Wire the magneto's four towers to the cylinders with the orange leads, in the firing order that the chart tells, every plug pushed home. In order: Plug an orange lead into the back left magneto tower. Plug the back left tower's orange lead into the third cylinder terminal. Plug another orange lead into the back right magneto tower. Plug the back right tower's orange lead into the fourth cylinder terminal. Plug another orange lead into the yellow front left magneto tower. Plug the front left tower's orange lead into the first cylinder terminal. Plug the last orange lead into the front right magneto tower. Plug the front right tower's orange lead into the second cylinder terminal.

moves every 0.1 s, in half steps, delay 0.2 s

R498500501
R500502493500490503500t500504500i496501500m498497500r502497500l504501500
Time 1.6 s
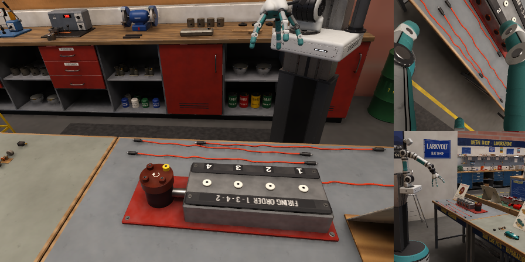C535 R566571484494590457401502516158t500410647i585472647m553573647r447573647l415472647e632471577

R500506478502476506500t500507500i493502500m496494500r504494500l507502500
R500508468504468509500t500510500i491503500m494492500r506492500l509503500
R500508468502466510500t500510500i491503500m494492500r506492500l509503500
R499506471502464510500t500508500i490503500m494492500r506492500l510503500
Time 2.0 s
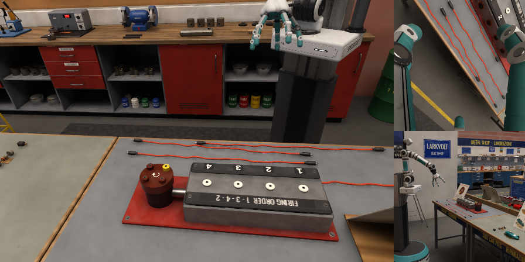C535 R566572479497591458400497501149t500418647i578474647m548567647r452567647l422474647e629470574

R500506476502464510500t500506500i490503500m494492500r506492500l510503500
R500508476501466509500t500505500i490504500m494491500r506491500l510504500
R501508477501466509500t500506500i490504500m494491500r506491500l510504500
R501508477502464510500t500507500i490504500m494491500r506491500l510504500
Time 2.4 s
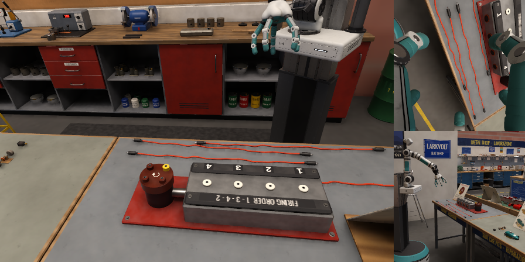C535 R567574473501591459404490475125t500427647i566478647m541556647r459556647l434478647e623470568

R501506480502464510500t500507500i490503500m493491500r507491500l510503500
R501508480502466510500t500508500i489503500m493491500r507491500l511503500
R501508480502466510500t500508500i489503500m493491500r507491500l511503500
R500508483501466509500t500509500i489504500m493491500r507491500l511504500
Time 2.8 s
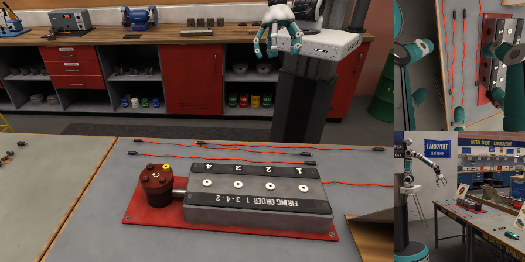C535 R567576468504592462415483450102t500436647i554482647m533546647r467546647l446483647e619470563

R500508483501466509500t500508500i489504500m493491500r507491500l511504500
R500508483502464510500t500509500i489504500m493490500r507490500l511504500
R500508483502464510500t500510500i489504500m493490500r507490500l511504500
R501510484502466510500t500511500i489503500m493490500r507490500l511503500
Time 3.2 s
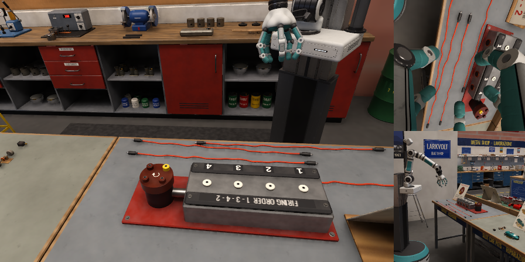C535 R567578463507594465433479429077t500447647i541487647m525535647r475535647l459487647e615471557

R501510484502466510500t500511499i488503499m493490499r507490499l512503499
R501510484502466510500t500511499i489503499l511503499
R500510486502466510500t500511500i494502500m496495500r503495500l506502500
R500510486501464509500t500511500i496502500m497496500r503496500l504502500
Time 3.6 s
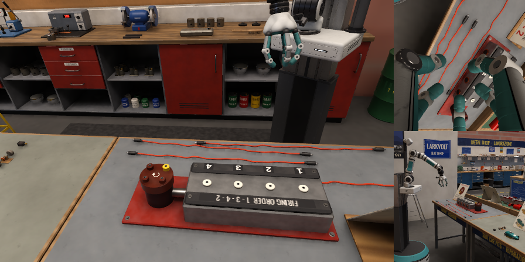C535 R568581459508595470456476413049t500461646i528491647m517524647r483524647l472491647e612472552

R500510486501464509500t500511500
R501510487502466510500t500503499i493502498m496494498r504495498l507502498
R501510487502466510500t500510495i482506491m489485491r511485491l518506491
R502512489502466510500t500502500i500500501m500501500r500501500l500500501
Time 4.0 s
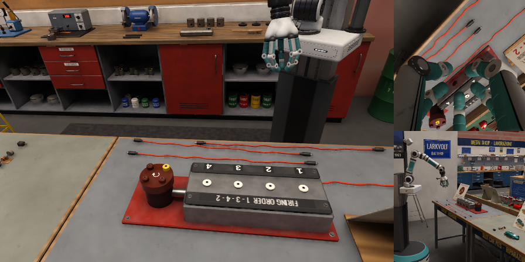C535 R568584455509596474483476405034t500473646i523493646m514519646r486519646l477493646e610473547

R501512487502466510500t500503499i498501499m499498499r501498499l502501499
R501512487502466510500t500507497i493502496m496494496r504494496l507502496
R502512489502464510500t500499502i506498502m504505503r497505503l494498502
R502512489502464510500m505507504r495507504
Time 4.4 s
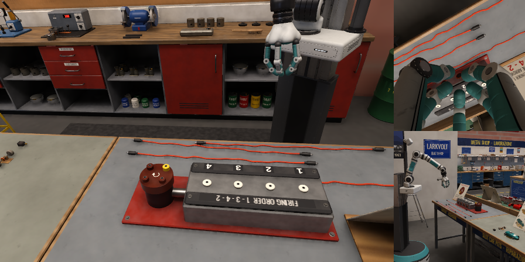C535 R568587452508597478510478403020t500478644i515495643m509513643r490513643l485495643e608475542

R500514490502466510500
R501514487502466510500
R502514489502466510500
R502514489502466510500
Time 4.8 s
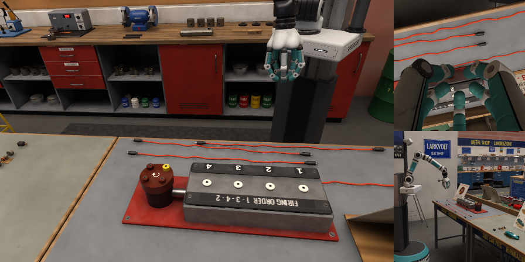C535 R568590449505598482537482409032t500475647i523493646m514519647r486520647l477493646e607477537

R500514490502464510500
R500514490502464510500
R500516490502466510500
R502516489501466509500
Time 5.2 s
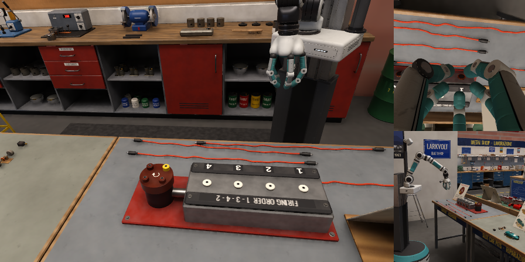C535 R569594446502599485561487422033t500475647i523493646m514519647r486520647l477493646e606478533

R504516488501466509500
R502516489502466510500
R501516487502464510500
R501518487502464510500
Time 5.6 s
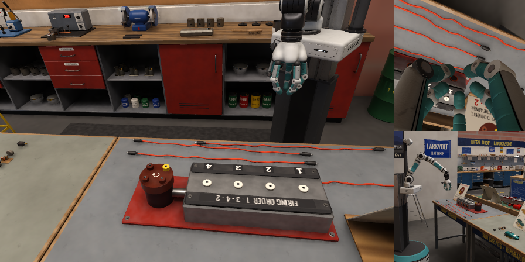C535 R569598443498599487580494441033t500475647i523493646m514519647r486520647l477493646e605480529

R501518487502466510500
R502518486502466510500
R502520486502466510500
R502520486502466510500
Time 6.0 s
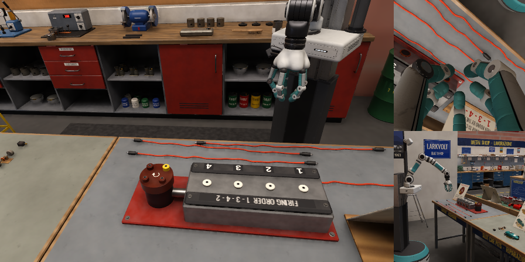C535 R569602439494599489593502464033t500475647i523493646m514519647r486520647l477493646e605483524

R501522484502464510500
R500524483502464510500
R502526482501466509500
R502518486500476507500
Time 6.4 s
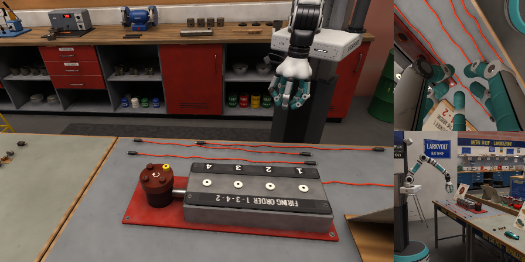C535 R569608435489599489599510491033t500475647i523493646m514519647r486520647l477493646e605486520

hold
R500498503498498501500
hold
hold
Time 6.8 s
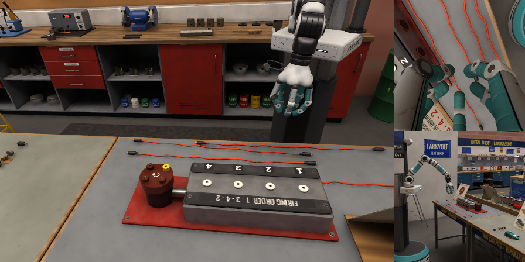C535 R569611433487598488599513502033t500475647i523493646m514520647r486520647l477493646e605487518

R500502503500500500500
R501514502e500518497
R501526502e500530500
R501524504e501530502
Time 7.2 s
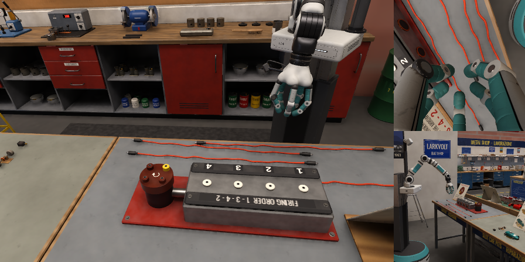C535 R569612433487598488599513502033t500475647i523493646m514519647r486520647l477493646e605489517

R501510504
hold
R500498503
hold
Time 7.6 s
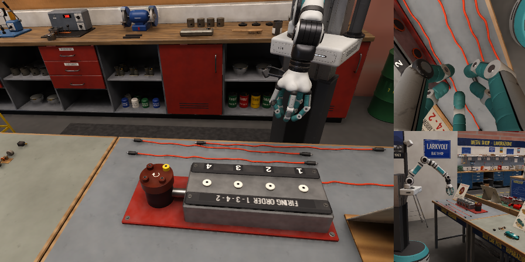C535 R570616433487598488599513502033t500475647i523493646m514520647r486520647l477493646e605492518

hold
hold
B503497500
B510491500
B518484500
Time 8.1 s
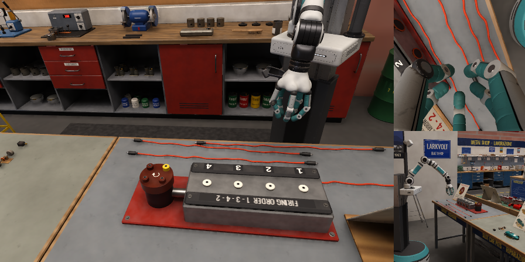C535 R569616433487598488599513502033t500475647i523493646m514520647r486520647l477493646e604492517

B526477500
B532471500
B538465500
B542461500
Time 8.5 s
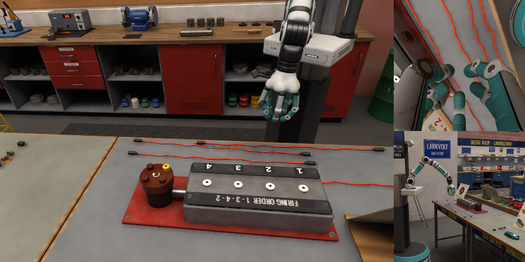C535 R555616432487598488599513502033t500475647i523493646m514520647r486520647l477493646e590492516

B546458501
B548457500
B550455500
B550455500
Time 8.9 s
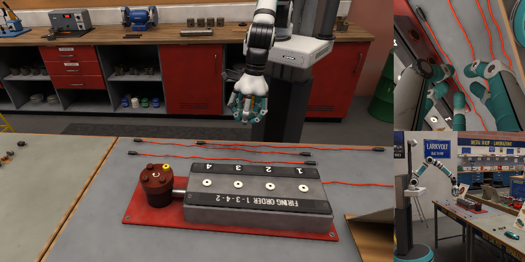C535 R528616430487598488599513502033t500475647i523493646m514520647r486520647l477493646e564492514

B549456500
B546458500
R502496503 B542462500
B537466500
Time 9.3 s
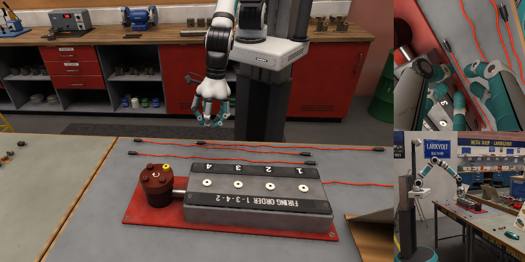C535 R500616427487598488599513502033t500475647i523493646m514520647r486520647l477493646e535492512

B531471500
B525477501
B518484500
B511491500
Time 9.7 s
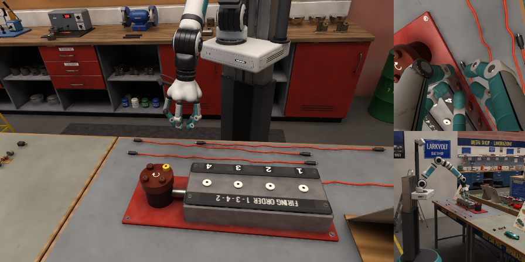C535 R481616426487598488599513502033t500475647i523493646m514519647r486520647l477493646e517492511

hold
hold
hold
hold
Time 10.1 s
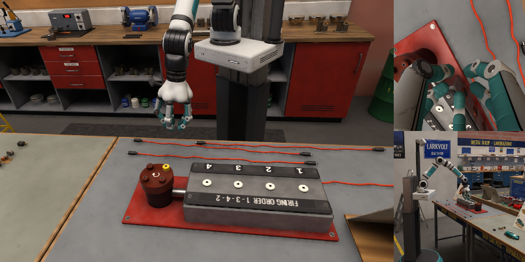C535 R478615426487598488599513502033t500475647i523493646m514520647r486520647l477493646e513492511

hold
hold
hold
hold
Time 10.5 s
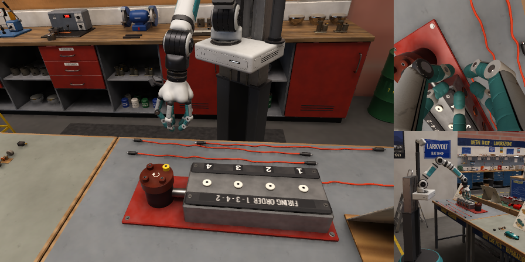C535 R477616426487598488599513502033t500475647i523493646m514520647r486520647l477493646e513492510

R515512504t500498500i503499500m502502500r499502500l498499500
R528528505502502499500t500494500i506498500m504505500r496505500l494498500
R539542504505506494500t500491500i509497500m505508500r495507500l491497500
R548552506508508490500t500490500i510497500m506509500r494509500l489497500
R555560505511512488500t500489499i511496500m507510500r493509500l489496500
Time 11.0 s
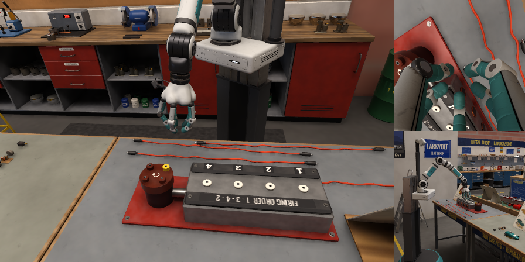C535 R482620426488599489599512501040t500471647i527491646m517522647r484523647l474491646e514494508

R561566506514514485500t500489499i511496500m507509500r493510500l489496500
R559570505513514484500t500489500i511496500m507510500r493510500l489496500
R552568505510512486500t500489500i511497500m507509500r493510500l489496500
R538562502508508490500t500489500i511497500m507510500r493509500l489496500
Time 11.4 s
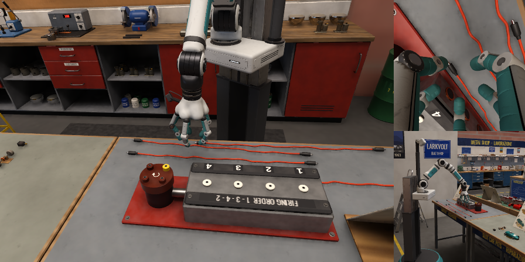C535 R494634427497600499600503492067t500458646i539487646m524533647r476534647l461487646e515502498

R525554504505506494500t500489500i511496500m507510500r493509500l489497500
R514544502502504496500t500489500i512496500m507510500r493509500l488497500
R507534503t500489500i512496500m507509500r493510500l488497500
R501518504t500489500i512496500m507509500r493510500l489496500
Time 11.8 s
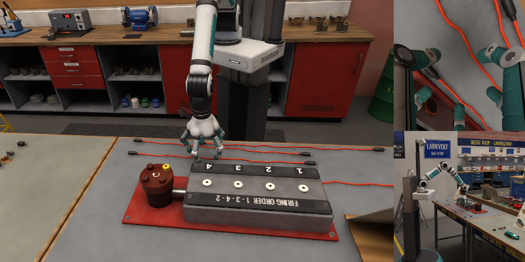C535 R502648427504600505599497486095t500444647i552483647m533545647r468545647l448483647e515510491

Rt500489500i511497500m507509500r493510500l489496500
Rt500492500i508498500m505507500l492497500
hold
Ri502499500
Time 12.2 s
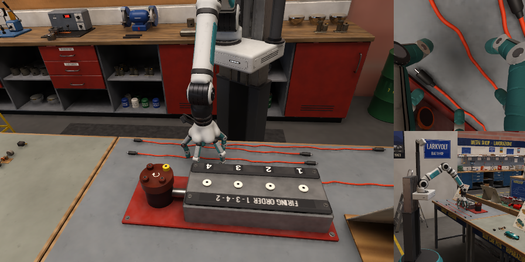C535 R502651427504600504599497486123t500430647i566479647m541556647r459556647l434479647e515512490

hold
R500496503
hold
R501496504
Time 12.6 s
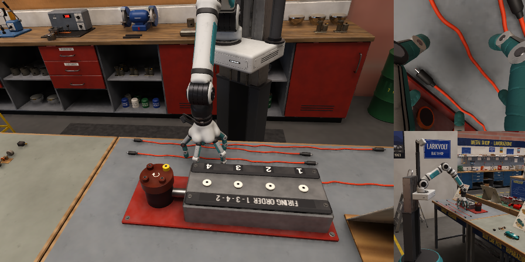C535 R502651427504600504599497486129t500427647i569478647m543558647r458558647l431478647e515511490

hold
hold
hold
R500510503
R499520506
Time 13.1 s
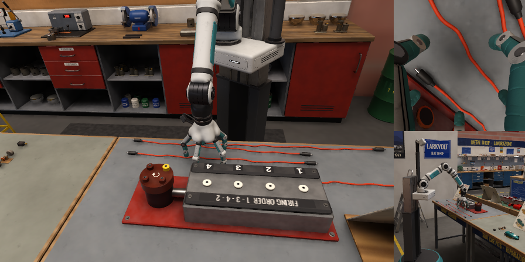C535 R502651428504600504599497486129t500427647i569478647m543558647r458558647l431478647e515511491

R499522506
R501516504
R501514509
R503510515
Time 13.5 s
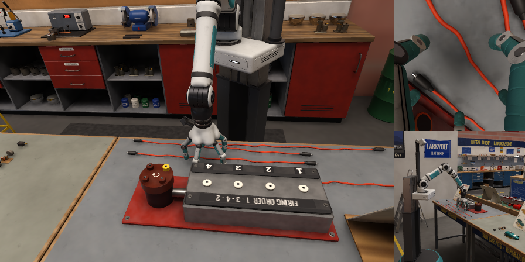C535 R502655428504600504599497486129t500427647i569478647m543558647r458558647l431478647e514514489

R502506523
R503502532
R505500535
R506498533
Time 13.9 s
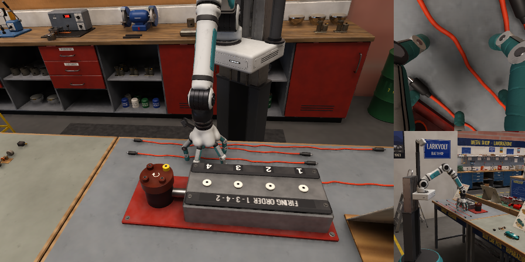C535 R503657431504600504599497486129t500427647i569478647m543558647r458558647l429477646e514513490

R503492518
R501484504l503500501
R499476498l502500500
R498472497t500503500i499500500r500499500
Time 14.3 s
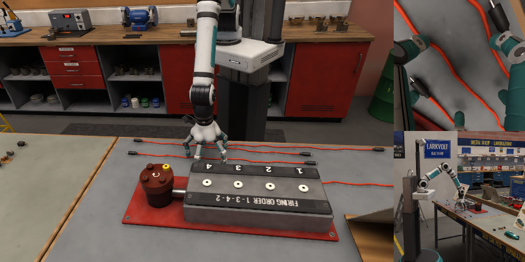C535 R503656436504600504599497486129t500427647i569478647m543558647r458558647l430477647e514510491

R499482498t500507500i496501500m498497500r502496500l504502500
R499492498t500510500i493503500m496494500r504494500l507502500
Rt500510500i490503500m494492500r506492500l510503500
R497498500t500507500i489504500m494491500r507491500l511503500
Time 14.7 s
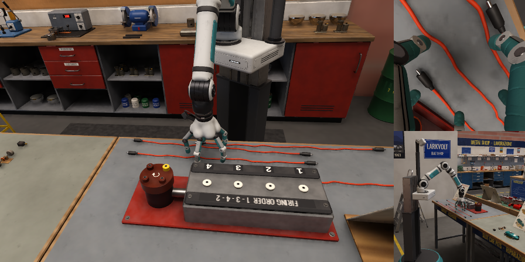C535 R503652435504600504599497486123t500432647i567478647m542557647r459556647l433478647e515508493

R496498498t500504500i489503500m493491500r507491500l511504500
R496496498498502501500t500504500i489504500m493491500r507491500l511504500
R496496498t500505500i489504500m493491500r507491500l511504500
R496496498t500506500i489504500m493491500r507491500l511504500
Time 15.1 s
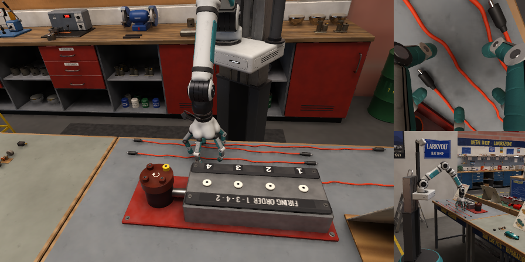C535 R503652434504600504599497486100t500441647i554482647m534547647r466546647l446482647e514509493

R496496498t500508500i489503500m493491500r507491500l511504500
R498498497498502501500t500509500i489503500m493490500r507490500l511504500
R498498497t500510500i489504500m493490500r507490500l511503500
R496496498t500511500i489504500m493490500r507490500l511503500
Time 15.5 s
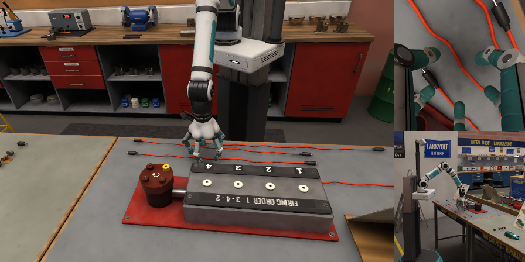C535 R502652433504600504599497485077t500449647i541487647m526536647r475535647l459487647e514509492

R495496496501502502500t500511500i488504500m493490500r507490500l511503500
R495498496t500511500i494502500m496495500r504495500l507502500
R496498498498502501500t500511500i494502500m496495500r504495500l506502500
R496496498t500511500i496501500m497496500l504502500
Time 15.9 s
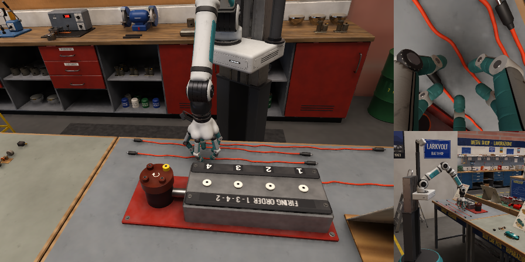C535 R501652432502600504599498483049t500462647i528491647m518525647r483524647l471490647e514510492

R495496496498502501500t500503498i492502497m495493497r505493497l507503497
R497498495t500511495i481506491m489484491r511484491l518506491
R497498495498502501500t500502500i499500500m500500499r499500500l500499500
R495498496t500504500i497501499m498497499r502497499l503501499
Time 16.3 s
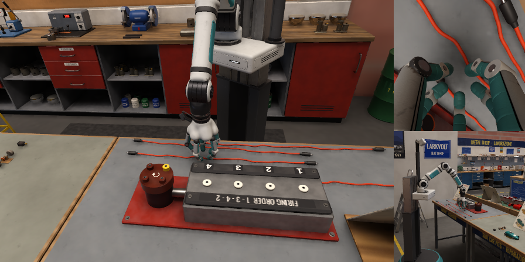C535 R500652430502600503598499482032t500473646i521493646m513518646r487518646l478493645e514510492

R495498496498502501500t500508497i492503496m495493496r505493496l508503496
R495498496t500499501i506498502m504505502r497505502l494498502
R495498496500502503500m505507504l492497504
R495500496
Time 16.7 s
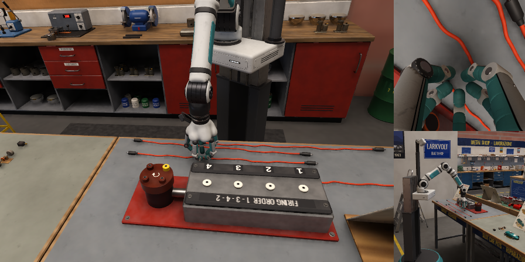C535 R499652429501600502598499481013t500481643i512496642m508511642r492510642l487496642e514511491

R497500495500502500500m503504502
R495500496500504500500t500499501
R495500496498504501500
R495500496
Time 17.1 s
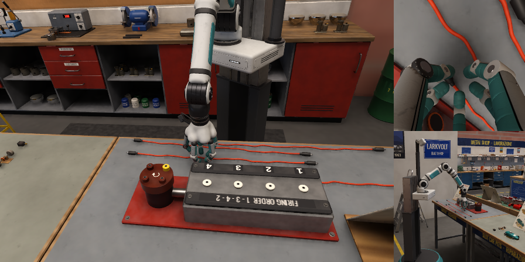C535 R498652427500600502598500479031t500476646i522493646m514519647r486519646l477492647e513512491

R495500493498502501500
R495500493
R494500495498502501500
R495500496
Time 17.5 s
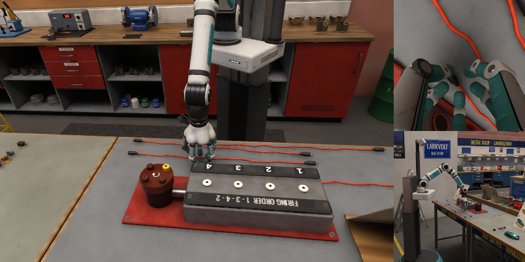C535 R497653425500600501597501477032t500475647i523493646m514520647r486519646l477492647e513513490

R495502496498502501500
R495502496
R496500498
hold
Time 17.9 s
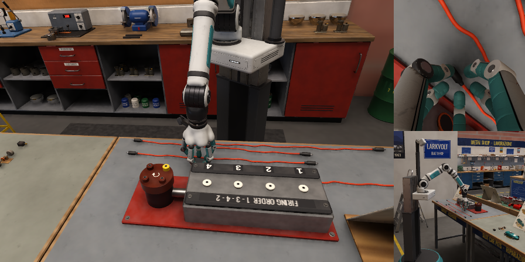C535 R496653424499600500597501476032t500475647i523493646m514520647r486519646l477492647e513514489

hold
R501500502495506503500
R502502499491510504500
R503502498490512502500
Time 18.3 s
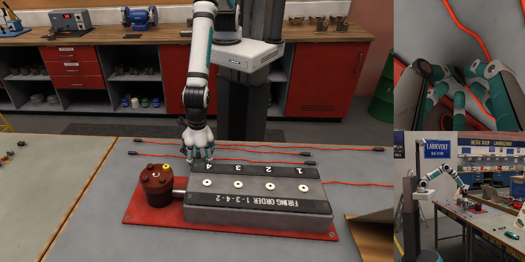C535 R495653423499600500597501475032t500475647i523493646m514520647r486519646l477492647e513514489

R503502498491510504500
R502506499494506502500
R501510502
R500514503498500501500
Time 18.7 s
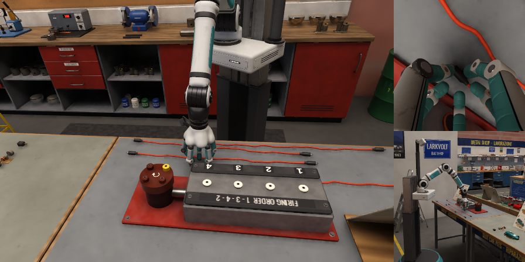C535 R496655422495600493595502468032t500475647i523493646m514520647r486519646l477492647e514513489

R500514503
R498512504
R497508502t500502500i499500501m499499500r500499501l502501500
R498504504t500506500i496501501m497496500r502497501l505502500
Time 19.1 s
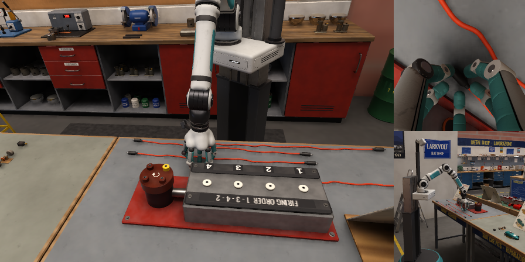C535 R496658422495600493595502468032t500475647i523493646m514520647r486519646l477492647e513515488

R498502504t500501500r503496500
Rt500501499i498501499m499499499r501498499l501501499
R500502503t500501499i498501498m499498498r501498498l501500498
hold
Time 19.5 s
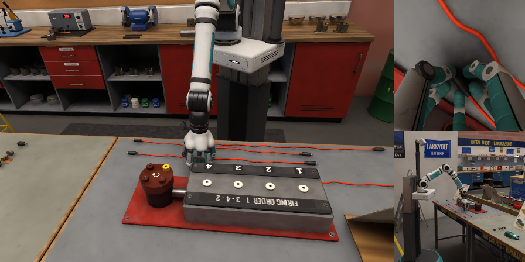C535 R495659422495600493595502468027t500478647i520493647m513518647r488517647l481494647e513515488

R500500503501500502500t500502500i498501499m498498499r502498499l502500500
R502498503505496511500
R504498502509490523500
R506496501509488530500
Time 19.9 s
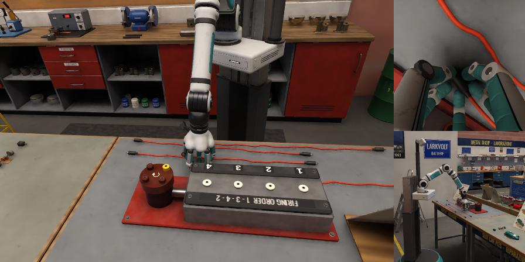C535 R495659422493600494595504468026t500479646i518494645m513517646r488517646l482494645e514516487

R504494499507488531500
R504494499507488531500
R504494499507488531500
R507494500507488531500
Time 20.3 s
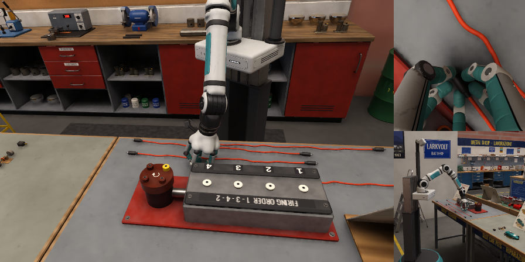C535 R495658422473596498594526477026t500478647i517495645m513517646r488516646l483494646e522518485

R507496500507486531500
R506496501507486531500
R506494501505488531500t500503498m499498499r501499499
R507496503505488531500
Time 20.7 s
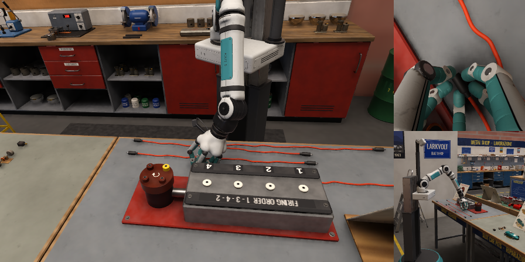C535 R496658422451587500587549489026t500478647i517495645m513517646r488516646l483494646e529521482

R507496503505486531500
R507498503504486534500
R506496501503486532500t500500501r502499499
R505498504503486532500t500500501m499499500
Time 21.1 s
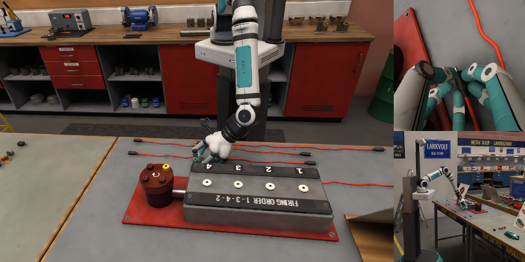C535 R497657421432573497574568498023t500481645i517495645m512516646r488516646l483494646e537527480

R505496504502486530500r501499500
R504498502499492520500r501499500
R501498502
Ri499500500m499499499l501501499
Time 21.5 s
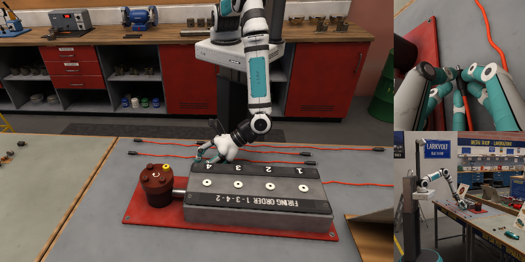C535 R498656421418557491556582507022t500481646i517495645m512516646r489515645l483494646e542532478

hold
Rt500501500r501499500
Rt500507497i492503496m494492496r506492496l508503496
Rt500514492i482506489m488484489r513483488l518506489
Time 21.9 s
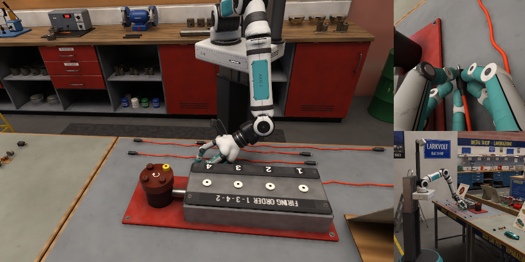C535 R498656421417555490555583506022t500481646i517495645m512515645r489515646l484495645e542533478

Rt500519487i475508481m483478481r517477480l525508481
Rt500515490r515480482l522507483
Rm485482483r515481483
Ri478508483r515482483l521508484
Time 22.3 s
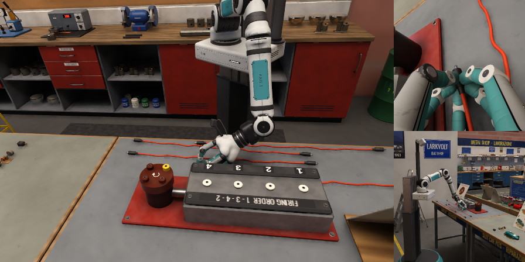C535 R498656421417555490555583506009t500488642i512496643m509510643r492510643l489496642e542533478

hold
hold
R501482509
R501466516
R503450518499502491500
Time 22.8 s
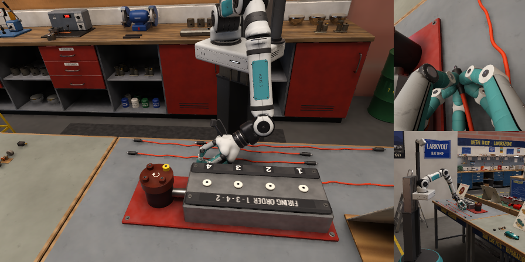C535 R498655422417555490555583506009t500488642i512496643m509510643r492510643l489496642e542531479

R501440519496504483500
R500430517493506476500
R499428513493508469500t500513492
R495430506491508467500
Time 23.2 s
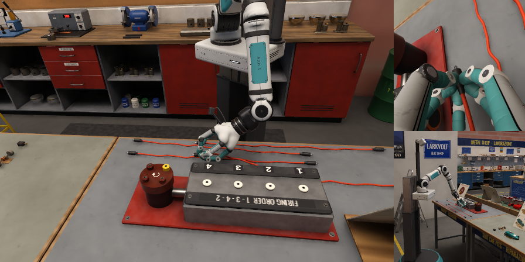C535 R498643425424564490564577502009t500488642i512496643m509510643r492510643l489496642e539516486

R487436499491508467500
R479444495493510466500
R469452490493510466500
R462460488491508467500
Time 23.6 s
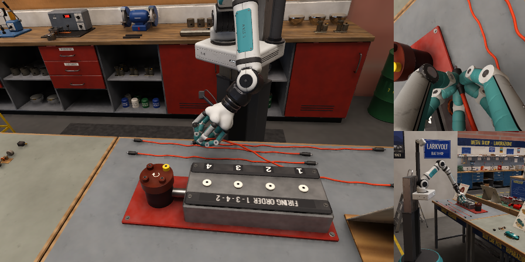C535 R496630425442581490581558494009t500488643i512496643m509510643r492510643l489496642e532501497

R458464485491508467500
R456468487491508467500
R455472485491508467500
R457476484491508467500
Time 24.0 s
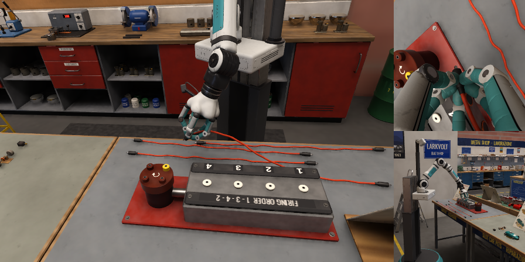C535 R488623421463592488592535485009t500488643i512496643m509510643r492510643l489496642e522496503

R456478482491508467500
R457480481491508467500
R460480477491508467500
R462480470491508467500t500512492i478509482m484482483
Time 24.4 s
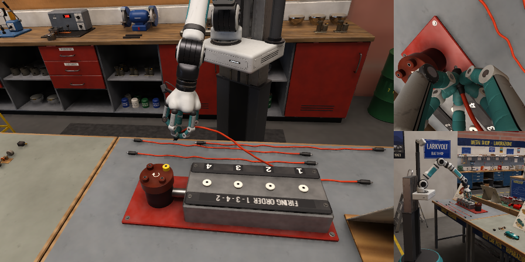C535 R479619416485598484597511478009t500488643i512496643m509510643r492510643l489496642e513497505

R464482466491508467500
R468484461489508466500
R475486457489508466500
R481488452490508465500
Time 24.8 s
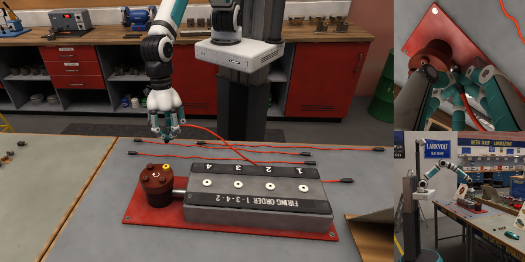C535 R472615408509597478595485472009t500488643i512496643m509510643r492510643l489496642e504502502

R485492447491508467500
R488496440491508467500
R492498437490508468500
R495502437491508472500
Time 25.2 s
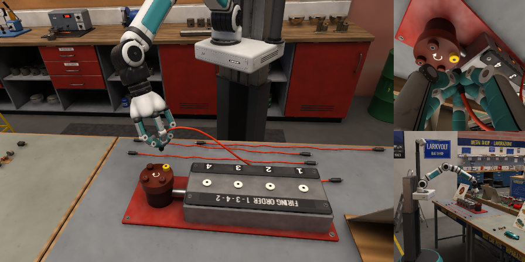C535 R469613395531591471586461468009t500488643i512496643m509510643r492510643l489496642e495515496

R497508443493506480500
R498518462
R499522481498500497500
R499512496
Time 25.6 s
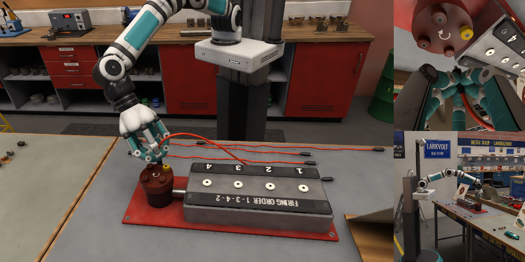C535 R469616383542584467578447467009t500488643i512496643m509510643r492510643l489496642e490531489

hold
hold
hold
R501504502499502498500
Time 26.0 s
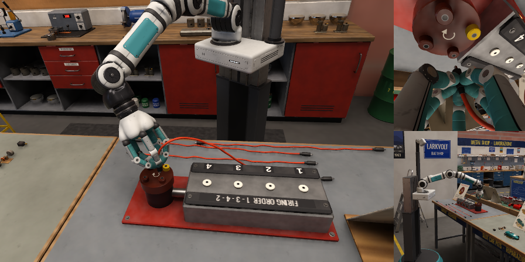C535 R469618382543584466578447467009t500488643i512496643m509510643r492510643l489496642e490533488

R502510503500504497500
R501512504t500511493i477510482m483482482r515482483l520509484
R501510504502502499500
R501512504502502499500
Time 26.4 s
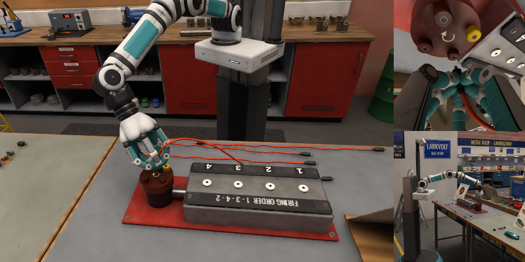C535 R469620382543583466577446466009t500488643i512496643m509510643r492510643l489497642e489534488

R501512504
R501510504
R501510504
R500510503
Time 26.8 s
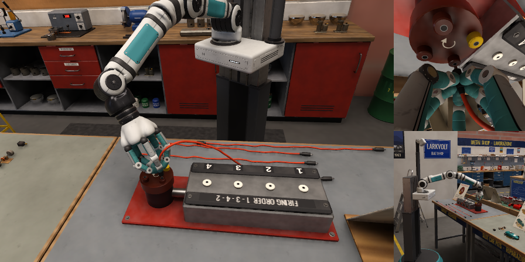C535 R469623382543583466576446465009t500488643i512496643m508510643r492510643l489497642e489535487

R500510503
R502512503
R502516503
R501518502
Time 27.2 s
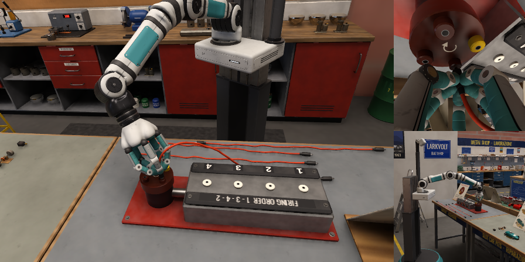C535 R469624382543583466576446465009t500488642i512497643m508511643r492510643l489497642e489536487

R501520502
hold
Rt500510494i477509481r517482482l521508484
hold
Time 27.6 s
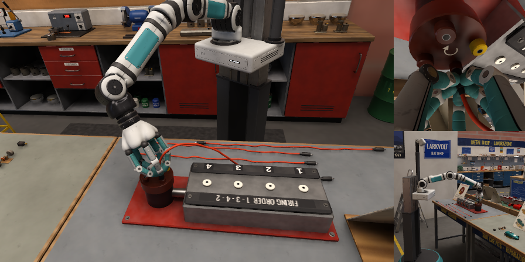C535 R469626382544583466576446465010t500488642i512497643m508511643r491511643l489497642e489538487

hold
R501502504m484480481
R501494504
R501492504
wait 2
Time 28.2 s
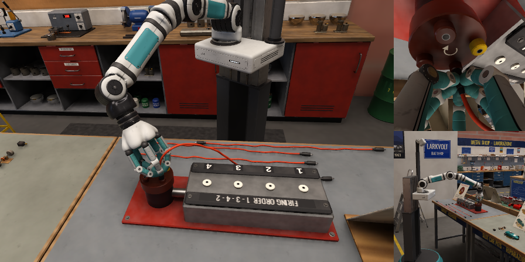C535 R469626382543583466576446464010t500488643i512497643m508511643r492510643l489497642e489537487

R500496503t500505498i488505492m491490492r509490493l511505493
R500498503t500501500i500501500m499500500r500499500l501500500
Rt500499500i501500500m500501500r500501500l499500500
R501498504
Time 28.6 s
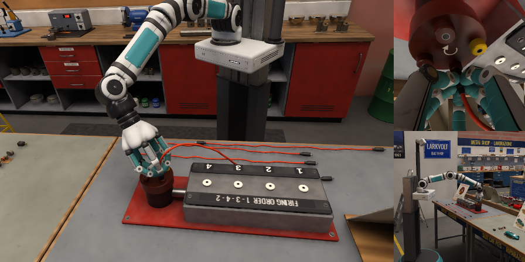C535 R469625382543583466576446464011t500487643i512496643m509511644r491511644l488497643e489537487

R497492507t500499499i500500499m500500499r500500499l500500499
R492484510t500499499i500500499m500500499r500500499l499500499
R484476516t500495500i505498500m503504500r497504500l495498500
R477472523t500497501i504499501m502503500r498503500l496499501
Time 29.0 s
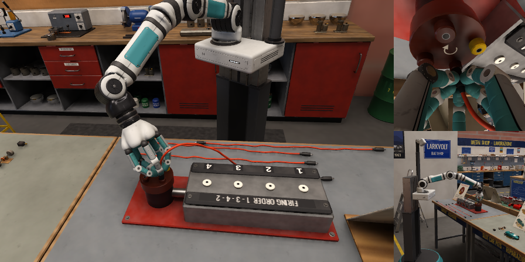C535 R468624383543583466576446465014t500486643i513496643m510513644r490512644l487496642e489536487

R467468530t500495502i505498502m502504501r498504501l495498502
R461470535t500495503i505498503m502503502r498504502l495498503
R459476536t500495502i505498502m502503502l495498503
R464480532t500496502i504498502l496498502
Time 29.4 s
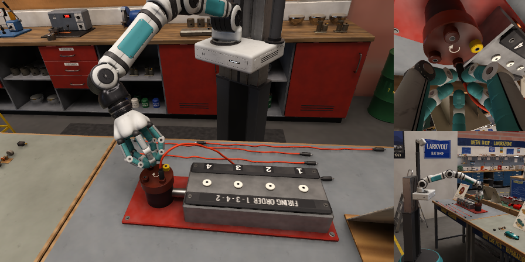C535 R461618388543583466576446464025t500480645i519494645m512517644r487517645l482494644e486531491

R478488520t500497501m501502501r499502501l497499501
Rl498499501
hold
Ri501500500
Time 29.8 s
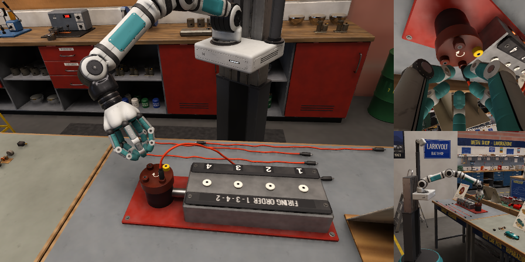C535 R456616392543583466576446465031t500476646i522493646m514519646r486519646l478493646e484530493

R502496506t500498500i502499500m502502501r499502500l498499500
R503498525502502499500t500494500i506498500m504505501r497504500l495498500
R505500545502506499500t500491500i508497500m505507500r495507500l491497500
R508504563504514499500t500490500i510497500m506509500r494509500l489497500
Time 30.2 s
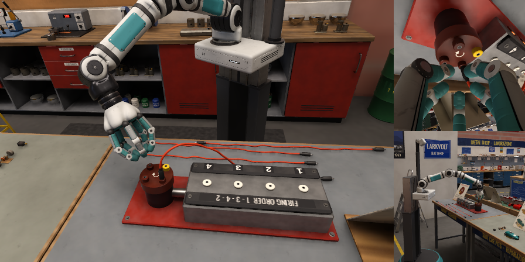C535 R457616394544583466576446464036t500474646i525492646m515521647r485521646l476492646e484528494

R509504576508520497500t500489500i511497500m507509500r493510500l489497500
R511506585512526496500t500490500i511497500m507509500r493509500l490497500
R513508591514530495500
R517506591515530497500
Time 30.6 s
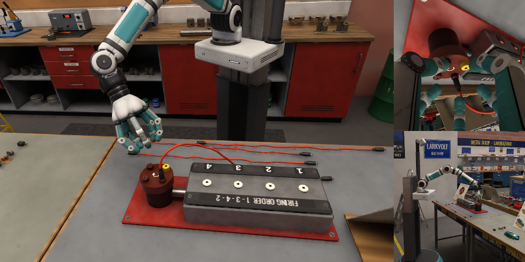C535 R458617409540585464569447450062t500460647i537488646m523531647r477532646l463488646e487513502

R522506584515532497500l498499500
R538506571515532497500
R550506560515532497500
R560504544515532497500
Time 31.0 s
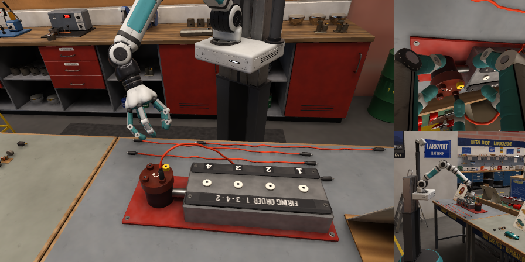C535 R463619427533587464552451430069t500457647i541487646m525534646r475535646l459487647e492501512

R568504531513532498500
R570502517514532500500
R570500510514532500500
R569500505513532498500
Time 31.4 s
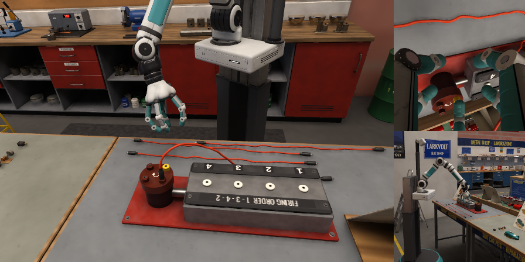C535 R477621434526591466532459415070t500457647i541487646m526535646r475535646l459487647e501493516

R569502505513532498500
R568500503512532499500
R568500503512532499500
R567500502512534499500
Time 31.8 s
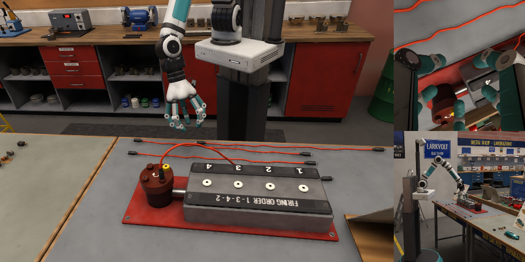C535 R492621434518594470510468406070t500457647i541487646m526535646r475535646l459487647e510489517

R566502500512534499500
R565502499512534499500
R565502496510534500500
R566504493510534500500
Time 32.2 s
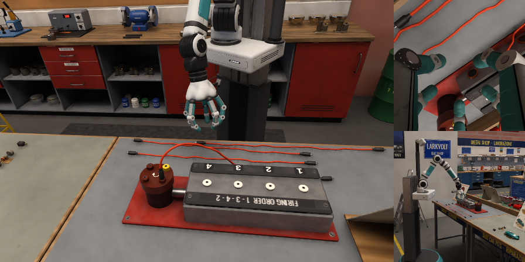C535 R507622434511596475485476404070t500457647i541487646m526535646r475535646l459487647e518487517

R565504491510534500500
R564504490510534500500
R565504489510534500500
R566506486507536500500
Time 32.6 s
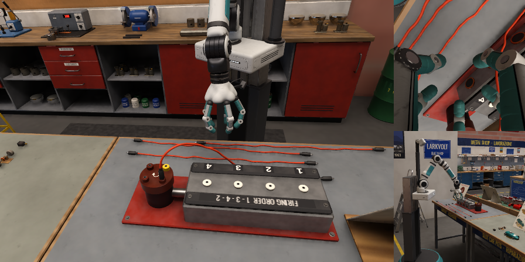C535 R521624432504598480462483409070t500457647i541487646m526535646r475535646l459487647e526488514

R565506484507536500500
R565506484507534500500
R563506482507534500500
R565506481507534500500
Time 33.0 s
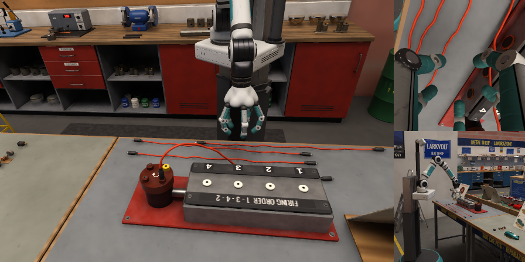C535 R535625428499599486439488422070t500457647i541487646m526535646r475535646l459487647e533491509

R566506483507536500500
R569506483506536501500
R569506483506534501500
R571508482504534499500
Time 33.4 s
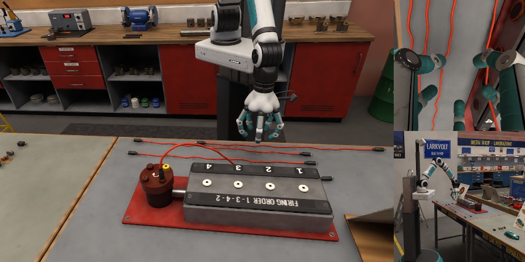C535 R550627424495600492420491440070t500457647i541487646m526535646r475535646l459487647e540496504

R571508480504536499500
R574506480504536499500
R574506480504534499500
R577508481503534498500
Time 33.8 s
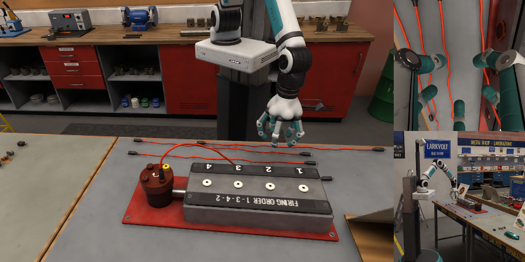C535 R566629419494600498407493463070t500457647i541487646m526535646r475535646l459487647e548503498

R580510478503534498500
R583514476503534498500
R585522475503534498500
R576538479500532497500
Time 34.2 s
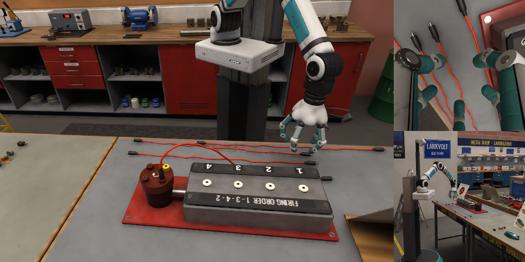C535 R583632414494600503401495488070t500457647i541487646m526535646r475535646l459487647e556513492

R561554482500530497500
R538560488500524497500
R517558493500516497500
R505548497
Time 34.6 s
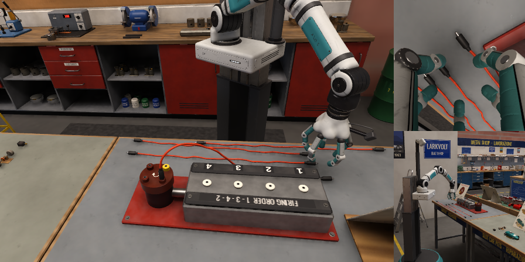C535 R597643410496600505401496510070t500457647i541487646m526535646r475535646l459487647e563527487

R499538498499502498500
R498520501
hold
hold
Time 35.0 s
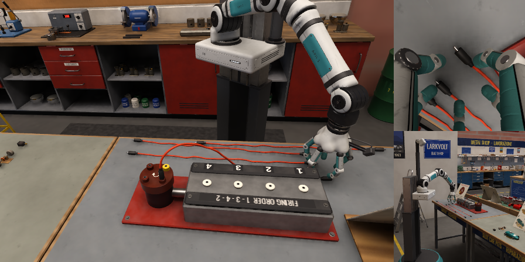C535 R598652409497600506401497514070t500457647i541487646m526535646r475535646l459487647e564533484

R500508510
R500518514
R501520512
R500516507
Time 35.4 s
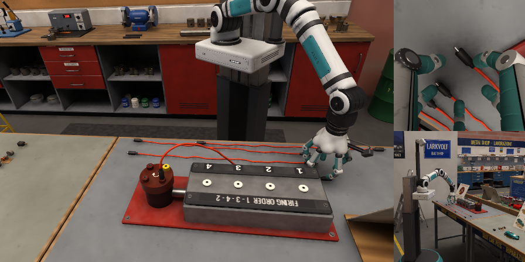C535 R598654410497600505401497514070t500457647i541487646m526535646r475535646l459487647e565533484

R501514509
R501510512
R501504516
R501500519
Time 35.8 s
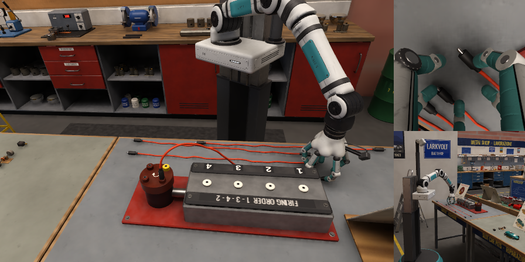C535 R598657412497600505401497514070t500457647i541487646m526535646r475535646l459487647e565534484

R500500514
hold
R498492501
R499484498
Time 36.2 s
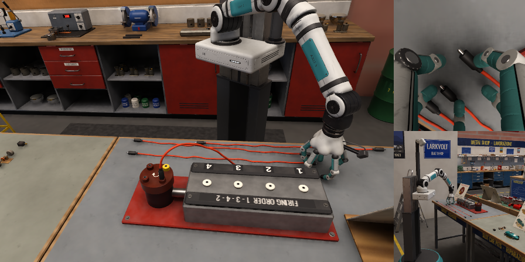C535 R598657414498600505401497514070t500457647i542487646m526535646r475535646l459487647e565533485

R499476496i499500500
R499472496t500502500i499500500m499499500r501499500l501501500
R500480497500498500500t500505500i496501500m497496500r503496500l505502500
R502490499499496498500t500508500i493502500m495494500r505493500l508503500
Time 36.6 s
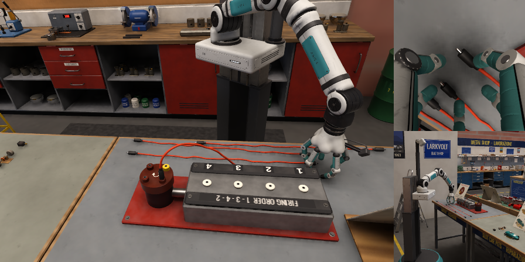C535 R598653413498600505401497514069t500457646i541487646m525534646r475535646l459487647e565531485

R502494496497494500500t500510500i490503500m494492500r506492500l510503500
R502494496497494500500t500511500i489503500m493491500r507491500l511503500
R504496495499492498500t500510500i489503500m493491500r507491500l511503500
R504496495498492497500t500505500i496501500m497496500r503496500l505502500
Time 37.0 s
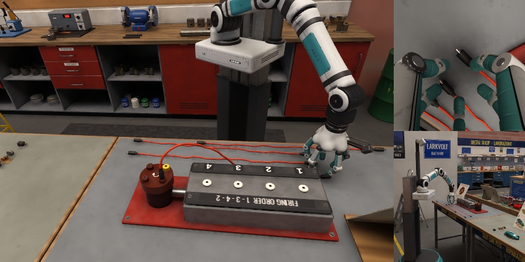C535 R599652411498600504401497510048t500469647i532490646m519527647r481526647l469490647e565530485

R503496493498492497500t500504500i496502500m497496500r503496500l504502500
R504498492496490498500t500502499i497501499m498497499r502497499l504501499
R504500492496490498500t500507497i490503496m494492496r506491496l510503496
R504502492498490497500t500501500i498500500m499499500r500499500l501500500
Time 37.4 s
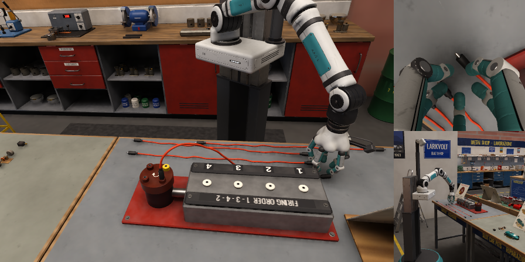C535 R600652409500600502400499503034t500475646i525492646m515521647r485521647l476492647e565531485

R504504492498490497500t500501500i498501499m498498499r502498499l503501499
R504504492496490498500t500497502i503499502m502503502r498503502l496499502
R502502496
hold
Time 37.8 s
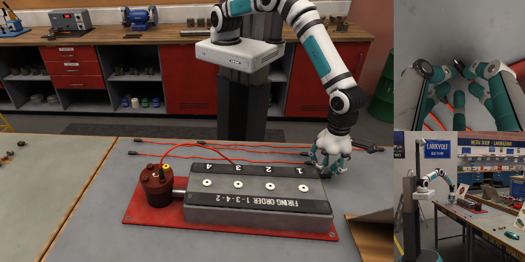C535 R601653407501600500400501495028t500477646i522493645m513518645r487517645l480493645e565533484

R500498503
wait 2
R498502497500502500500
R497508492500506500500
R497512495
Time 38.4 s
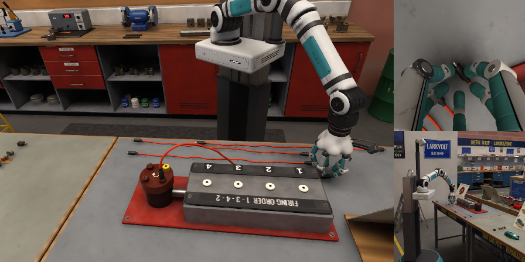C535 R601653407502600500400502495032t500476647i523492646m514520646r486519647l477493647e565534484

R498510501
R500510503
R500514503
R500514503
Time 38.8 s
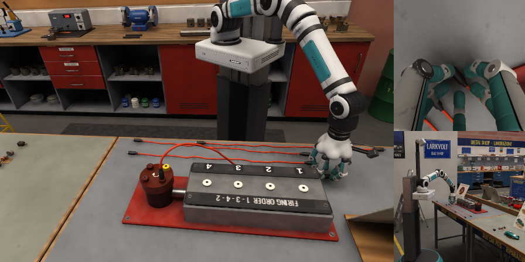C535 R601656405501600500400501498032t500476647i523492646m514520646r486519647l477493647e565536483

R502510503t500502500i499500500m499499500r501499500l502500500
R502506503t500501500i496501500m497496500r503496500l505501500
hold
R498504504i496502500r501499500
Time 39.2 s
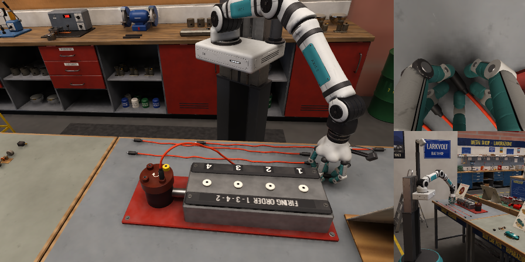C535 R601659405502600500400502498031t500477647i523492646m514519647r486519647l478493647e565538483

Rt500503499i499501499m499499499r501498499l502501499
R500502503500500500500m500499499
Rt500504499i499500499r502498499l502501499
R498502504m499498499
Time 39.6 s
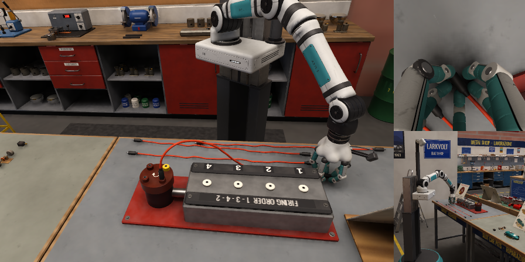C535 R601659405502600500400502498027t500477646i519494646m512516646r488517647l482494646e565538483

R498502504500502497500
R495500503501506487500
R494498502500512476500
R492496503498514470500
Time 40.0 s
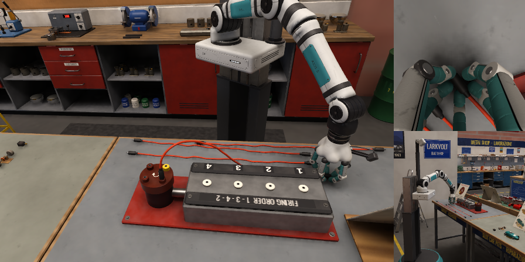C535 R602659406504600500400504499026t500478646i518494645m512516646r488517647l484495646e564537483

R492496503497514468500r502497498
R494494502497516468500
R494494502497516468500
R494494502494514467500
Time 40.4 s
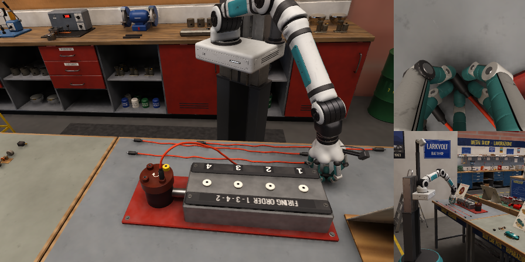C535 R601659405526597497404526509026t500478647i518494645m512516646r488517647l484495646e557532482

R494494502494514467500
R492496503494514467500
R493496505493514469500
R493496505491516470500
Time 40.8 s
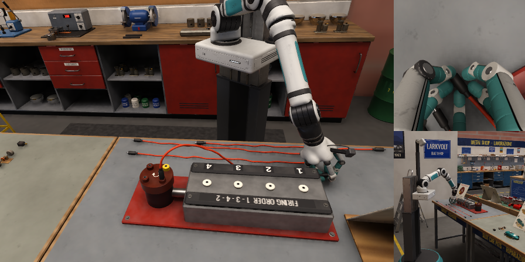C535 R600658405548587490414549518026t500478647i518494645m512516646r488517646l484495646e551530481

R493496505491516470500
R493496505490514468500
R496496505488514469500m498500499r501498499
R496496505488516469500m498499499r501498499
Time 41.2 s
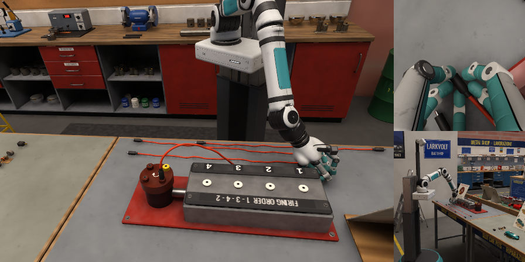C535 R599657405564574479430568523025t500478647i518494645m513516646r488516646l484495646e546530480

R496496505488514472500
R495498503491510484500
hold
R500498503499500498500
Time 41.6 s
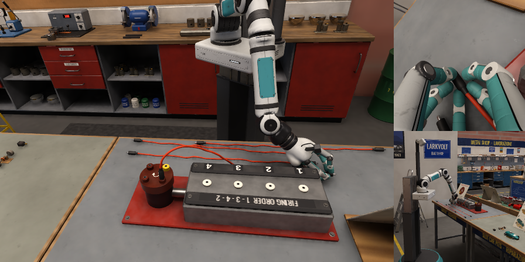C535 R599656405575557466448582523021t500480646i518494645m511515645r489515645l484495646e543533478

hold
hold
hold
Rt500506497i491503496m494492496r506493496l508503495
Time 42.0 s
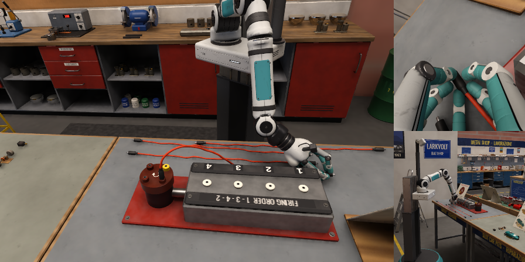C535 R598656405575556465449583523021t500480646i518494645m511515645r489514645l484495646e543533478

Rt500514493i481506489m488484489r512484489l518506488
Rt500519488i474509481m484478481r517478481l525508481
Rt500515490i479507484
Rt500515491i478507484m485481483r515481483l522508484
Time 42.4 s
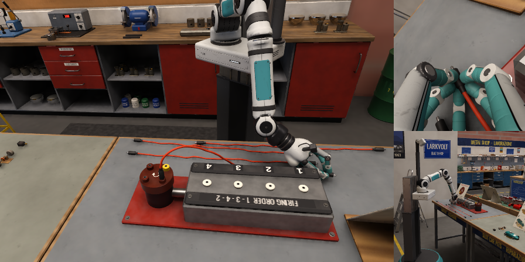C535 R598656405576556465449583523010t500486643i512496643m508510643r492510643l489496642e543533478

Rt500515491
hold
Rl522508483
Ri478508484m485481483
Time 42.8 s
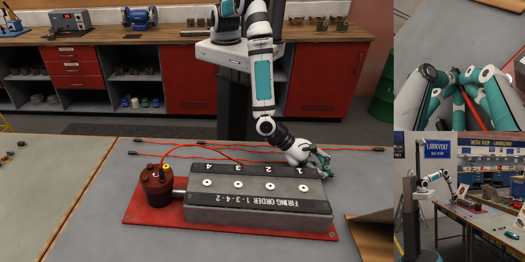C535 R598656405576556465449583523009t500487643i512496643m508510643r492509643l489496643e543533478

R502488506
R502472513
R503454518501498504500
R504440519498494511500
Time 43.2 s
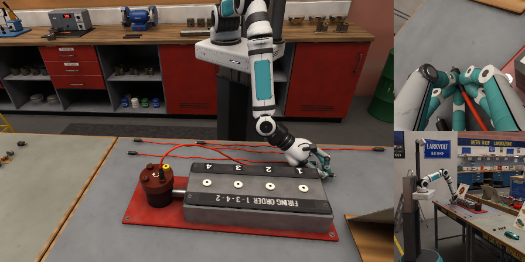C535 R599655406576556465449583523009t500487643i512496643m508510643r492509643l489496643e543531479

R503430518495488518500
R502422513496484525500
R495422506495482531500
R484430501495482531500
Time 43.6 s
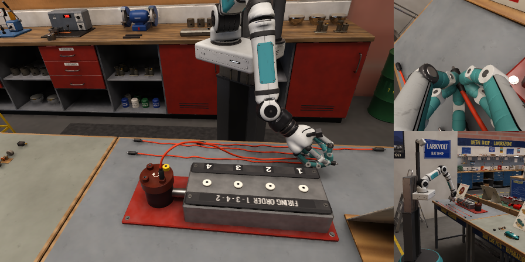C535 R599642409572562469440578518009t500487643i512496643m508510643r492509643l489496643e544516487

R468444496495482531500
R454458493495482531500
R445470492495482531500
R445480492495482531500
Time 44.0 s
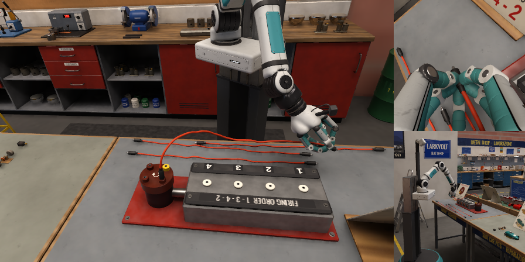C535 R594629409559576474422563505008t500487643i512496643m508510643r492509643l489496643e543506494

R447486493495482531500
R447488493495482531500
R447490493493482532500
R447492493493482532500
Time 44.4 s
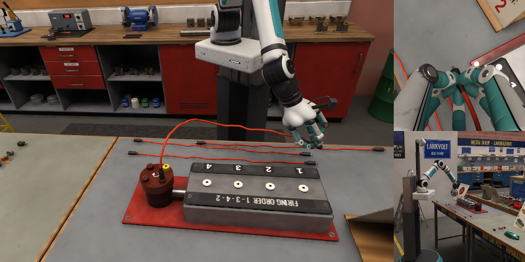C535 R582626407544587478410543492008t500487643i512496643m508510643r492509643l489496643e541503497

R448492495495482531500
R448490495495482531500
R449490494493482532500
R449490494493482532500
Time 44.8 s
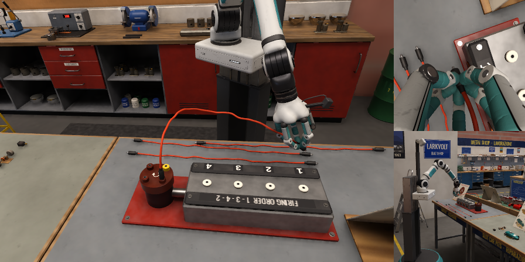C535 R569624405527594478405521477008t500487643i512496643m508510643r492509643l489496643e540501498

R448492495495482531500
R448492495495484531500
R447492493493484532500
R447492493493482532500
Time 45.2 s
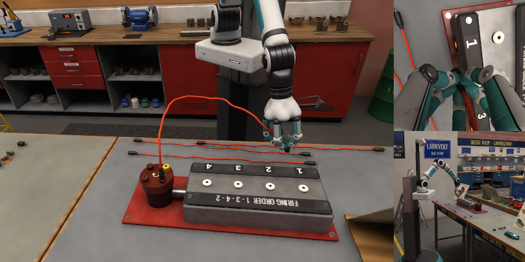C535 R557623403508597476407498464008t500487643i512496643m508510643r492509643l489496643e540500499

R446492489495482531500
R445492485495482531500
R443494479493482532500
R444494473493482532500
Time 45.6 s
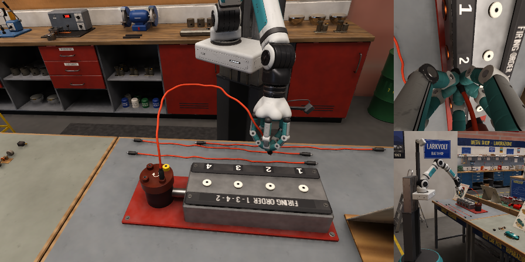C535 R545622399489595471416476452008t500487643i512496643m508510643r492509643l489496643e540500499

R445496463495484531500
R447498452495484531500
R453504447494484526500
R461510451495488521500
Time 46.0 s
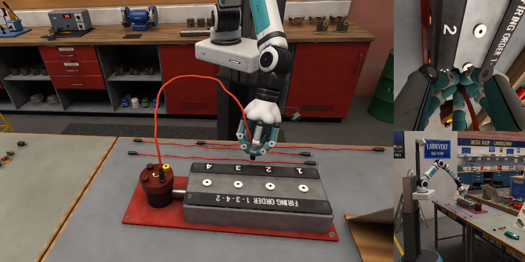C535 R532621391472589464430456443008t500487643i512496643m508510643r492509643l489496643e539505495

R470516465495494513500
R482524481497498507500
R494520495
hold
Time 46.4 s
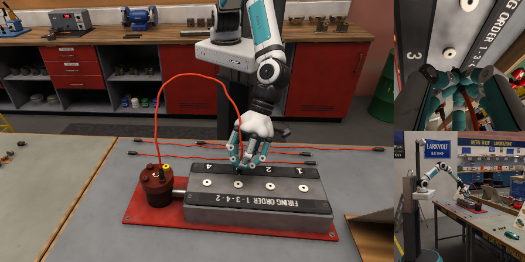C535 R524624381464584459441446440008t500487643i512496643m508510643r492509643l489496643e538512489

R500498503
hold
hold
hold
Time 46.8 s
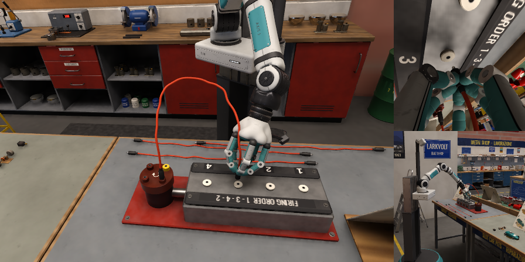C535 R524626381463584459442445440008t500487643i512496643m508510643r492509643l489496643e538513488

hold
hold
R501506504503502493500
R501516504505504489500
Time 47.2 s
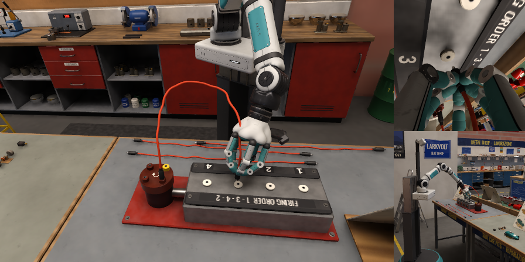C535 R524626381463584459442445440008t500487643i512496643m508510643r492509643l489496643e538513488

R499518506503504493500
R501514504
R502510503
R501510502
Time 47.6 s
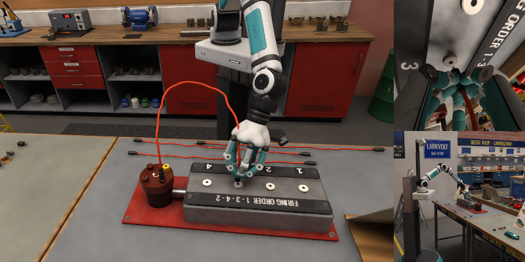C535 R524630381467586462438450440008t500487643i512496643m508510643r492509643l489496643e537515487

R500510503
R498512504
R497514502
R498518501
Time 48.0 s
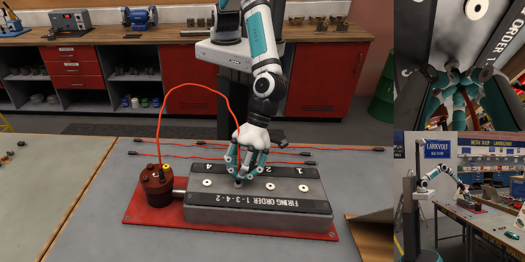C535 R524632381467586462438449440009t500488643i512496643m508510643r492509643l489496643e537516486

R497520502
R498522504
R497518502
hold
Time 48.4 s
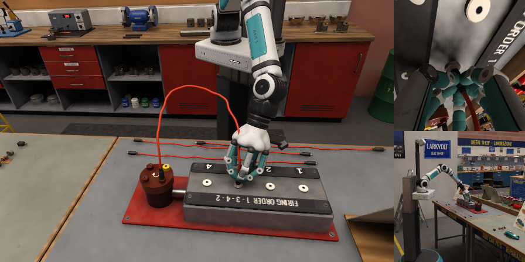C535 R524633381467586462438449441009t500488643i512496643m508510643r492509643l489497642e538517485

hold
R497504502
R497494502
R497492502
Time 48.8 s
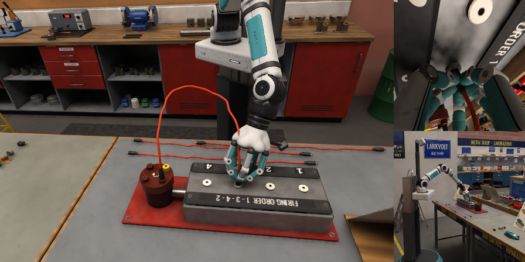C535 R524633381467586462438449441008t500488643i512496643m508510643r492509643l489496642e538516486

hold
hold
R497494502
R498496501t500509494i486505489m490487489r510488489l515505489
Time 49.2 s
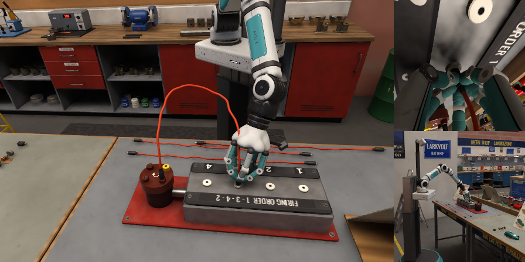C535 R524633381467586462438450440008t500488643i512496643m508510643r492509643l489496643e537516486

Rt500496500i501500499m499500498r500501499l499500499
Rt500488503i512497503m506510503r493511503l487496503
R502490506t500487504i513496504m507512504r492513504l486496504
R505482511t500489504i512497504m507511504l487497504
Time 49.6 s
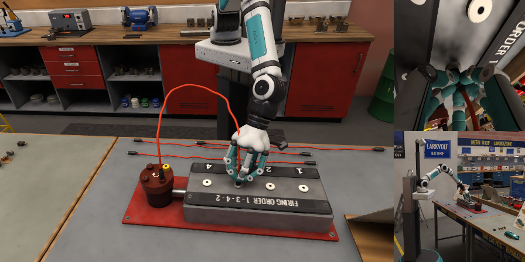C535 R524633381467586462438450440015t500483644i515495643m509512643r491511643l486495643e537516486

R513474518t500496501i505498502m504505502r497505502l494499502
R519470523t500501500i501500500m500499500r500501500l499500500
R526470533t500505498i494502498m496494498r503495498l506502498
R532472539t500502500i498501500m499499500r501499500l501500500
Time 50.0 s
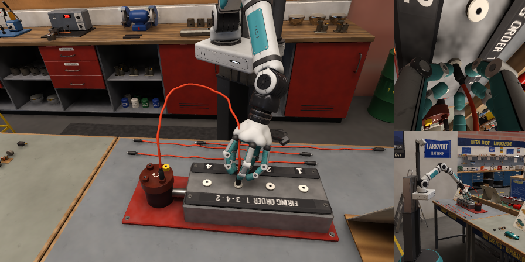C535 R527628384467586462438449440036t500473647i525492647m516521647r485521647l475492647e538512489

R536474541t500502499i497501499m498498499r501498499l502501499
R532480539t500499501i501500501m501502501r499501501l499499501
R520488525
hold
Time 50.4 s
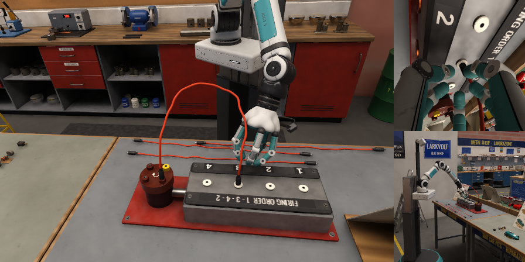C535 R534623392467586462438449440030t500476646i522493646m513518646r486519646l477493646e541505495

hold
hold
hold
hold
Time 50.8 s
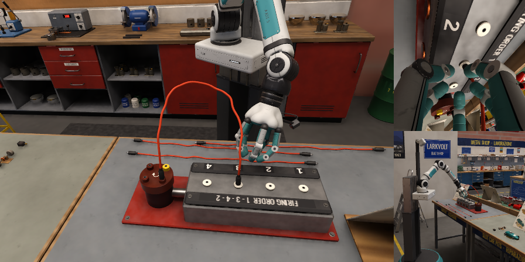C535 R534623393467586462438449440033t500475647i523493647m514520647r486520646l477492647e542504495

hold
hold
hold
hold
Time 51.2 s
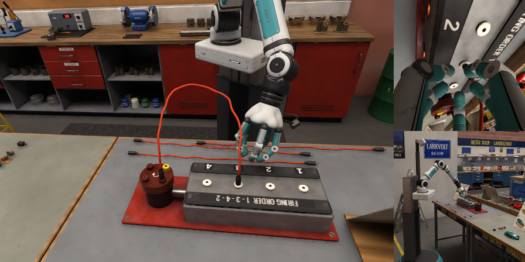C535 R534623393467586462438449440033t500475647i523493647m514520647r486520646l477492647e542504495

hold
hold
hold
R496498525502498499500
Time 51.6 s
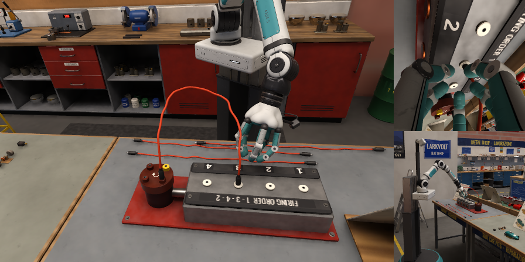C535 R534623393467586462438449440033t500475647i523493647m514520647r486520646l477492647e542504495

R490498548504494499500
R484496565507484500500
R481498574510476500500
R480500580513472501500
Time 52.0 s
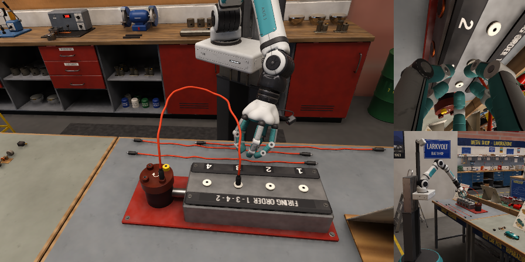C535 R533623401469587463441452435033t500475647i523493647m514520647r486520646l477492647e540499500

R480500580516468501500
R472502576517468500500
R465504568516468499500
R457506557514468500500
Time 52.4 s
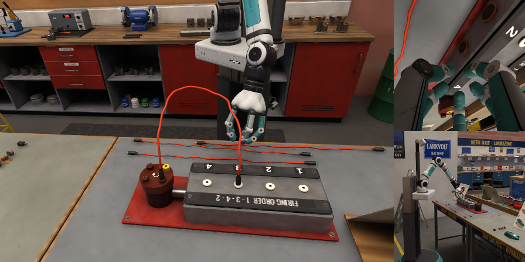C535 R528624418477591466459459419033t500475647i523493647m514520647r486520646l477492647e536492509

R452506546514466500500
R446508538513466498500
R441508531513466498500
R440508525514466500500
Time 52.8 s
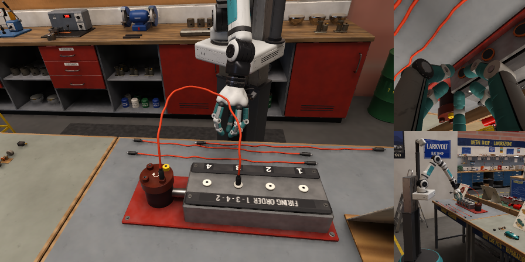C535 R518625428486595471480468407033t500475647i523493647m514520647r486520646l477492647e529489513

R441510520513466498500
R440510515512464499500
R439508514510464500500
R440508515510464500500
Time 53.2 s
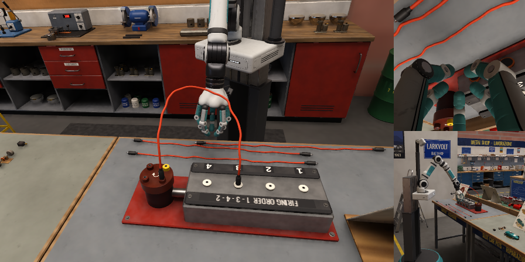C535 R505628432494597477505477403033t500475647i523493647m514520647r486520646l477492647e521490512

R442510514509464499500
R440510512509466499500
R439510514509466499500
R440510515507464500500
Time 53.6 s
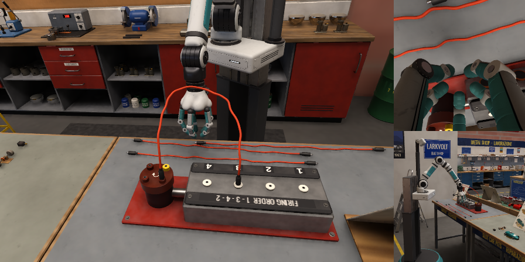C535 R492631435500599483530484406033t500475647i523493647m514520647r486520646l477492647e513493510

R440510515506464501500
R440510515507464503500
R439510514507464503500
R437510515506464501500
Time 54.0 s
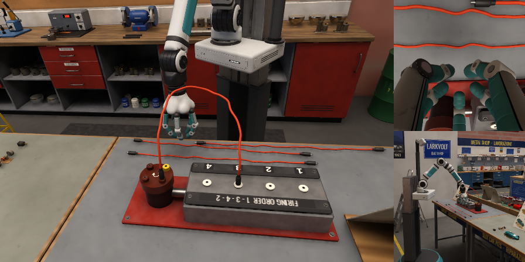C535 R478633437503599489554489417033t500475647i523493647m514520647r486520646l477492647e506497508

R435510516504464502500
R435510516504464502500
R434510514504466502500
R431512517503466505500
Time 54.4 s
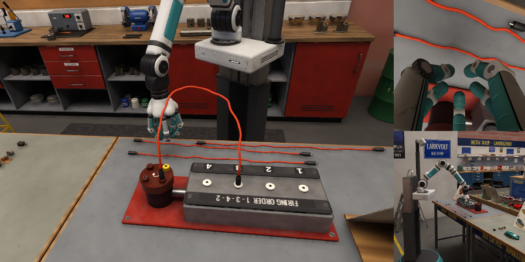C535 R464636440505600494575492434033t500475647i523493647m514520647r486520646l477492647e498501506

R428514519503464505500
R425514518503464505500
R422516518502466506500
R422522518502466506500
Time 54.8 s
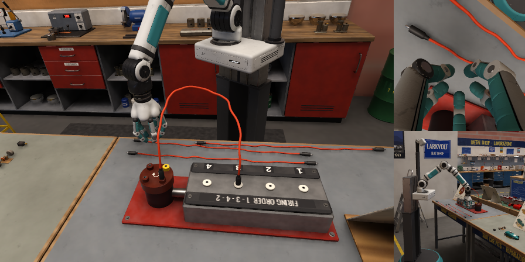C535 R449639443503600498590496457033t500475647i523493647m514520647r486520646l477492647e490507505

R424530517502468506500
R440540515502474506500
R458546513501480504500
R480542507500490503500
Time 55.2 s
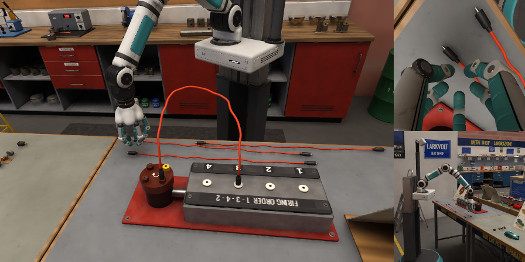C535 R433646446500600500598500479033t500475647i523493647m514520647r486520646l477492647e482515504

R492534503
R500520503
hold
hold
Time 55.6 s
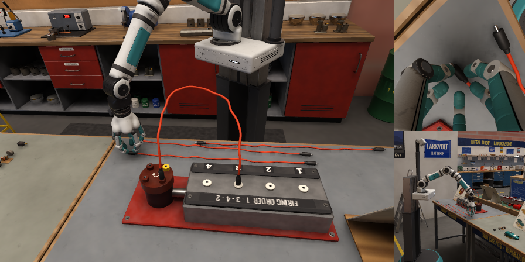C535 R430654447499600500599501483033t500475647i523493647m514520647r486520646l477492647e479521502

hold
R503506500500498500500
R503514500501496502500
R501518502
R498514501
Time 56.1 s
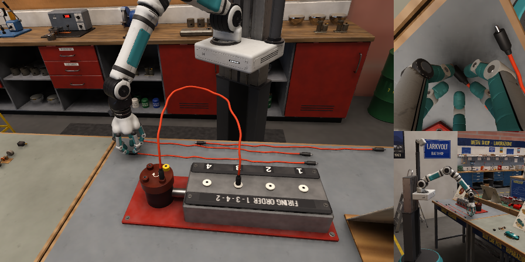C535 R430655447499600500599501484033t500475647i523493647m514520647r486520646l477492647e479522502

R498510501
R498508504t500501500i498501500m499498500r501499500l502501500
R498508504i495502500m497495500r503496500l505502500
hold
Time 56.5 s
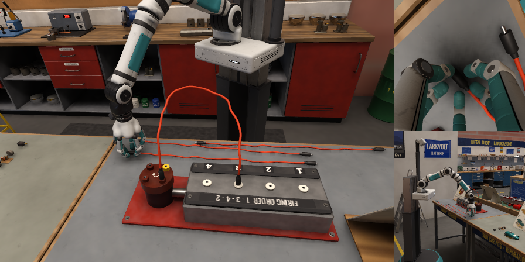C535 R429658446498600501599502485033t500475647i523493647m514520647r486520646l477492647e478524501

Ri498500500m499499500r502498500l502501500
Rt500502499i498500498m498498498r501499498l502501498
hold
R501502504500500503500t500504499i498501499m498497498r501499499l502501499
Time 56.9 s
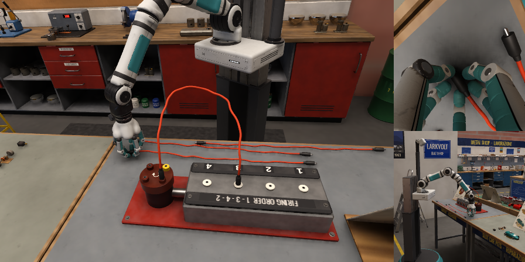C535 R429659447498600501599502485027t500476647i519494647m512517647r488517647l481494647e478524501

R503500505502500513500
R507496503504500527500
R508496501505500535500m498498499r501498499
R507494500506500537500t500502499
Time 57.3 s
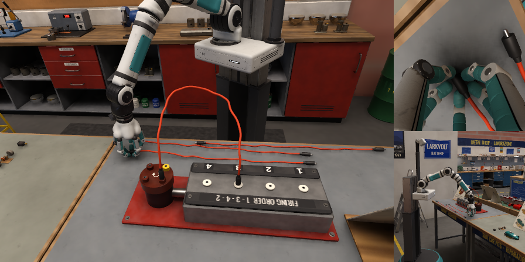C535 R429659447491600502598510485026t500478646i517495645m512516646r488517646l483495645e481522500

R507494500505500535500
R507494500505500535500
R507494503506500537500
R507494503505500538500
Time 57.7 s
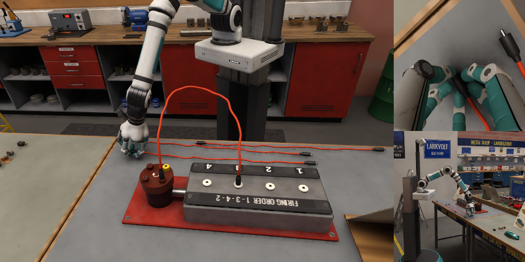C535 R430658447465593506592536486026t500477647i517495645m512516646r488516646l483495645e488520496

R507496500504500537500
R507496500505500535500
R506496501506500537500
R506496501505500538500
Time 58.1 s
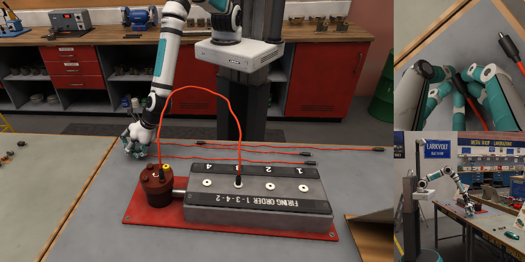C535 R431657447441580509579560488026t500477647i517495645m512516646r488516645l483495645e495522490

R507498503505500538500t500503499r502500500
R506498501504500534500r501499500
R504496499502500520500
Ri499500500r501499500
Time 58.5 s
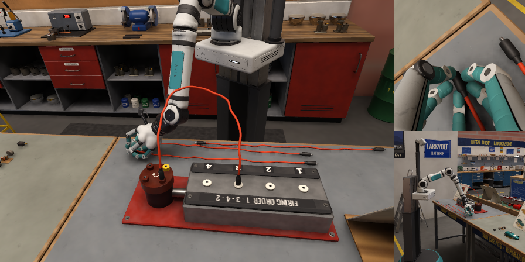C535 R432656446421561512560579491022t500480646i517495645m511515646r489516645l483495645e500530484

R501498504501500502500m499499500
hold
hold
R500498503t500506497i492502496m495493495r505493496l508502496
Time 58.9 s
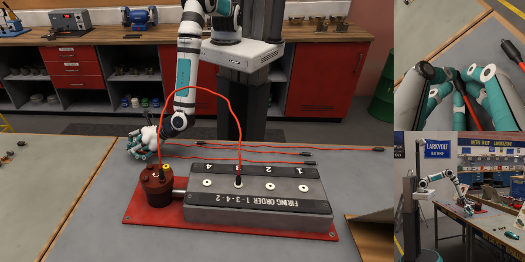C535 R432656446418556512555583492021t500480646i516495645m510514646r489515646l483495645e501531484

Rt500513493i482506489m489484488r511485489l518505489
Rt500519488i475508481m484478480r516478481l526508481
Rt500516490i477508482m485480482
Rm485481483l523509483
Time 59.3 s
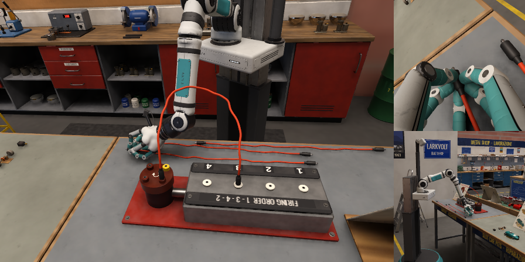C535 R432656446418556512555583492012t500485643i511496643m508510643r491511643l487495643e501531484

Rt500514491r514482484
hold
hold
R500482503l523509482
R501462502499500498500
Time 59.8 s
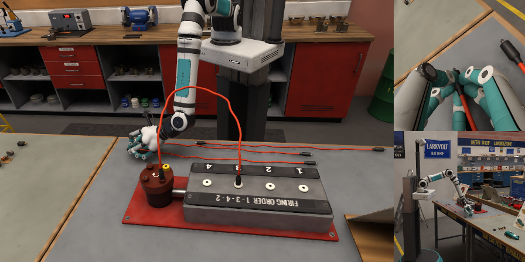C535 R432656446418556512555583492010t500486643i511496643m508510643r492511643l488495643e501531484

R505444497496502491500
R509436491493504483500
R516434481490506475500
R524436471487508470500
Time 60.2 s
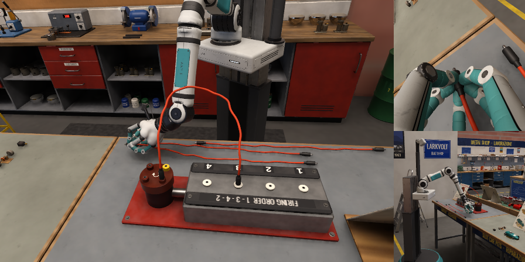C535 R433646445422561512560579489010t500486643i511496643m508510643r492511643l488496643e502521488

R528442466487508468500
R528450463486508466500
R530458462486508466500
R529462465486508466500m484482484l523510482
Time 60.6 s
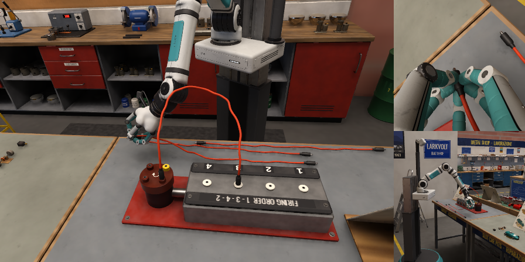C535 R439634438439579509576561478010t500486643i511496643m508510643r492511643l488496643e504509496

R528464466486508466500
R528466466486506466500
R528466466486506466500
R526468467486508466500
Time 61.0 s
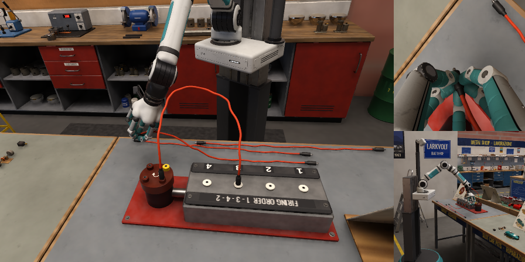C535 R446627429460592503587538469010t500486643i511496643m508510643r492511643l487496643e503505500

R525470466486508466500m484482483r515483485
R522472462486508466500
R520472459485508464500
R517474459485508464500
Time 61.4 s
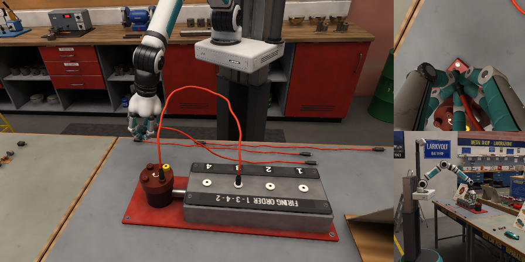C535 R453621420484599495591512461010t500486643i511496643m508510643r492511643l487496643e501504501

R515478455486506466500
R512482450486506466500
R508486445486508466500
R503490442486508466500
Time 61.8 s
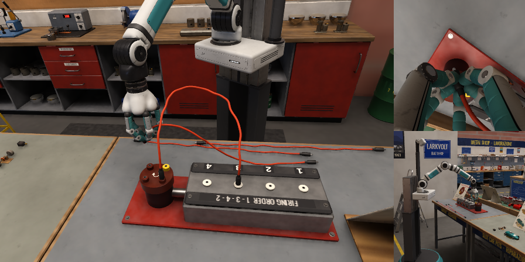C535 R457616409509598484589485456010t500486643i511496643m508510643r492511643l487496643e496509499

R497494436486508466500
R493498431486508466500
R495504433488506472500
R496512442491504480500
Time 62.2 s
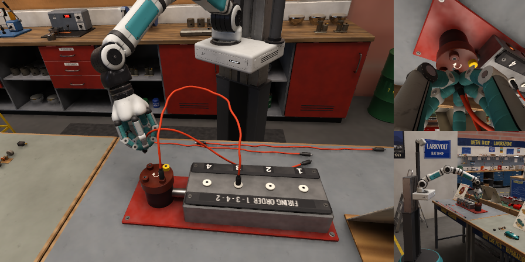C535 R458614394531591474579460454010t500486643i511496643m508510643r492511643l487496643e489524493

R500520461494502487500
R499524481497502495500t500513492i478509483m483482482l523510481
R499514496
hold
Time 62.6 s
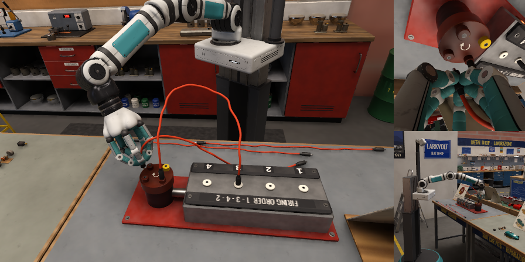C535 R457618384540587469574450454010t500486643i511496643m508510643r492511643l487496643e485540488

hold
R500498503
hold
R500502503502502499500
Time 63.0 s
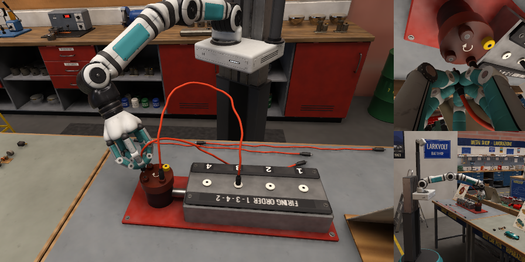C535 R457619384539586469574450454010t500486643i511496643m508510643r492511643l487496643e485540488

R499510506502504496500
R499516506500504497500
R500516503
R501512502500502500500
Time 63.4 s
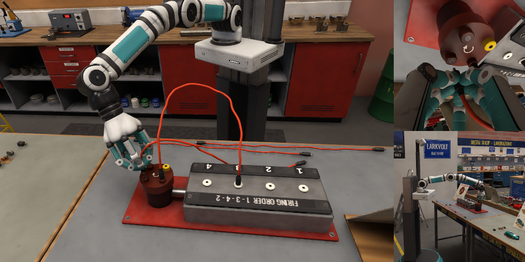C535 R457621384540586469572449452010t500486643i511496643m508510643r492511643l487496643e485542488

R501510504
R501508504
R501510504
R500510503
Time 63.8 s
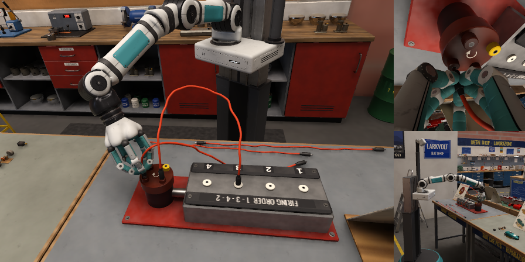C535 R457624384540586469571449452010t500487643i511497643m508510643r492511643l487496643e485544487

R500514503
R501516504
R501518504t500511493m482481481r516482484l524510481
R502520503
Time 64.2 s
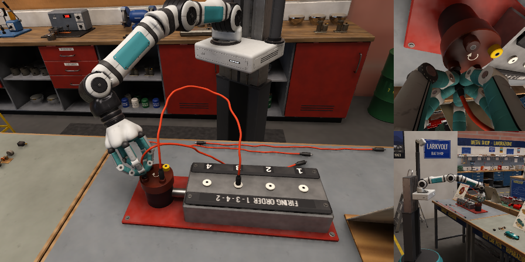C535 R457625384540586468571449452010t500487642i511497643m507510643r492512643l488497643e484545487

R502518503
hold
hold
R501502504
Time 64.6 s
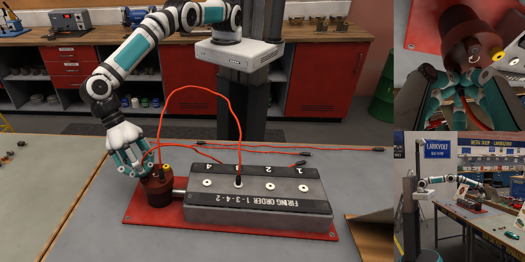C535 R457626384540586468571449452011t500487642i511497643m507511643r492512643l488497643e484546487

R501494504
R501492504
hold
hold
R501496504t500506497i488504492m490490491r509490492l513506491
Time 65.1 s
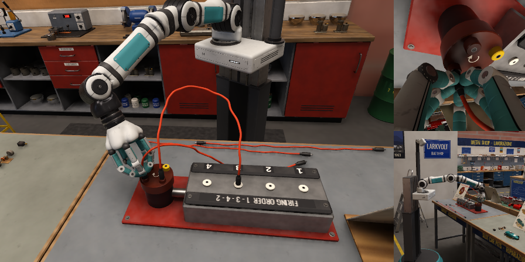C535 R457626384540586469571449451011t500487643i511497643m507510643r492512643l487496643e484545487

R500498503t500501500i500501500m500499500r501500500l501500500
Rt500499500i501500500m500501500r500501500l499500500
R501498504
R497492507t500499499i500500499m500500499r500500499l500500499
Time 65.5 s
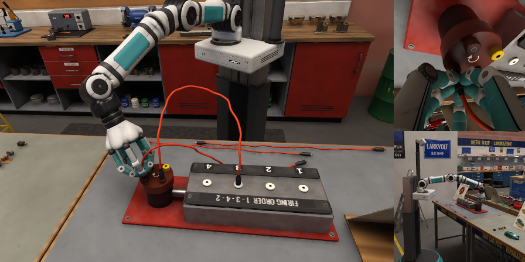C535 R457626384540586469571449452013t500486643i512497644m509512644r491513644l486496644e484545487

R492484510i500500499m500500499r500500499l499500499
R484474516t500496500i504499500m502503500r498503500l496499500
R479470522t500499500i501499500m500501499r499501500l499500500
R469468529i501499500m500501499r499501499l499500500
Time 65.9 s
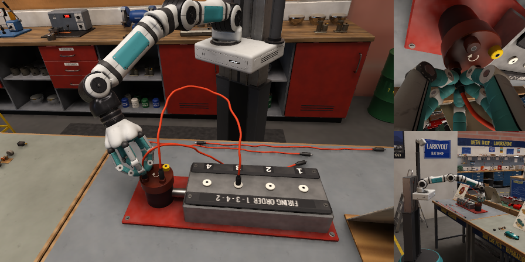C535 R456624385540586469571449452016t500485643i513496643m509513644r490514644l485496643e484543488

R462470534t500498502i504498502m502503501r499502501l497499502
R459474536t500495503i506498502m503504502r498503502l495498502
R464480532t500494503i507498503m503504503l495498503
R479488522t500495502i505498502m503503502r498503502l496498502
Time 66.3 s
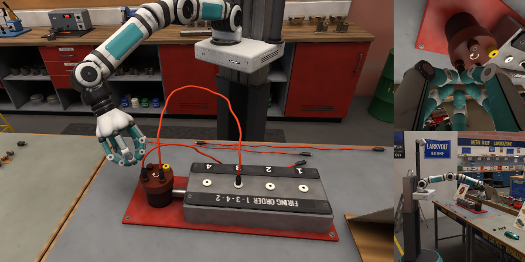C535 R449618390540586469571449452022t500482644i516495644m511516644r488516644l482495644e481539492

hold
Ri502499501
Rl499499500
R500498507t500499500m500501500
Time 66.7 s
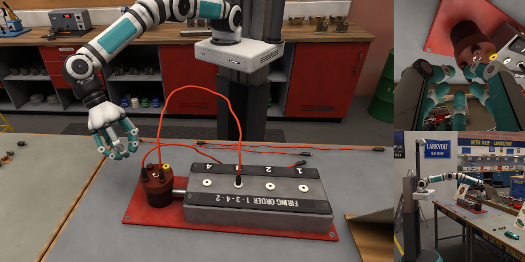C535 R445616393540586469571449452031t500476646i522493646m514519646r486519646l478493646e479538493

R501500526500502500500
R503500547502506499500l499500500
R507500566504512499500
R510504581504516499500
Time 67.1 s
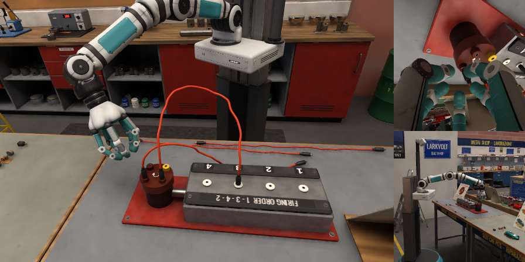C535 R445617397540586469571449451032t500476646i523493647m514520646r486519647l477492646e480531495

R513506596506522498500
R515506605510528498500
R528508603510532498500
R543508597510534498500
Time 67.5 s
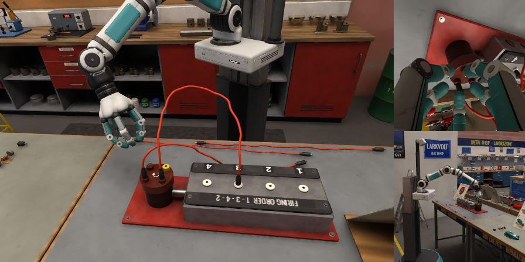C535 R447618415536587466562451439032t500475646i523493647m514520646r486519647l477492646e483512506

R564506575512534496500
R582506550513534498500
R590506527513534498500
R592502513512534496500
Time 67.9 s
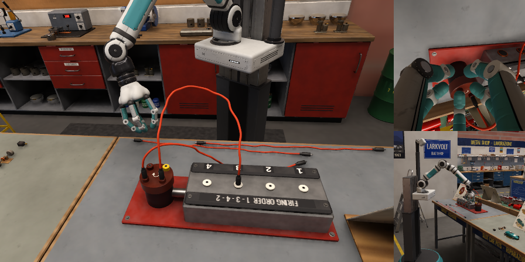C535 R458620432528589465543455421032t500475646i523493647m514520646r486519647l477492646e493497515

R591502505512534496500
R590502503510534498500
R587500502510534498500
R586500504509534496500
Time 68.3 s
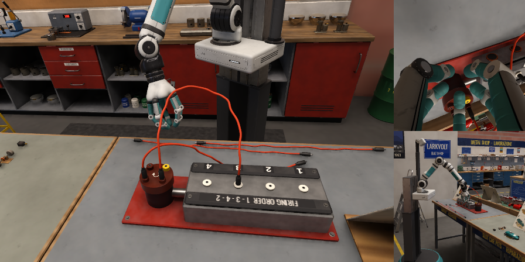C535 R477621435521592466519462409032t500475646i523493647m514520646r486519647l477492646e504491517

R584502502509534496500
R584502502510534498500
R583502500510536498500
R584504498509536496500
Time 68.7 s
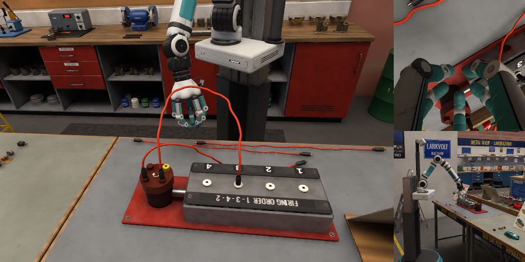C535 R496622435514594469494469405032t500475646i523492647m514520646r486519647l477492646e515487518

R583504496509534496500
R581506494511534495500
R582506491512536496500
R584508490510536498500
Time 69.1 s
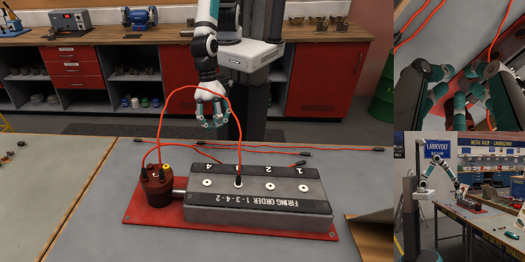C535 R514623434508596473469477408032t500475646i523492647m514520646r486519647l477492646e523487517

R585510489509536496500
R584510488509536496500
R585510485509536496500
R586512486510536498500
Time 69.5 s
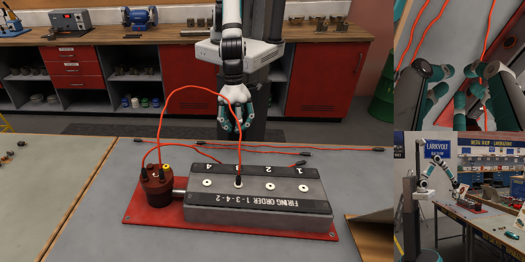C535 R532626431504598480445485418032t500475646i523492647m514520646r486519647l477492646e531489512

R588512487510536498500
R591510487509536496500
R595512485509536496500
R599514484509534496500
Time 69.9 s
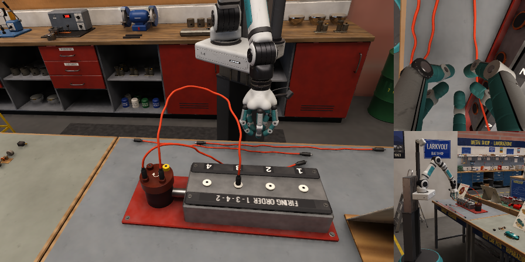C535 R552629428500599487425492435032t500475646i523492647m514520646r486519647l477492646e541494506

R601520483509534496500
R597528486509534496500
R584546488509530496500
R564560490508526497500
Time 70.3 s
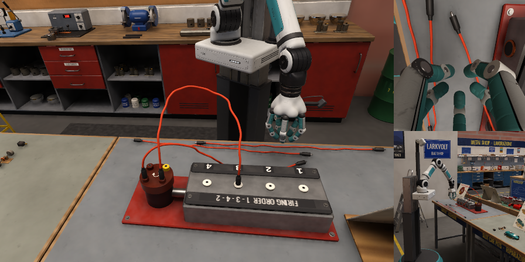C535 R573633424500600495410498456032t500475646i523492647m514520646r486519647l477492646e551503499

R537566494505520497500
R516564499503514498500
R504552502502508499500
R500538503
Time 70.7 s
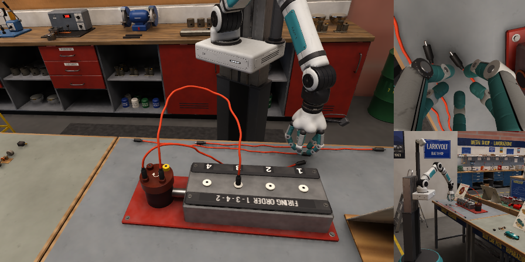C535 R585646422501600500404501473032t500475646i523492647m514520646r486519647l477492646e558515491

R500520503
hold
R500498503
hold
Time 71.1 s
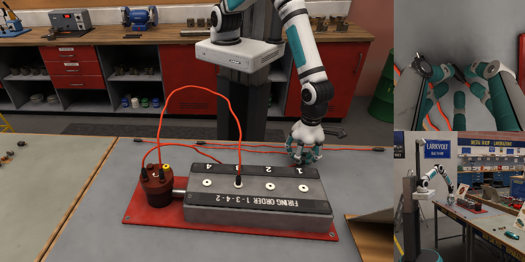C535 R586654422501600501403501476032t500475646i523492647m514520646r486519647l477492646e558518489

R500500503
R499508506499498498500
R499518506
R499518506
R500516503
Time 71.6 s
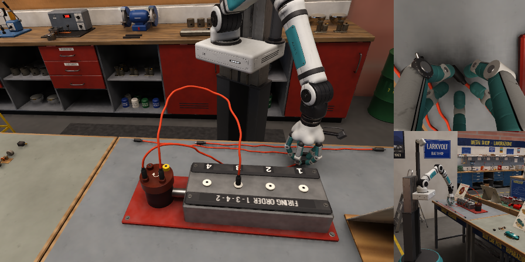C535 R586655423502600501403502475032t500475646i523492647m514520646r486519647l477492646e559519489

R500512503
R502510503i498501500m499499500r501499500l501500500
R502508503i495502500m498496500r503496500l504501500
hold
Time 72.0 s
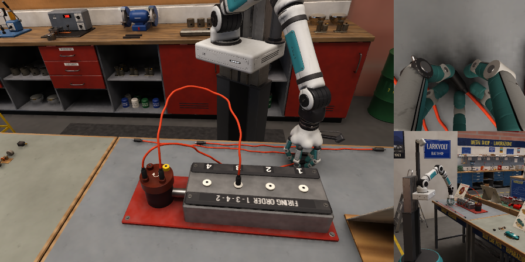C535 R586659423502600500403502475032t500476646i523493647m514520646r486519647l477492646e559521488

R500502503498498501500m498496500l504502500
Rt500502500i498501499m499499499r501498499l502501499
R500500503500500500500
Rt500503500i498501499m499499499r501498499l501500499
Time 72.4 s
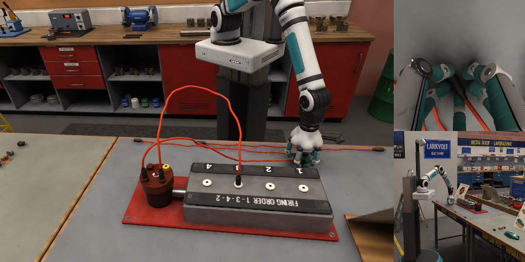C535 R586660423502600500403502474027t500475646i518494647m512516647r489516647l481494647e559522488

Rt500502499
R500498503500500497500
R497496502502500486500t500501499i498500499l501500499
R494496502508500473500t500501500m499499500l501500500
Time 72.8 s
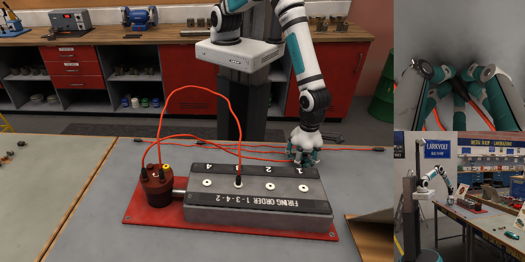C535 R586660423502600500403502474023t500478646i516495646m511515645r489515646l482494645e559522487

R493494500510500466500
R493494500509500464500
R493494500508500463500
R493496500508500463500
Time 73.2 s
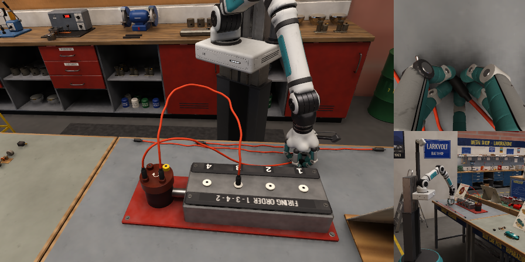C535 R586659423522597506406523475023t500478646i515495645m511515646r490514646l482494646e552522485

R493496500509500464500
R493496500509500464500
R493494500509500464500
R493496500508500465500
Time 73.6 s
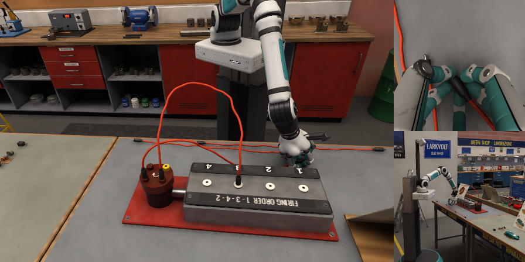C535 R585658423547587513416549478023t500478646i515495645m511515646r490514646l482494646e543527481

R493496500508500465500
R493496500509500464500
R494496502509500464500
R494498502509500467500r501499499
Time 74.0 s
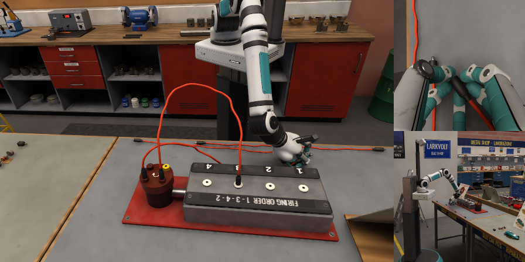C535 R584657422568571518431570481022t500478646i515495645m511515646r490514646l482494646e536535476

R497498502505500479500t500501500
R497498502501500492500
hold
Rl501501500
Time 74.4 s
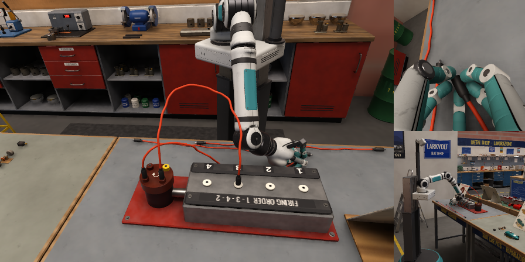C535 R584657422580556521446583485021t500479646i515495645m510514646r490514645l482494646e532543474

Rt500502499i498501499m498498499r502497499l503501499
Rt500505498i493502497m496494497r504494497l507503497
Rt500509496i489504494m493490494r507490494l512504494
Rt500511495i486504492m492488492r509488492l513504492
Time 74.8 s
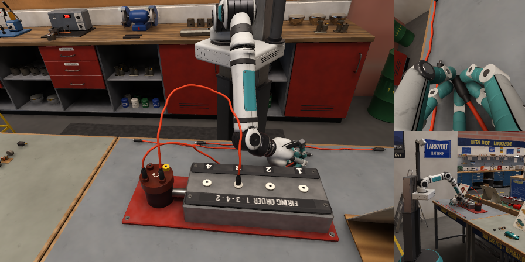C535 R584657422580556521446583485018t500480646i513496644m509513645r491512645l485495645e532543474

Rt500511494i484505490m491488491r510487490l516504490
Ri483506488m491489490r510487489l517504488
Rm491489491r510487490l517504489
hold
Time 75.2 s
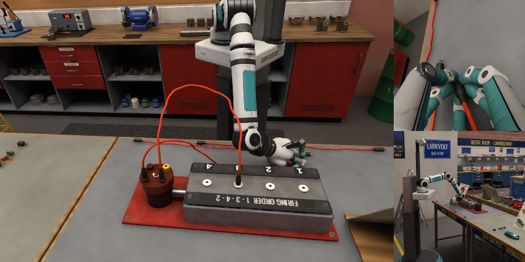C535 R584657422580556521446583485010t500484644i512496644m507509643r493510643l487496644e532543474

Rm492490492
Rl517503489
hold
R501496504
R501482504
R500466503
R493452500498498504500
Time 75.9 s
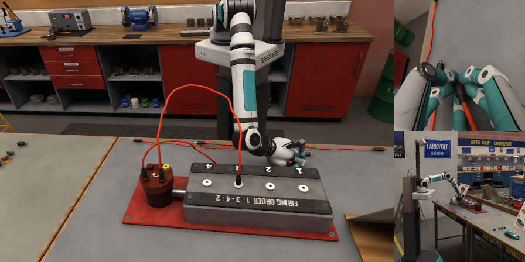C535 R584656423580556521446583485010t500484644i512496643m507509643r493509643l487496644e532541475

R484444499494496509500i483506488m492491493r509488491l517503489
R465440492490496517500
R445442487489494522500
R430450483487492526500t500510494i481506487m491490492r510487490l519503488
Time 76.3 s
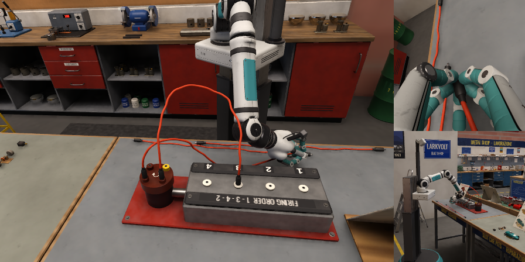C535 R581646422577560521443580482010t500484644i512496643m507509643r493509643l487496644e531530478

R424464482483490529500
R426472481483490529500t500512493i478507484m489488490r512485487l522503485
R427476483485490530500t500514491i476508481m488485487r513482484l524504482
R430478483485490530500t500515490i475508480m487484486r514481483l525505481
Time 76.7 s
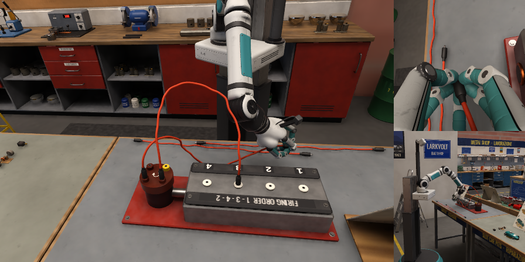C535 R565637417563576517430565470010t500484644i512496643m507509643r493510643l487496644e528520483

R432478484483492531500
R434478485483492531500t500516490i476508482m486481483r515480482l524508482
R435480487485490530500
R435480484485490530500
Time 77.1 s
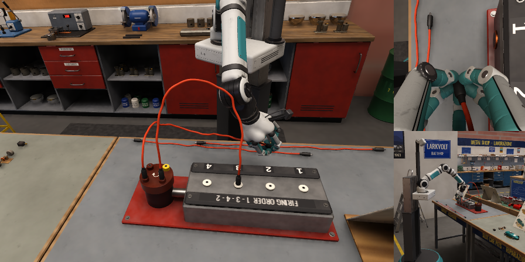C535 R550633413543590510420543459009t500485643i511496643m507509643r493509643l487496643e527513488

R435480484483492531500
R434480485482492530500
R435480484483490529500
R435482480485490530500
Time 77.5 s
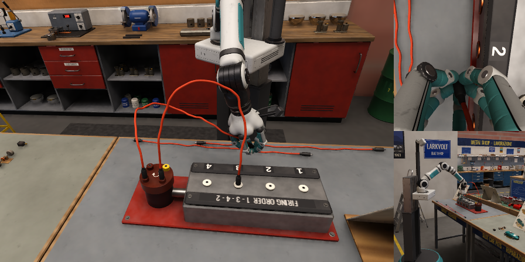C535 R535630408522598500416519449009t500485644i511496643m507508642r493509643l487496643e526508492

R431484475485492530500
R431484468483492531500
R431486458483492531500
R439492448485492528500
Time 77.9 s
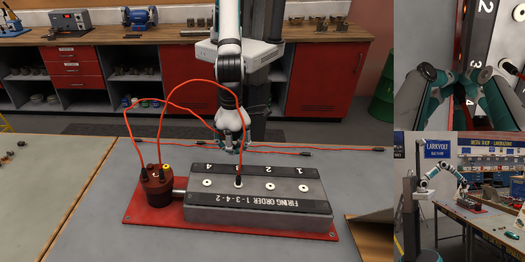C535 R519626402501599489418494443009t500485644i511496643m507508642r493509643l487496643e525506493

R446498440486492525500
R455506443489494520500
R463512455493496515500
R477520470494498509500
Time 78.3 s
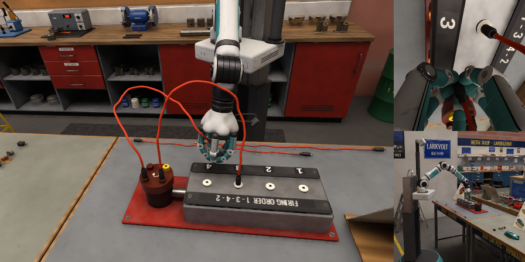C535 R506625390483596478425473439009t500485644i511496643m507508642r493509643l487496643e524511489

R488524486t500515491i478508484m487484485r513482485l522506484
R495516496t500513493i480507487m489486488r512485488l520506487
Rt500510494i483506489m491489490r510487490l516505489
Rm491489491
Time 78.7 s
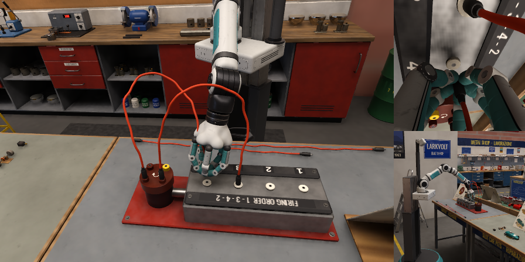C535 R501630383478594475428467439009t500484644i511496643m507508642r493509643l487496643e523517485

Rl517505489
hold
hold
R502506503505500497500
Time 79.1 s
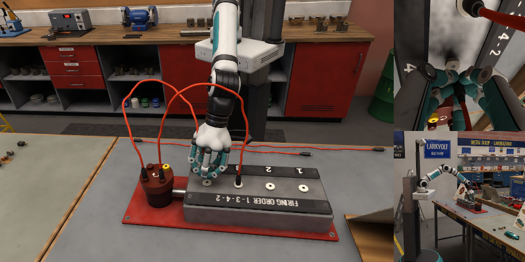C535 R501630383478594475428467439009t500484644i511496644m507509643r493509643l487496644e523517485

R502512503507502493500
R501514502
R500514503502500499500
R500510503
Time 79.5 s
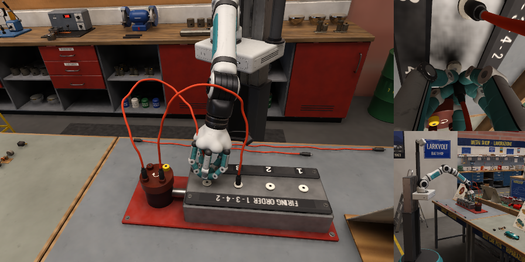C535 R501633383481596478426471439009t500484644i511496644m507509643r493509643l487496644e522519484

R500508503
R501510504
R500512503t500513493i480507486m489486488r512484487l520506487
R500514503t500514491i478508483m488484485r513482484l522506484
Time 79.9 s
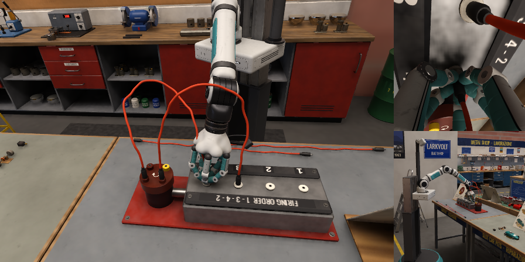C535 R501635383481596478426471439009t500484644i511496644m507509643r493509643l487496644e522521483

R500516503t500516490i475509481m486482483r515480482l525507482
R498516504
Ri476508482
hold
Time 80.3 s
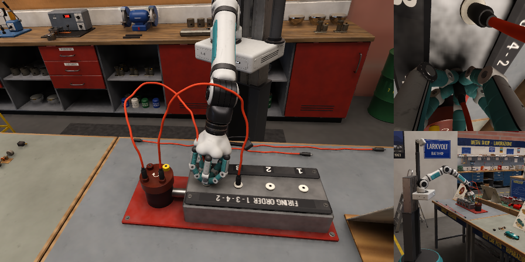C535 R502636383481596478426471439009t500485643i511496643m507508642r493509643l487497643e522522483

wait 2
R498506504t500510495i485505490m491488491r509487490l516504490
R498500504t500502499i497501499m498498499r502498499l503501499
R498498504t500499500i500501500m500501500r500501500l499500500
Rt500500499i499500500m500500499r501500500l500500499
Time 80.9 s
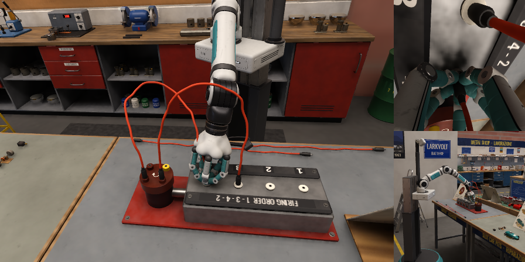C535 R502636383481596478426471439009t500485644i511496643m507509643r493509643l487497644e522521483

R501496504498496504500r501499499l501500499
R502490506496490508500i499500499
R502486506495488511500i498501499
R502484506494488512500t500502499m499498499r502498498l503501499
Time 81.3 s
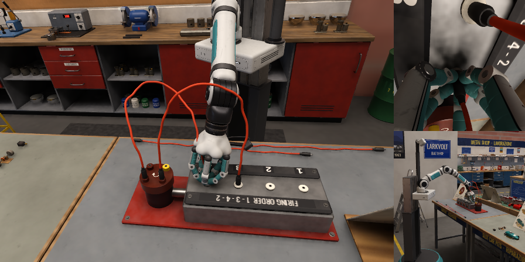C535 R501636383479595477428470437013t500483644i513495644m508510643r492511644l485496644e523520484

R502484503492488510500t500503499i497501498
R502484503494490509500m498498499r502497498
R501490504497494507500t500503499i497501498m498498499l504501498
Rt500503499r502497498l504501498
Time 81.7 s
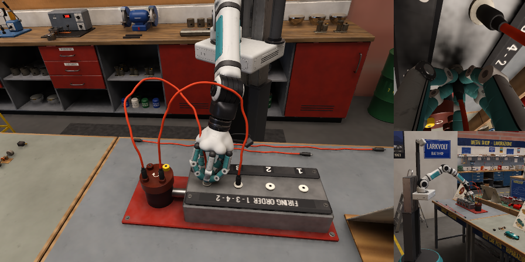C535 R502633384474592471437461433012t500483644i513495644m508510643r492511644l485496644e525516486

Ri496502498m498497499
Rt500499501i500501500m501502502r500500501l502499500
Rt500504498i492503495m496495497r504494496l509502495
Rt500510495i484505490m491489491r509487491l517504490
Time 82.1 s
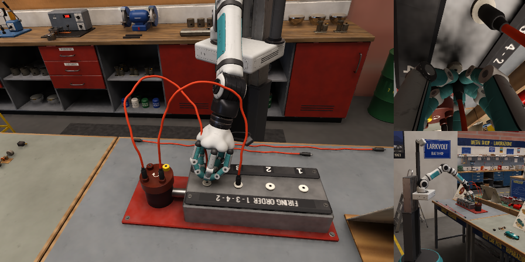C535 R502633384473591470439460432011t500484644i513496644m507509643r492511644l485496644e525516486

Rt500512493i482506488m490486489r511485488l519505488
Rm491488490r510486490
hold
hold
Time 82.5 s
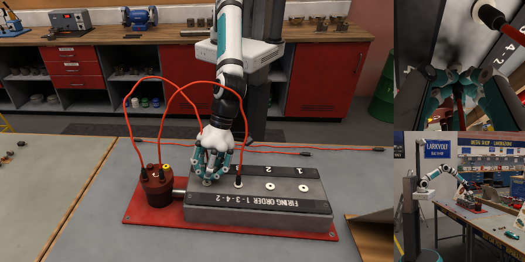C535 R502633384473591470439460432009t500485644i512496643m506508642r493509643l486497644e525516486

hold
hold
R500496503503492498500
R498496501509486496500
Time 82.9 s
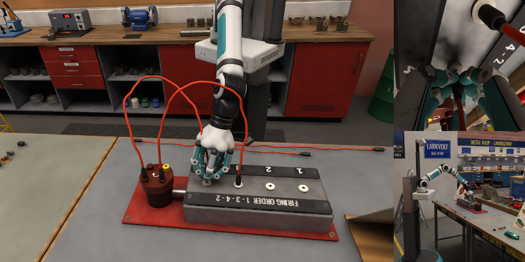C535 R502633384473591470439460432008t500485644i512496643m506508642r493509643l486497644e525516486

R497496500512482496500
R498498501512482496500
R498496501510482498500
R498496501510482498500
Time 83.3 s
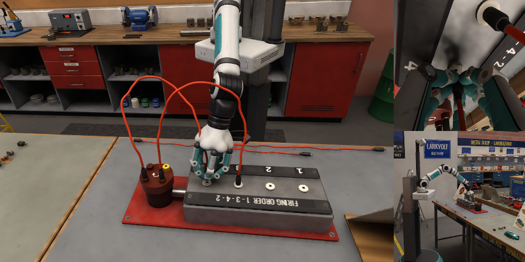C535 R502633384478594474446466423008t500485644i512496643m506508642r493509643l486497644e523517485

R498498501512482496500
R498498501512484496500
R498496501512484496500
R498496501510484498500
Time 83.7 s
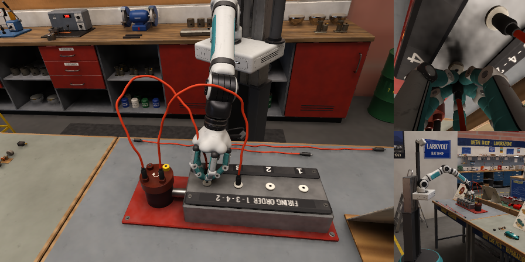C535 R502633383483596480456474414008t500485644i512496643m506508642r493509643l486497644e522520484

R498500501506490498500
R498502501502496499500
R500506503
R501508504
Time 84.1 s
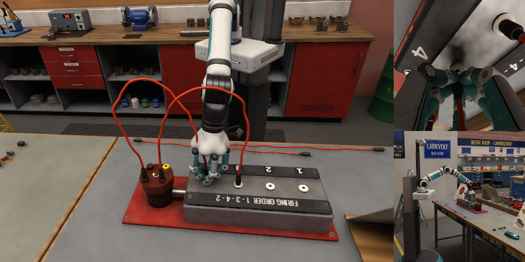C535 R501633383486598484464481409008t500485644i512496643m506508642r493509643l486497644e521523482

R501510504
R500510503t500512494i482506488m491487490r510485488l519505488
R498514501t500514492i479507486m489485487r512483485l522506485
R500516503t500516490i477508483m487483484r514481482l524507482
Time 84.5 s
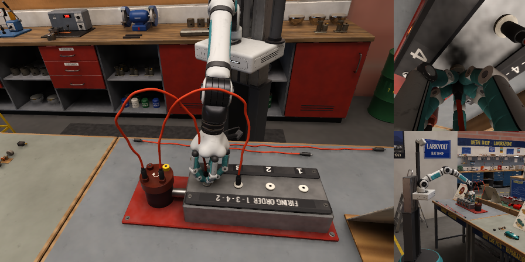C535 R502635383487598484464480409008t500485644i512496643m506508642r493509643l486497644e521524482

R500518503t500517489i476508481m487482483r514480481l525507481
R497522502i476508482m487482484r514480482
Rt500516490l525506482
hold
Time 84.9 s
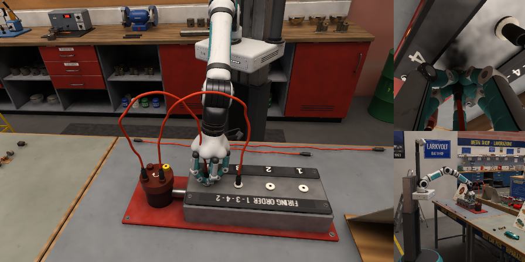C535 R502636383487598484464480409008t500485643i511496643m506508642r494509643l487497644e521525481

hold
hold
R497502502
R497494502
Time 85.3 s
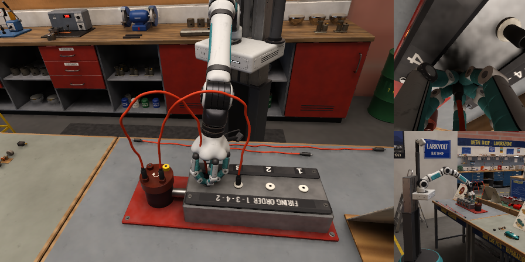C535 R502637383487598484464481409008t500485643i511496643m506508642r494509643l487497643e521525481

R497492502
hold
hold
R497494502t500509495i487504492m493490493r507490492l513504492
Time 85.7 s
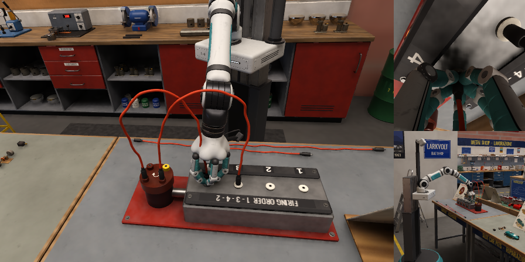C535 R502636383487598485464481409008t500485644i511496643m506508642r494509643l487497644e521524481

R497496502t500499500i499500500m500499500r500499500l501500500
Ri501500500m500501500r500501500l499500500
hold
R500490503t500500499i500500499m500500499r500500499l500500499
R502480506t500499499i500500499m500501499r499500499l499500499
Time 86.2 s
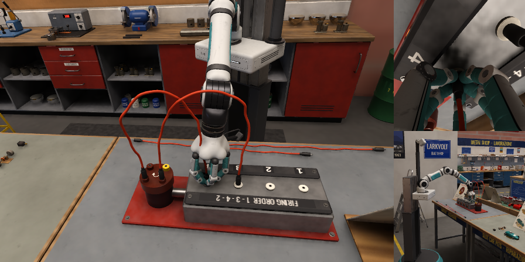C535 R502636383487598485464481409012t500483644i514495644m508509643r493511644l485496644e521524481

R506470513t500495500i504499500m503504500r497504500l495498500
R514464520t500497501i505498501m503505501r496505501l496498501
R525464529t500498501i505498501m504506501r496506501
R531468537m502503501
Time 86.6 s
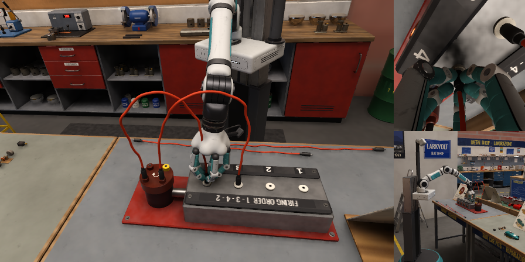C535 R503631385487598484464480409020t500479644i517494644m510513643r490515644l482495644e522519484

R533474540t500501500i501500500
R532478539t500499501i502500501m501501501r501498499l498499501
R522486524t500498501i503499501m501502501r501498499l497499501
Rt500497502m502503502r499500501
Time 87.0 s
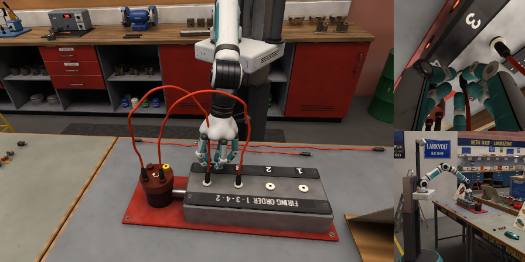C535 R510626393487598484464480409027t500479645i519494645m512516644r486519645l481494645e525510490

Ri503499501r499501501l497499501
Rt500498501r499501501
Rm501501501
R501498504r500500501
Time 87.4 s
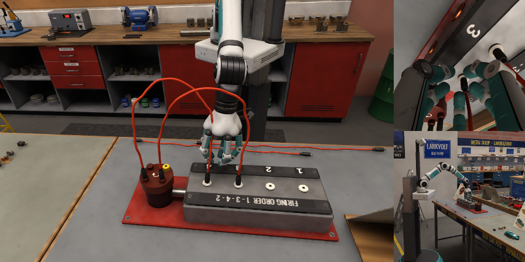C535 R511625393487598484464480409031t500476647i523492646m514519646r485520646l477493646e525510490

hold
Rm500501500
hold
hold
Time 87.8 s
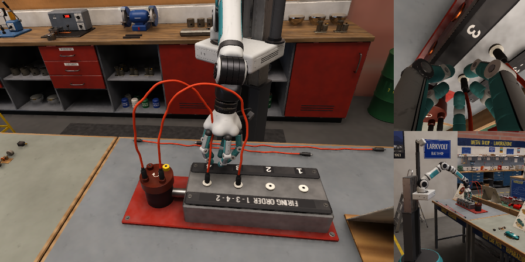C535 R511625393487598484464480409033t500476647i523492646m514519647r485520647l477493646e525510490

hold
hold
hold
hold
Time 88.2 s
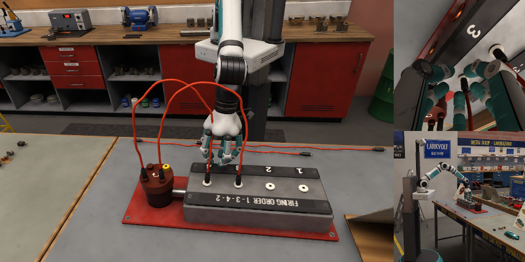C535 R511625393487598484464480409033t500476647i523492646m514520647r485520647l477493646e525510490

R494496523500498500500
R490496546500494500500
R488494562503488500500r500500499
R487492572503480500500
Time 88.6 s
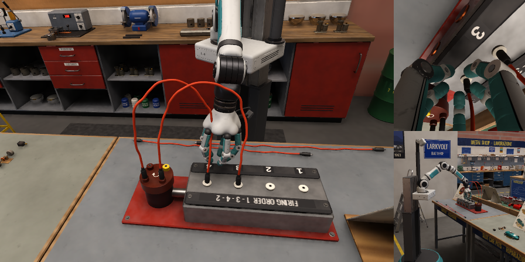C535 R510625398487598484466481408033t500476647i523492646m514520647r485520647l477493646e525507493

R485492584503472500500
R483494590506468501500
R476496588506466501500
R470500579506466501500
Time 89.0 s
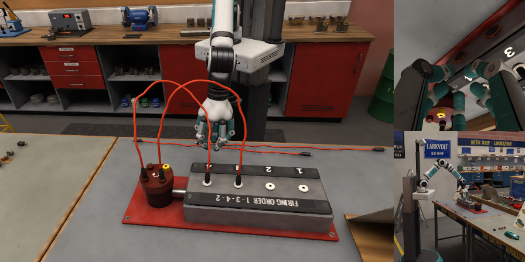C535 R506624415489598484485483403033t500476647i523492646m514520647r485520646l477493646e523497502

R463502572507466500500
R458504566507466500500
R452508558506466501500
R448510551506466501500
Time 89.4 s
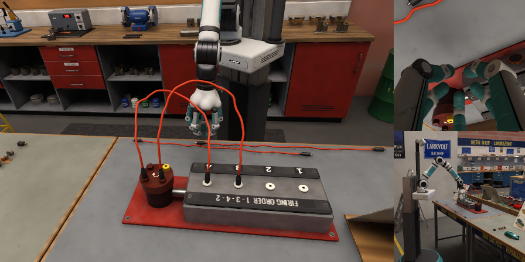C535 R499625431493599486510487401033t500476647i523492646m514520647r485520646l477493646e519491510

R445510543506466501500
R442512538506466501500
R439514535506464501500
R441514534504464502500
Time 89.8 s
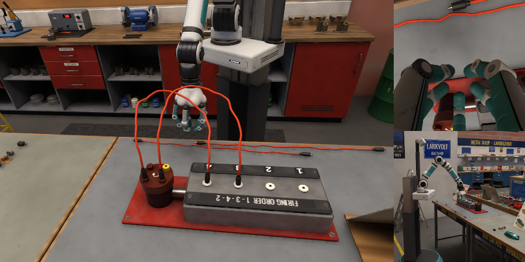C535 R487628440496599488536491407033t500476647i523492646m514520647r485520646l477493646e513491513

R441514534504466502500
R441514534506466501500
R440514532506466501500
R438514534504466502500
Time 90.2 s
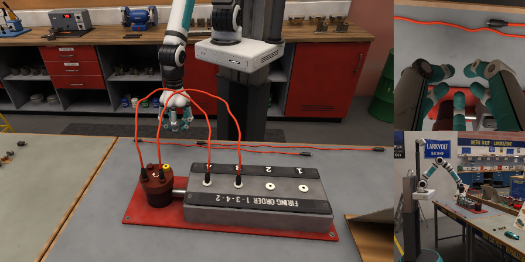C535 R473631447498600491559494419033t500476647i523492646m514520647r485520646l477493646e506493513

R438516536504466502500
R438514536507464503500
R435514536507464503500
R433516537504466502500
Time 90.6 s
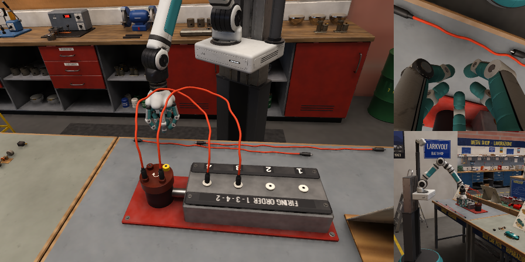C535 R460635454499600495578497438033t500476647i523492646m514520647r485520646l477493646e498496513

R430518539504466502500
R427520542506466501500
R427528542506468501500
R432536538504472502500
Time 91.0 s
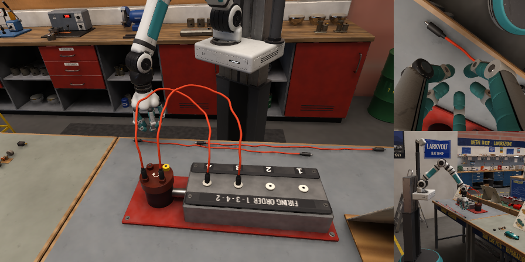C535 R444639462500600498592500460033t500476647i523492646m514520647r485520646l477493646e489500514

R447542529502478503500
R466546521501484502500
R484542511
R496534505501498502500
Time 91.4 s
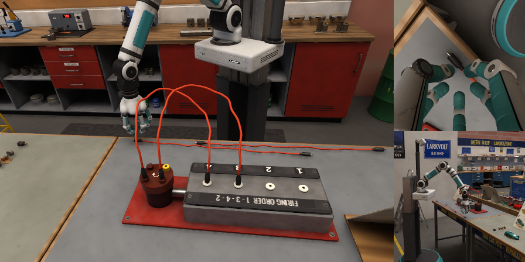C535 R432649468499600500597501477033t500476647i523492646m514520647r485520646l477493646e481508513

R501518502
hold
hold
R497502500498498501500
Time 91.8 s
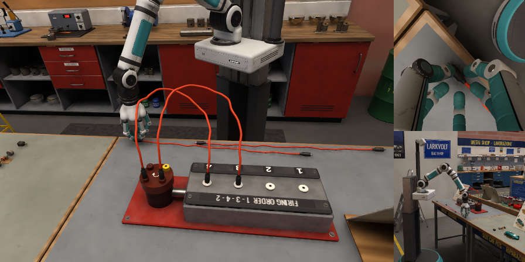C535 R432654468498600501598502478033t500476647i523492646m514520647r485520646l477493646e479511511

R496508498498494501500
R497510500
R498512501
R500512503
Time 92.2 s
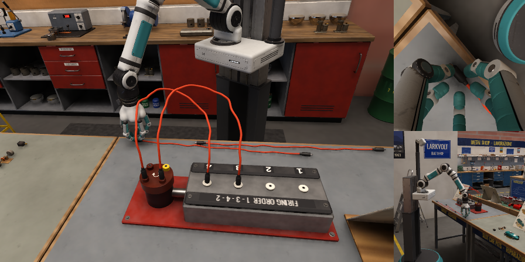C535 R431655468498600500598502481033t500476647i523492646m514520647r485520646l477493646e478512511

R500512503
R500512503
R500510503t500502500i499500500m499498500l501500500
R500506503t500503500i496501500m497496500r502497500l504501500
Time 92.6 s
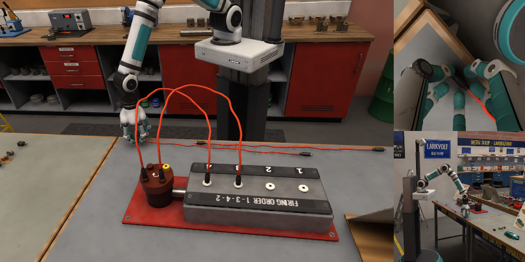C535 R431658468498600500598502481033t500476647i523492646m514520647r485520646l477493646e477514510

R500504503t500501500m497496500
Rt500499500i496502500m498497500l504501500
Rt500501500i500501500m499498499r501500500l501500500
Rt500502499i499501499m498497498r501499499l502500499
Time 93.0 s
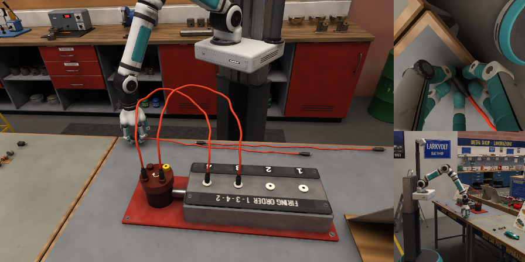C535 R430659468498600500598502481027t500477646i519493646m512517647r487518646l480494646e477515510

R501500502500500500500
R502500503504500512500
R505498504507500527500t500502500m499498499
R508496501506500533500
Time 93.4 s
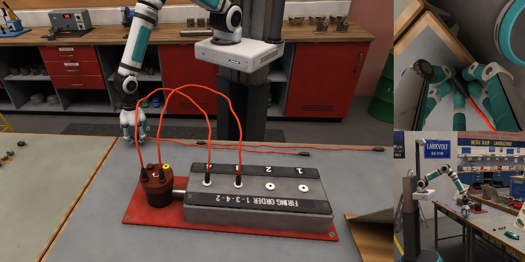C535 R430659468494600501598506481026t500478646i519494645m512516646r487517646l482494646e478514509

R509494499506500533500
R507494500506500530500
R506494501506500530500
R506496501506500530500
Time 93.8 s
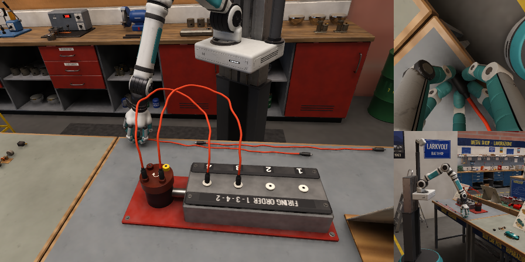C535 R431658468471596506594530482026t500478647i518494645m512516646r487517646l482494646e484512506

R506496501506500533500
R506496501506500537500
R507496500506500537500
R506496498506500537500
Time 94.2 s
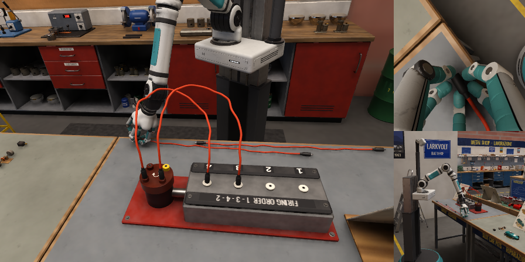C535 R432658468449585510584552484026t500478647i518494645m512516646r487517646l482494646e490513500

R506496501506502537500
R506496501506502537500t500503499m498499500
R507498500508500536500i499500500m498499499r501499500
R506498501507500531500m498499499
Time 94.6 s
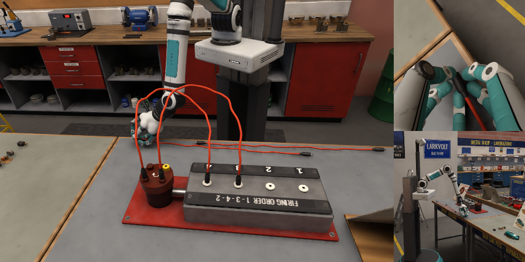C535 R432656467428568514566574486024t500480646i518494645m511515646r487517646l482494646e495519492

R504498502503500518500m499498499r501499500l501501500
hold
hold
Rr501499500
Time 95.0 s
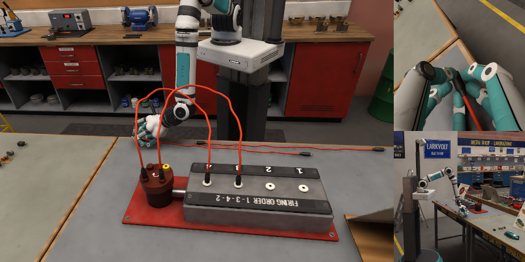C535 R433656467419556516555583489022t500481646i518494645m510514645r488516646l483494646e498524488

Rt500501499i499500499m499499499r501498499l501500499
Rt500507497i490503495m494492495r507491495l510503495
Rt500515492i480506488m487483487r513483487l520506487
Rt500519488i475508482m483478481r516478481l526508481
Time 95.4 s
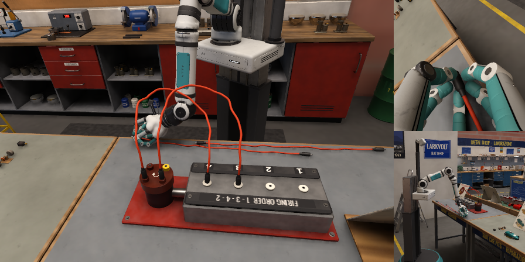C535 R433656467419556516555583489017t500483645i515495644m509512644r489514645l485495644e498525488

Rt500515490i479507484r514482484l523508483
Ri480507485r513483485
hold
Rl522509483
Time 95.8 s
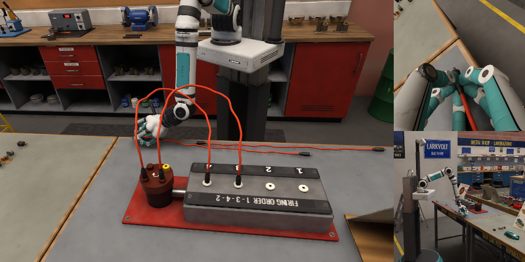C535 R433656467419556516555583489009t500487643i511496642m508509643r492510642l488496643e498525488

Rt500514491
hold
R500486503
R500468503
R503452498498500497500
R509440491495502489500
R516434477492504479500
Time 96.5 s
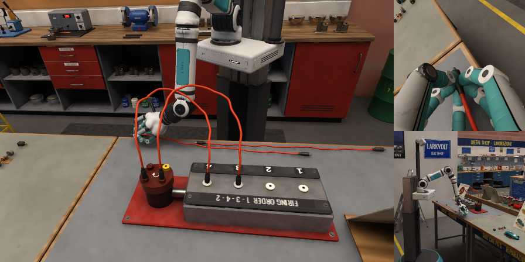C535 R433650467419557515556582488009t500487643i511496642m508509643r492510642l488496643e499519490

R525436463488508472500
R532444451485508469500i480508485m484482482r513484486
R535454446487508468500
R535464446487508468500
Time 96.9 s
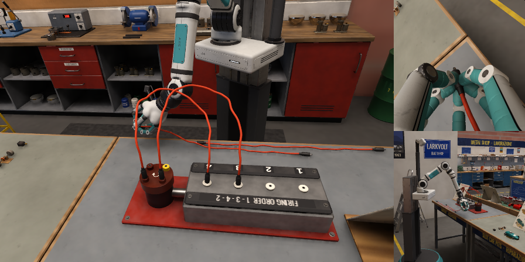C535 R439638459432572513569569479009t500487643i511496642m508509643r492510642l488496643e503505499

R534470447486506466500
R533470450486506466500
R532470451486508466500
R531474454486508466500
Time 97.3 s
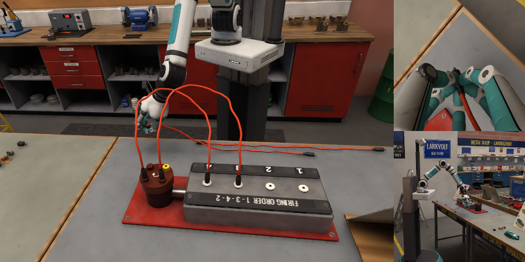C535 R447631447452587509582548470009t500487643i511496642m508509643r492510643l488496643e505500504

R529474455484508467500
R529474455484508467500
R531474454485506464500
R531474454485506464500
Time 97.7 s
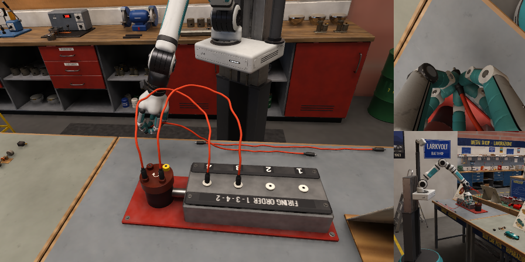C535 R455626436475597501589523460009t500487643i511496642m508509643r492510643l488496643e504499506

R531474454486506466500
R531474454486508466500
R532476451486508466500i480508484m483481481l522510482
R530476445486506466500
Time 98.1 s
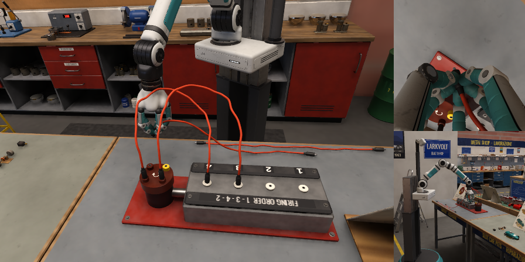C535 R462620424500600491589496455009t500487643i511496642m508509643r492510643l488496643e502500505

R529478441485506464500
R522480433486508466500
R516484428487508468500
R511492429488506472500
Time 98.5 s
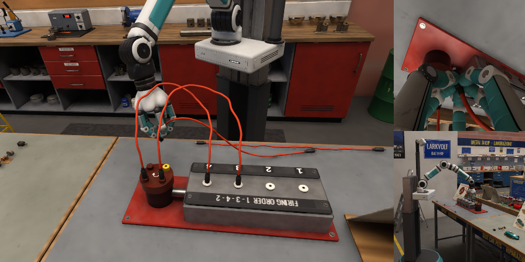C535 R469615410523595480583470452009t500487643i511496642m508509643r492510643l488496643e498506501

R504502436490504478500
R501514456494502487500
R501526477t500515491i479507485m485480483r514482484l523507483
R501520492
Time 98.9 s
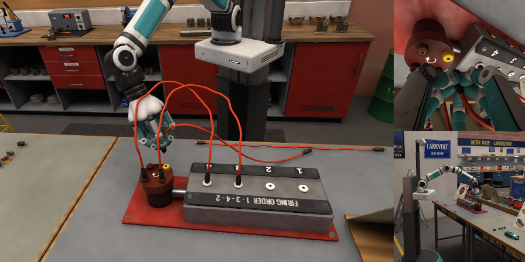C535 R471615396537589473575454452009t500487643i511496642m508509643r492510643l488496643e493517494

hold
hold
hold
hold
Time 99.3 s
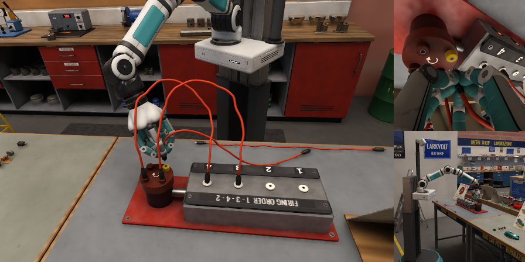C535 R471618394537589473575454453009t500487643i511496642m508509643r492510642l488496643e493520493

hold
hold
hold
hold
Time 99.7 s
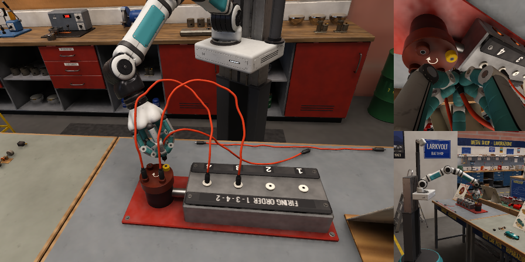C535 R471618394537589473575454452009t500487643i511496642m508509643r492510642l488496643e493520493

hold
hold
R500508503505508497500
R501516504508514497500
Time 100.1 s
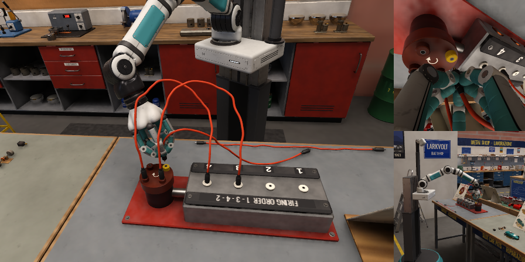C535 R471618394537589473575454452009t500487643i511496642m508509643r492510642l488496643e493520493

R502518503506510498500
R502514503
R500512503
R500510503
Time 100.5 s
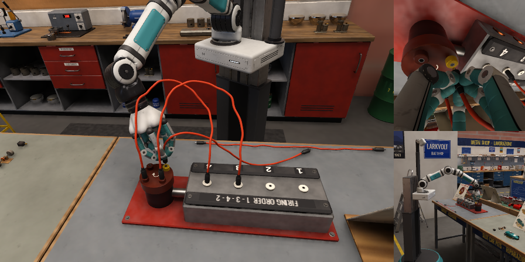C535 R471622394537589474571455446009t500487643i511496642m508509643r492510642l488496643e493522492

R500510503
R501510504
R501512504
R501516504
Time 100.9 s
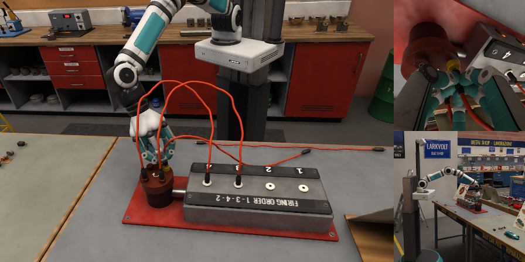C535 R471624394537589474571455446009t500487643i511496642m508509643r492510642l488496643e492523491

R501518504
R501520504
R502520503
hold
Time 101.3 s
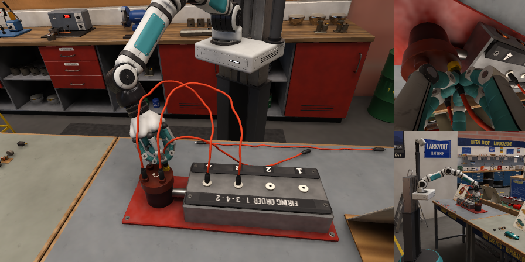C535 R471626394537589474571455446009t500487643i511497642m508509643r492511643l488496643e492524491

Rt500515490i478507484m484479482r514481484l523508483
hold
hold
hold
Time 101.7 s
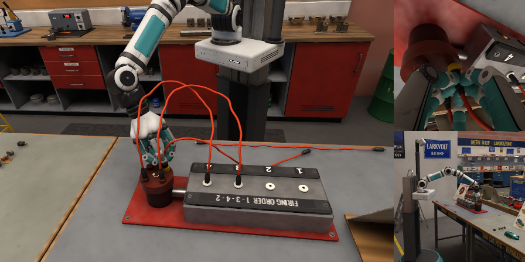C535 R471626394537589473571455446009t500488643i511497642m508510644r492511643l488496643e492524491

R501502504
R501494504
R501494504
R501494504
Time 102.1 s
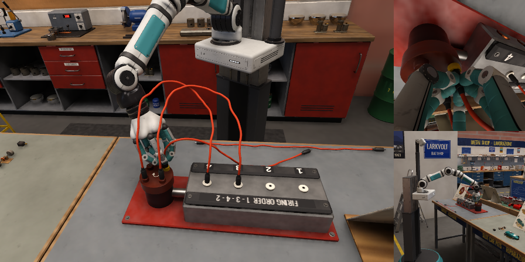C535 R471626394537589474571455446009t500487643i511496643m508509644r492511643l488496643e492524491

hold
hold
R501496504m484480481
R501498504t500509494i486505490m489487488r510487490l516506489
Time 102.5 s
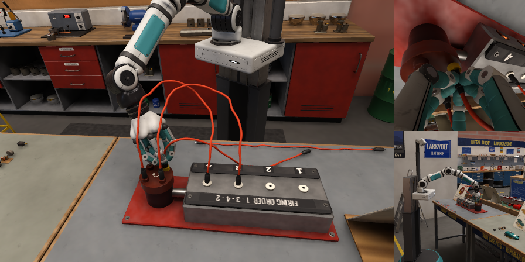C535 R471625394537589474571455446009t500487643i511496643m508509644r492510643l488496643e492524491

Rt500497500i501500499m499500498r501500499l500501498
Rt500488503i512496503m506511502r494509503l489497503
R496492505t500487503i514496504m507512503r493511504l487496503
R491482509i513496504m507511504r493512504l487496504
R485474513t500496501i506498502m504505502r495508502l494498502
R479470519i501500500m501500500r499502500l499500500
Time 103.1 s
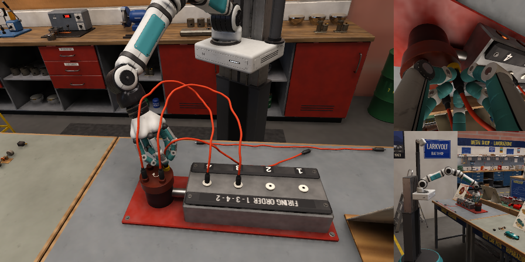C535 R471625395537589474571455446030t500475646i521493646m513519646r487518646l478493646e492523492

R470468526t500504499i494502498m496495498r504494498l506502498
R461470532t500502500i498501500m499499500r501498500l502501500
R458474534t500502499i498501499m498498499r501497499l503501499
R460478530t500500501i502500501m501501501r500500501l499500501
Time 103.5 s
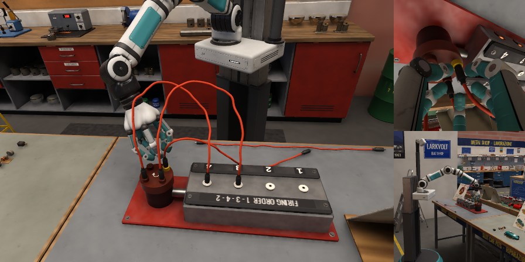C535 R465619399537589474571455446032t500475646i522493646m514519646r486520646l477493646e490519495

R477488519
hold
hold
hold
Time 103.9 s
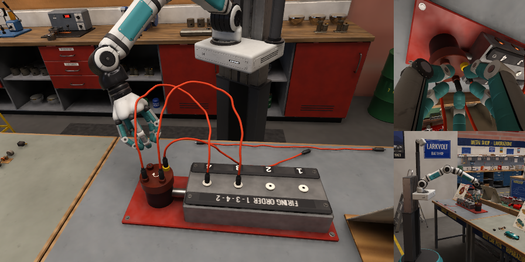C535 R458615404537589474571455446032t500476647i523493647m514519647r486520647l477493647e488518497

R501498504
hold
hold
hold
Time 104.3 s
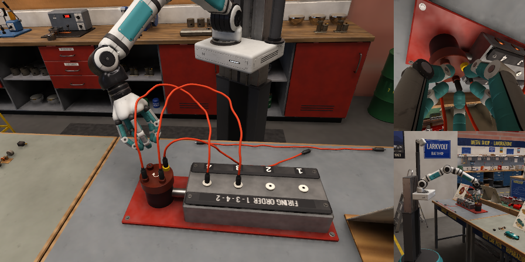C535 R459615403537589474571455446032t500476647i523493647m514520647r486520647l476493647e488518498

hold
hold
R502500523500502500500
R505504545500506500500
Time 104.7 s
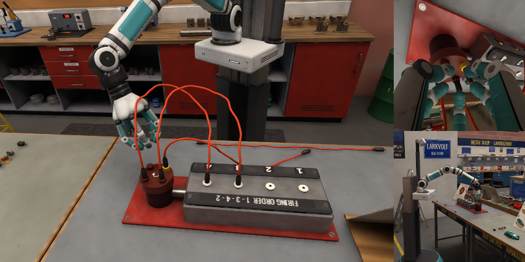C535 R459615403537589474571455446032t500476647i523493647m514520647r486520647l476493647e488518498

R507506566502512499500
R511508578504516499500
R521510586507522500500
R535512588509528499500
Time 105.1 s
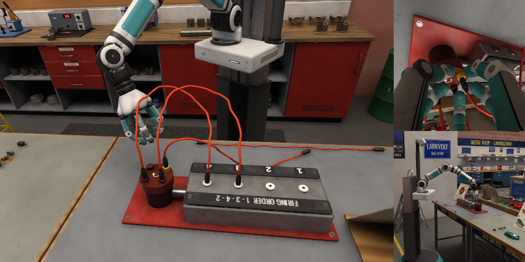C535 R460617416535590472566456439032t500476647i523493647m514520647r486520647l476493647e490508504

R557512578510532498500
R576508559512534499500
R588506536512534499500
R589504519512534499500
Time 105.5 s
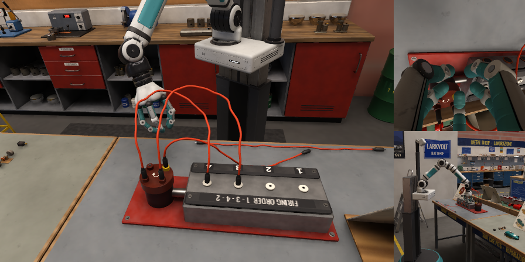C535 R471620432529591471549460423032t500476647i523493647m514520647r486520647l476493647e498496513

R587502510510534498500
R585502506510534498500
R584502505509532499500
R584502505509532499500
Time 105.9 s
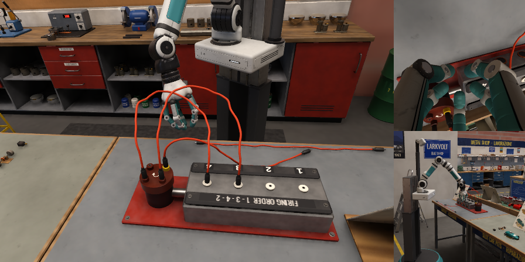C535 R491621434522593472526466410032t500476647i523493647m514520647r486520647l476493647e508490516

R581502504509534499500
R579506505510534498500
R578508504510534498500
R577510505509534499500
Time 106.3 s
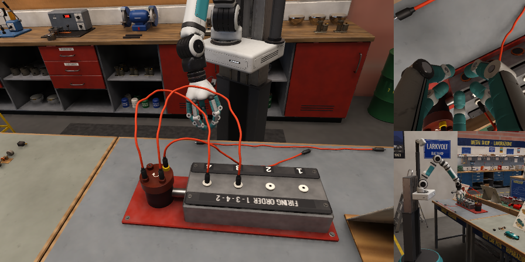C535 R508623435516595474502473404032t500476647i523493647m514520647r486520647l476493647e518487517

R577510505509534499500
R577512505510536498500
R577514502510536498500
R577514502509534499500
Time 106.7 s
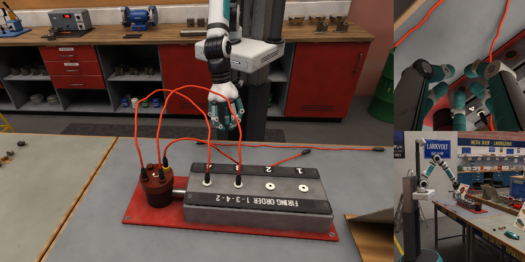C535 R525626436510597478477481405032t500476647i523493647m514520647r486520647l476493647e526487516

R578514504509534499500
R578516504510536498500
R578516504510536498500
R580516503509534499500
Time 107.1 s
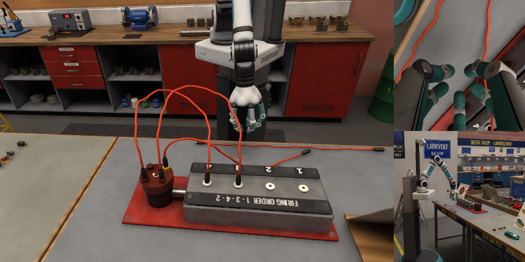C535 R542629436505598483453488413032t500476647i523493647m514520647r486520647l476493647e534489512

R583516503508534497500
R586518504509534496500
R587518505510534498500
R590518503509534499500
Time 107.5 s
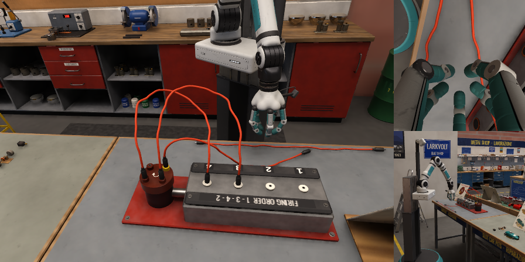C535 R560634436503599489432494427032t500476647i523493647m514520647r486520647l476493647e543493507

R594520502509534499500
R597524503509534499500
R593528503508532497500
R583534503508526497500
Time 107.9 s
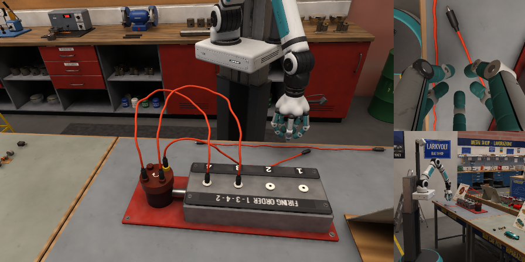C535 R581639437501600496415499447032t500476647i523493647m514520647r486520647l476493647e554500503

R563542502506520498500
R541548503503514498500
R518544502500508497500
R504534502
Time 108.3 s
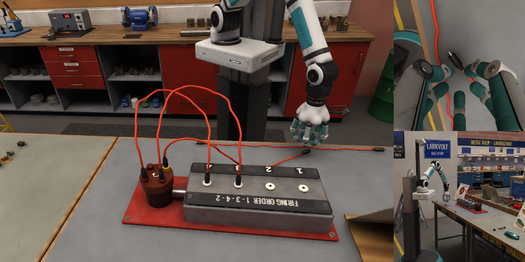C535 R595648437501600501408502461032t500476647i523493647m514520647r486520647l476493647e563509498

R498518501
hold
hold
hold
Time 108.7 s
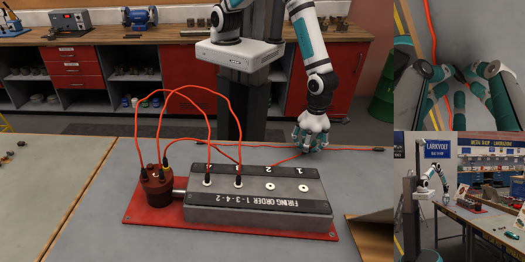C535 R596653437502600501407502462032t500476647i523493647m514520647r486520647l476493647e564513496

R498504504500496500500
R497510507498494501500
R499512506
R498512504
R498514501
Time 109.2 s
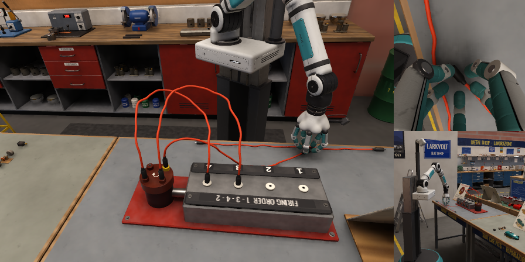C535 R596655438502600500408502460032t500476647i523493647m514520647r486520647l476493647e565513496

R500514503
R501512502
R502510503t500501500i498500500m498498500r501498500l502501500
R501510504i495501500m497496500r503496500l505501500
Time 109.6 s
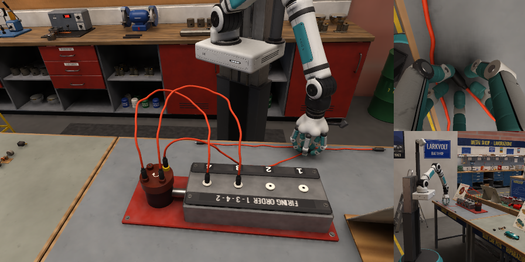C535 R596658438502600500408502460032t500475647i523493647m514520647r486520647l476493647e565515494

Rt500503498i497501498m498497498r502496498l504501498
Rt500502499
Rt500504499i498501499m498498499r502497498l502501499
R500498503t500503500r502499499
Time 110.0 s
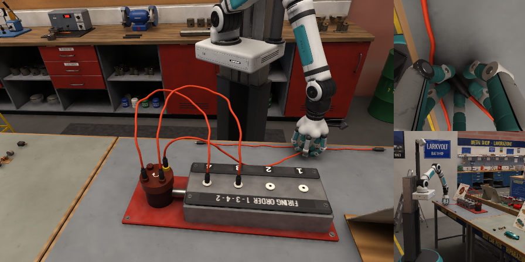C535 R596659438502600500408502460026t500477646i520494646m512517646r488517646l480494646e566516494

hold
Rm498498499
R500498503502500499500
R497498502508500487500
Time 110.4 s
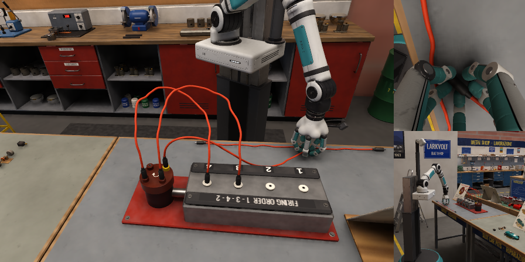C535 R596659438502600500408502460025t500479647i518494645m512517647r488516646l481494646e566516494

R493496500513500474500
R492494499513500466500
R493494497513500466500
R493494497515500465500
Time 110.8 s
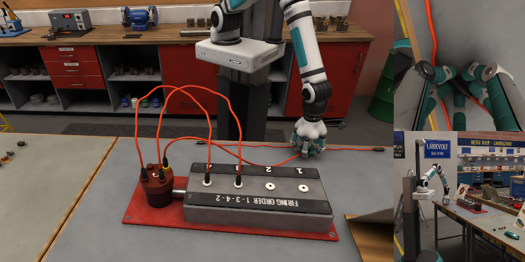C535 R596659438514599507409516461025t500478647i518494645m512516646r488516646l481494646e560517491

R493494497515500465500
R493496500513500466500
R493496500513500466500
R493496500515500465500
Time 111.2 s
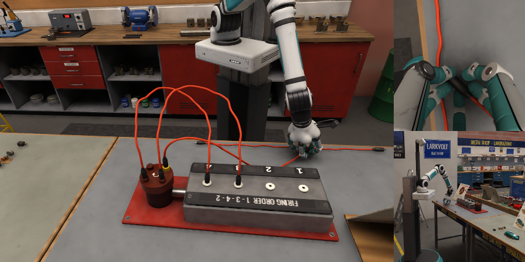C535 R596658438538591517417542464025t500478647i518494645m512516646r488516646l481494646e552520486

R493496497515500465500
R493498500515500465500
R493496500513500466500
R493496500513500466500i499500500r501498500l501500500
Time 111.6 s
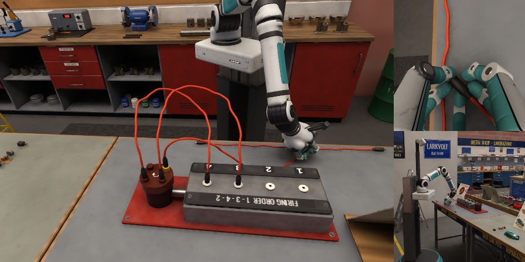C535 R595657437560576526431565469024t500479646i518494645m512516646r489516646l481494646e545529480

R494496499514500468500
R496498501508500480500t500501500
R500498503503500493500
Rt500501500m499499500l501500500
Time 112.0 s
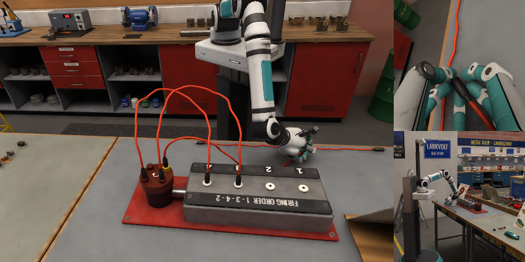C535 R594656437575557533448582477022t500480646i518494645m511515646r489515646l482494646e540538476

Ri499500500
Rt500502500r501499500
Rt500504498i496501498m497496498r503495498l505501498
Rt500508496i491503495m494491494r507491494l510503494
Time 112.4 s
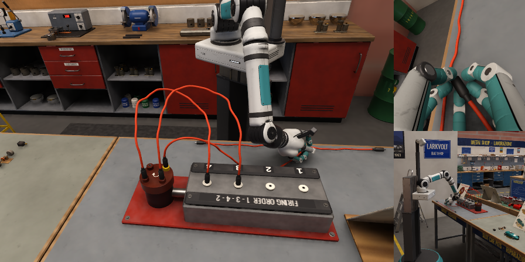C535 R594656437576556534449583477021t500481646i517494645m511515646r489515646l483495646e540538476

Rt500512493i485505491m490486490r510486490l516505490
R500498503t500513493i484505490m489485489r511485489l516505489
Rm490488490r509487490
Rm491489491r509488491l515505491
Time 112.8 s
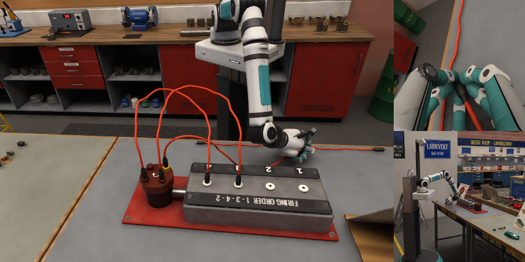C535 R594656437576556534449583477011t500485644i512496643m508510643r492510643l487496643e540538476

hold
hold
Rl515504490
hold
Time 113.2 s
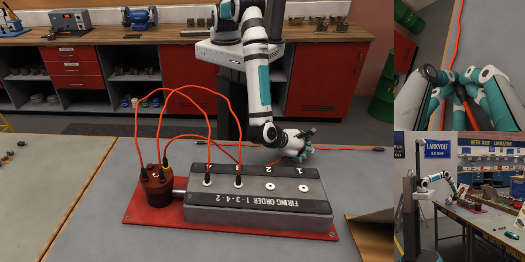C535 R594656437576556534449583477010t500485644i512496643m508510643r492510643l487496644e540538476

R500490503
R500474503
R499458498498500504500
R497446492494500509500
R493438483490500517500i485505490m491490492
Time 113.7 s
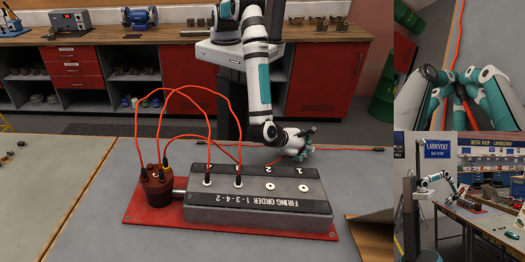C535 R594653437576556533449583477010t500485644i512496643m508510643r492510643l487496643e540534477

R488438469487498524500
R486444456483498529500t500512492i484506488m490488491r510487490l516504489
R484456450482498530500t500511493i485505489m491490492r509489491l515504490
R483464448482498530500t500512492i483506488m490488491r510487490l516504489
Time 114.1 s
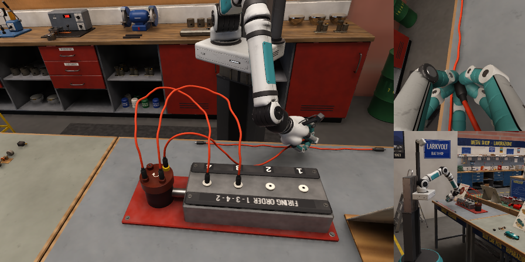C535 R592641431567569529438573471010t500485644i512496643m508510643r492510643l487496643e541522483

R484470450482498530500t500510494i485505490m491490493r509488492l515503491
R486474451482498530500t500512493i484506488m490488491r510487490l517504489
R484476453482498530500t500514492i481506486m489486489r511485488l519505487
R484476453482498530500t500512492i482506487m490487490r511486489l518504488
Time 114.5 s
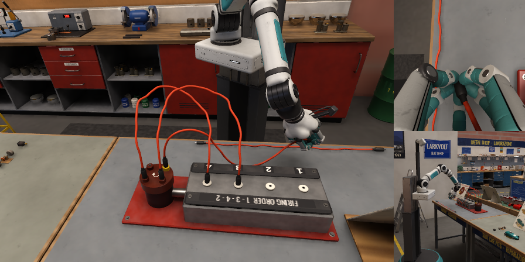C535 R588634419549585519424553461011t500486644i512496643m508510643r492510644l487496643e544517486

R486476456482500530500t500514492i481506486m489486489r511485488l519505487
R485478454482500530500t500516489i478507483m487484486r513483485l522505484
R484478453482498530500i477508482m486483485r514482484l523506483
R484480453482498530500
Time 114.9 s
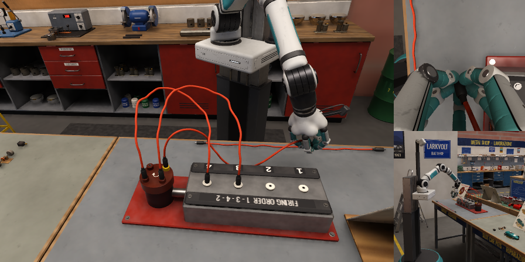C535 R584630408529595507416529455010t500486644i512496642m508510643r492510643l487496643e547515488

R481482452482498530500t500516489
R480484451480498531500
R476486448480500531500
R474490445482500530500
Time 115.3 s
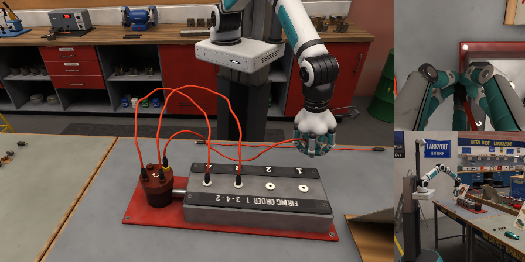C535 R579627396508600494413504451010t500486644i511496642m507510643r492510643l487496643e551517487

R469496441482498530500t500517489i478507484m486480482r515480482l524508482
R467502442484498526500
R469508449488498518500
R476516463492500513500
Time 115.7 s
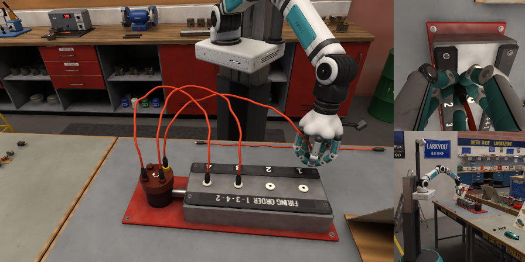C535 R573625382486597481415478452009t500486644i511496642m507510643r492510643l488496643e554525484

R485524481
R494520495
R497508500t500512493i484506490m489486489r511486489l517505489
Rt500511494i486505491m490488491r510487490l516505490
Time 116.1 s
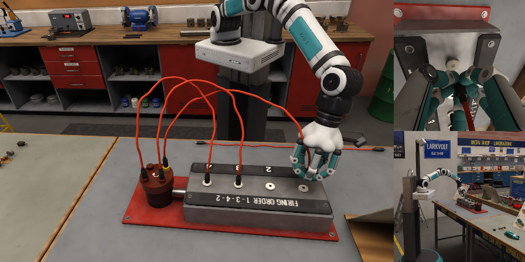C535 R568630375479595477417470453009t500486644i511496642m507509643r493510643l488496643e554532481

hold
Rt500512493m490487490
hold
hold
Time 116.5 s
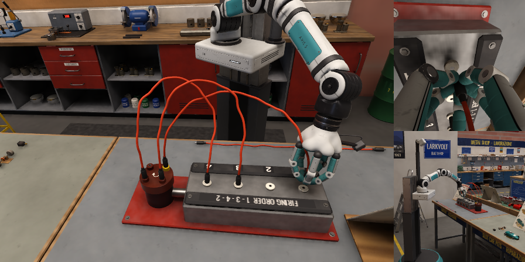C535 R568630375479595477417470453010t500485645i512496643m508510643r492510643l487496644e554533481

hold
hold
R499502506502494499500
R499506506503490500500
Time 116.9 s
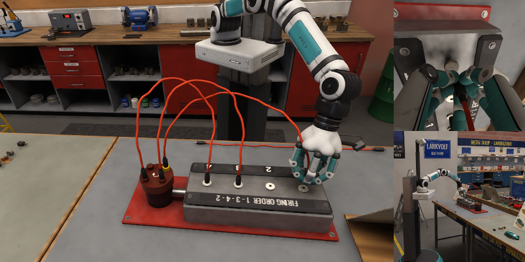C535 R568630375479595477417470453010t500485645i512496643m508510643r492510643l487496644e554533481

R498508504504488502500
R498508504504488502500
R498510504503492500500
R501510504
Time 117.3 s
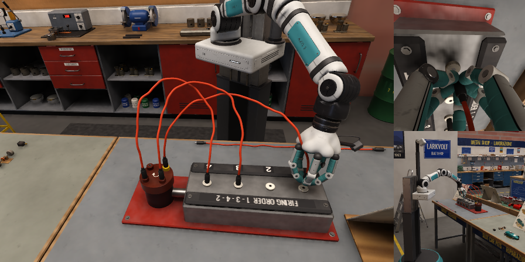C535 R568632375480595477421471446010t500485645i512496643m508510643r492510643l487496644e554534480

R501510504
R501508504
R500508503
R500512503t500514491i482506488m489485488r512484488l519506487
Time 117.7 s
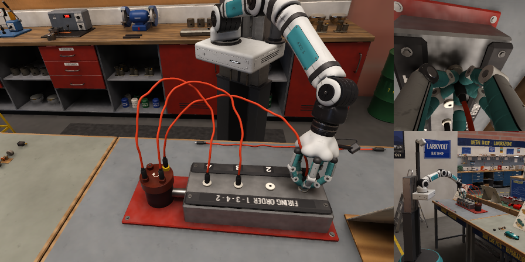C535 R568635375480595478422471444010t500485645i512496643m508510643r492510643l487496644e554535480

R497514502t500516489i480507485m487482484r514482484l522507484
R497516502t500518488i477508483m485480482r515479482l525508482
R497516502
R497516502
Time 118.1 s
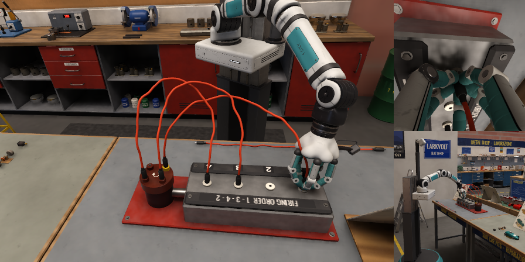C535 R569636375481595477422471444009t500486644i511496642m508510643r493510643l487496643e554536479

hold
R497514502
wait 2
R497506502t500509495i488504493m492489492r508489492l513504492
R497500502t500499500i499500500m500499500r500499500l501500500
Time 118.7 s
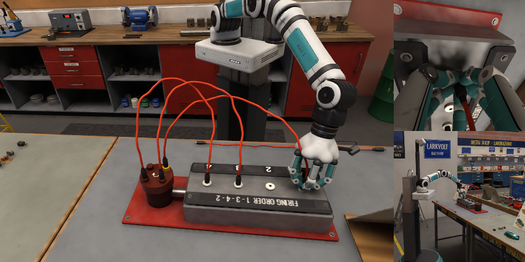C535 R569636375481595477422471444009t500486644i511496642m507510643r493510643l487497643e554536479

R497498502i501500500m500501500r500501500l499500500
hold
R498496504498494504500m500500499
R498492504497486510500
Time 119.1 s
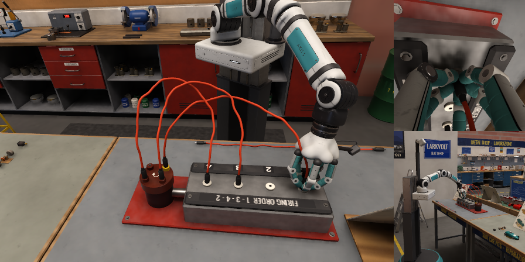C535 R569636375480596478422471444013t500484644i513495643m508511644r492512644l485496644e554536479

R500488503496482512500r501499499
R501484504496482512500m499499499l502501499
R501482504496484512500i498501499
R502486503495484511500t500503498m499498499r501498499
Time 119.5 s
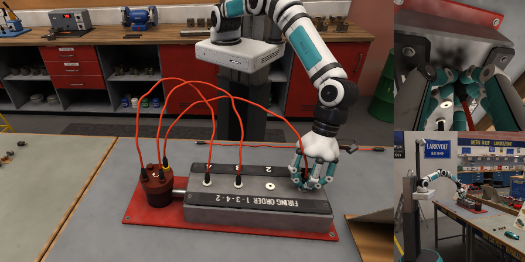C535 R568634375476593473432464436014t500483645i513495643m509511643r491512644l485496644e555533481

R502488503497490507500
Rt500504498
R500496503498500501500m498498499r502498498l503501498
Rt500501500i501500501m500501501r501500500l501500500
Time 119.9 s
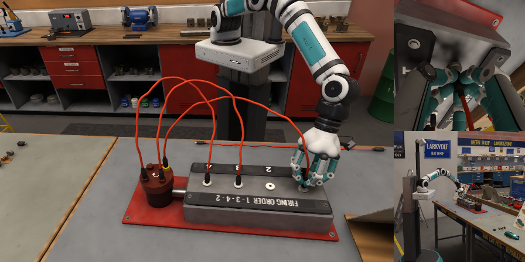C535 R569633375473592470439460432014t500483645i513496643m509511643r491512644l485496644e556531482

Rt500505498i494502497m495495497r505493496l508502496
Rt500511494i486504491m490488491r510486490l516504491
Rt500513493i483505489m489486489r511485488l518505489
Rt500513492i483505489m489486488r511484488l518505488
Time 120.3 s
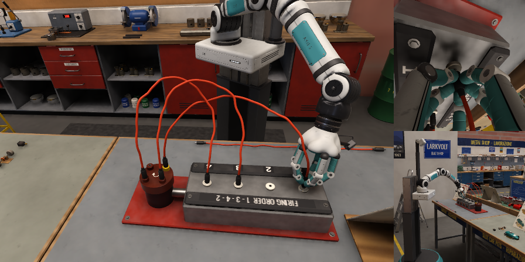C535 R569633375473591469439459432012t500484644i513496643m508510643r492511644l487496644e556531482

Rt500515491i481506487m488484487r513483486l521506486
Rt500517489i478507484m486482484r514481483l523507483
Rt500518489i477508483m485481483r515480482l524507482
hold
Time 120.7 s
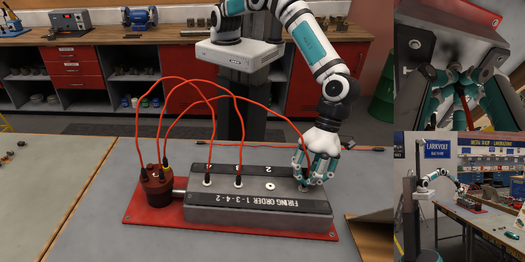C535 R569633375473591470439459432010t500485644i512496643m508509643r493510643l488496643e557531482

R498498501500500500500
R496498498502500499500
R493498497503500498500
R494504499
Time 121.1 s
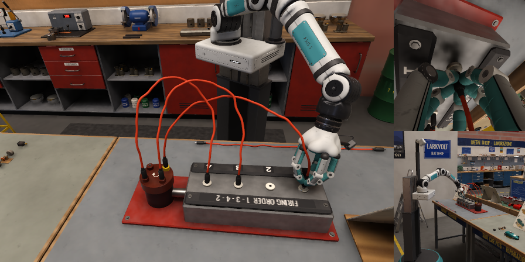C535 R569633375474592470439460432010t500485644i512496643m507509643r493510643l488497643e556531482

R494510499
R496516501
R496518501
R494520499
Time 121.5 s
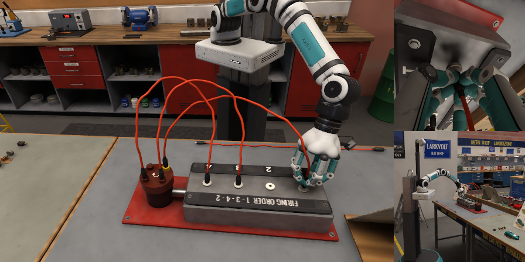C535 R569633375474592471439462431010t500485644i512496643m507509643r493510643l488497643e556533481

R494522499
hold
hold
hold
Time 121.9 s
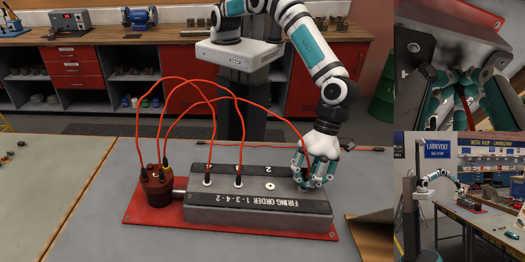C535 R569635375474592471439461431010t500485644i511496642m507509643r493510643l487497643e556534481

R494502499
R494494499
R494492499
hold
hold
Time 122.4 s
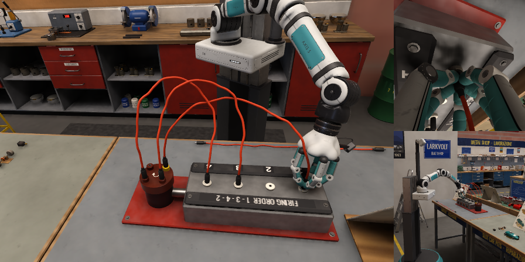C535 R569635375474592472439462431010t500485644i512496643m507509643r493510643l487497643e556533481

R496496501m486482483r514480482
Rt500511493i485505490m490488490r510487489l516505489
Rt500499499i500500499m500501499r500500499l501500499
Rt500490502i512497503m507511503r493510503l489496503
R500490503t500489502i513496503m508512503r491512503l487495503
R503482508t500490503i513496504m507511504r492511503l488496503
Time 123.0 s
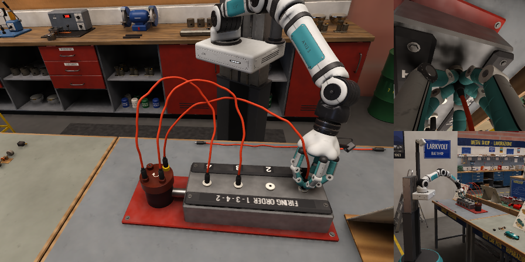C535 R568635375474592471439462431013t500483644i513495643m508510643r492511644l486496644e556533481

R510474515t500496501i506498502m503505502r496505501l495498501
R518468522t500501501i500500501m500500501r500500501l500500501
R525468532t500504498i495502498m497496498r503496498l505502498
R532470539t500502500i498501500m499498500r501499500l501500500
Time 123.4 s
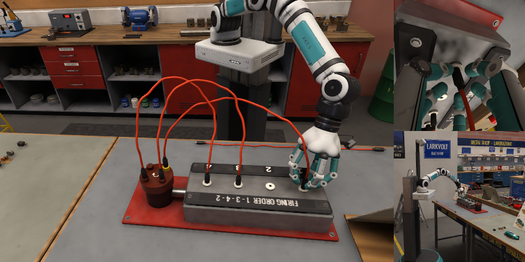C535 R570631376474592471439461431037t500473647i526492647m515521647r484522647l475492647e557528483

R534474542t500501500r500499500l501500500
R532478539
R517488525
R505496511
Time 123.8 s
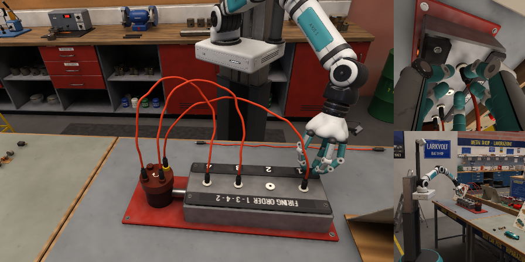C535 R576625384474592471439461431033t500475647i523493647m514519647r485520646l477492646e559521488

R500498503
hold
R499498506
R494498523500496500500
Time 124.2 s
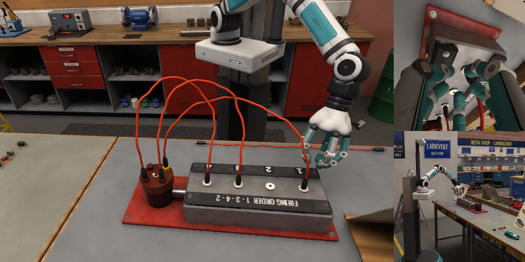C535 R578624386474592471439461431033t500475647i524492647m514519647r485520647l477492647e560520489

R490496546501492502500
R487494565503484500500
R485496576506474501500
R483496580507468503500
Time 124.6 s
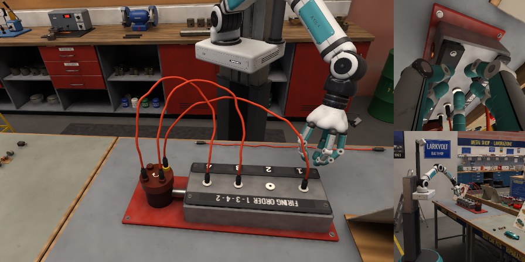C535 R577624392475592471442461428033t500475647i524492647m514519647r485520647l477492647e558512493

R480498580510466503500
R477500575510464503500
R474500567510464503500
R470502562510466503500
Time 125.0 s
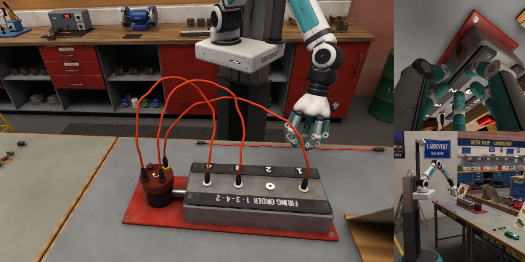C535 R573624409481593470462465414033t500475647i524492647m514519647r485520647l477492647e554500503

R464504557510466503500
R460506550510466503500
R456508545508464501500
R453510540507464503500
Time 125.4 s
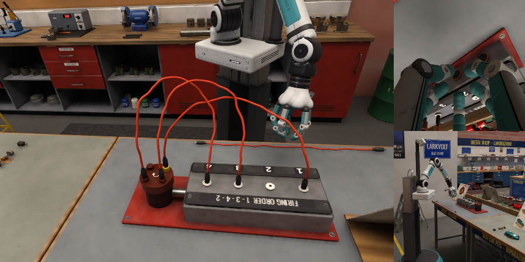C535 R566625422486595472487470406033t500475647i524492647m514519647r485520647l477492647e549494509

R449510536508466504500
R450510530510466503500
R449510528510464503500
R449510528508464504500
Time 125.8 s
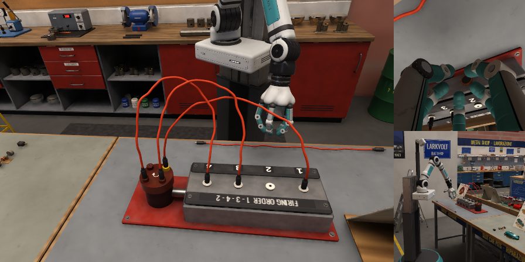C535 R556628430491596474514476404033t500475647i524492647m514519647r485520647l477492647e543491511

R449512528507464503500
R448512527508464501500
R448510527510464503500
R451510527508464504500
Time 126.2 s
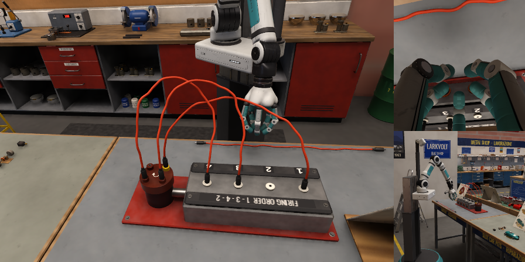C535 R545631435496598478540482410033t500475647i524492647m514519647r485520647l477492647e537489512

R449512528508464504500
R447512529508464504500
R447512529508464504500
R447512529510464503500
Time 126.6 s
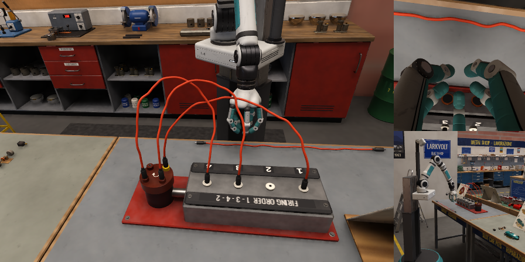C535 R534633441499599484563488423033t500475647i524492647m514519647r485520647l477492647e532489512

R445512529508464501500
R443512530507466503500
R442514533508466504500
R440514532508464504500
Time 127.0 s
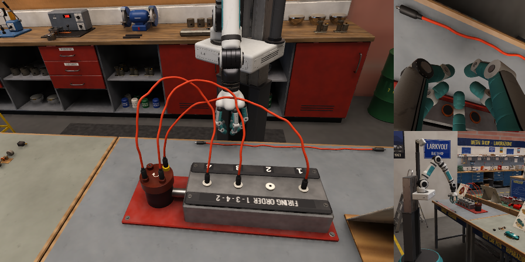C535 R522636447501599490581493442033t500475647i524492647m514519647r485520647l477492647e525490511

R436516535508464504500
R435524536508464504500
R436532535508466504500
R446542528507472503500
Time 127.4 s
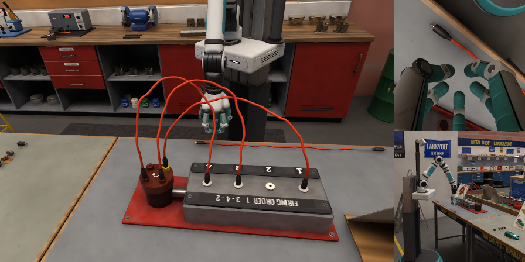C535 R508640454500600496594498466033t500475647i524492647m514519647r485520647l477492647e519492509

R461546520504478502500
R480544514
R495536506501496502500
R501520504
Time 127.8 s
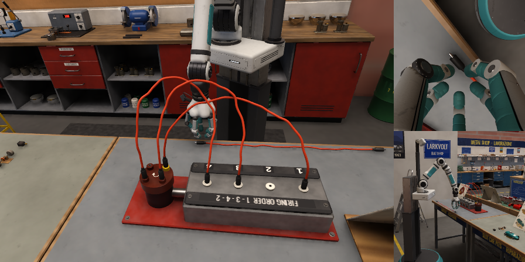C535 R498650459499600500599501485033t500475647i524492647m514519647r485520647l477492647e512498504

hold
hold
hold
R498506501498500501500
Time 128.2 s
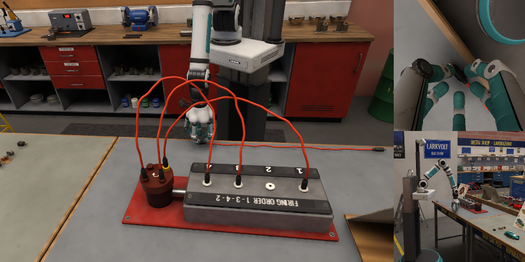C535 R498654459499600501599501486033t500475647i524492647m514519647r485520647l477492647e512500502

R498516501498498501500
R498518501
R500514503
R500510503
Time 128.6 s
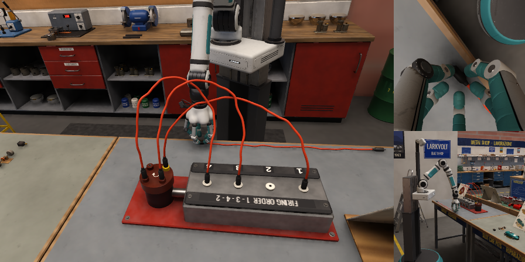C535 R497656459498600500599502486033t500475647i524492647m514519647r485520647l477492647e511502500

R497508502t500502500i498501500m498498500r501499500l501501500
R498506504t500501500i495502500m497496500r503496500l505502500
R500504503i495502500
R501504504t500501500i498500499m498498499r501499499l501500499
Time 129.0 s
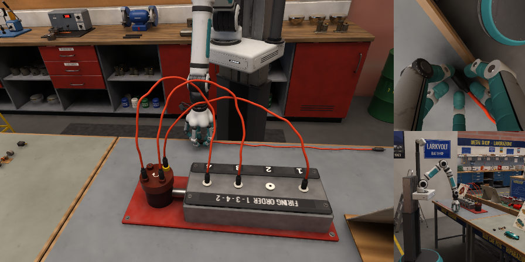C535 R497658459498600500599502486031t500476646i523493647m514519647r486519647l477493647e511503499

Rt500503499i497500498m498497498r502499498l502500498
Rm498497498r502499499
R501500504501500502500
R502498503502500510500r501499500
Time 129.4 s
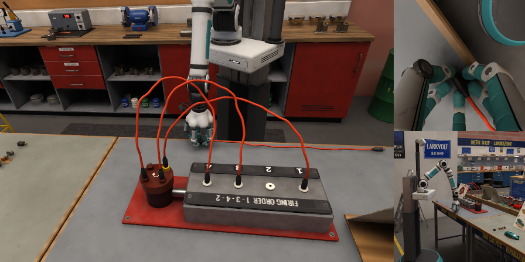C535 R497659459498600500599502486026t500477646i518494646m512516646r488517646l481494645e511503499

R505498504504500519500m498498499
R505496504504500527500
R504496502505500531500
R506494501504500534500
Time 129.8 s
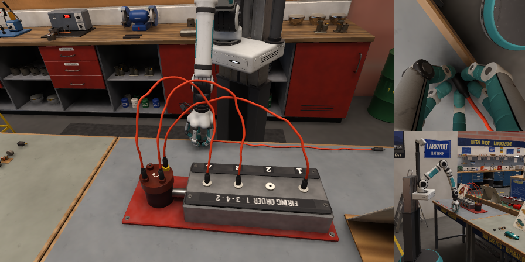C535 R497659459488599502598512487026t500477646i518494645m512516646r488517646l482494645e516503497

R507494500502500535500
R507494500504500537500
R506496501504502537500
R506496501504502537500
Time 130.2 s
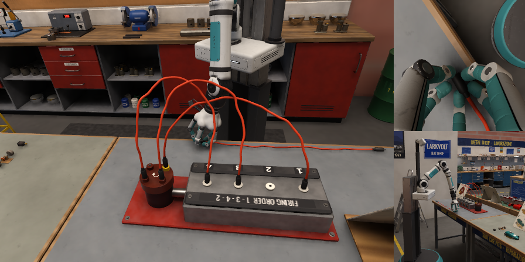C535 R498658459464593505592537488026t500477646i518494645m512516647r487517646l482494645e525506493

R506496501505500535500
R507496500505500535500
R507496503505500535500
R507496503505500538500
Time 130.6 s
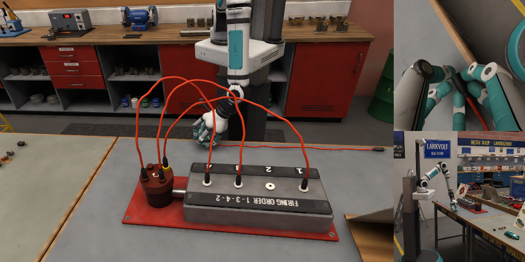C535 R498657459440580508579560489026t500477646i517494645m512516646r488517646l482494645e535512488

R507498503505500538500t500501500r501499499
R507498503506500533500
R504498502503500518500
Ri500501500
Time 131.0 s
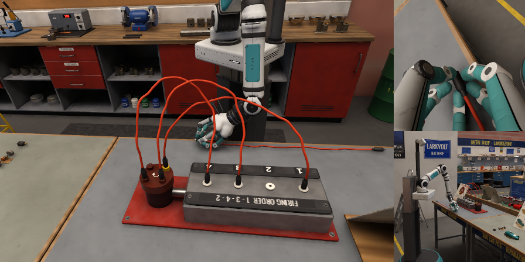C535 R499656459421560511560580492023t500480646i517494645m511515646r488516646l482494645e544523483

hold
hold
hold
Rt500503499i496501499m497496498r503497499l504502499
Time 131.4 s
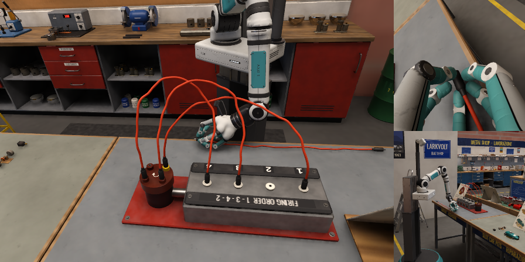C535 R499656459418556511556583492022t500480646i518495645m510514646r488516645l482494645e545524482

Rt500510495i486504493m491488492r509488493l514505493
Rt500517490i477507485m486480484r515480485l523508485
Rt500517489i477507483m485480482r515480482l523508483
Rr513482484
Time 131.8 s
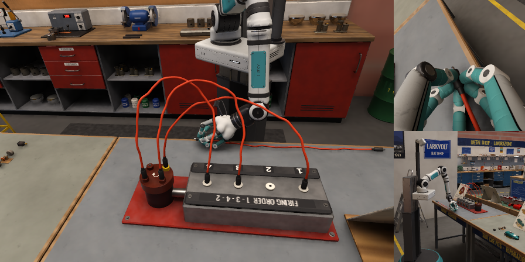C535 R499656459418556511556583492010t500486643i511496643m508509643r492510643l487495643e545524482

Rt500513492
Rr513483485
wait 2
R500482503
R498464501
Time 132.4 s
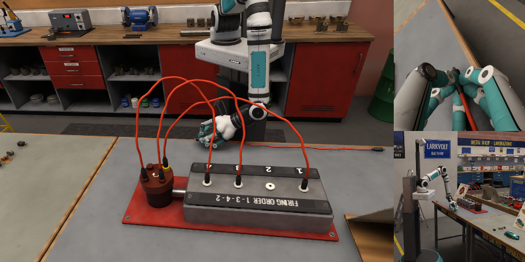C535 R499656459418556511556583492009t500487642i511496643m508509643r492510643l488495643e545524482

R493446497498502494500
R487438492495504486500
R472434478491504477500
R463436468489506471500
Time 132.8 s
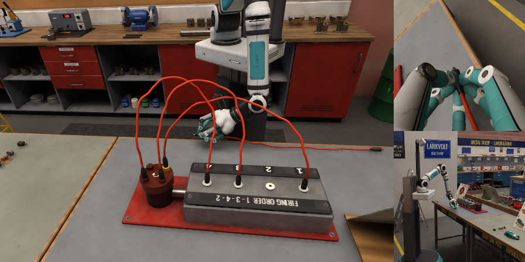C535 R498646457421560511560580490009t500487642i511496643m508509643r492510643l488495643e542513488

R456446462489506466500
R456458458489506466500t500512493i479508484m485483483r514484485l522509483
R456464458489506466500
R455468461489506466500
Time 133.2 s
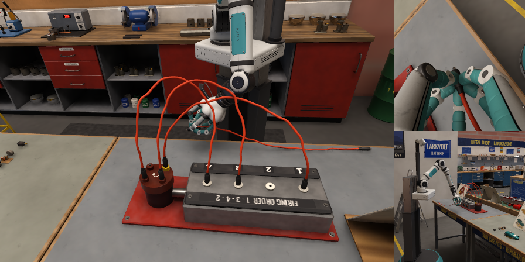C535 R490635449438578509576562481009t500487642i511496643m507509643r492510643l488496643e529500498

R455470461487506468500
R458470461487508468500
R458472464489506466500
R458472464489506466500
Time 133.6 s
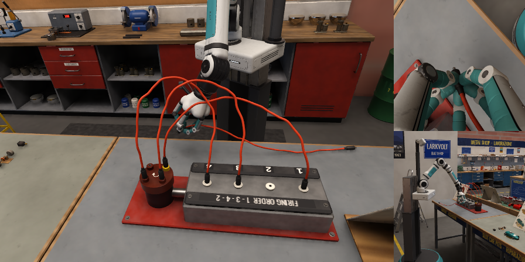C535 R481629439460592504588539473009t500487643i511496643m507509643r492510643l488496643e519496504

R458472464488506465500
R458472464488506465500
R458472464487506468500
R459472463487506468500
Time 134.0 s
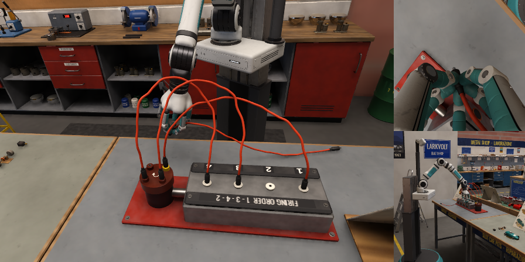C535 R472624430485599497593513466009t500487643i511496643m507509643r492510643l488496643e510497506

R460472460488506465500
R459474458488506465500
R460474453487506468500i479508483m484483483
R462476446487506468500
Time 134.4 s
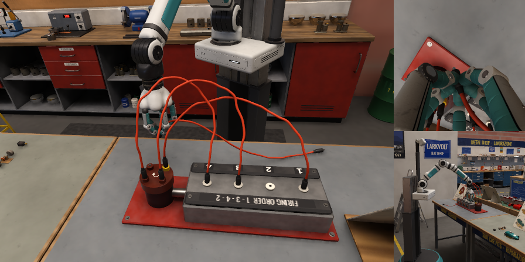C535 R464618421510599489591487462009t500487643i511496643m507509643r492510643l488496643e500502504

R471478437489506466500
R481484431489506466500
R491494431489506474500
R498504441492504481500
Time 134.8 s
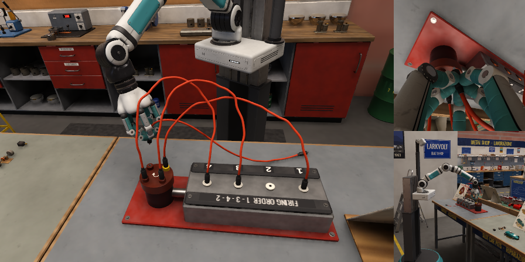C535 R458614406533592480583462460009t500487643i511497643m507509643r492510643l488496643e489516498

R501514463
R500522483
R499516496
hold
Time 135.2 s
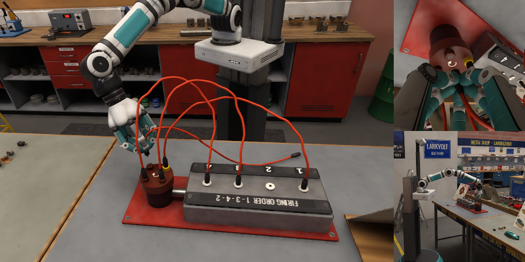C535 R458617396540589477579454460009t500487643i511496643m507509643r492510643l488496643e486528492

R501498504499500498500
hold
hold
Rt500511493m483483482r514484485l522509482
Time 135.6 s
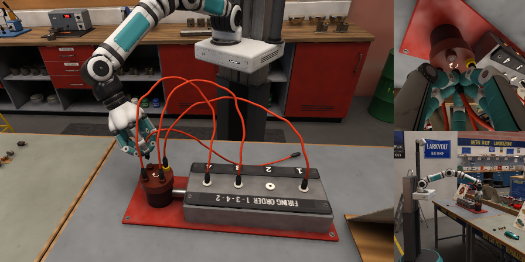C535 R458618396541588476579453460009t500487643i511496643m507509643r492510643l488496643e486529492

hold
hold
hold
R501508502503504500500
R503516500503506500500
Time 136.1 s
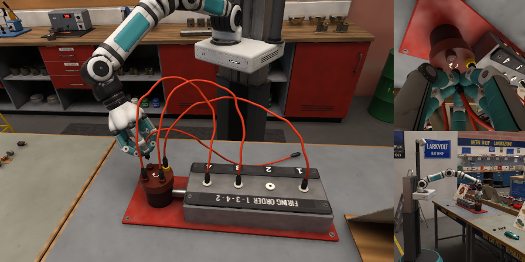C535 R458618396541588476579453460009t500487643i511497642m507509643r492510643l488496643e486529492

R503518500503504500500
R501514502
R501512504
R501510504t500510494i479509482r515484485l522510482
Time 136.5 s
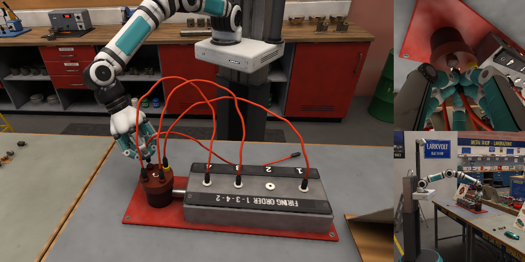C535 R459622396539589477578454457009t500487643i511497642m507509643r492510643l488496643e486531491

R501508504
R500510503
R500512503
R500514503
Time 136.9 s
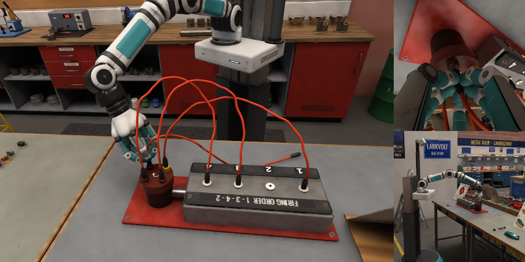C535 R459624396540589477578454457009t500487642i511497642m507510643r492511643l488496643e486532491

R501518504
R501520504
hold
hold
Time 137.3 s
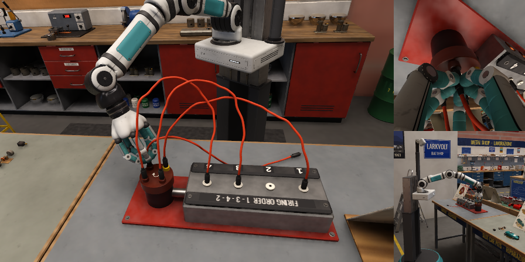C535 R459625396540589477578454457009t500488642i511498642m507510643r492511643l488497642e485533490

hold
R501502504
R501494504t500508496i479507484r516483484
R501492504
Rt500509495
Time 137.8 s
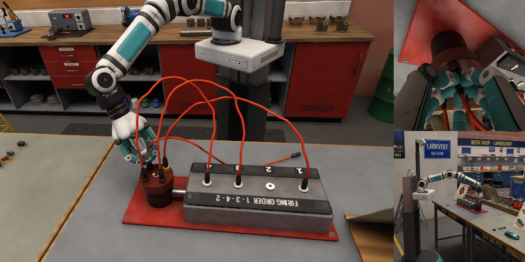C535 R459626396540589477578454457009t500487642i511498642m507510643r492511643l488497642e485533491

Ri479508483
hold
hold
R500496503t500505498i489504493m490490492r508491493l512505492
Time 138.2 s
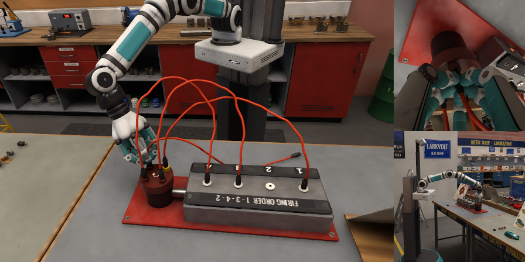C535 R459625396540589477578454457009t500487643i511497642m507510643r492511643l488496642e486532491

Rt500501500i499500500m500499500r500499500l501500500
R501498504t500499500i501500500m500501500r500501500l499500500
R501498504
R496492505t500499499i500500499m500500499r500500499l500500499
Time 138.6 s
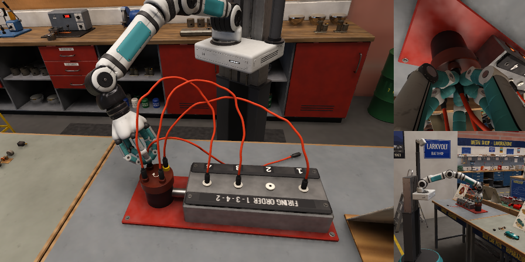C535 R459625396539589477578454457012t500486644i512496643m508511644r491512644l486496644e486532491

R491482509i501500499m500500499r500500499l499500499
R485474513t500496500i504499499m502503499r498503499l496499499
R477470516t500499500i501500500m500501499r499501499l499500500
R464468522t500498501i503499501m501503500r499502500l498499501
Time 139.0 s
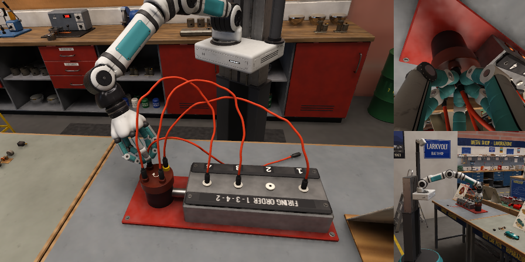C535 R458623397539589477578454457015t500485643i513496642m509512643r490513643l486496643e485531492

R456470528t500496502i505498503m503504502r498503502l496499503
R457474530t500494503i506497503m504505503r497504503l495498503
R461480528t500494503i506497503l495498503
R475488517r498502502l496498502
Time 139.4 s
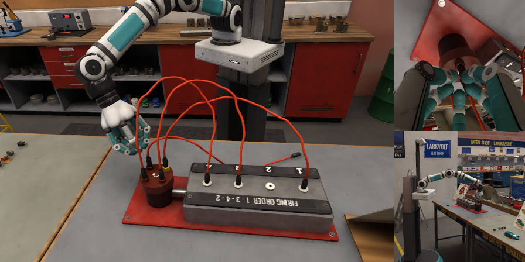C535 R449617401539589477578454457023t500481644i518495644m511516644r488516644l482495644e482530495

Ri503499501m501501501r499502501
Rt500499500m501501501
R502498503
R500498507
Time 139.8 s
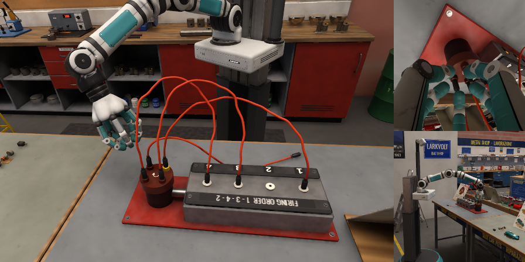C535 R445615404540589477578454457031t500476647i522493646m514519646r486519646l478493646e480530496

R503500525500502500500
R505504545502506499500
R507504566503512500500
R511508578504520499500
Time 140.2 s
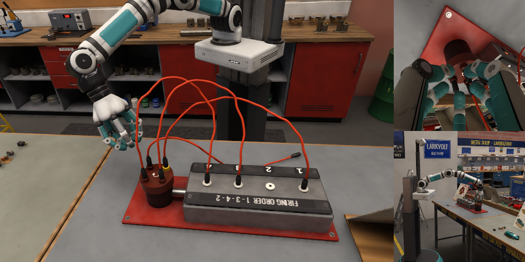C535 R446616407539589477577454456032t500476646i523492646m514519647r486520646l477493647e481525498

R519510587507526500500
R530512591509530499500
R552510581510532498500
R571508563510534498500
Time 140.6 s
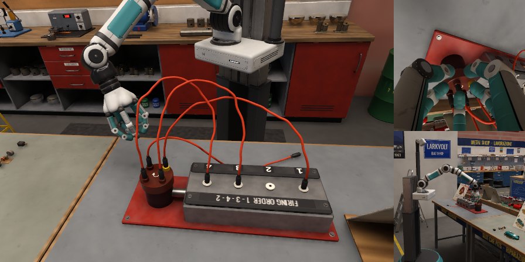C535 R449618423536590474569456442032t500476646i523492646m514519647r486520646l477492647e485508508

R581506536512534499500
R586504518512534499500
R586502508509534499500
R583502503509534499500
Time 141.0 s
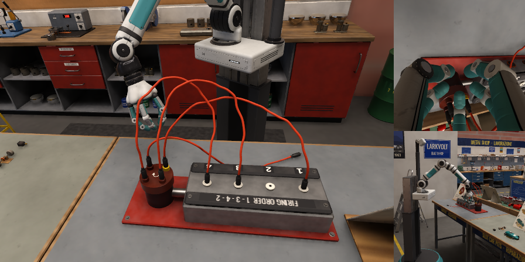C535 R464620434530591472550461423032t500476646i523492646m514519647r486520646l477492647e495497514

R580500503510534498500
R580500503510534498500
R578500504509534499500
R577502502509534499500
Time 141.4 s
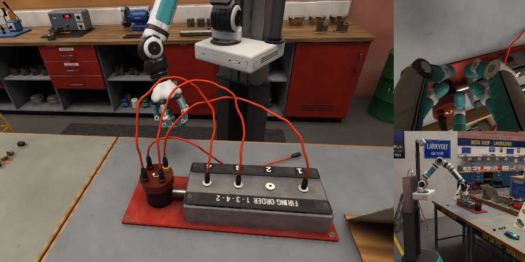C535 R482621435523593472528467410032t500476646i523492646m514519647r486520646l477492647e506491516

R574502502509536499500
R574502502509536499500
R574504502510534498500
R574506502510534498500
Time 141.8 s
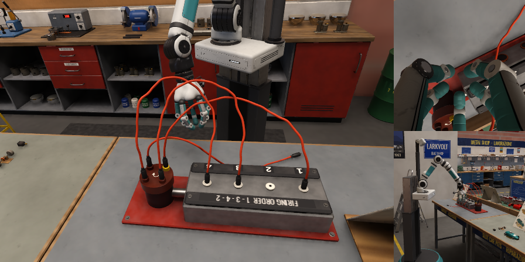C535 R498622435516595474502473404032t500476646i523492646m514519647r486520646l477492647e515488517

R574508502509534499500
R573510500509536499500
R574512502509536499500
R573514500509534499500
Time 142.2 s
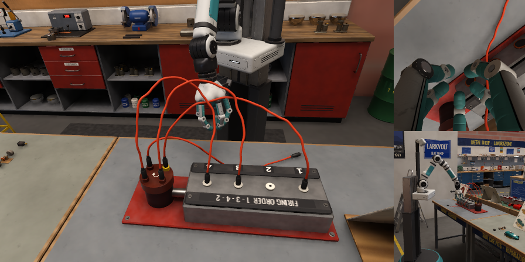C535 R515624435510597477477480405032t500476646i523492646m514519647r486520646l477492647e522487516

R573516500508534497500
R573516500508536497500
R576518501510536498500
R578518499510536498500
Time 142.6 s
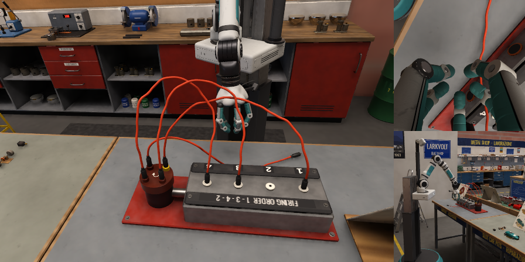C535 R531628434506598482453487413032t500476646i523492646m514519647r486520646l477492647e530489512

R578518499509536499500
R580518500509534499500
R583522500508534497500
R587522498508536497500
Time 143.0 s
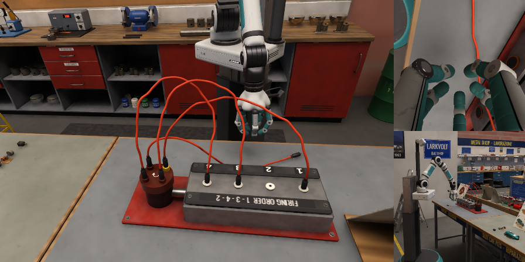C535 R548632434502599488431493428032t500476646i523492646m514519647r486520646l477492647e539493507

R592522499509536499500
R595524500510534498500
R589532499508532497500
R582538499506528498500
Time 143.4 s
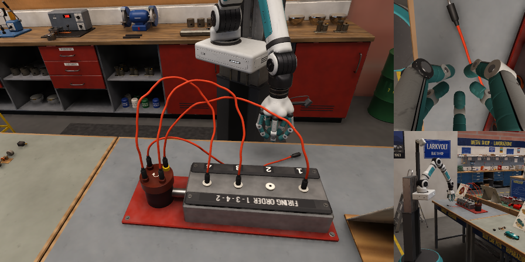C535 R567638434501600495414498448032t500476646i523492646m514519647r486520646l477492647e549500502

R563544500506522498500
R542548500503516498500
R518544502502508499500
R504536502
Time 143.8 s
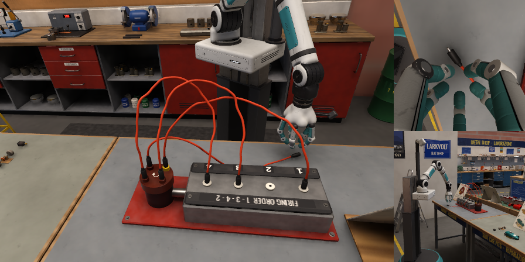C535 R584647433501600500406501466032t500476646i523492646m514519647r486520646l477492647e558509496

R500520503499500498500
hold
hold
R500506503
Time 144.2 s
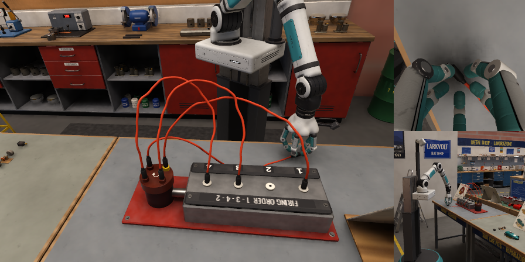C535 R585654433501600500405501468032t500476646i523492646m514519647r486520646l477492647e559512494

R499518506500498500500
R499520506
R500516503499498498500
R501512502
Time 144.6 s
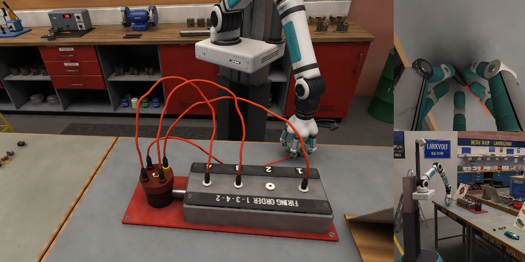C535 R585656434501600501406501467032t500476646i523492646m514519647r486520646l477492647e559514492

R502510503i499500500m499499500r501499500l502501500
Ri496501500m497496500r503496500l504502500
R500504503
Ri499500500m499499499r500499499l501500499
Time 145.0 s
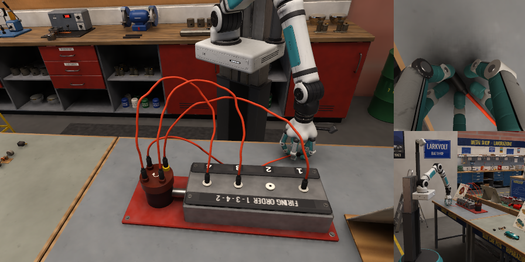C535 R586659434502600500406502467031t500476646i523492646m514519647r486519647l478493647e560515492

R500502503t500502500i499500499m499499499r501499499l502500499
Rr500499499l501500499
Rr501499499
hold
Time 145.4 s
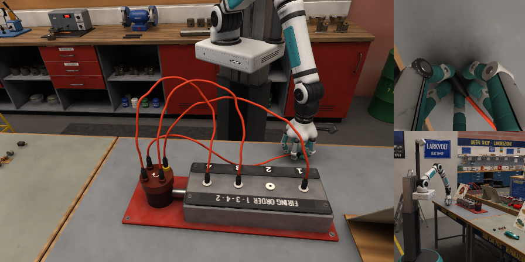C535 R586659434502600500406502467027t500476646i520493646m512516646r487518646l481494646e560516492

R497502502502500499500
R495500503505500487500
R494498502510500473500
R490496500511500468500t500502499i499501500m499499499r501498499l501501500
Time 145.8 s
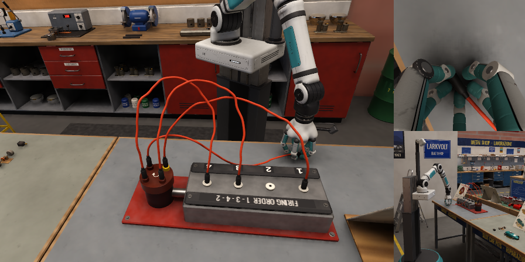C535 R586659434504600501406504467027t500477646i519493645m511516646r488518646l481494646e558516491

R492496499512500465500
R492494499512500465500
R493494497512500465500r501498500
R493494500512500465500
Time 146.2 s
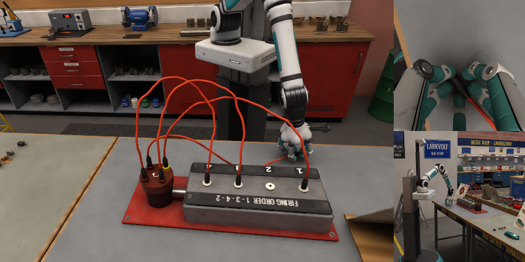C535 R585659434528596510410530468026t500477646i519494645m511516646r488517645l482495646e550518487

R493496500512500465500
R493496500510500466500
R493496500510500466500
R494496502512500465500
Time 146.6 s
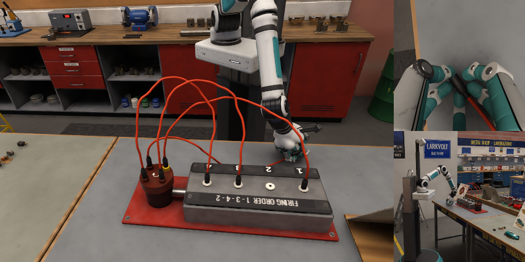C535 R584658434551584518421554472026t500477646i519494645m511516645r488517646l482495645e542524482

R493496500512500465500
R493498500512500465500l501500500
R493498500511500468500
R497498502507500478500
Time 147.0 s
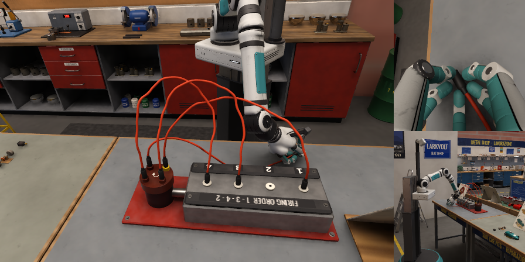C535 R584657433571566525438575478024t500479646i519494645m511515645r488516646l482495645e535534477

hold
Rm499499500
hold
hold
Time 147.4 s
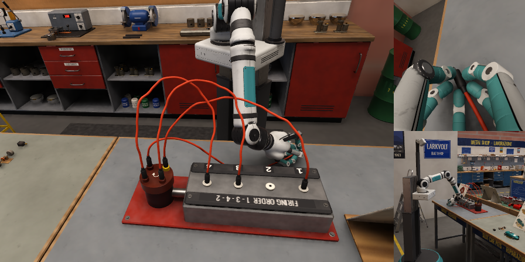C535 R583656433579555528448583481023t500479645i519494645m511515645r488515646l483495645e532538475

Rt500506498i492502496m495493496r506493496l507502496
Rt500513493i482506489m489485489r512485489l517505489
Rt500519489i474508482m484478481r517478481l525508481
Rt500515490m483481482r516481482l521507484
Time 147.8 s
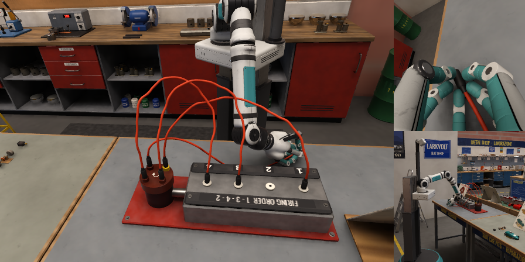C535 R583656433579555528448583481017t500482644i515495643m510512644r489513645l487496644e532538475

Rt500512493i482507487m484483484r516483484l519507486
hold
Rl520507486
Rt500511493i481507486m483483483r516483483l520507485
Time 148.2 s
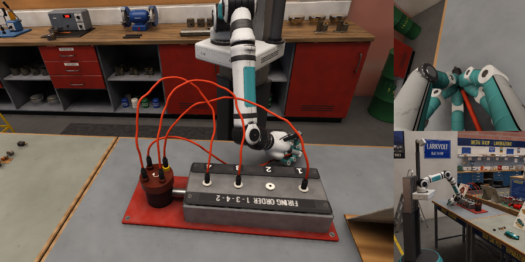C535 R583656433579555528448583481007t500489641i509496641m510508642r491508643l491496641e532538475

hold
Rr516482483l520507484
Rt500512492m483482483
Rl521507484
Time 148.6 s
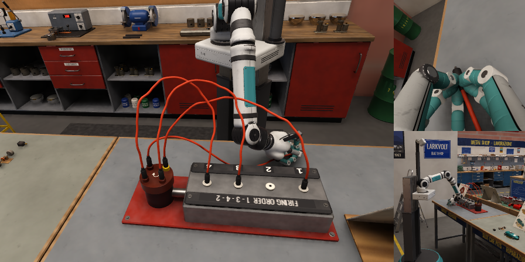C535 R583656433579555528448583481007t500489641i509496641m510508642r491508643l491497642e532538475

hold
Rl521508484
Ri480507485
hold
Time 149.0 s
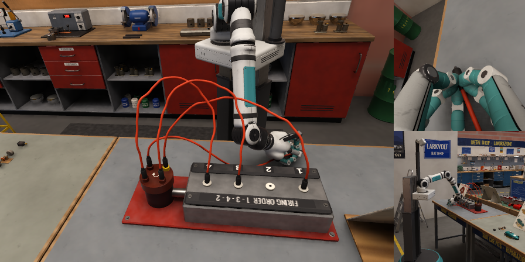C535 R583656433578555528448583481007t500489641i509496641m510507643r491508643l491496642e532538475

Rr517482482
hold
hold
hold
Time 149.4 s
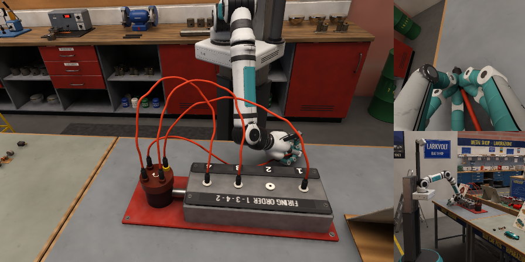C535 R583656433578555528448583481007t500489641i509496642m510507643r491508643l491496642e532538475

hold
hold
hold
hold
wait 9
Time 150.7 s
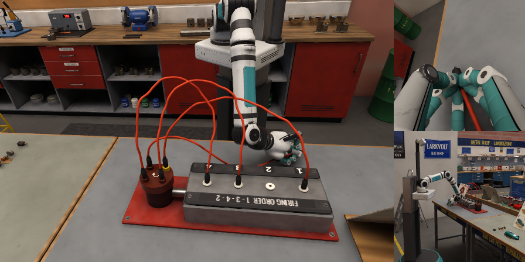C535 R583656433579555528448583481007t500489641i509496642m509507643r491508643l492497642e532538475

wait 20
R500494503
R500482503
R498466501498500501500
R498450497496498508500
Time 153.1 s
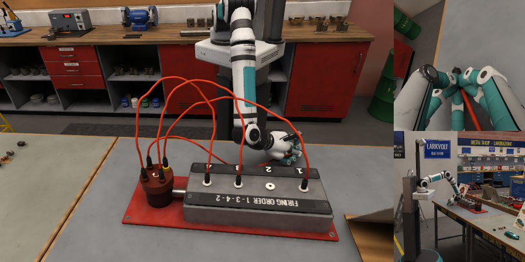C535 R583656433579555528448583481007t500489641i509496642m509507643r491508643l492497642e532537476

R494442492492496513500
R487438482487494519500
R481440472484492526500
R478446464483492529500
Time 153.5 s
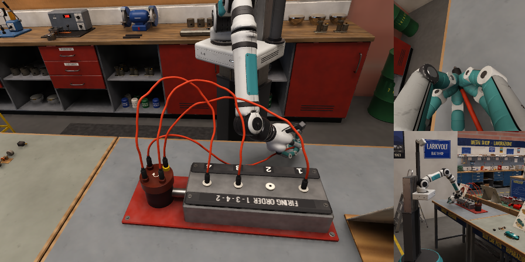C535 R582646431574562526443579477007t500489641i509496642m509507643r491508643l492497642e533525480

R476456463482492530500
R476464463481490528500
R476468463482490527500
R476470463483492529500
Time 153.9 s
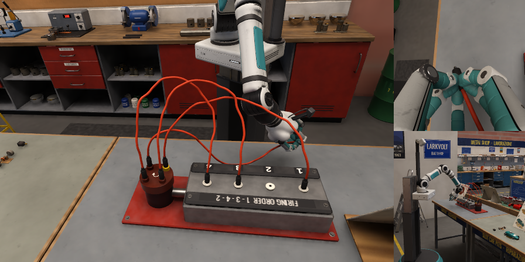C535 R577636423558579521430561463007t500489641i509496642m510507643r491508643l492497642e536516486

R478470464482492530500
R479470466481492528500
R479472466481492528500
R478474464482492530500
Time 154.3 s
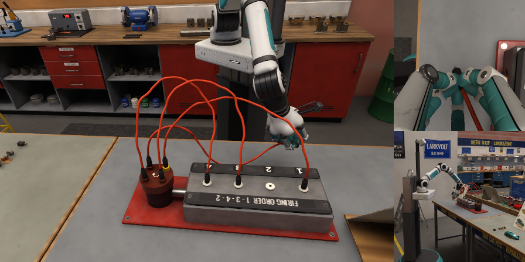C535 R571630414539591513422540452007t500489641i509496642m510507643r491508643l492497642e538512489

R478476464482492530500
R478476464481492528500
R476476466481492528500
R475478464482492530500
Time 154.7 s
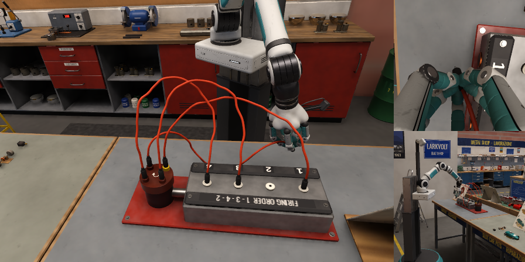C535 R566625405518598501419515443007t500489641i509496642m510507643r491508643l492497642e541509491

R472480461482492530500
R471484459482492527500
R467488457481492528500
R462492453481492528500
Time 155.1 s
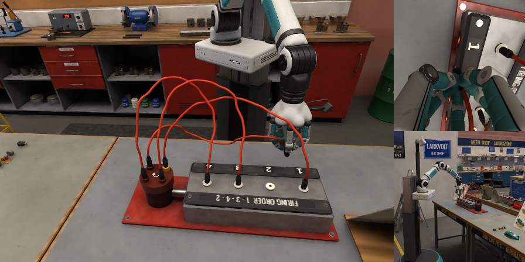C535 R559621396497599488423490437007t500489641i509496642m510507643r491508643l491497642e544509491

R461498451482492527500
R462506453484494523500
R467514460490496517500
R476520473494498509500
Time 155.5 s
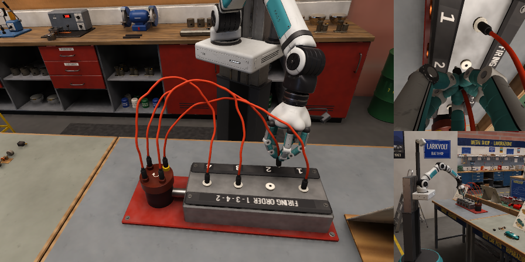C535 R551620384479594475431467436007t500489641i509496642m510507643r491508643l491496642e545514489

R486522488
R494514499
hold
hold
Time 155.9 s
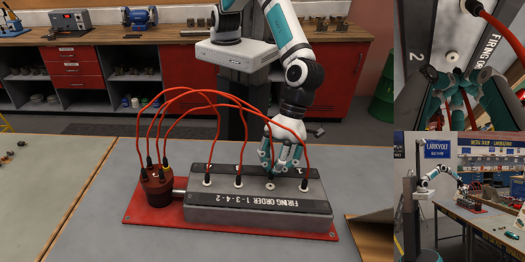C535 R546625379474592471433461436007t500489641i509496642m510507643r491508643l491496642e545518486

hold
hold
hold
hold
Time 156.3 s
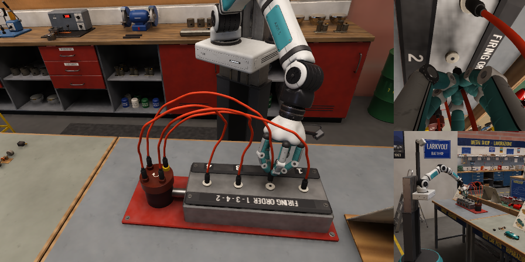C535 R546625379474592471433461436007t500489641i509496642m510507643r491508643l491496642e545518486

hold
hold
Rl521508483
hold
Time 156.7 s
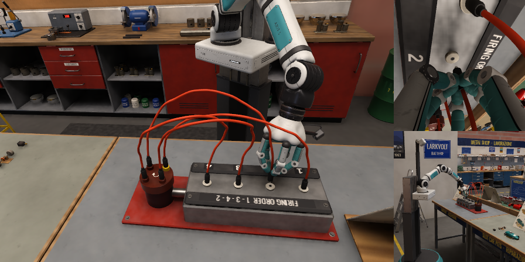C535 R546625379474592471433461436007t500489641i509496642m510507643r491508643l491496642e545518486

hold
hold
hold
hold
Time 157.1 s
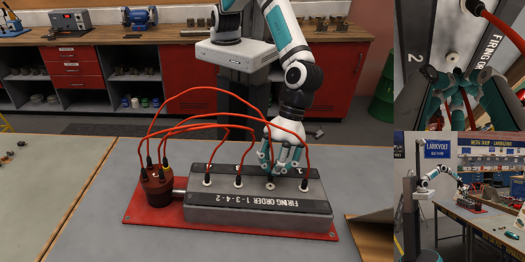C535 R546625379474592471433461436007t500489641i509496642m510507643r491508643l491496642e545518486

hold
hold
hold
hold
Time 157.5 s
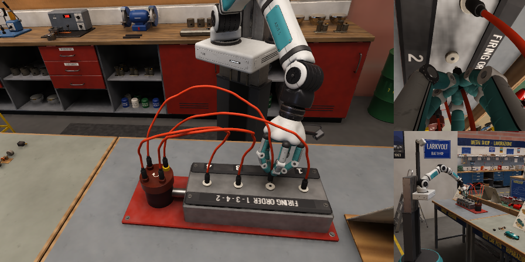C535 R546625379474592471433461436007t500489641i509496642m510507643r491508643l491496642e545518486

hold
hold
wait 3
R500498503500498500500
R501502502503494500500
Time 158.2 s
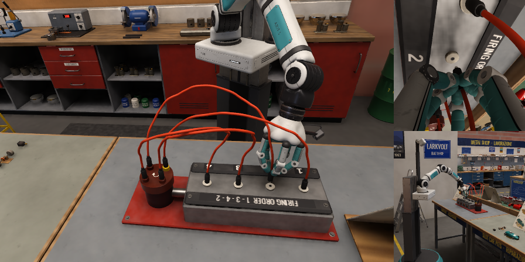C535 R546625379474592471433461436007t500489641i509496642m510507643r491508643l491496642e545518486

R501506502507490500500
R501508502509486499500
R501508502507486500500
R501510504
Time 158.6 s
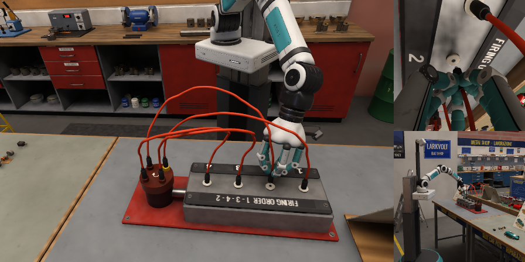C535 R547627378476593473438464430007t500489641i509496642m510507643r491508643l491496642e545520484

R501512504
R500510503
R500510503500500500500
R500510503
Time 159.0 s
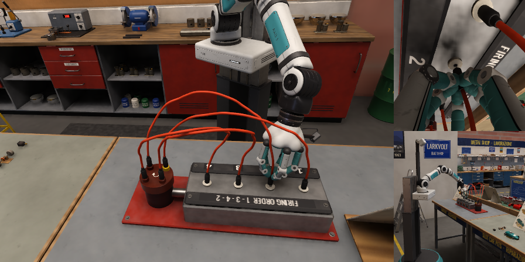C535 R547630378477594474441465427007t500489641i509496642m510507643r491508643l491496642e545522483

R500514503t500512492
R498516504
R498518504m482482482
R498522504
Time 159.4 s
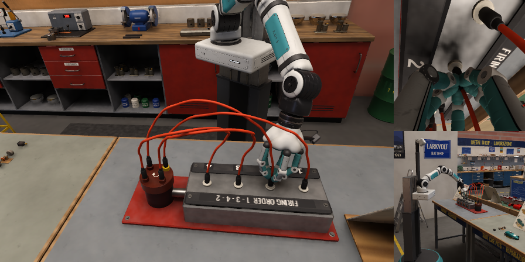C535 R547631378477594474441465428007t500490641i509496642m510507643r491508643l491497642e545523483

R498526504
Ri480507485
hold
hold
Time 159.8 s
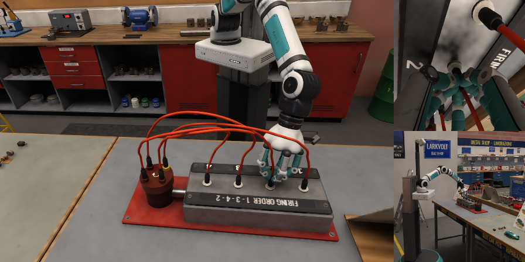C535 R547631378477593473441464428007t500490641i509497642m510508643r491508643l491497642e545523483

hold
R497516507
R497508507
R496500505
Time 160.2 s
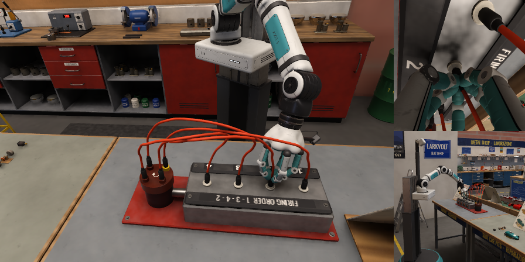C535 R547631378477594473441465428007t500490641i509497642m510508643r491508643l491497642e545523483

R496492505
R498484504
R498476504t500512492i480507484
R500472503
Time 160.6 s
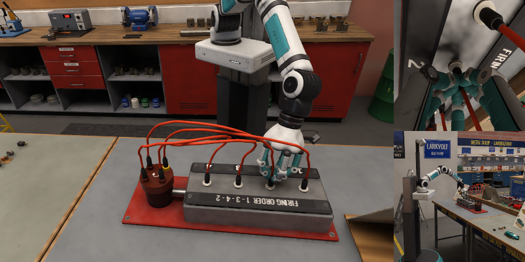C535 R547630379477594474441466427007t500490641i509496642m510507643r491508643l491496642e545522483

R501476504
Rm482482482
R500494503l522508483
hold
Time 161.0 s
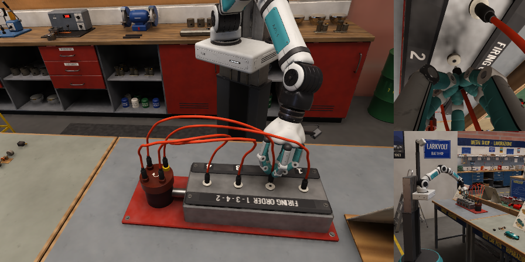C535 R547626379477594474441465427007t500490642i509496642m510507643r491508643l491497642e545520484

hold
hold
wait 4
R501504504500502500500
R502510506499504498500
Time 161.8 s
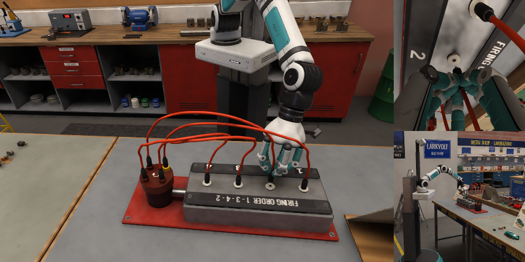C535 R547626378477594474441465427007t500490642i509496642m510507643r491508643l491497642e545520484

R501514504
R500514503
R500512503
R500510503
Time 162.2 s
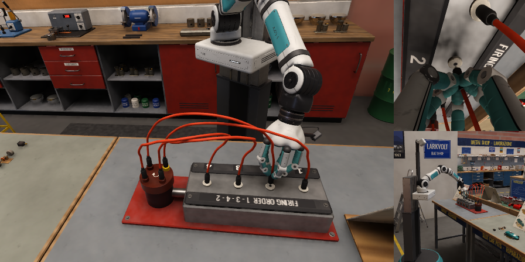C535 R547629379477594474439466429007t500490642i509496642m510507643r491508643l491497642e545521484

R501510504
R500512503
R500516503
R498518504
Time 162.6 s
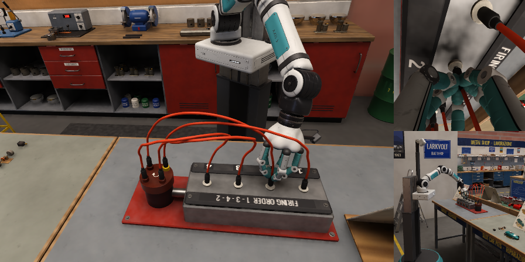C535 R547630379477594474439465429007t500490641i509496642m510507643r491508643l491497642e545522483

R499522506t500512492
R499524506
R498522504
hold
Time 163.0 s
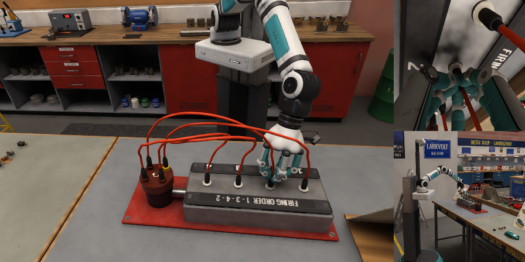C535 R547632379477594474439465429007t500490641i509496642m510507643r491508643l491497642e545523483

hold
hold
R498508504
R498500504
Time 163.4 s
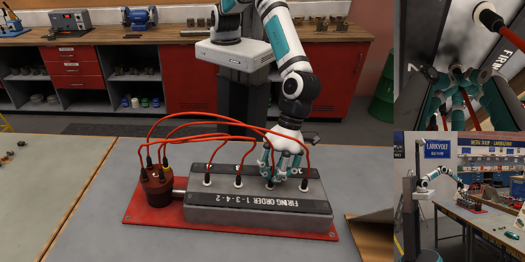C535 R547632379477594473439465429007t500490642i509496642m510507643r491508643l491497642e545523483

R497492502
R498484504
R498476504r517481482
R500468503498500501500i479508484
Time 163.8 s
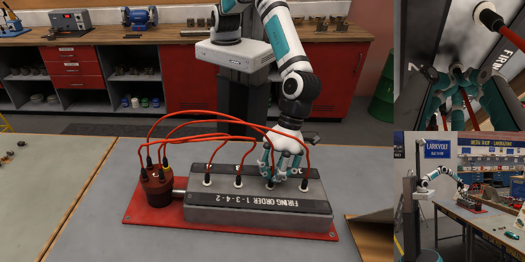C535 R547631379477594475439466428006t500490642i509496642m509507643r491508643l491496643e545522483

R500464503m482482481r517481481
R500470503t500513491i481507485
R501486504t500512492i483506487m484482483r515482483l519507485
Rt500494505i510498506m501506503r498506503l492498505
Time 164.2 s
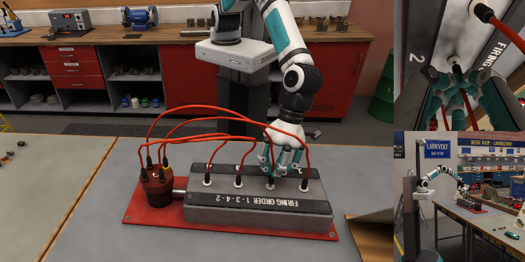C535 R547626379477594474439465429005t500490642i507497641m508507643r492507644l493497642e545519485

Rt500496505
hold
Rt500503501i504499502
Rt500505500
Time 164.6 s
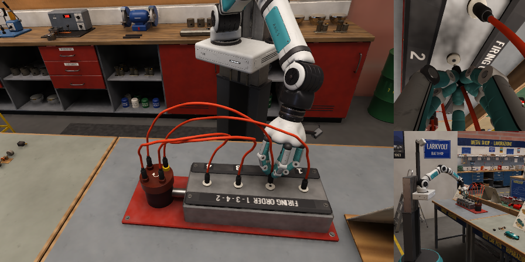C535 R547626379477594474439465429015t500486647i515495646m510512646r490512646l486495646e545520485

Rt500505500
R499498506t500505500
Rt500505500
R501496504t500506500
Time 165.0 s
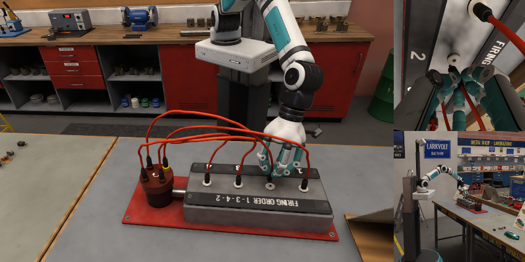C535 R547626379477594474439465429012t500491647i516495647m510513646r490513646l485495646e545519485

Rt500506500
Rt500507499i496501498m497497498r503497498l504501498
Rt500506496i490503496m494493496r506492496l509503496
Rt500506495i490503495m493492495r507491495l510503495
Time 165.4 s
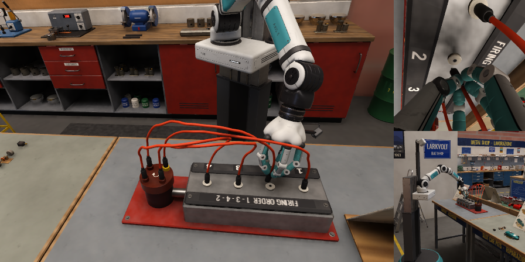C535 R547625379477594474439465429008t500497648i516495646m510513646r490514647l485496646e545519485

Rt500507495i491503496m493491495r507491495l510502495
Rt500508495i491503496m493492495r508491495l510503495
Rt500509494i490503494m492491494r508490493l511503494
Rt500511493i489504493m492491493r509490492l512503493
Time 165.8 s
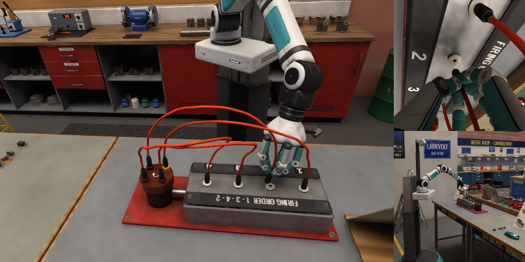C535 R547625379477594474439465429005t500496647i512496645m509510645r491511646l488497645e545519485

Ri488504493m491490493r510489492l513504493
Rt500512492i487505492m490489492r510488491l514504491
Rt500513492i486505492r511487491l515505491
Rt500514491i485505491m489487490r511487490l516505490
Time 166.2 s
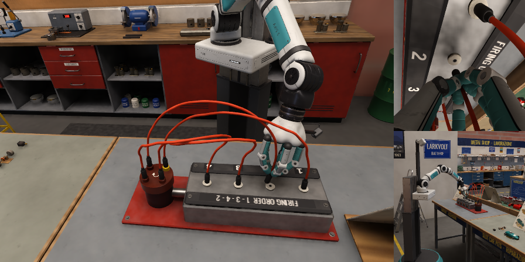C535 R547626379477594474439465429004t500496647i511496645m508509645r491510646l489497645e545519485

Rt500515491i484505490r512486489l517505489
Rt500516490i483506489m488486489r513485488l518505488
Rt500517489i482506488m487485488r513484487l519506487
R500498503498500494500t500517488i482506487m487484487r514483486l520506486
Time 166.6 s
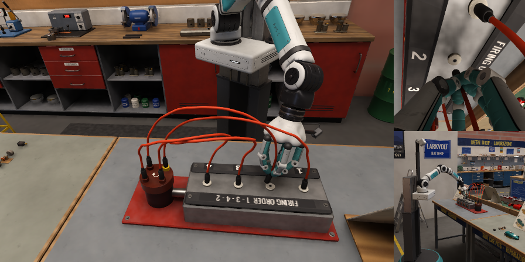C535 R547626379477594474439465429003t500496647i511496645m508509645r491510646l489497645e545519485

R500498503500500486500t500518488i481507486m486483486r515482485l521506486
R499498506499500481500t500519487i480507485m486483485r515482484l521506485
R499500506498500480500
R501500504498500480500
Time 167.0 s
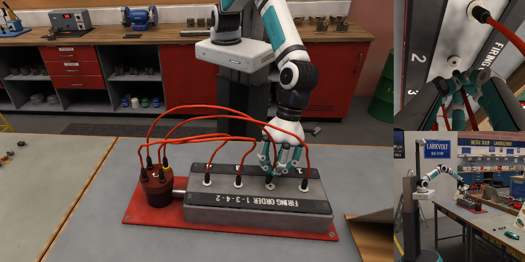C535 R547626379485595474436470429003t500496647i510496645m508508645r491510646l490497645e542518485

R501498504498500480500
R500498503499500484500
hold
hold
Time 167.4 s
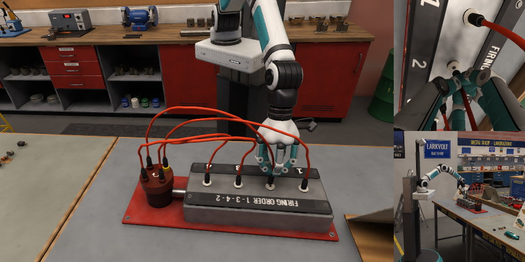C535 R548626379498596473433479429003t500496647i510497645m508508645r491509645l490497645e539516486

R501496504
hold
hold
R502498506
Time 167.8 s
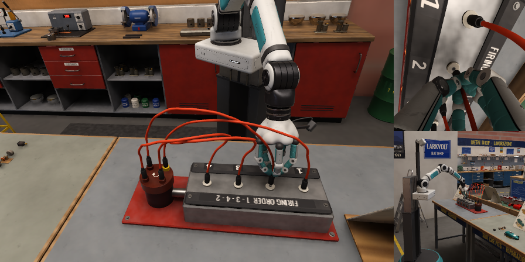C535 R548626379499596473433479429003t500496647i510497645m508508645r491509645l490497645e539516486

R506500508
R505500507
R501500504
R500502503
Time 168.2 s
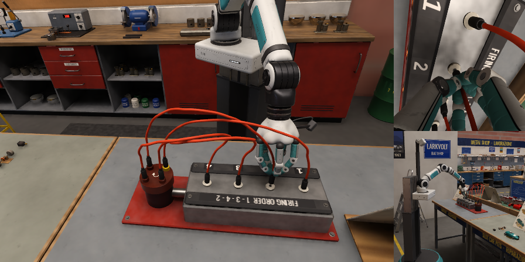C535 R548626380499596473433479429003t500496647i510496645m508508645r491509645l490497645e539516486

R500504503
R498506504
R498506504
R498504504i479507485m485483485r515482484l522506484
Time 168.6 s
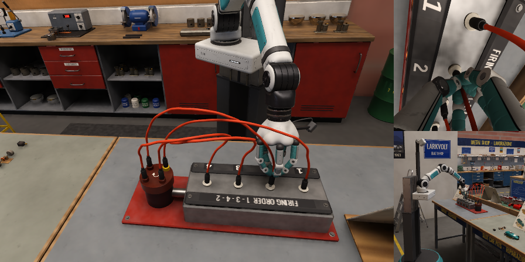C535 R548628380499596473433479429002t500496647i510496645m508508645r491509645l490497645e539516486

Rt500521485i477508482m484480482r517479481l525507481
Rt500523482i474509479m482478479r519477478l527508478
hold
R498502504500500497500l527508478
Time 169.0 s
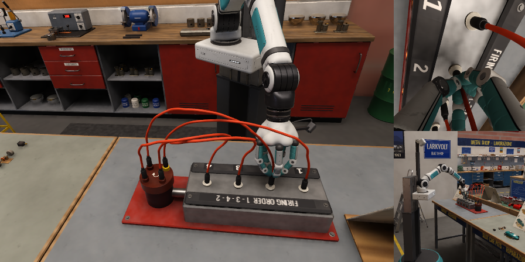C535 R548628380499596473433479429002t500497647i510497644m508508645r491509645l490498645e539517486

R495502503500500493500
R491500504500500486500
R489500505500500483500
R491502504499500484500
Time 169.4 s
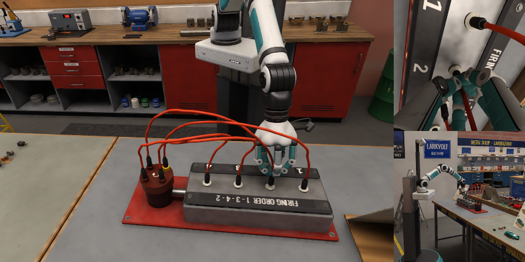C535 R547628380504596473432483429002t500496646i510497644m508508644r491509645l490498645e537516486

R495506503
R501510504
R502512503
R501514504
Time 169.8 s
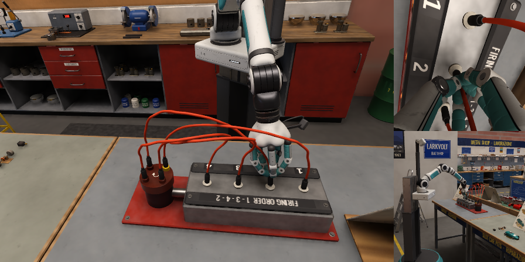C535 R546628380511595472430487429002t500497646i510497644m508508644r491509645l490498645e535516486

R501516504
R501518504t500523483
R501518504
hold
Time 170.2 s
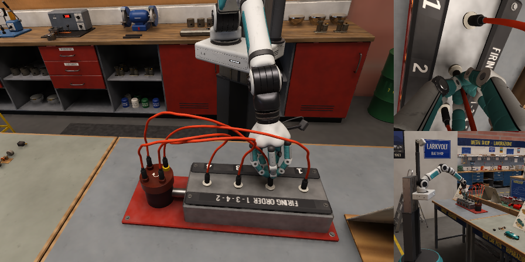C535 R546629380511595471430487429002t500497646i510497644m508508644r491509645l490498645e535516485

hold
R503518505
R505518504
R504520502
R498514501
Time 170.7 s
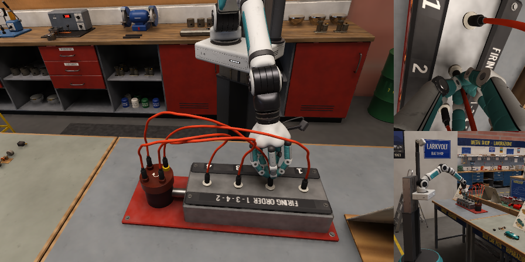C535 R547630380511595471430487429002t500497646i510497644m508508644r491509645l490498645e535517485

Rt500521485i477508482m483480482r517479481l525507481
R497514507t500518488i481506486m486484486r514483486l520505486
R499516508t500513492i486505491m489489491r511488491l515504491
R500516510t500509495i492503495m493494495r507492495l509502495
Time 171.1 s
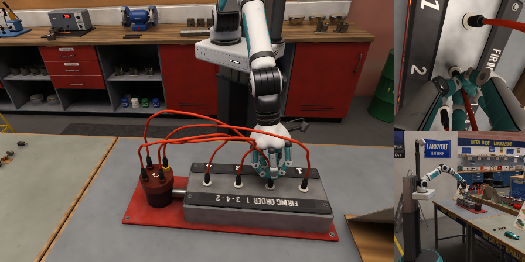C535 R547630380511595471430486429002t500497646i510496644m508508645r491509645l490498645e535517485

R501516509t500506497i496502498m495497498r505496498l505501498
R500516507t500507496i494502497m494496497r506494496l507501496
R499516506t500508495i492503495m493494495r507493495l509502495
Rt500509495i491503495m492493495r507492495l510503494
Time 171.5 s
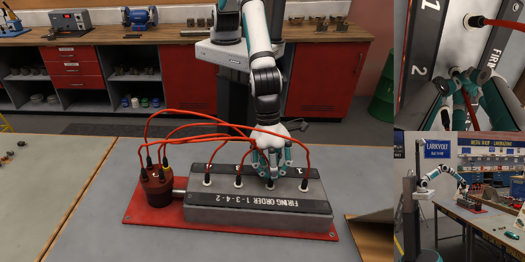C535 R547630380511595471430486429004t500496647i512496646m510509645r491510646l489497646e535517485

Rt500510494i490504494m491492494r508491494l511503493
Ri489504493m490491493r509490493l512503493
Rt500511493i488504492m490490492r509489492l513503492
Rt500512492i487504491m489489491r510488491l514504491
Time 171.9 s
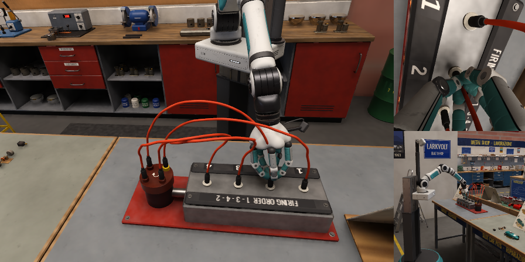C535 R547630380511595471430486429004t500497647i512496645m510509645r491510645l489497645e535517485

Rt500513492i486505491m488488491r511487490l515504490
Rt500514491i485505490m488488490l516504489
Ri484505490m487487489r512485489l517504489
Rt500515490i483506489m486486488r513484488l518505488
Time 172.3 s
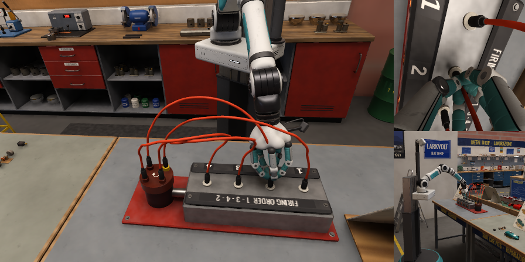C535 R547630380511595471430486429003t500497646i511496645m509508645r491510645l489498645e535517485

Rt500516489i482506488m486485487r513483487l519505487
Ri481506487r514483486l520505486
Rt500518488i480507486m485483485r515482485l521505485
Ri479507485m484483485r515481484l522506484
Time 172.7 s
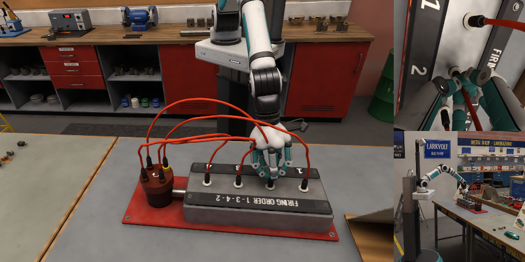C535 R547630380511595471430486429003t500497646i511496644m509508645r491510645l490498645e535517485

Rt500519487i478507484m483482484r516480483l523506484
R500504507t500520486m483481483r516479482l524506483
R500494507t500520485i477508482m482480482r517478481l524506482
R501492504t500521484i476508481m482480481r517478480l525507480
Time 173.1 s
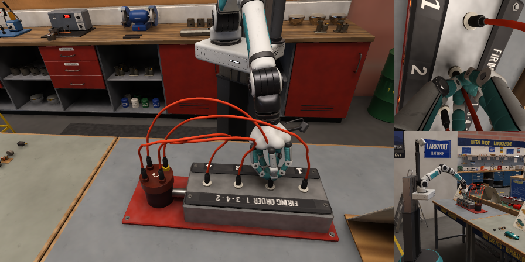C535 R547630380511595471430487429003t500497646i510496644m509508645r491510645l490498645e535517485

Rt500522484i475508481m482479480r518477480l526507480
Rt500519487i479507485m485483484r515481484l522506484
Rt500517489i482506488m486485487r514483487l519505487
hold
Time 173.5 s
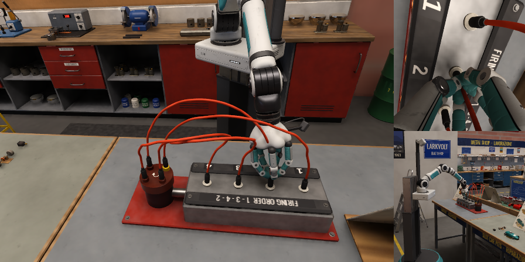C535 R547629380511595472430487429002t500497647i510496645m509508645r491510645l490498645e535517485

Rr514483486
R500494503l520505486
R500492503t500518488i481507486m485484486r514482485
Ri480507485m485484485l521505485
Rt500519487m485483485r515481484
Ri479507485m485483484l522506484
Rt500519486i479507484r516481482l523506483
Rt500517487i480507485m485484485r515482484l521506485
R500496503t500504494i491504492m492493492r508491491l510502492
Rt500487500i506499500m502507500r498505499l494497500
Rt500481501i514496502m507514502r494511501l486495502
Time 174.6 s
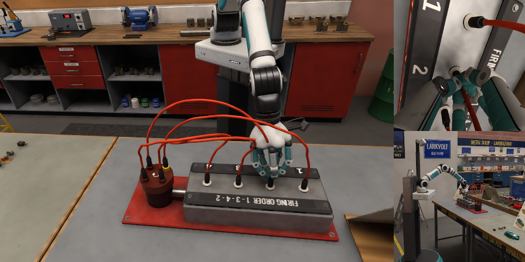C535 R547629380511595472430487429002t500496646i511496644m509507645r491509645l490497645e535517485

R499496506501500504500t500483501m507515502r494512502
R504498509500502517500t500487501
R510498510498502528500m502504501r498504501
R511494512497502531500r499501500l498499500
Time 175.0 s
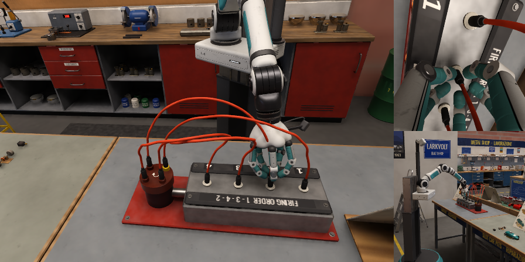C535 R547629380506596472431484430033t500477646i523492646m515521646r485520646l477493647e536516486

R513492515497502531500m500499500
R518490522499502533500
R523488526496502529500
R528484529498502521500m499499500
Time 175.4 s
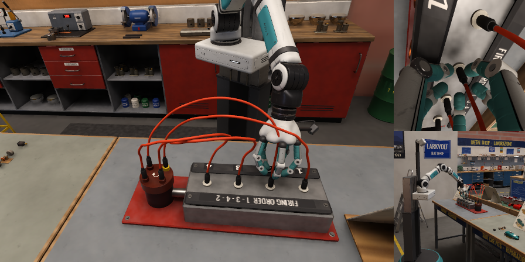C535 R549628383483594471436467431037t500474647i524492646m516522647r484521646l475492647e544515487

R530482535499500513500
R530484535
R525484532
R513490518
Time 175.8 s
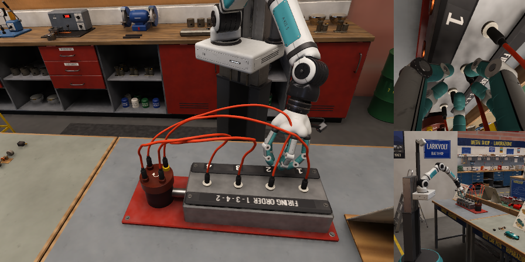C535 R555626389473591470440459431036t500474647i524492646m515521647r484521646l475492647e549511491

R505494507
hold
hold
hold
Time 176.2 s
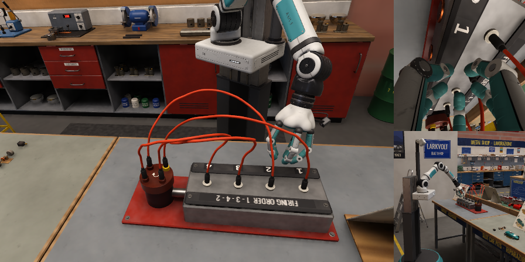C535 R557624391473591469440459431036t500474647i524492646m515521647r484521646l475492647e550510492

hold
R500500503
hold
R500500503
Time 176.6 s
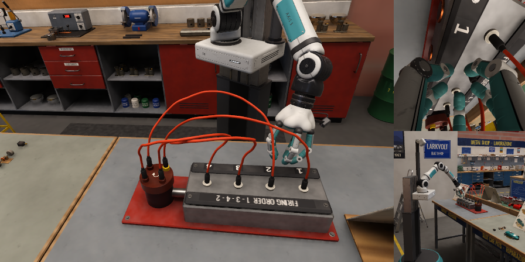C535 R557625391473591469440459431036t500474647i524492646m515521647r484521646l475492647e550510492

hold
hold
hold
hold
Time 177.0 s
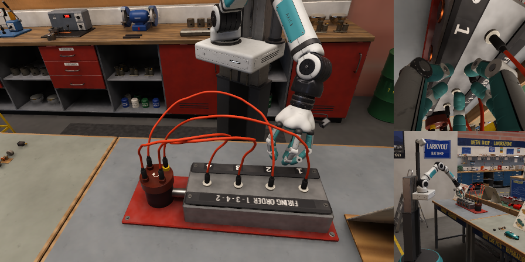C535 R557625391473591469440459431036t500474647i524492646m515521647r484521646l475492647e550510492

R500496507i501500500m500501500
R504494519t500496500i504499500m503504500r498503500l496499500
R508490536t500493500i507498500m505506500r496506500l493498500
R513486550t500490500i510497500m506508500r494508500l490497500
R515484560t500489500i511497500m507509500r493509500l489496500
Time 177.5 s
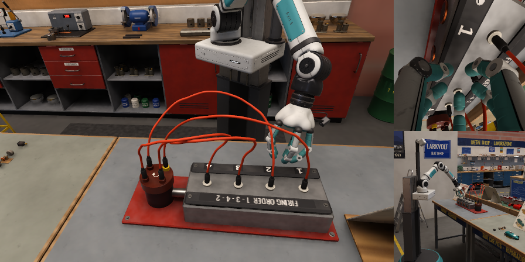C535 R558624395473591469440459431043t500470647i528491646m517524646r483524646l472491647e550508494

R519478572t500490500i510497500m506509500r494509500l490497500
R522472580i507498500r496506500
R522464584l496499500
R522458584
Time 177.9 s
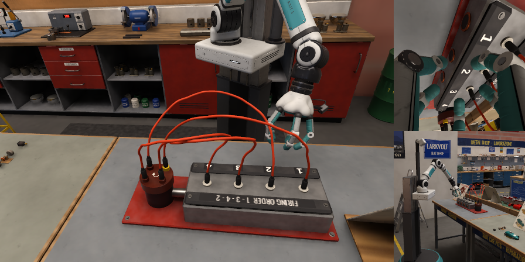C535 R561620409473591469440459431067t500458647i539487646m524534647r476534646l461487647e551498504

R521456578
R519456569
R517462559
R513468550
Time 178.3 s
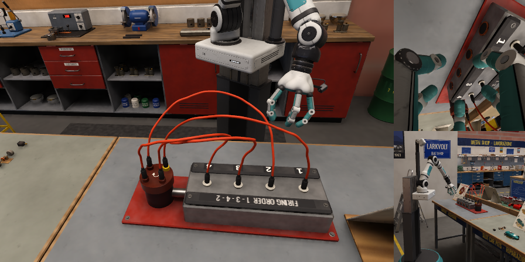C535 R566611426473591469440459431069t500457647i541487646m525535647r475535646l459487647e550488517

R510474539
R508480529
R503488515
R499496506
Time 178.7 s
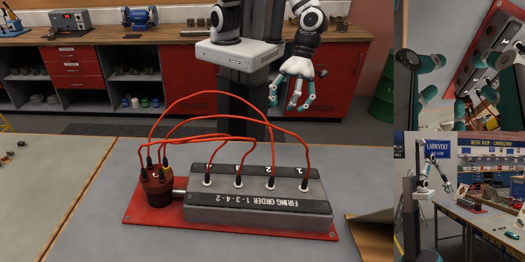C535 R569605435473591469440459432069t500457647i541487646m525535647r475535646l459487647e549484525

hold
hold
hold
hold
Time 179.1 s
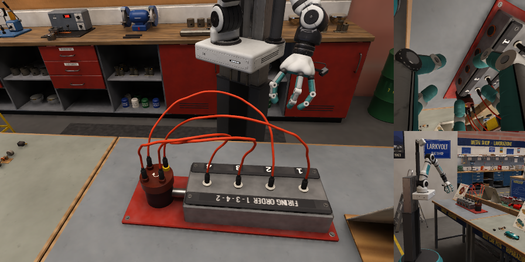C535 R569605435473591469440459431069t500457647i541487646m525535647r475535646l459487647e549484526

hold
hold
hold
hold
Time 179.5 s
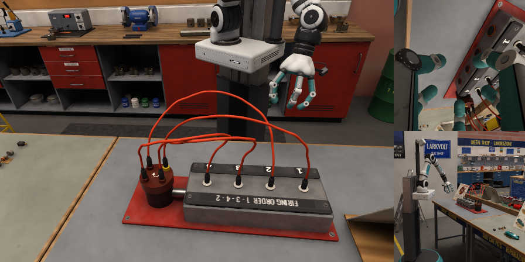C535 R569605435473591469440459431069t500457647i541487646m525535647r475535646l459487647e549484526

hold
hold
hold
hold
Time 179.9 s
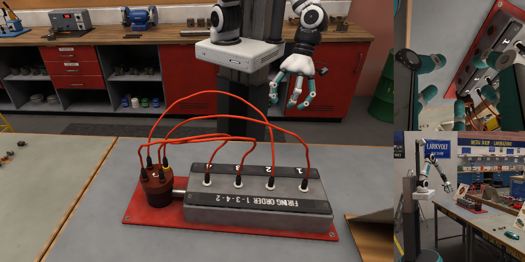C535 R569605435473591469440459431069t500457647i541487646m525535647r475535646l459487647e549484526

done
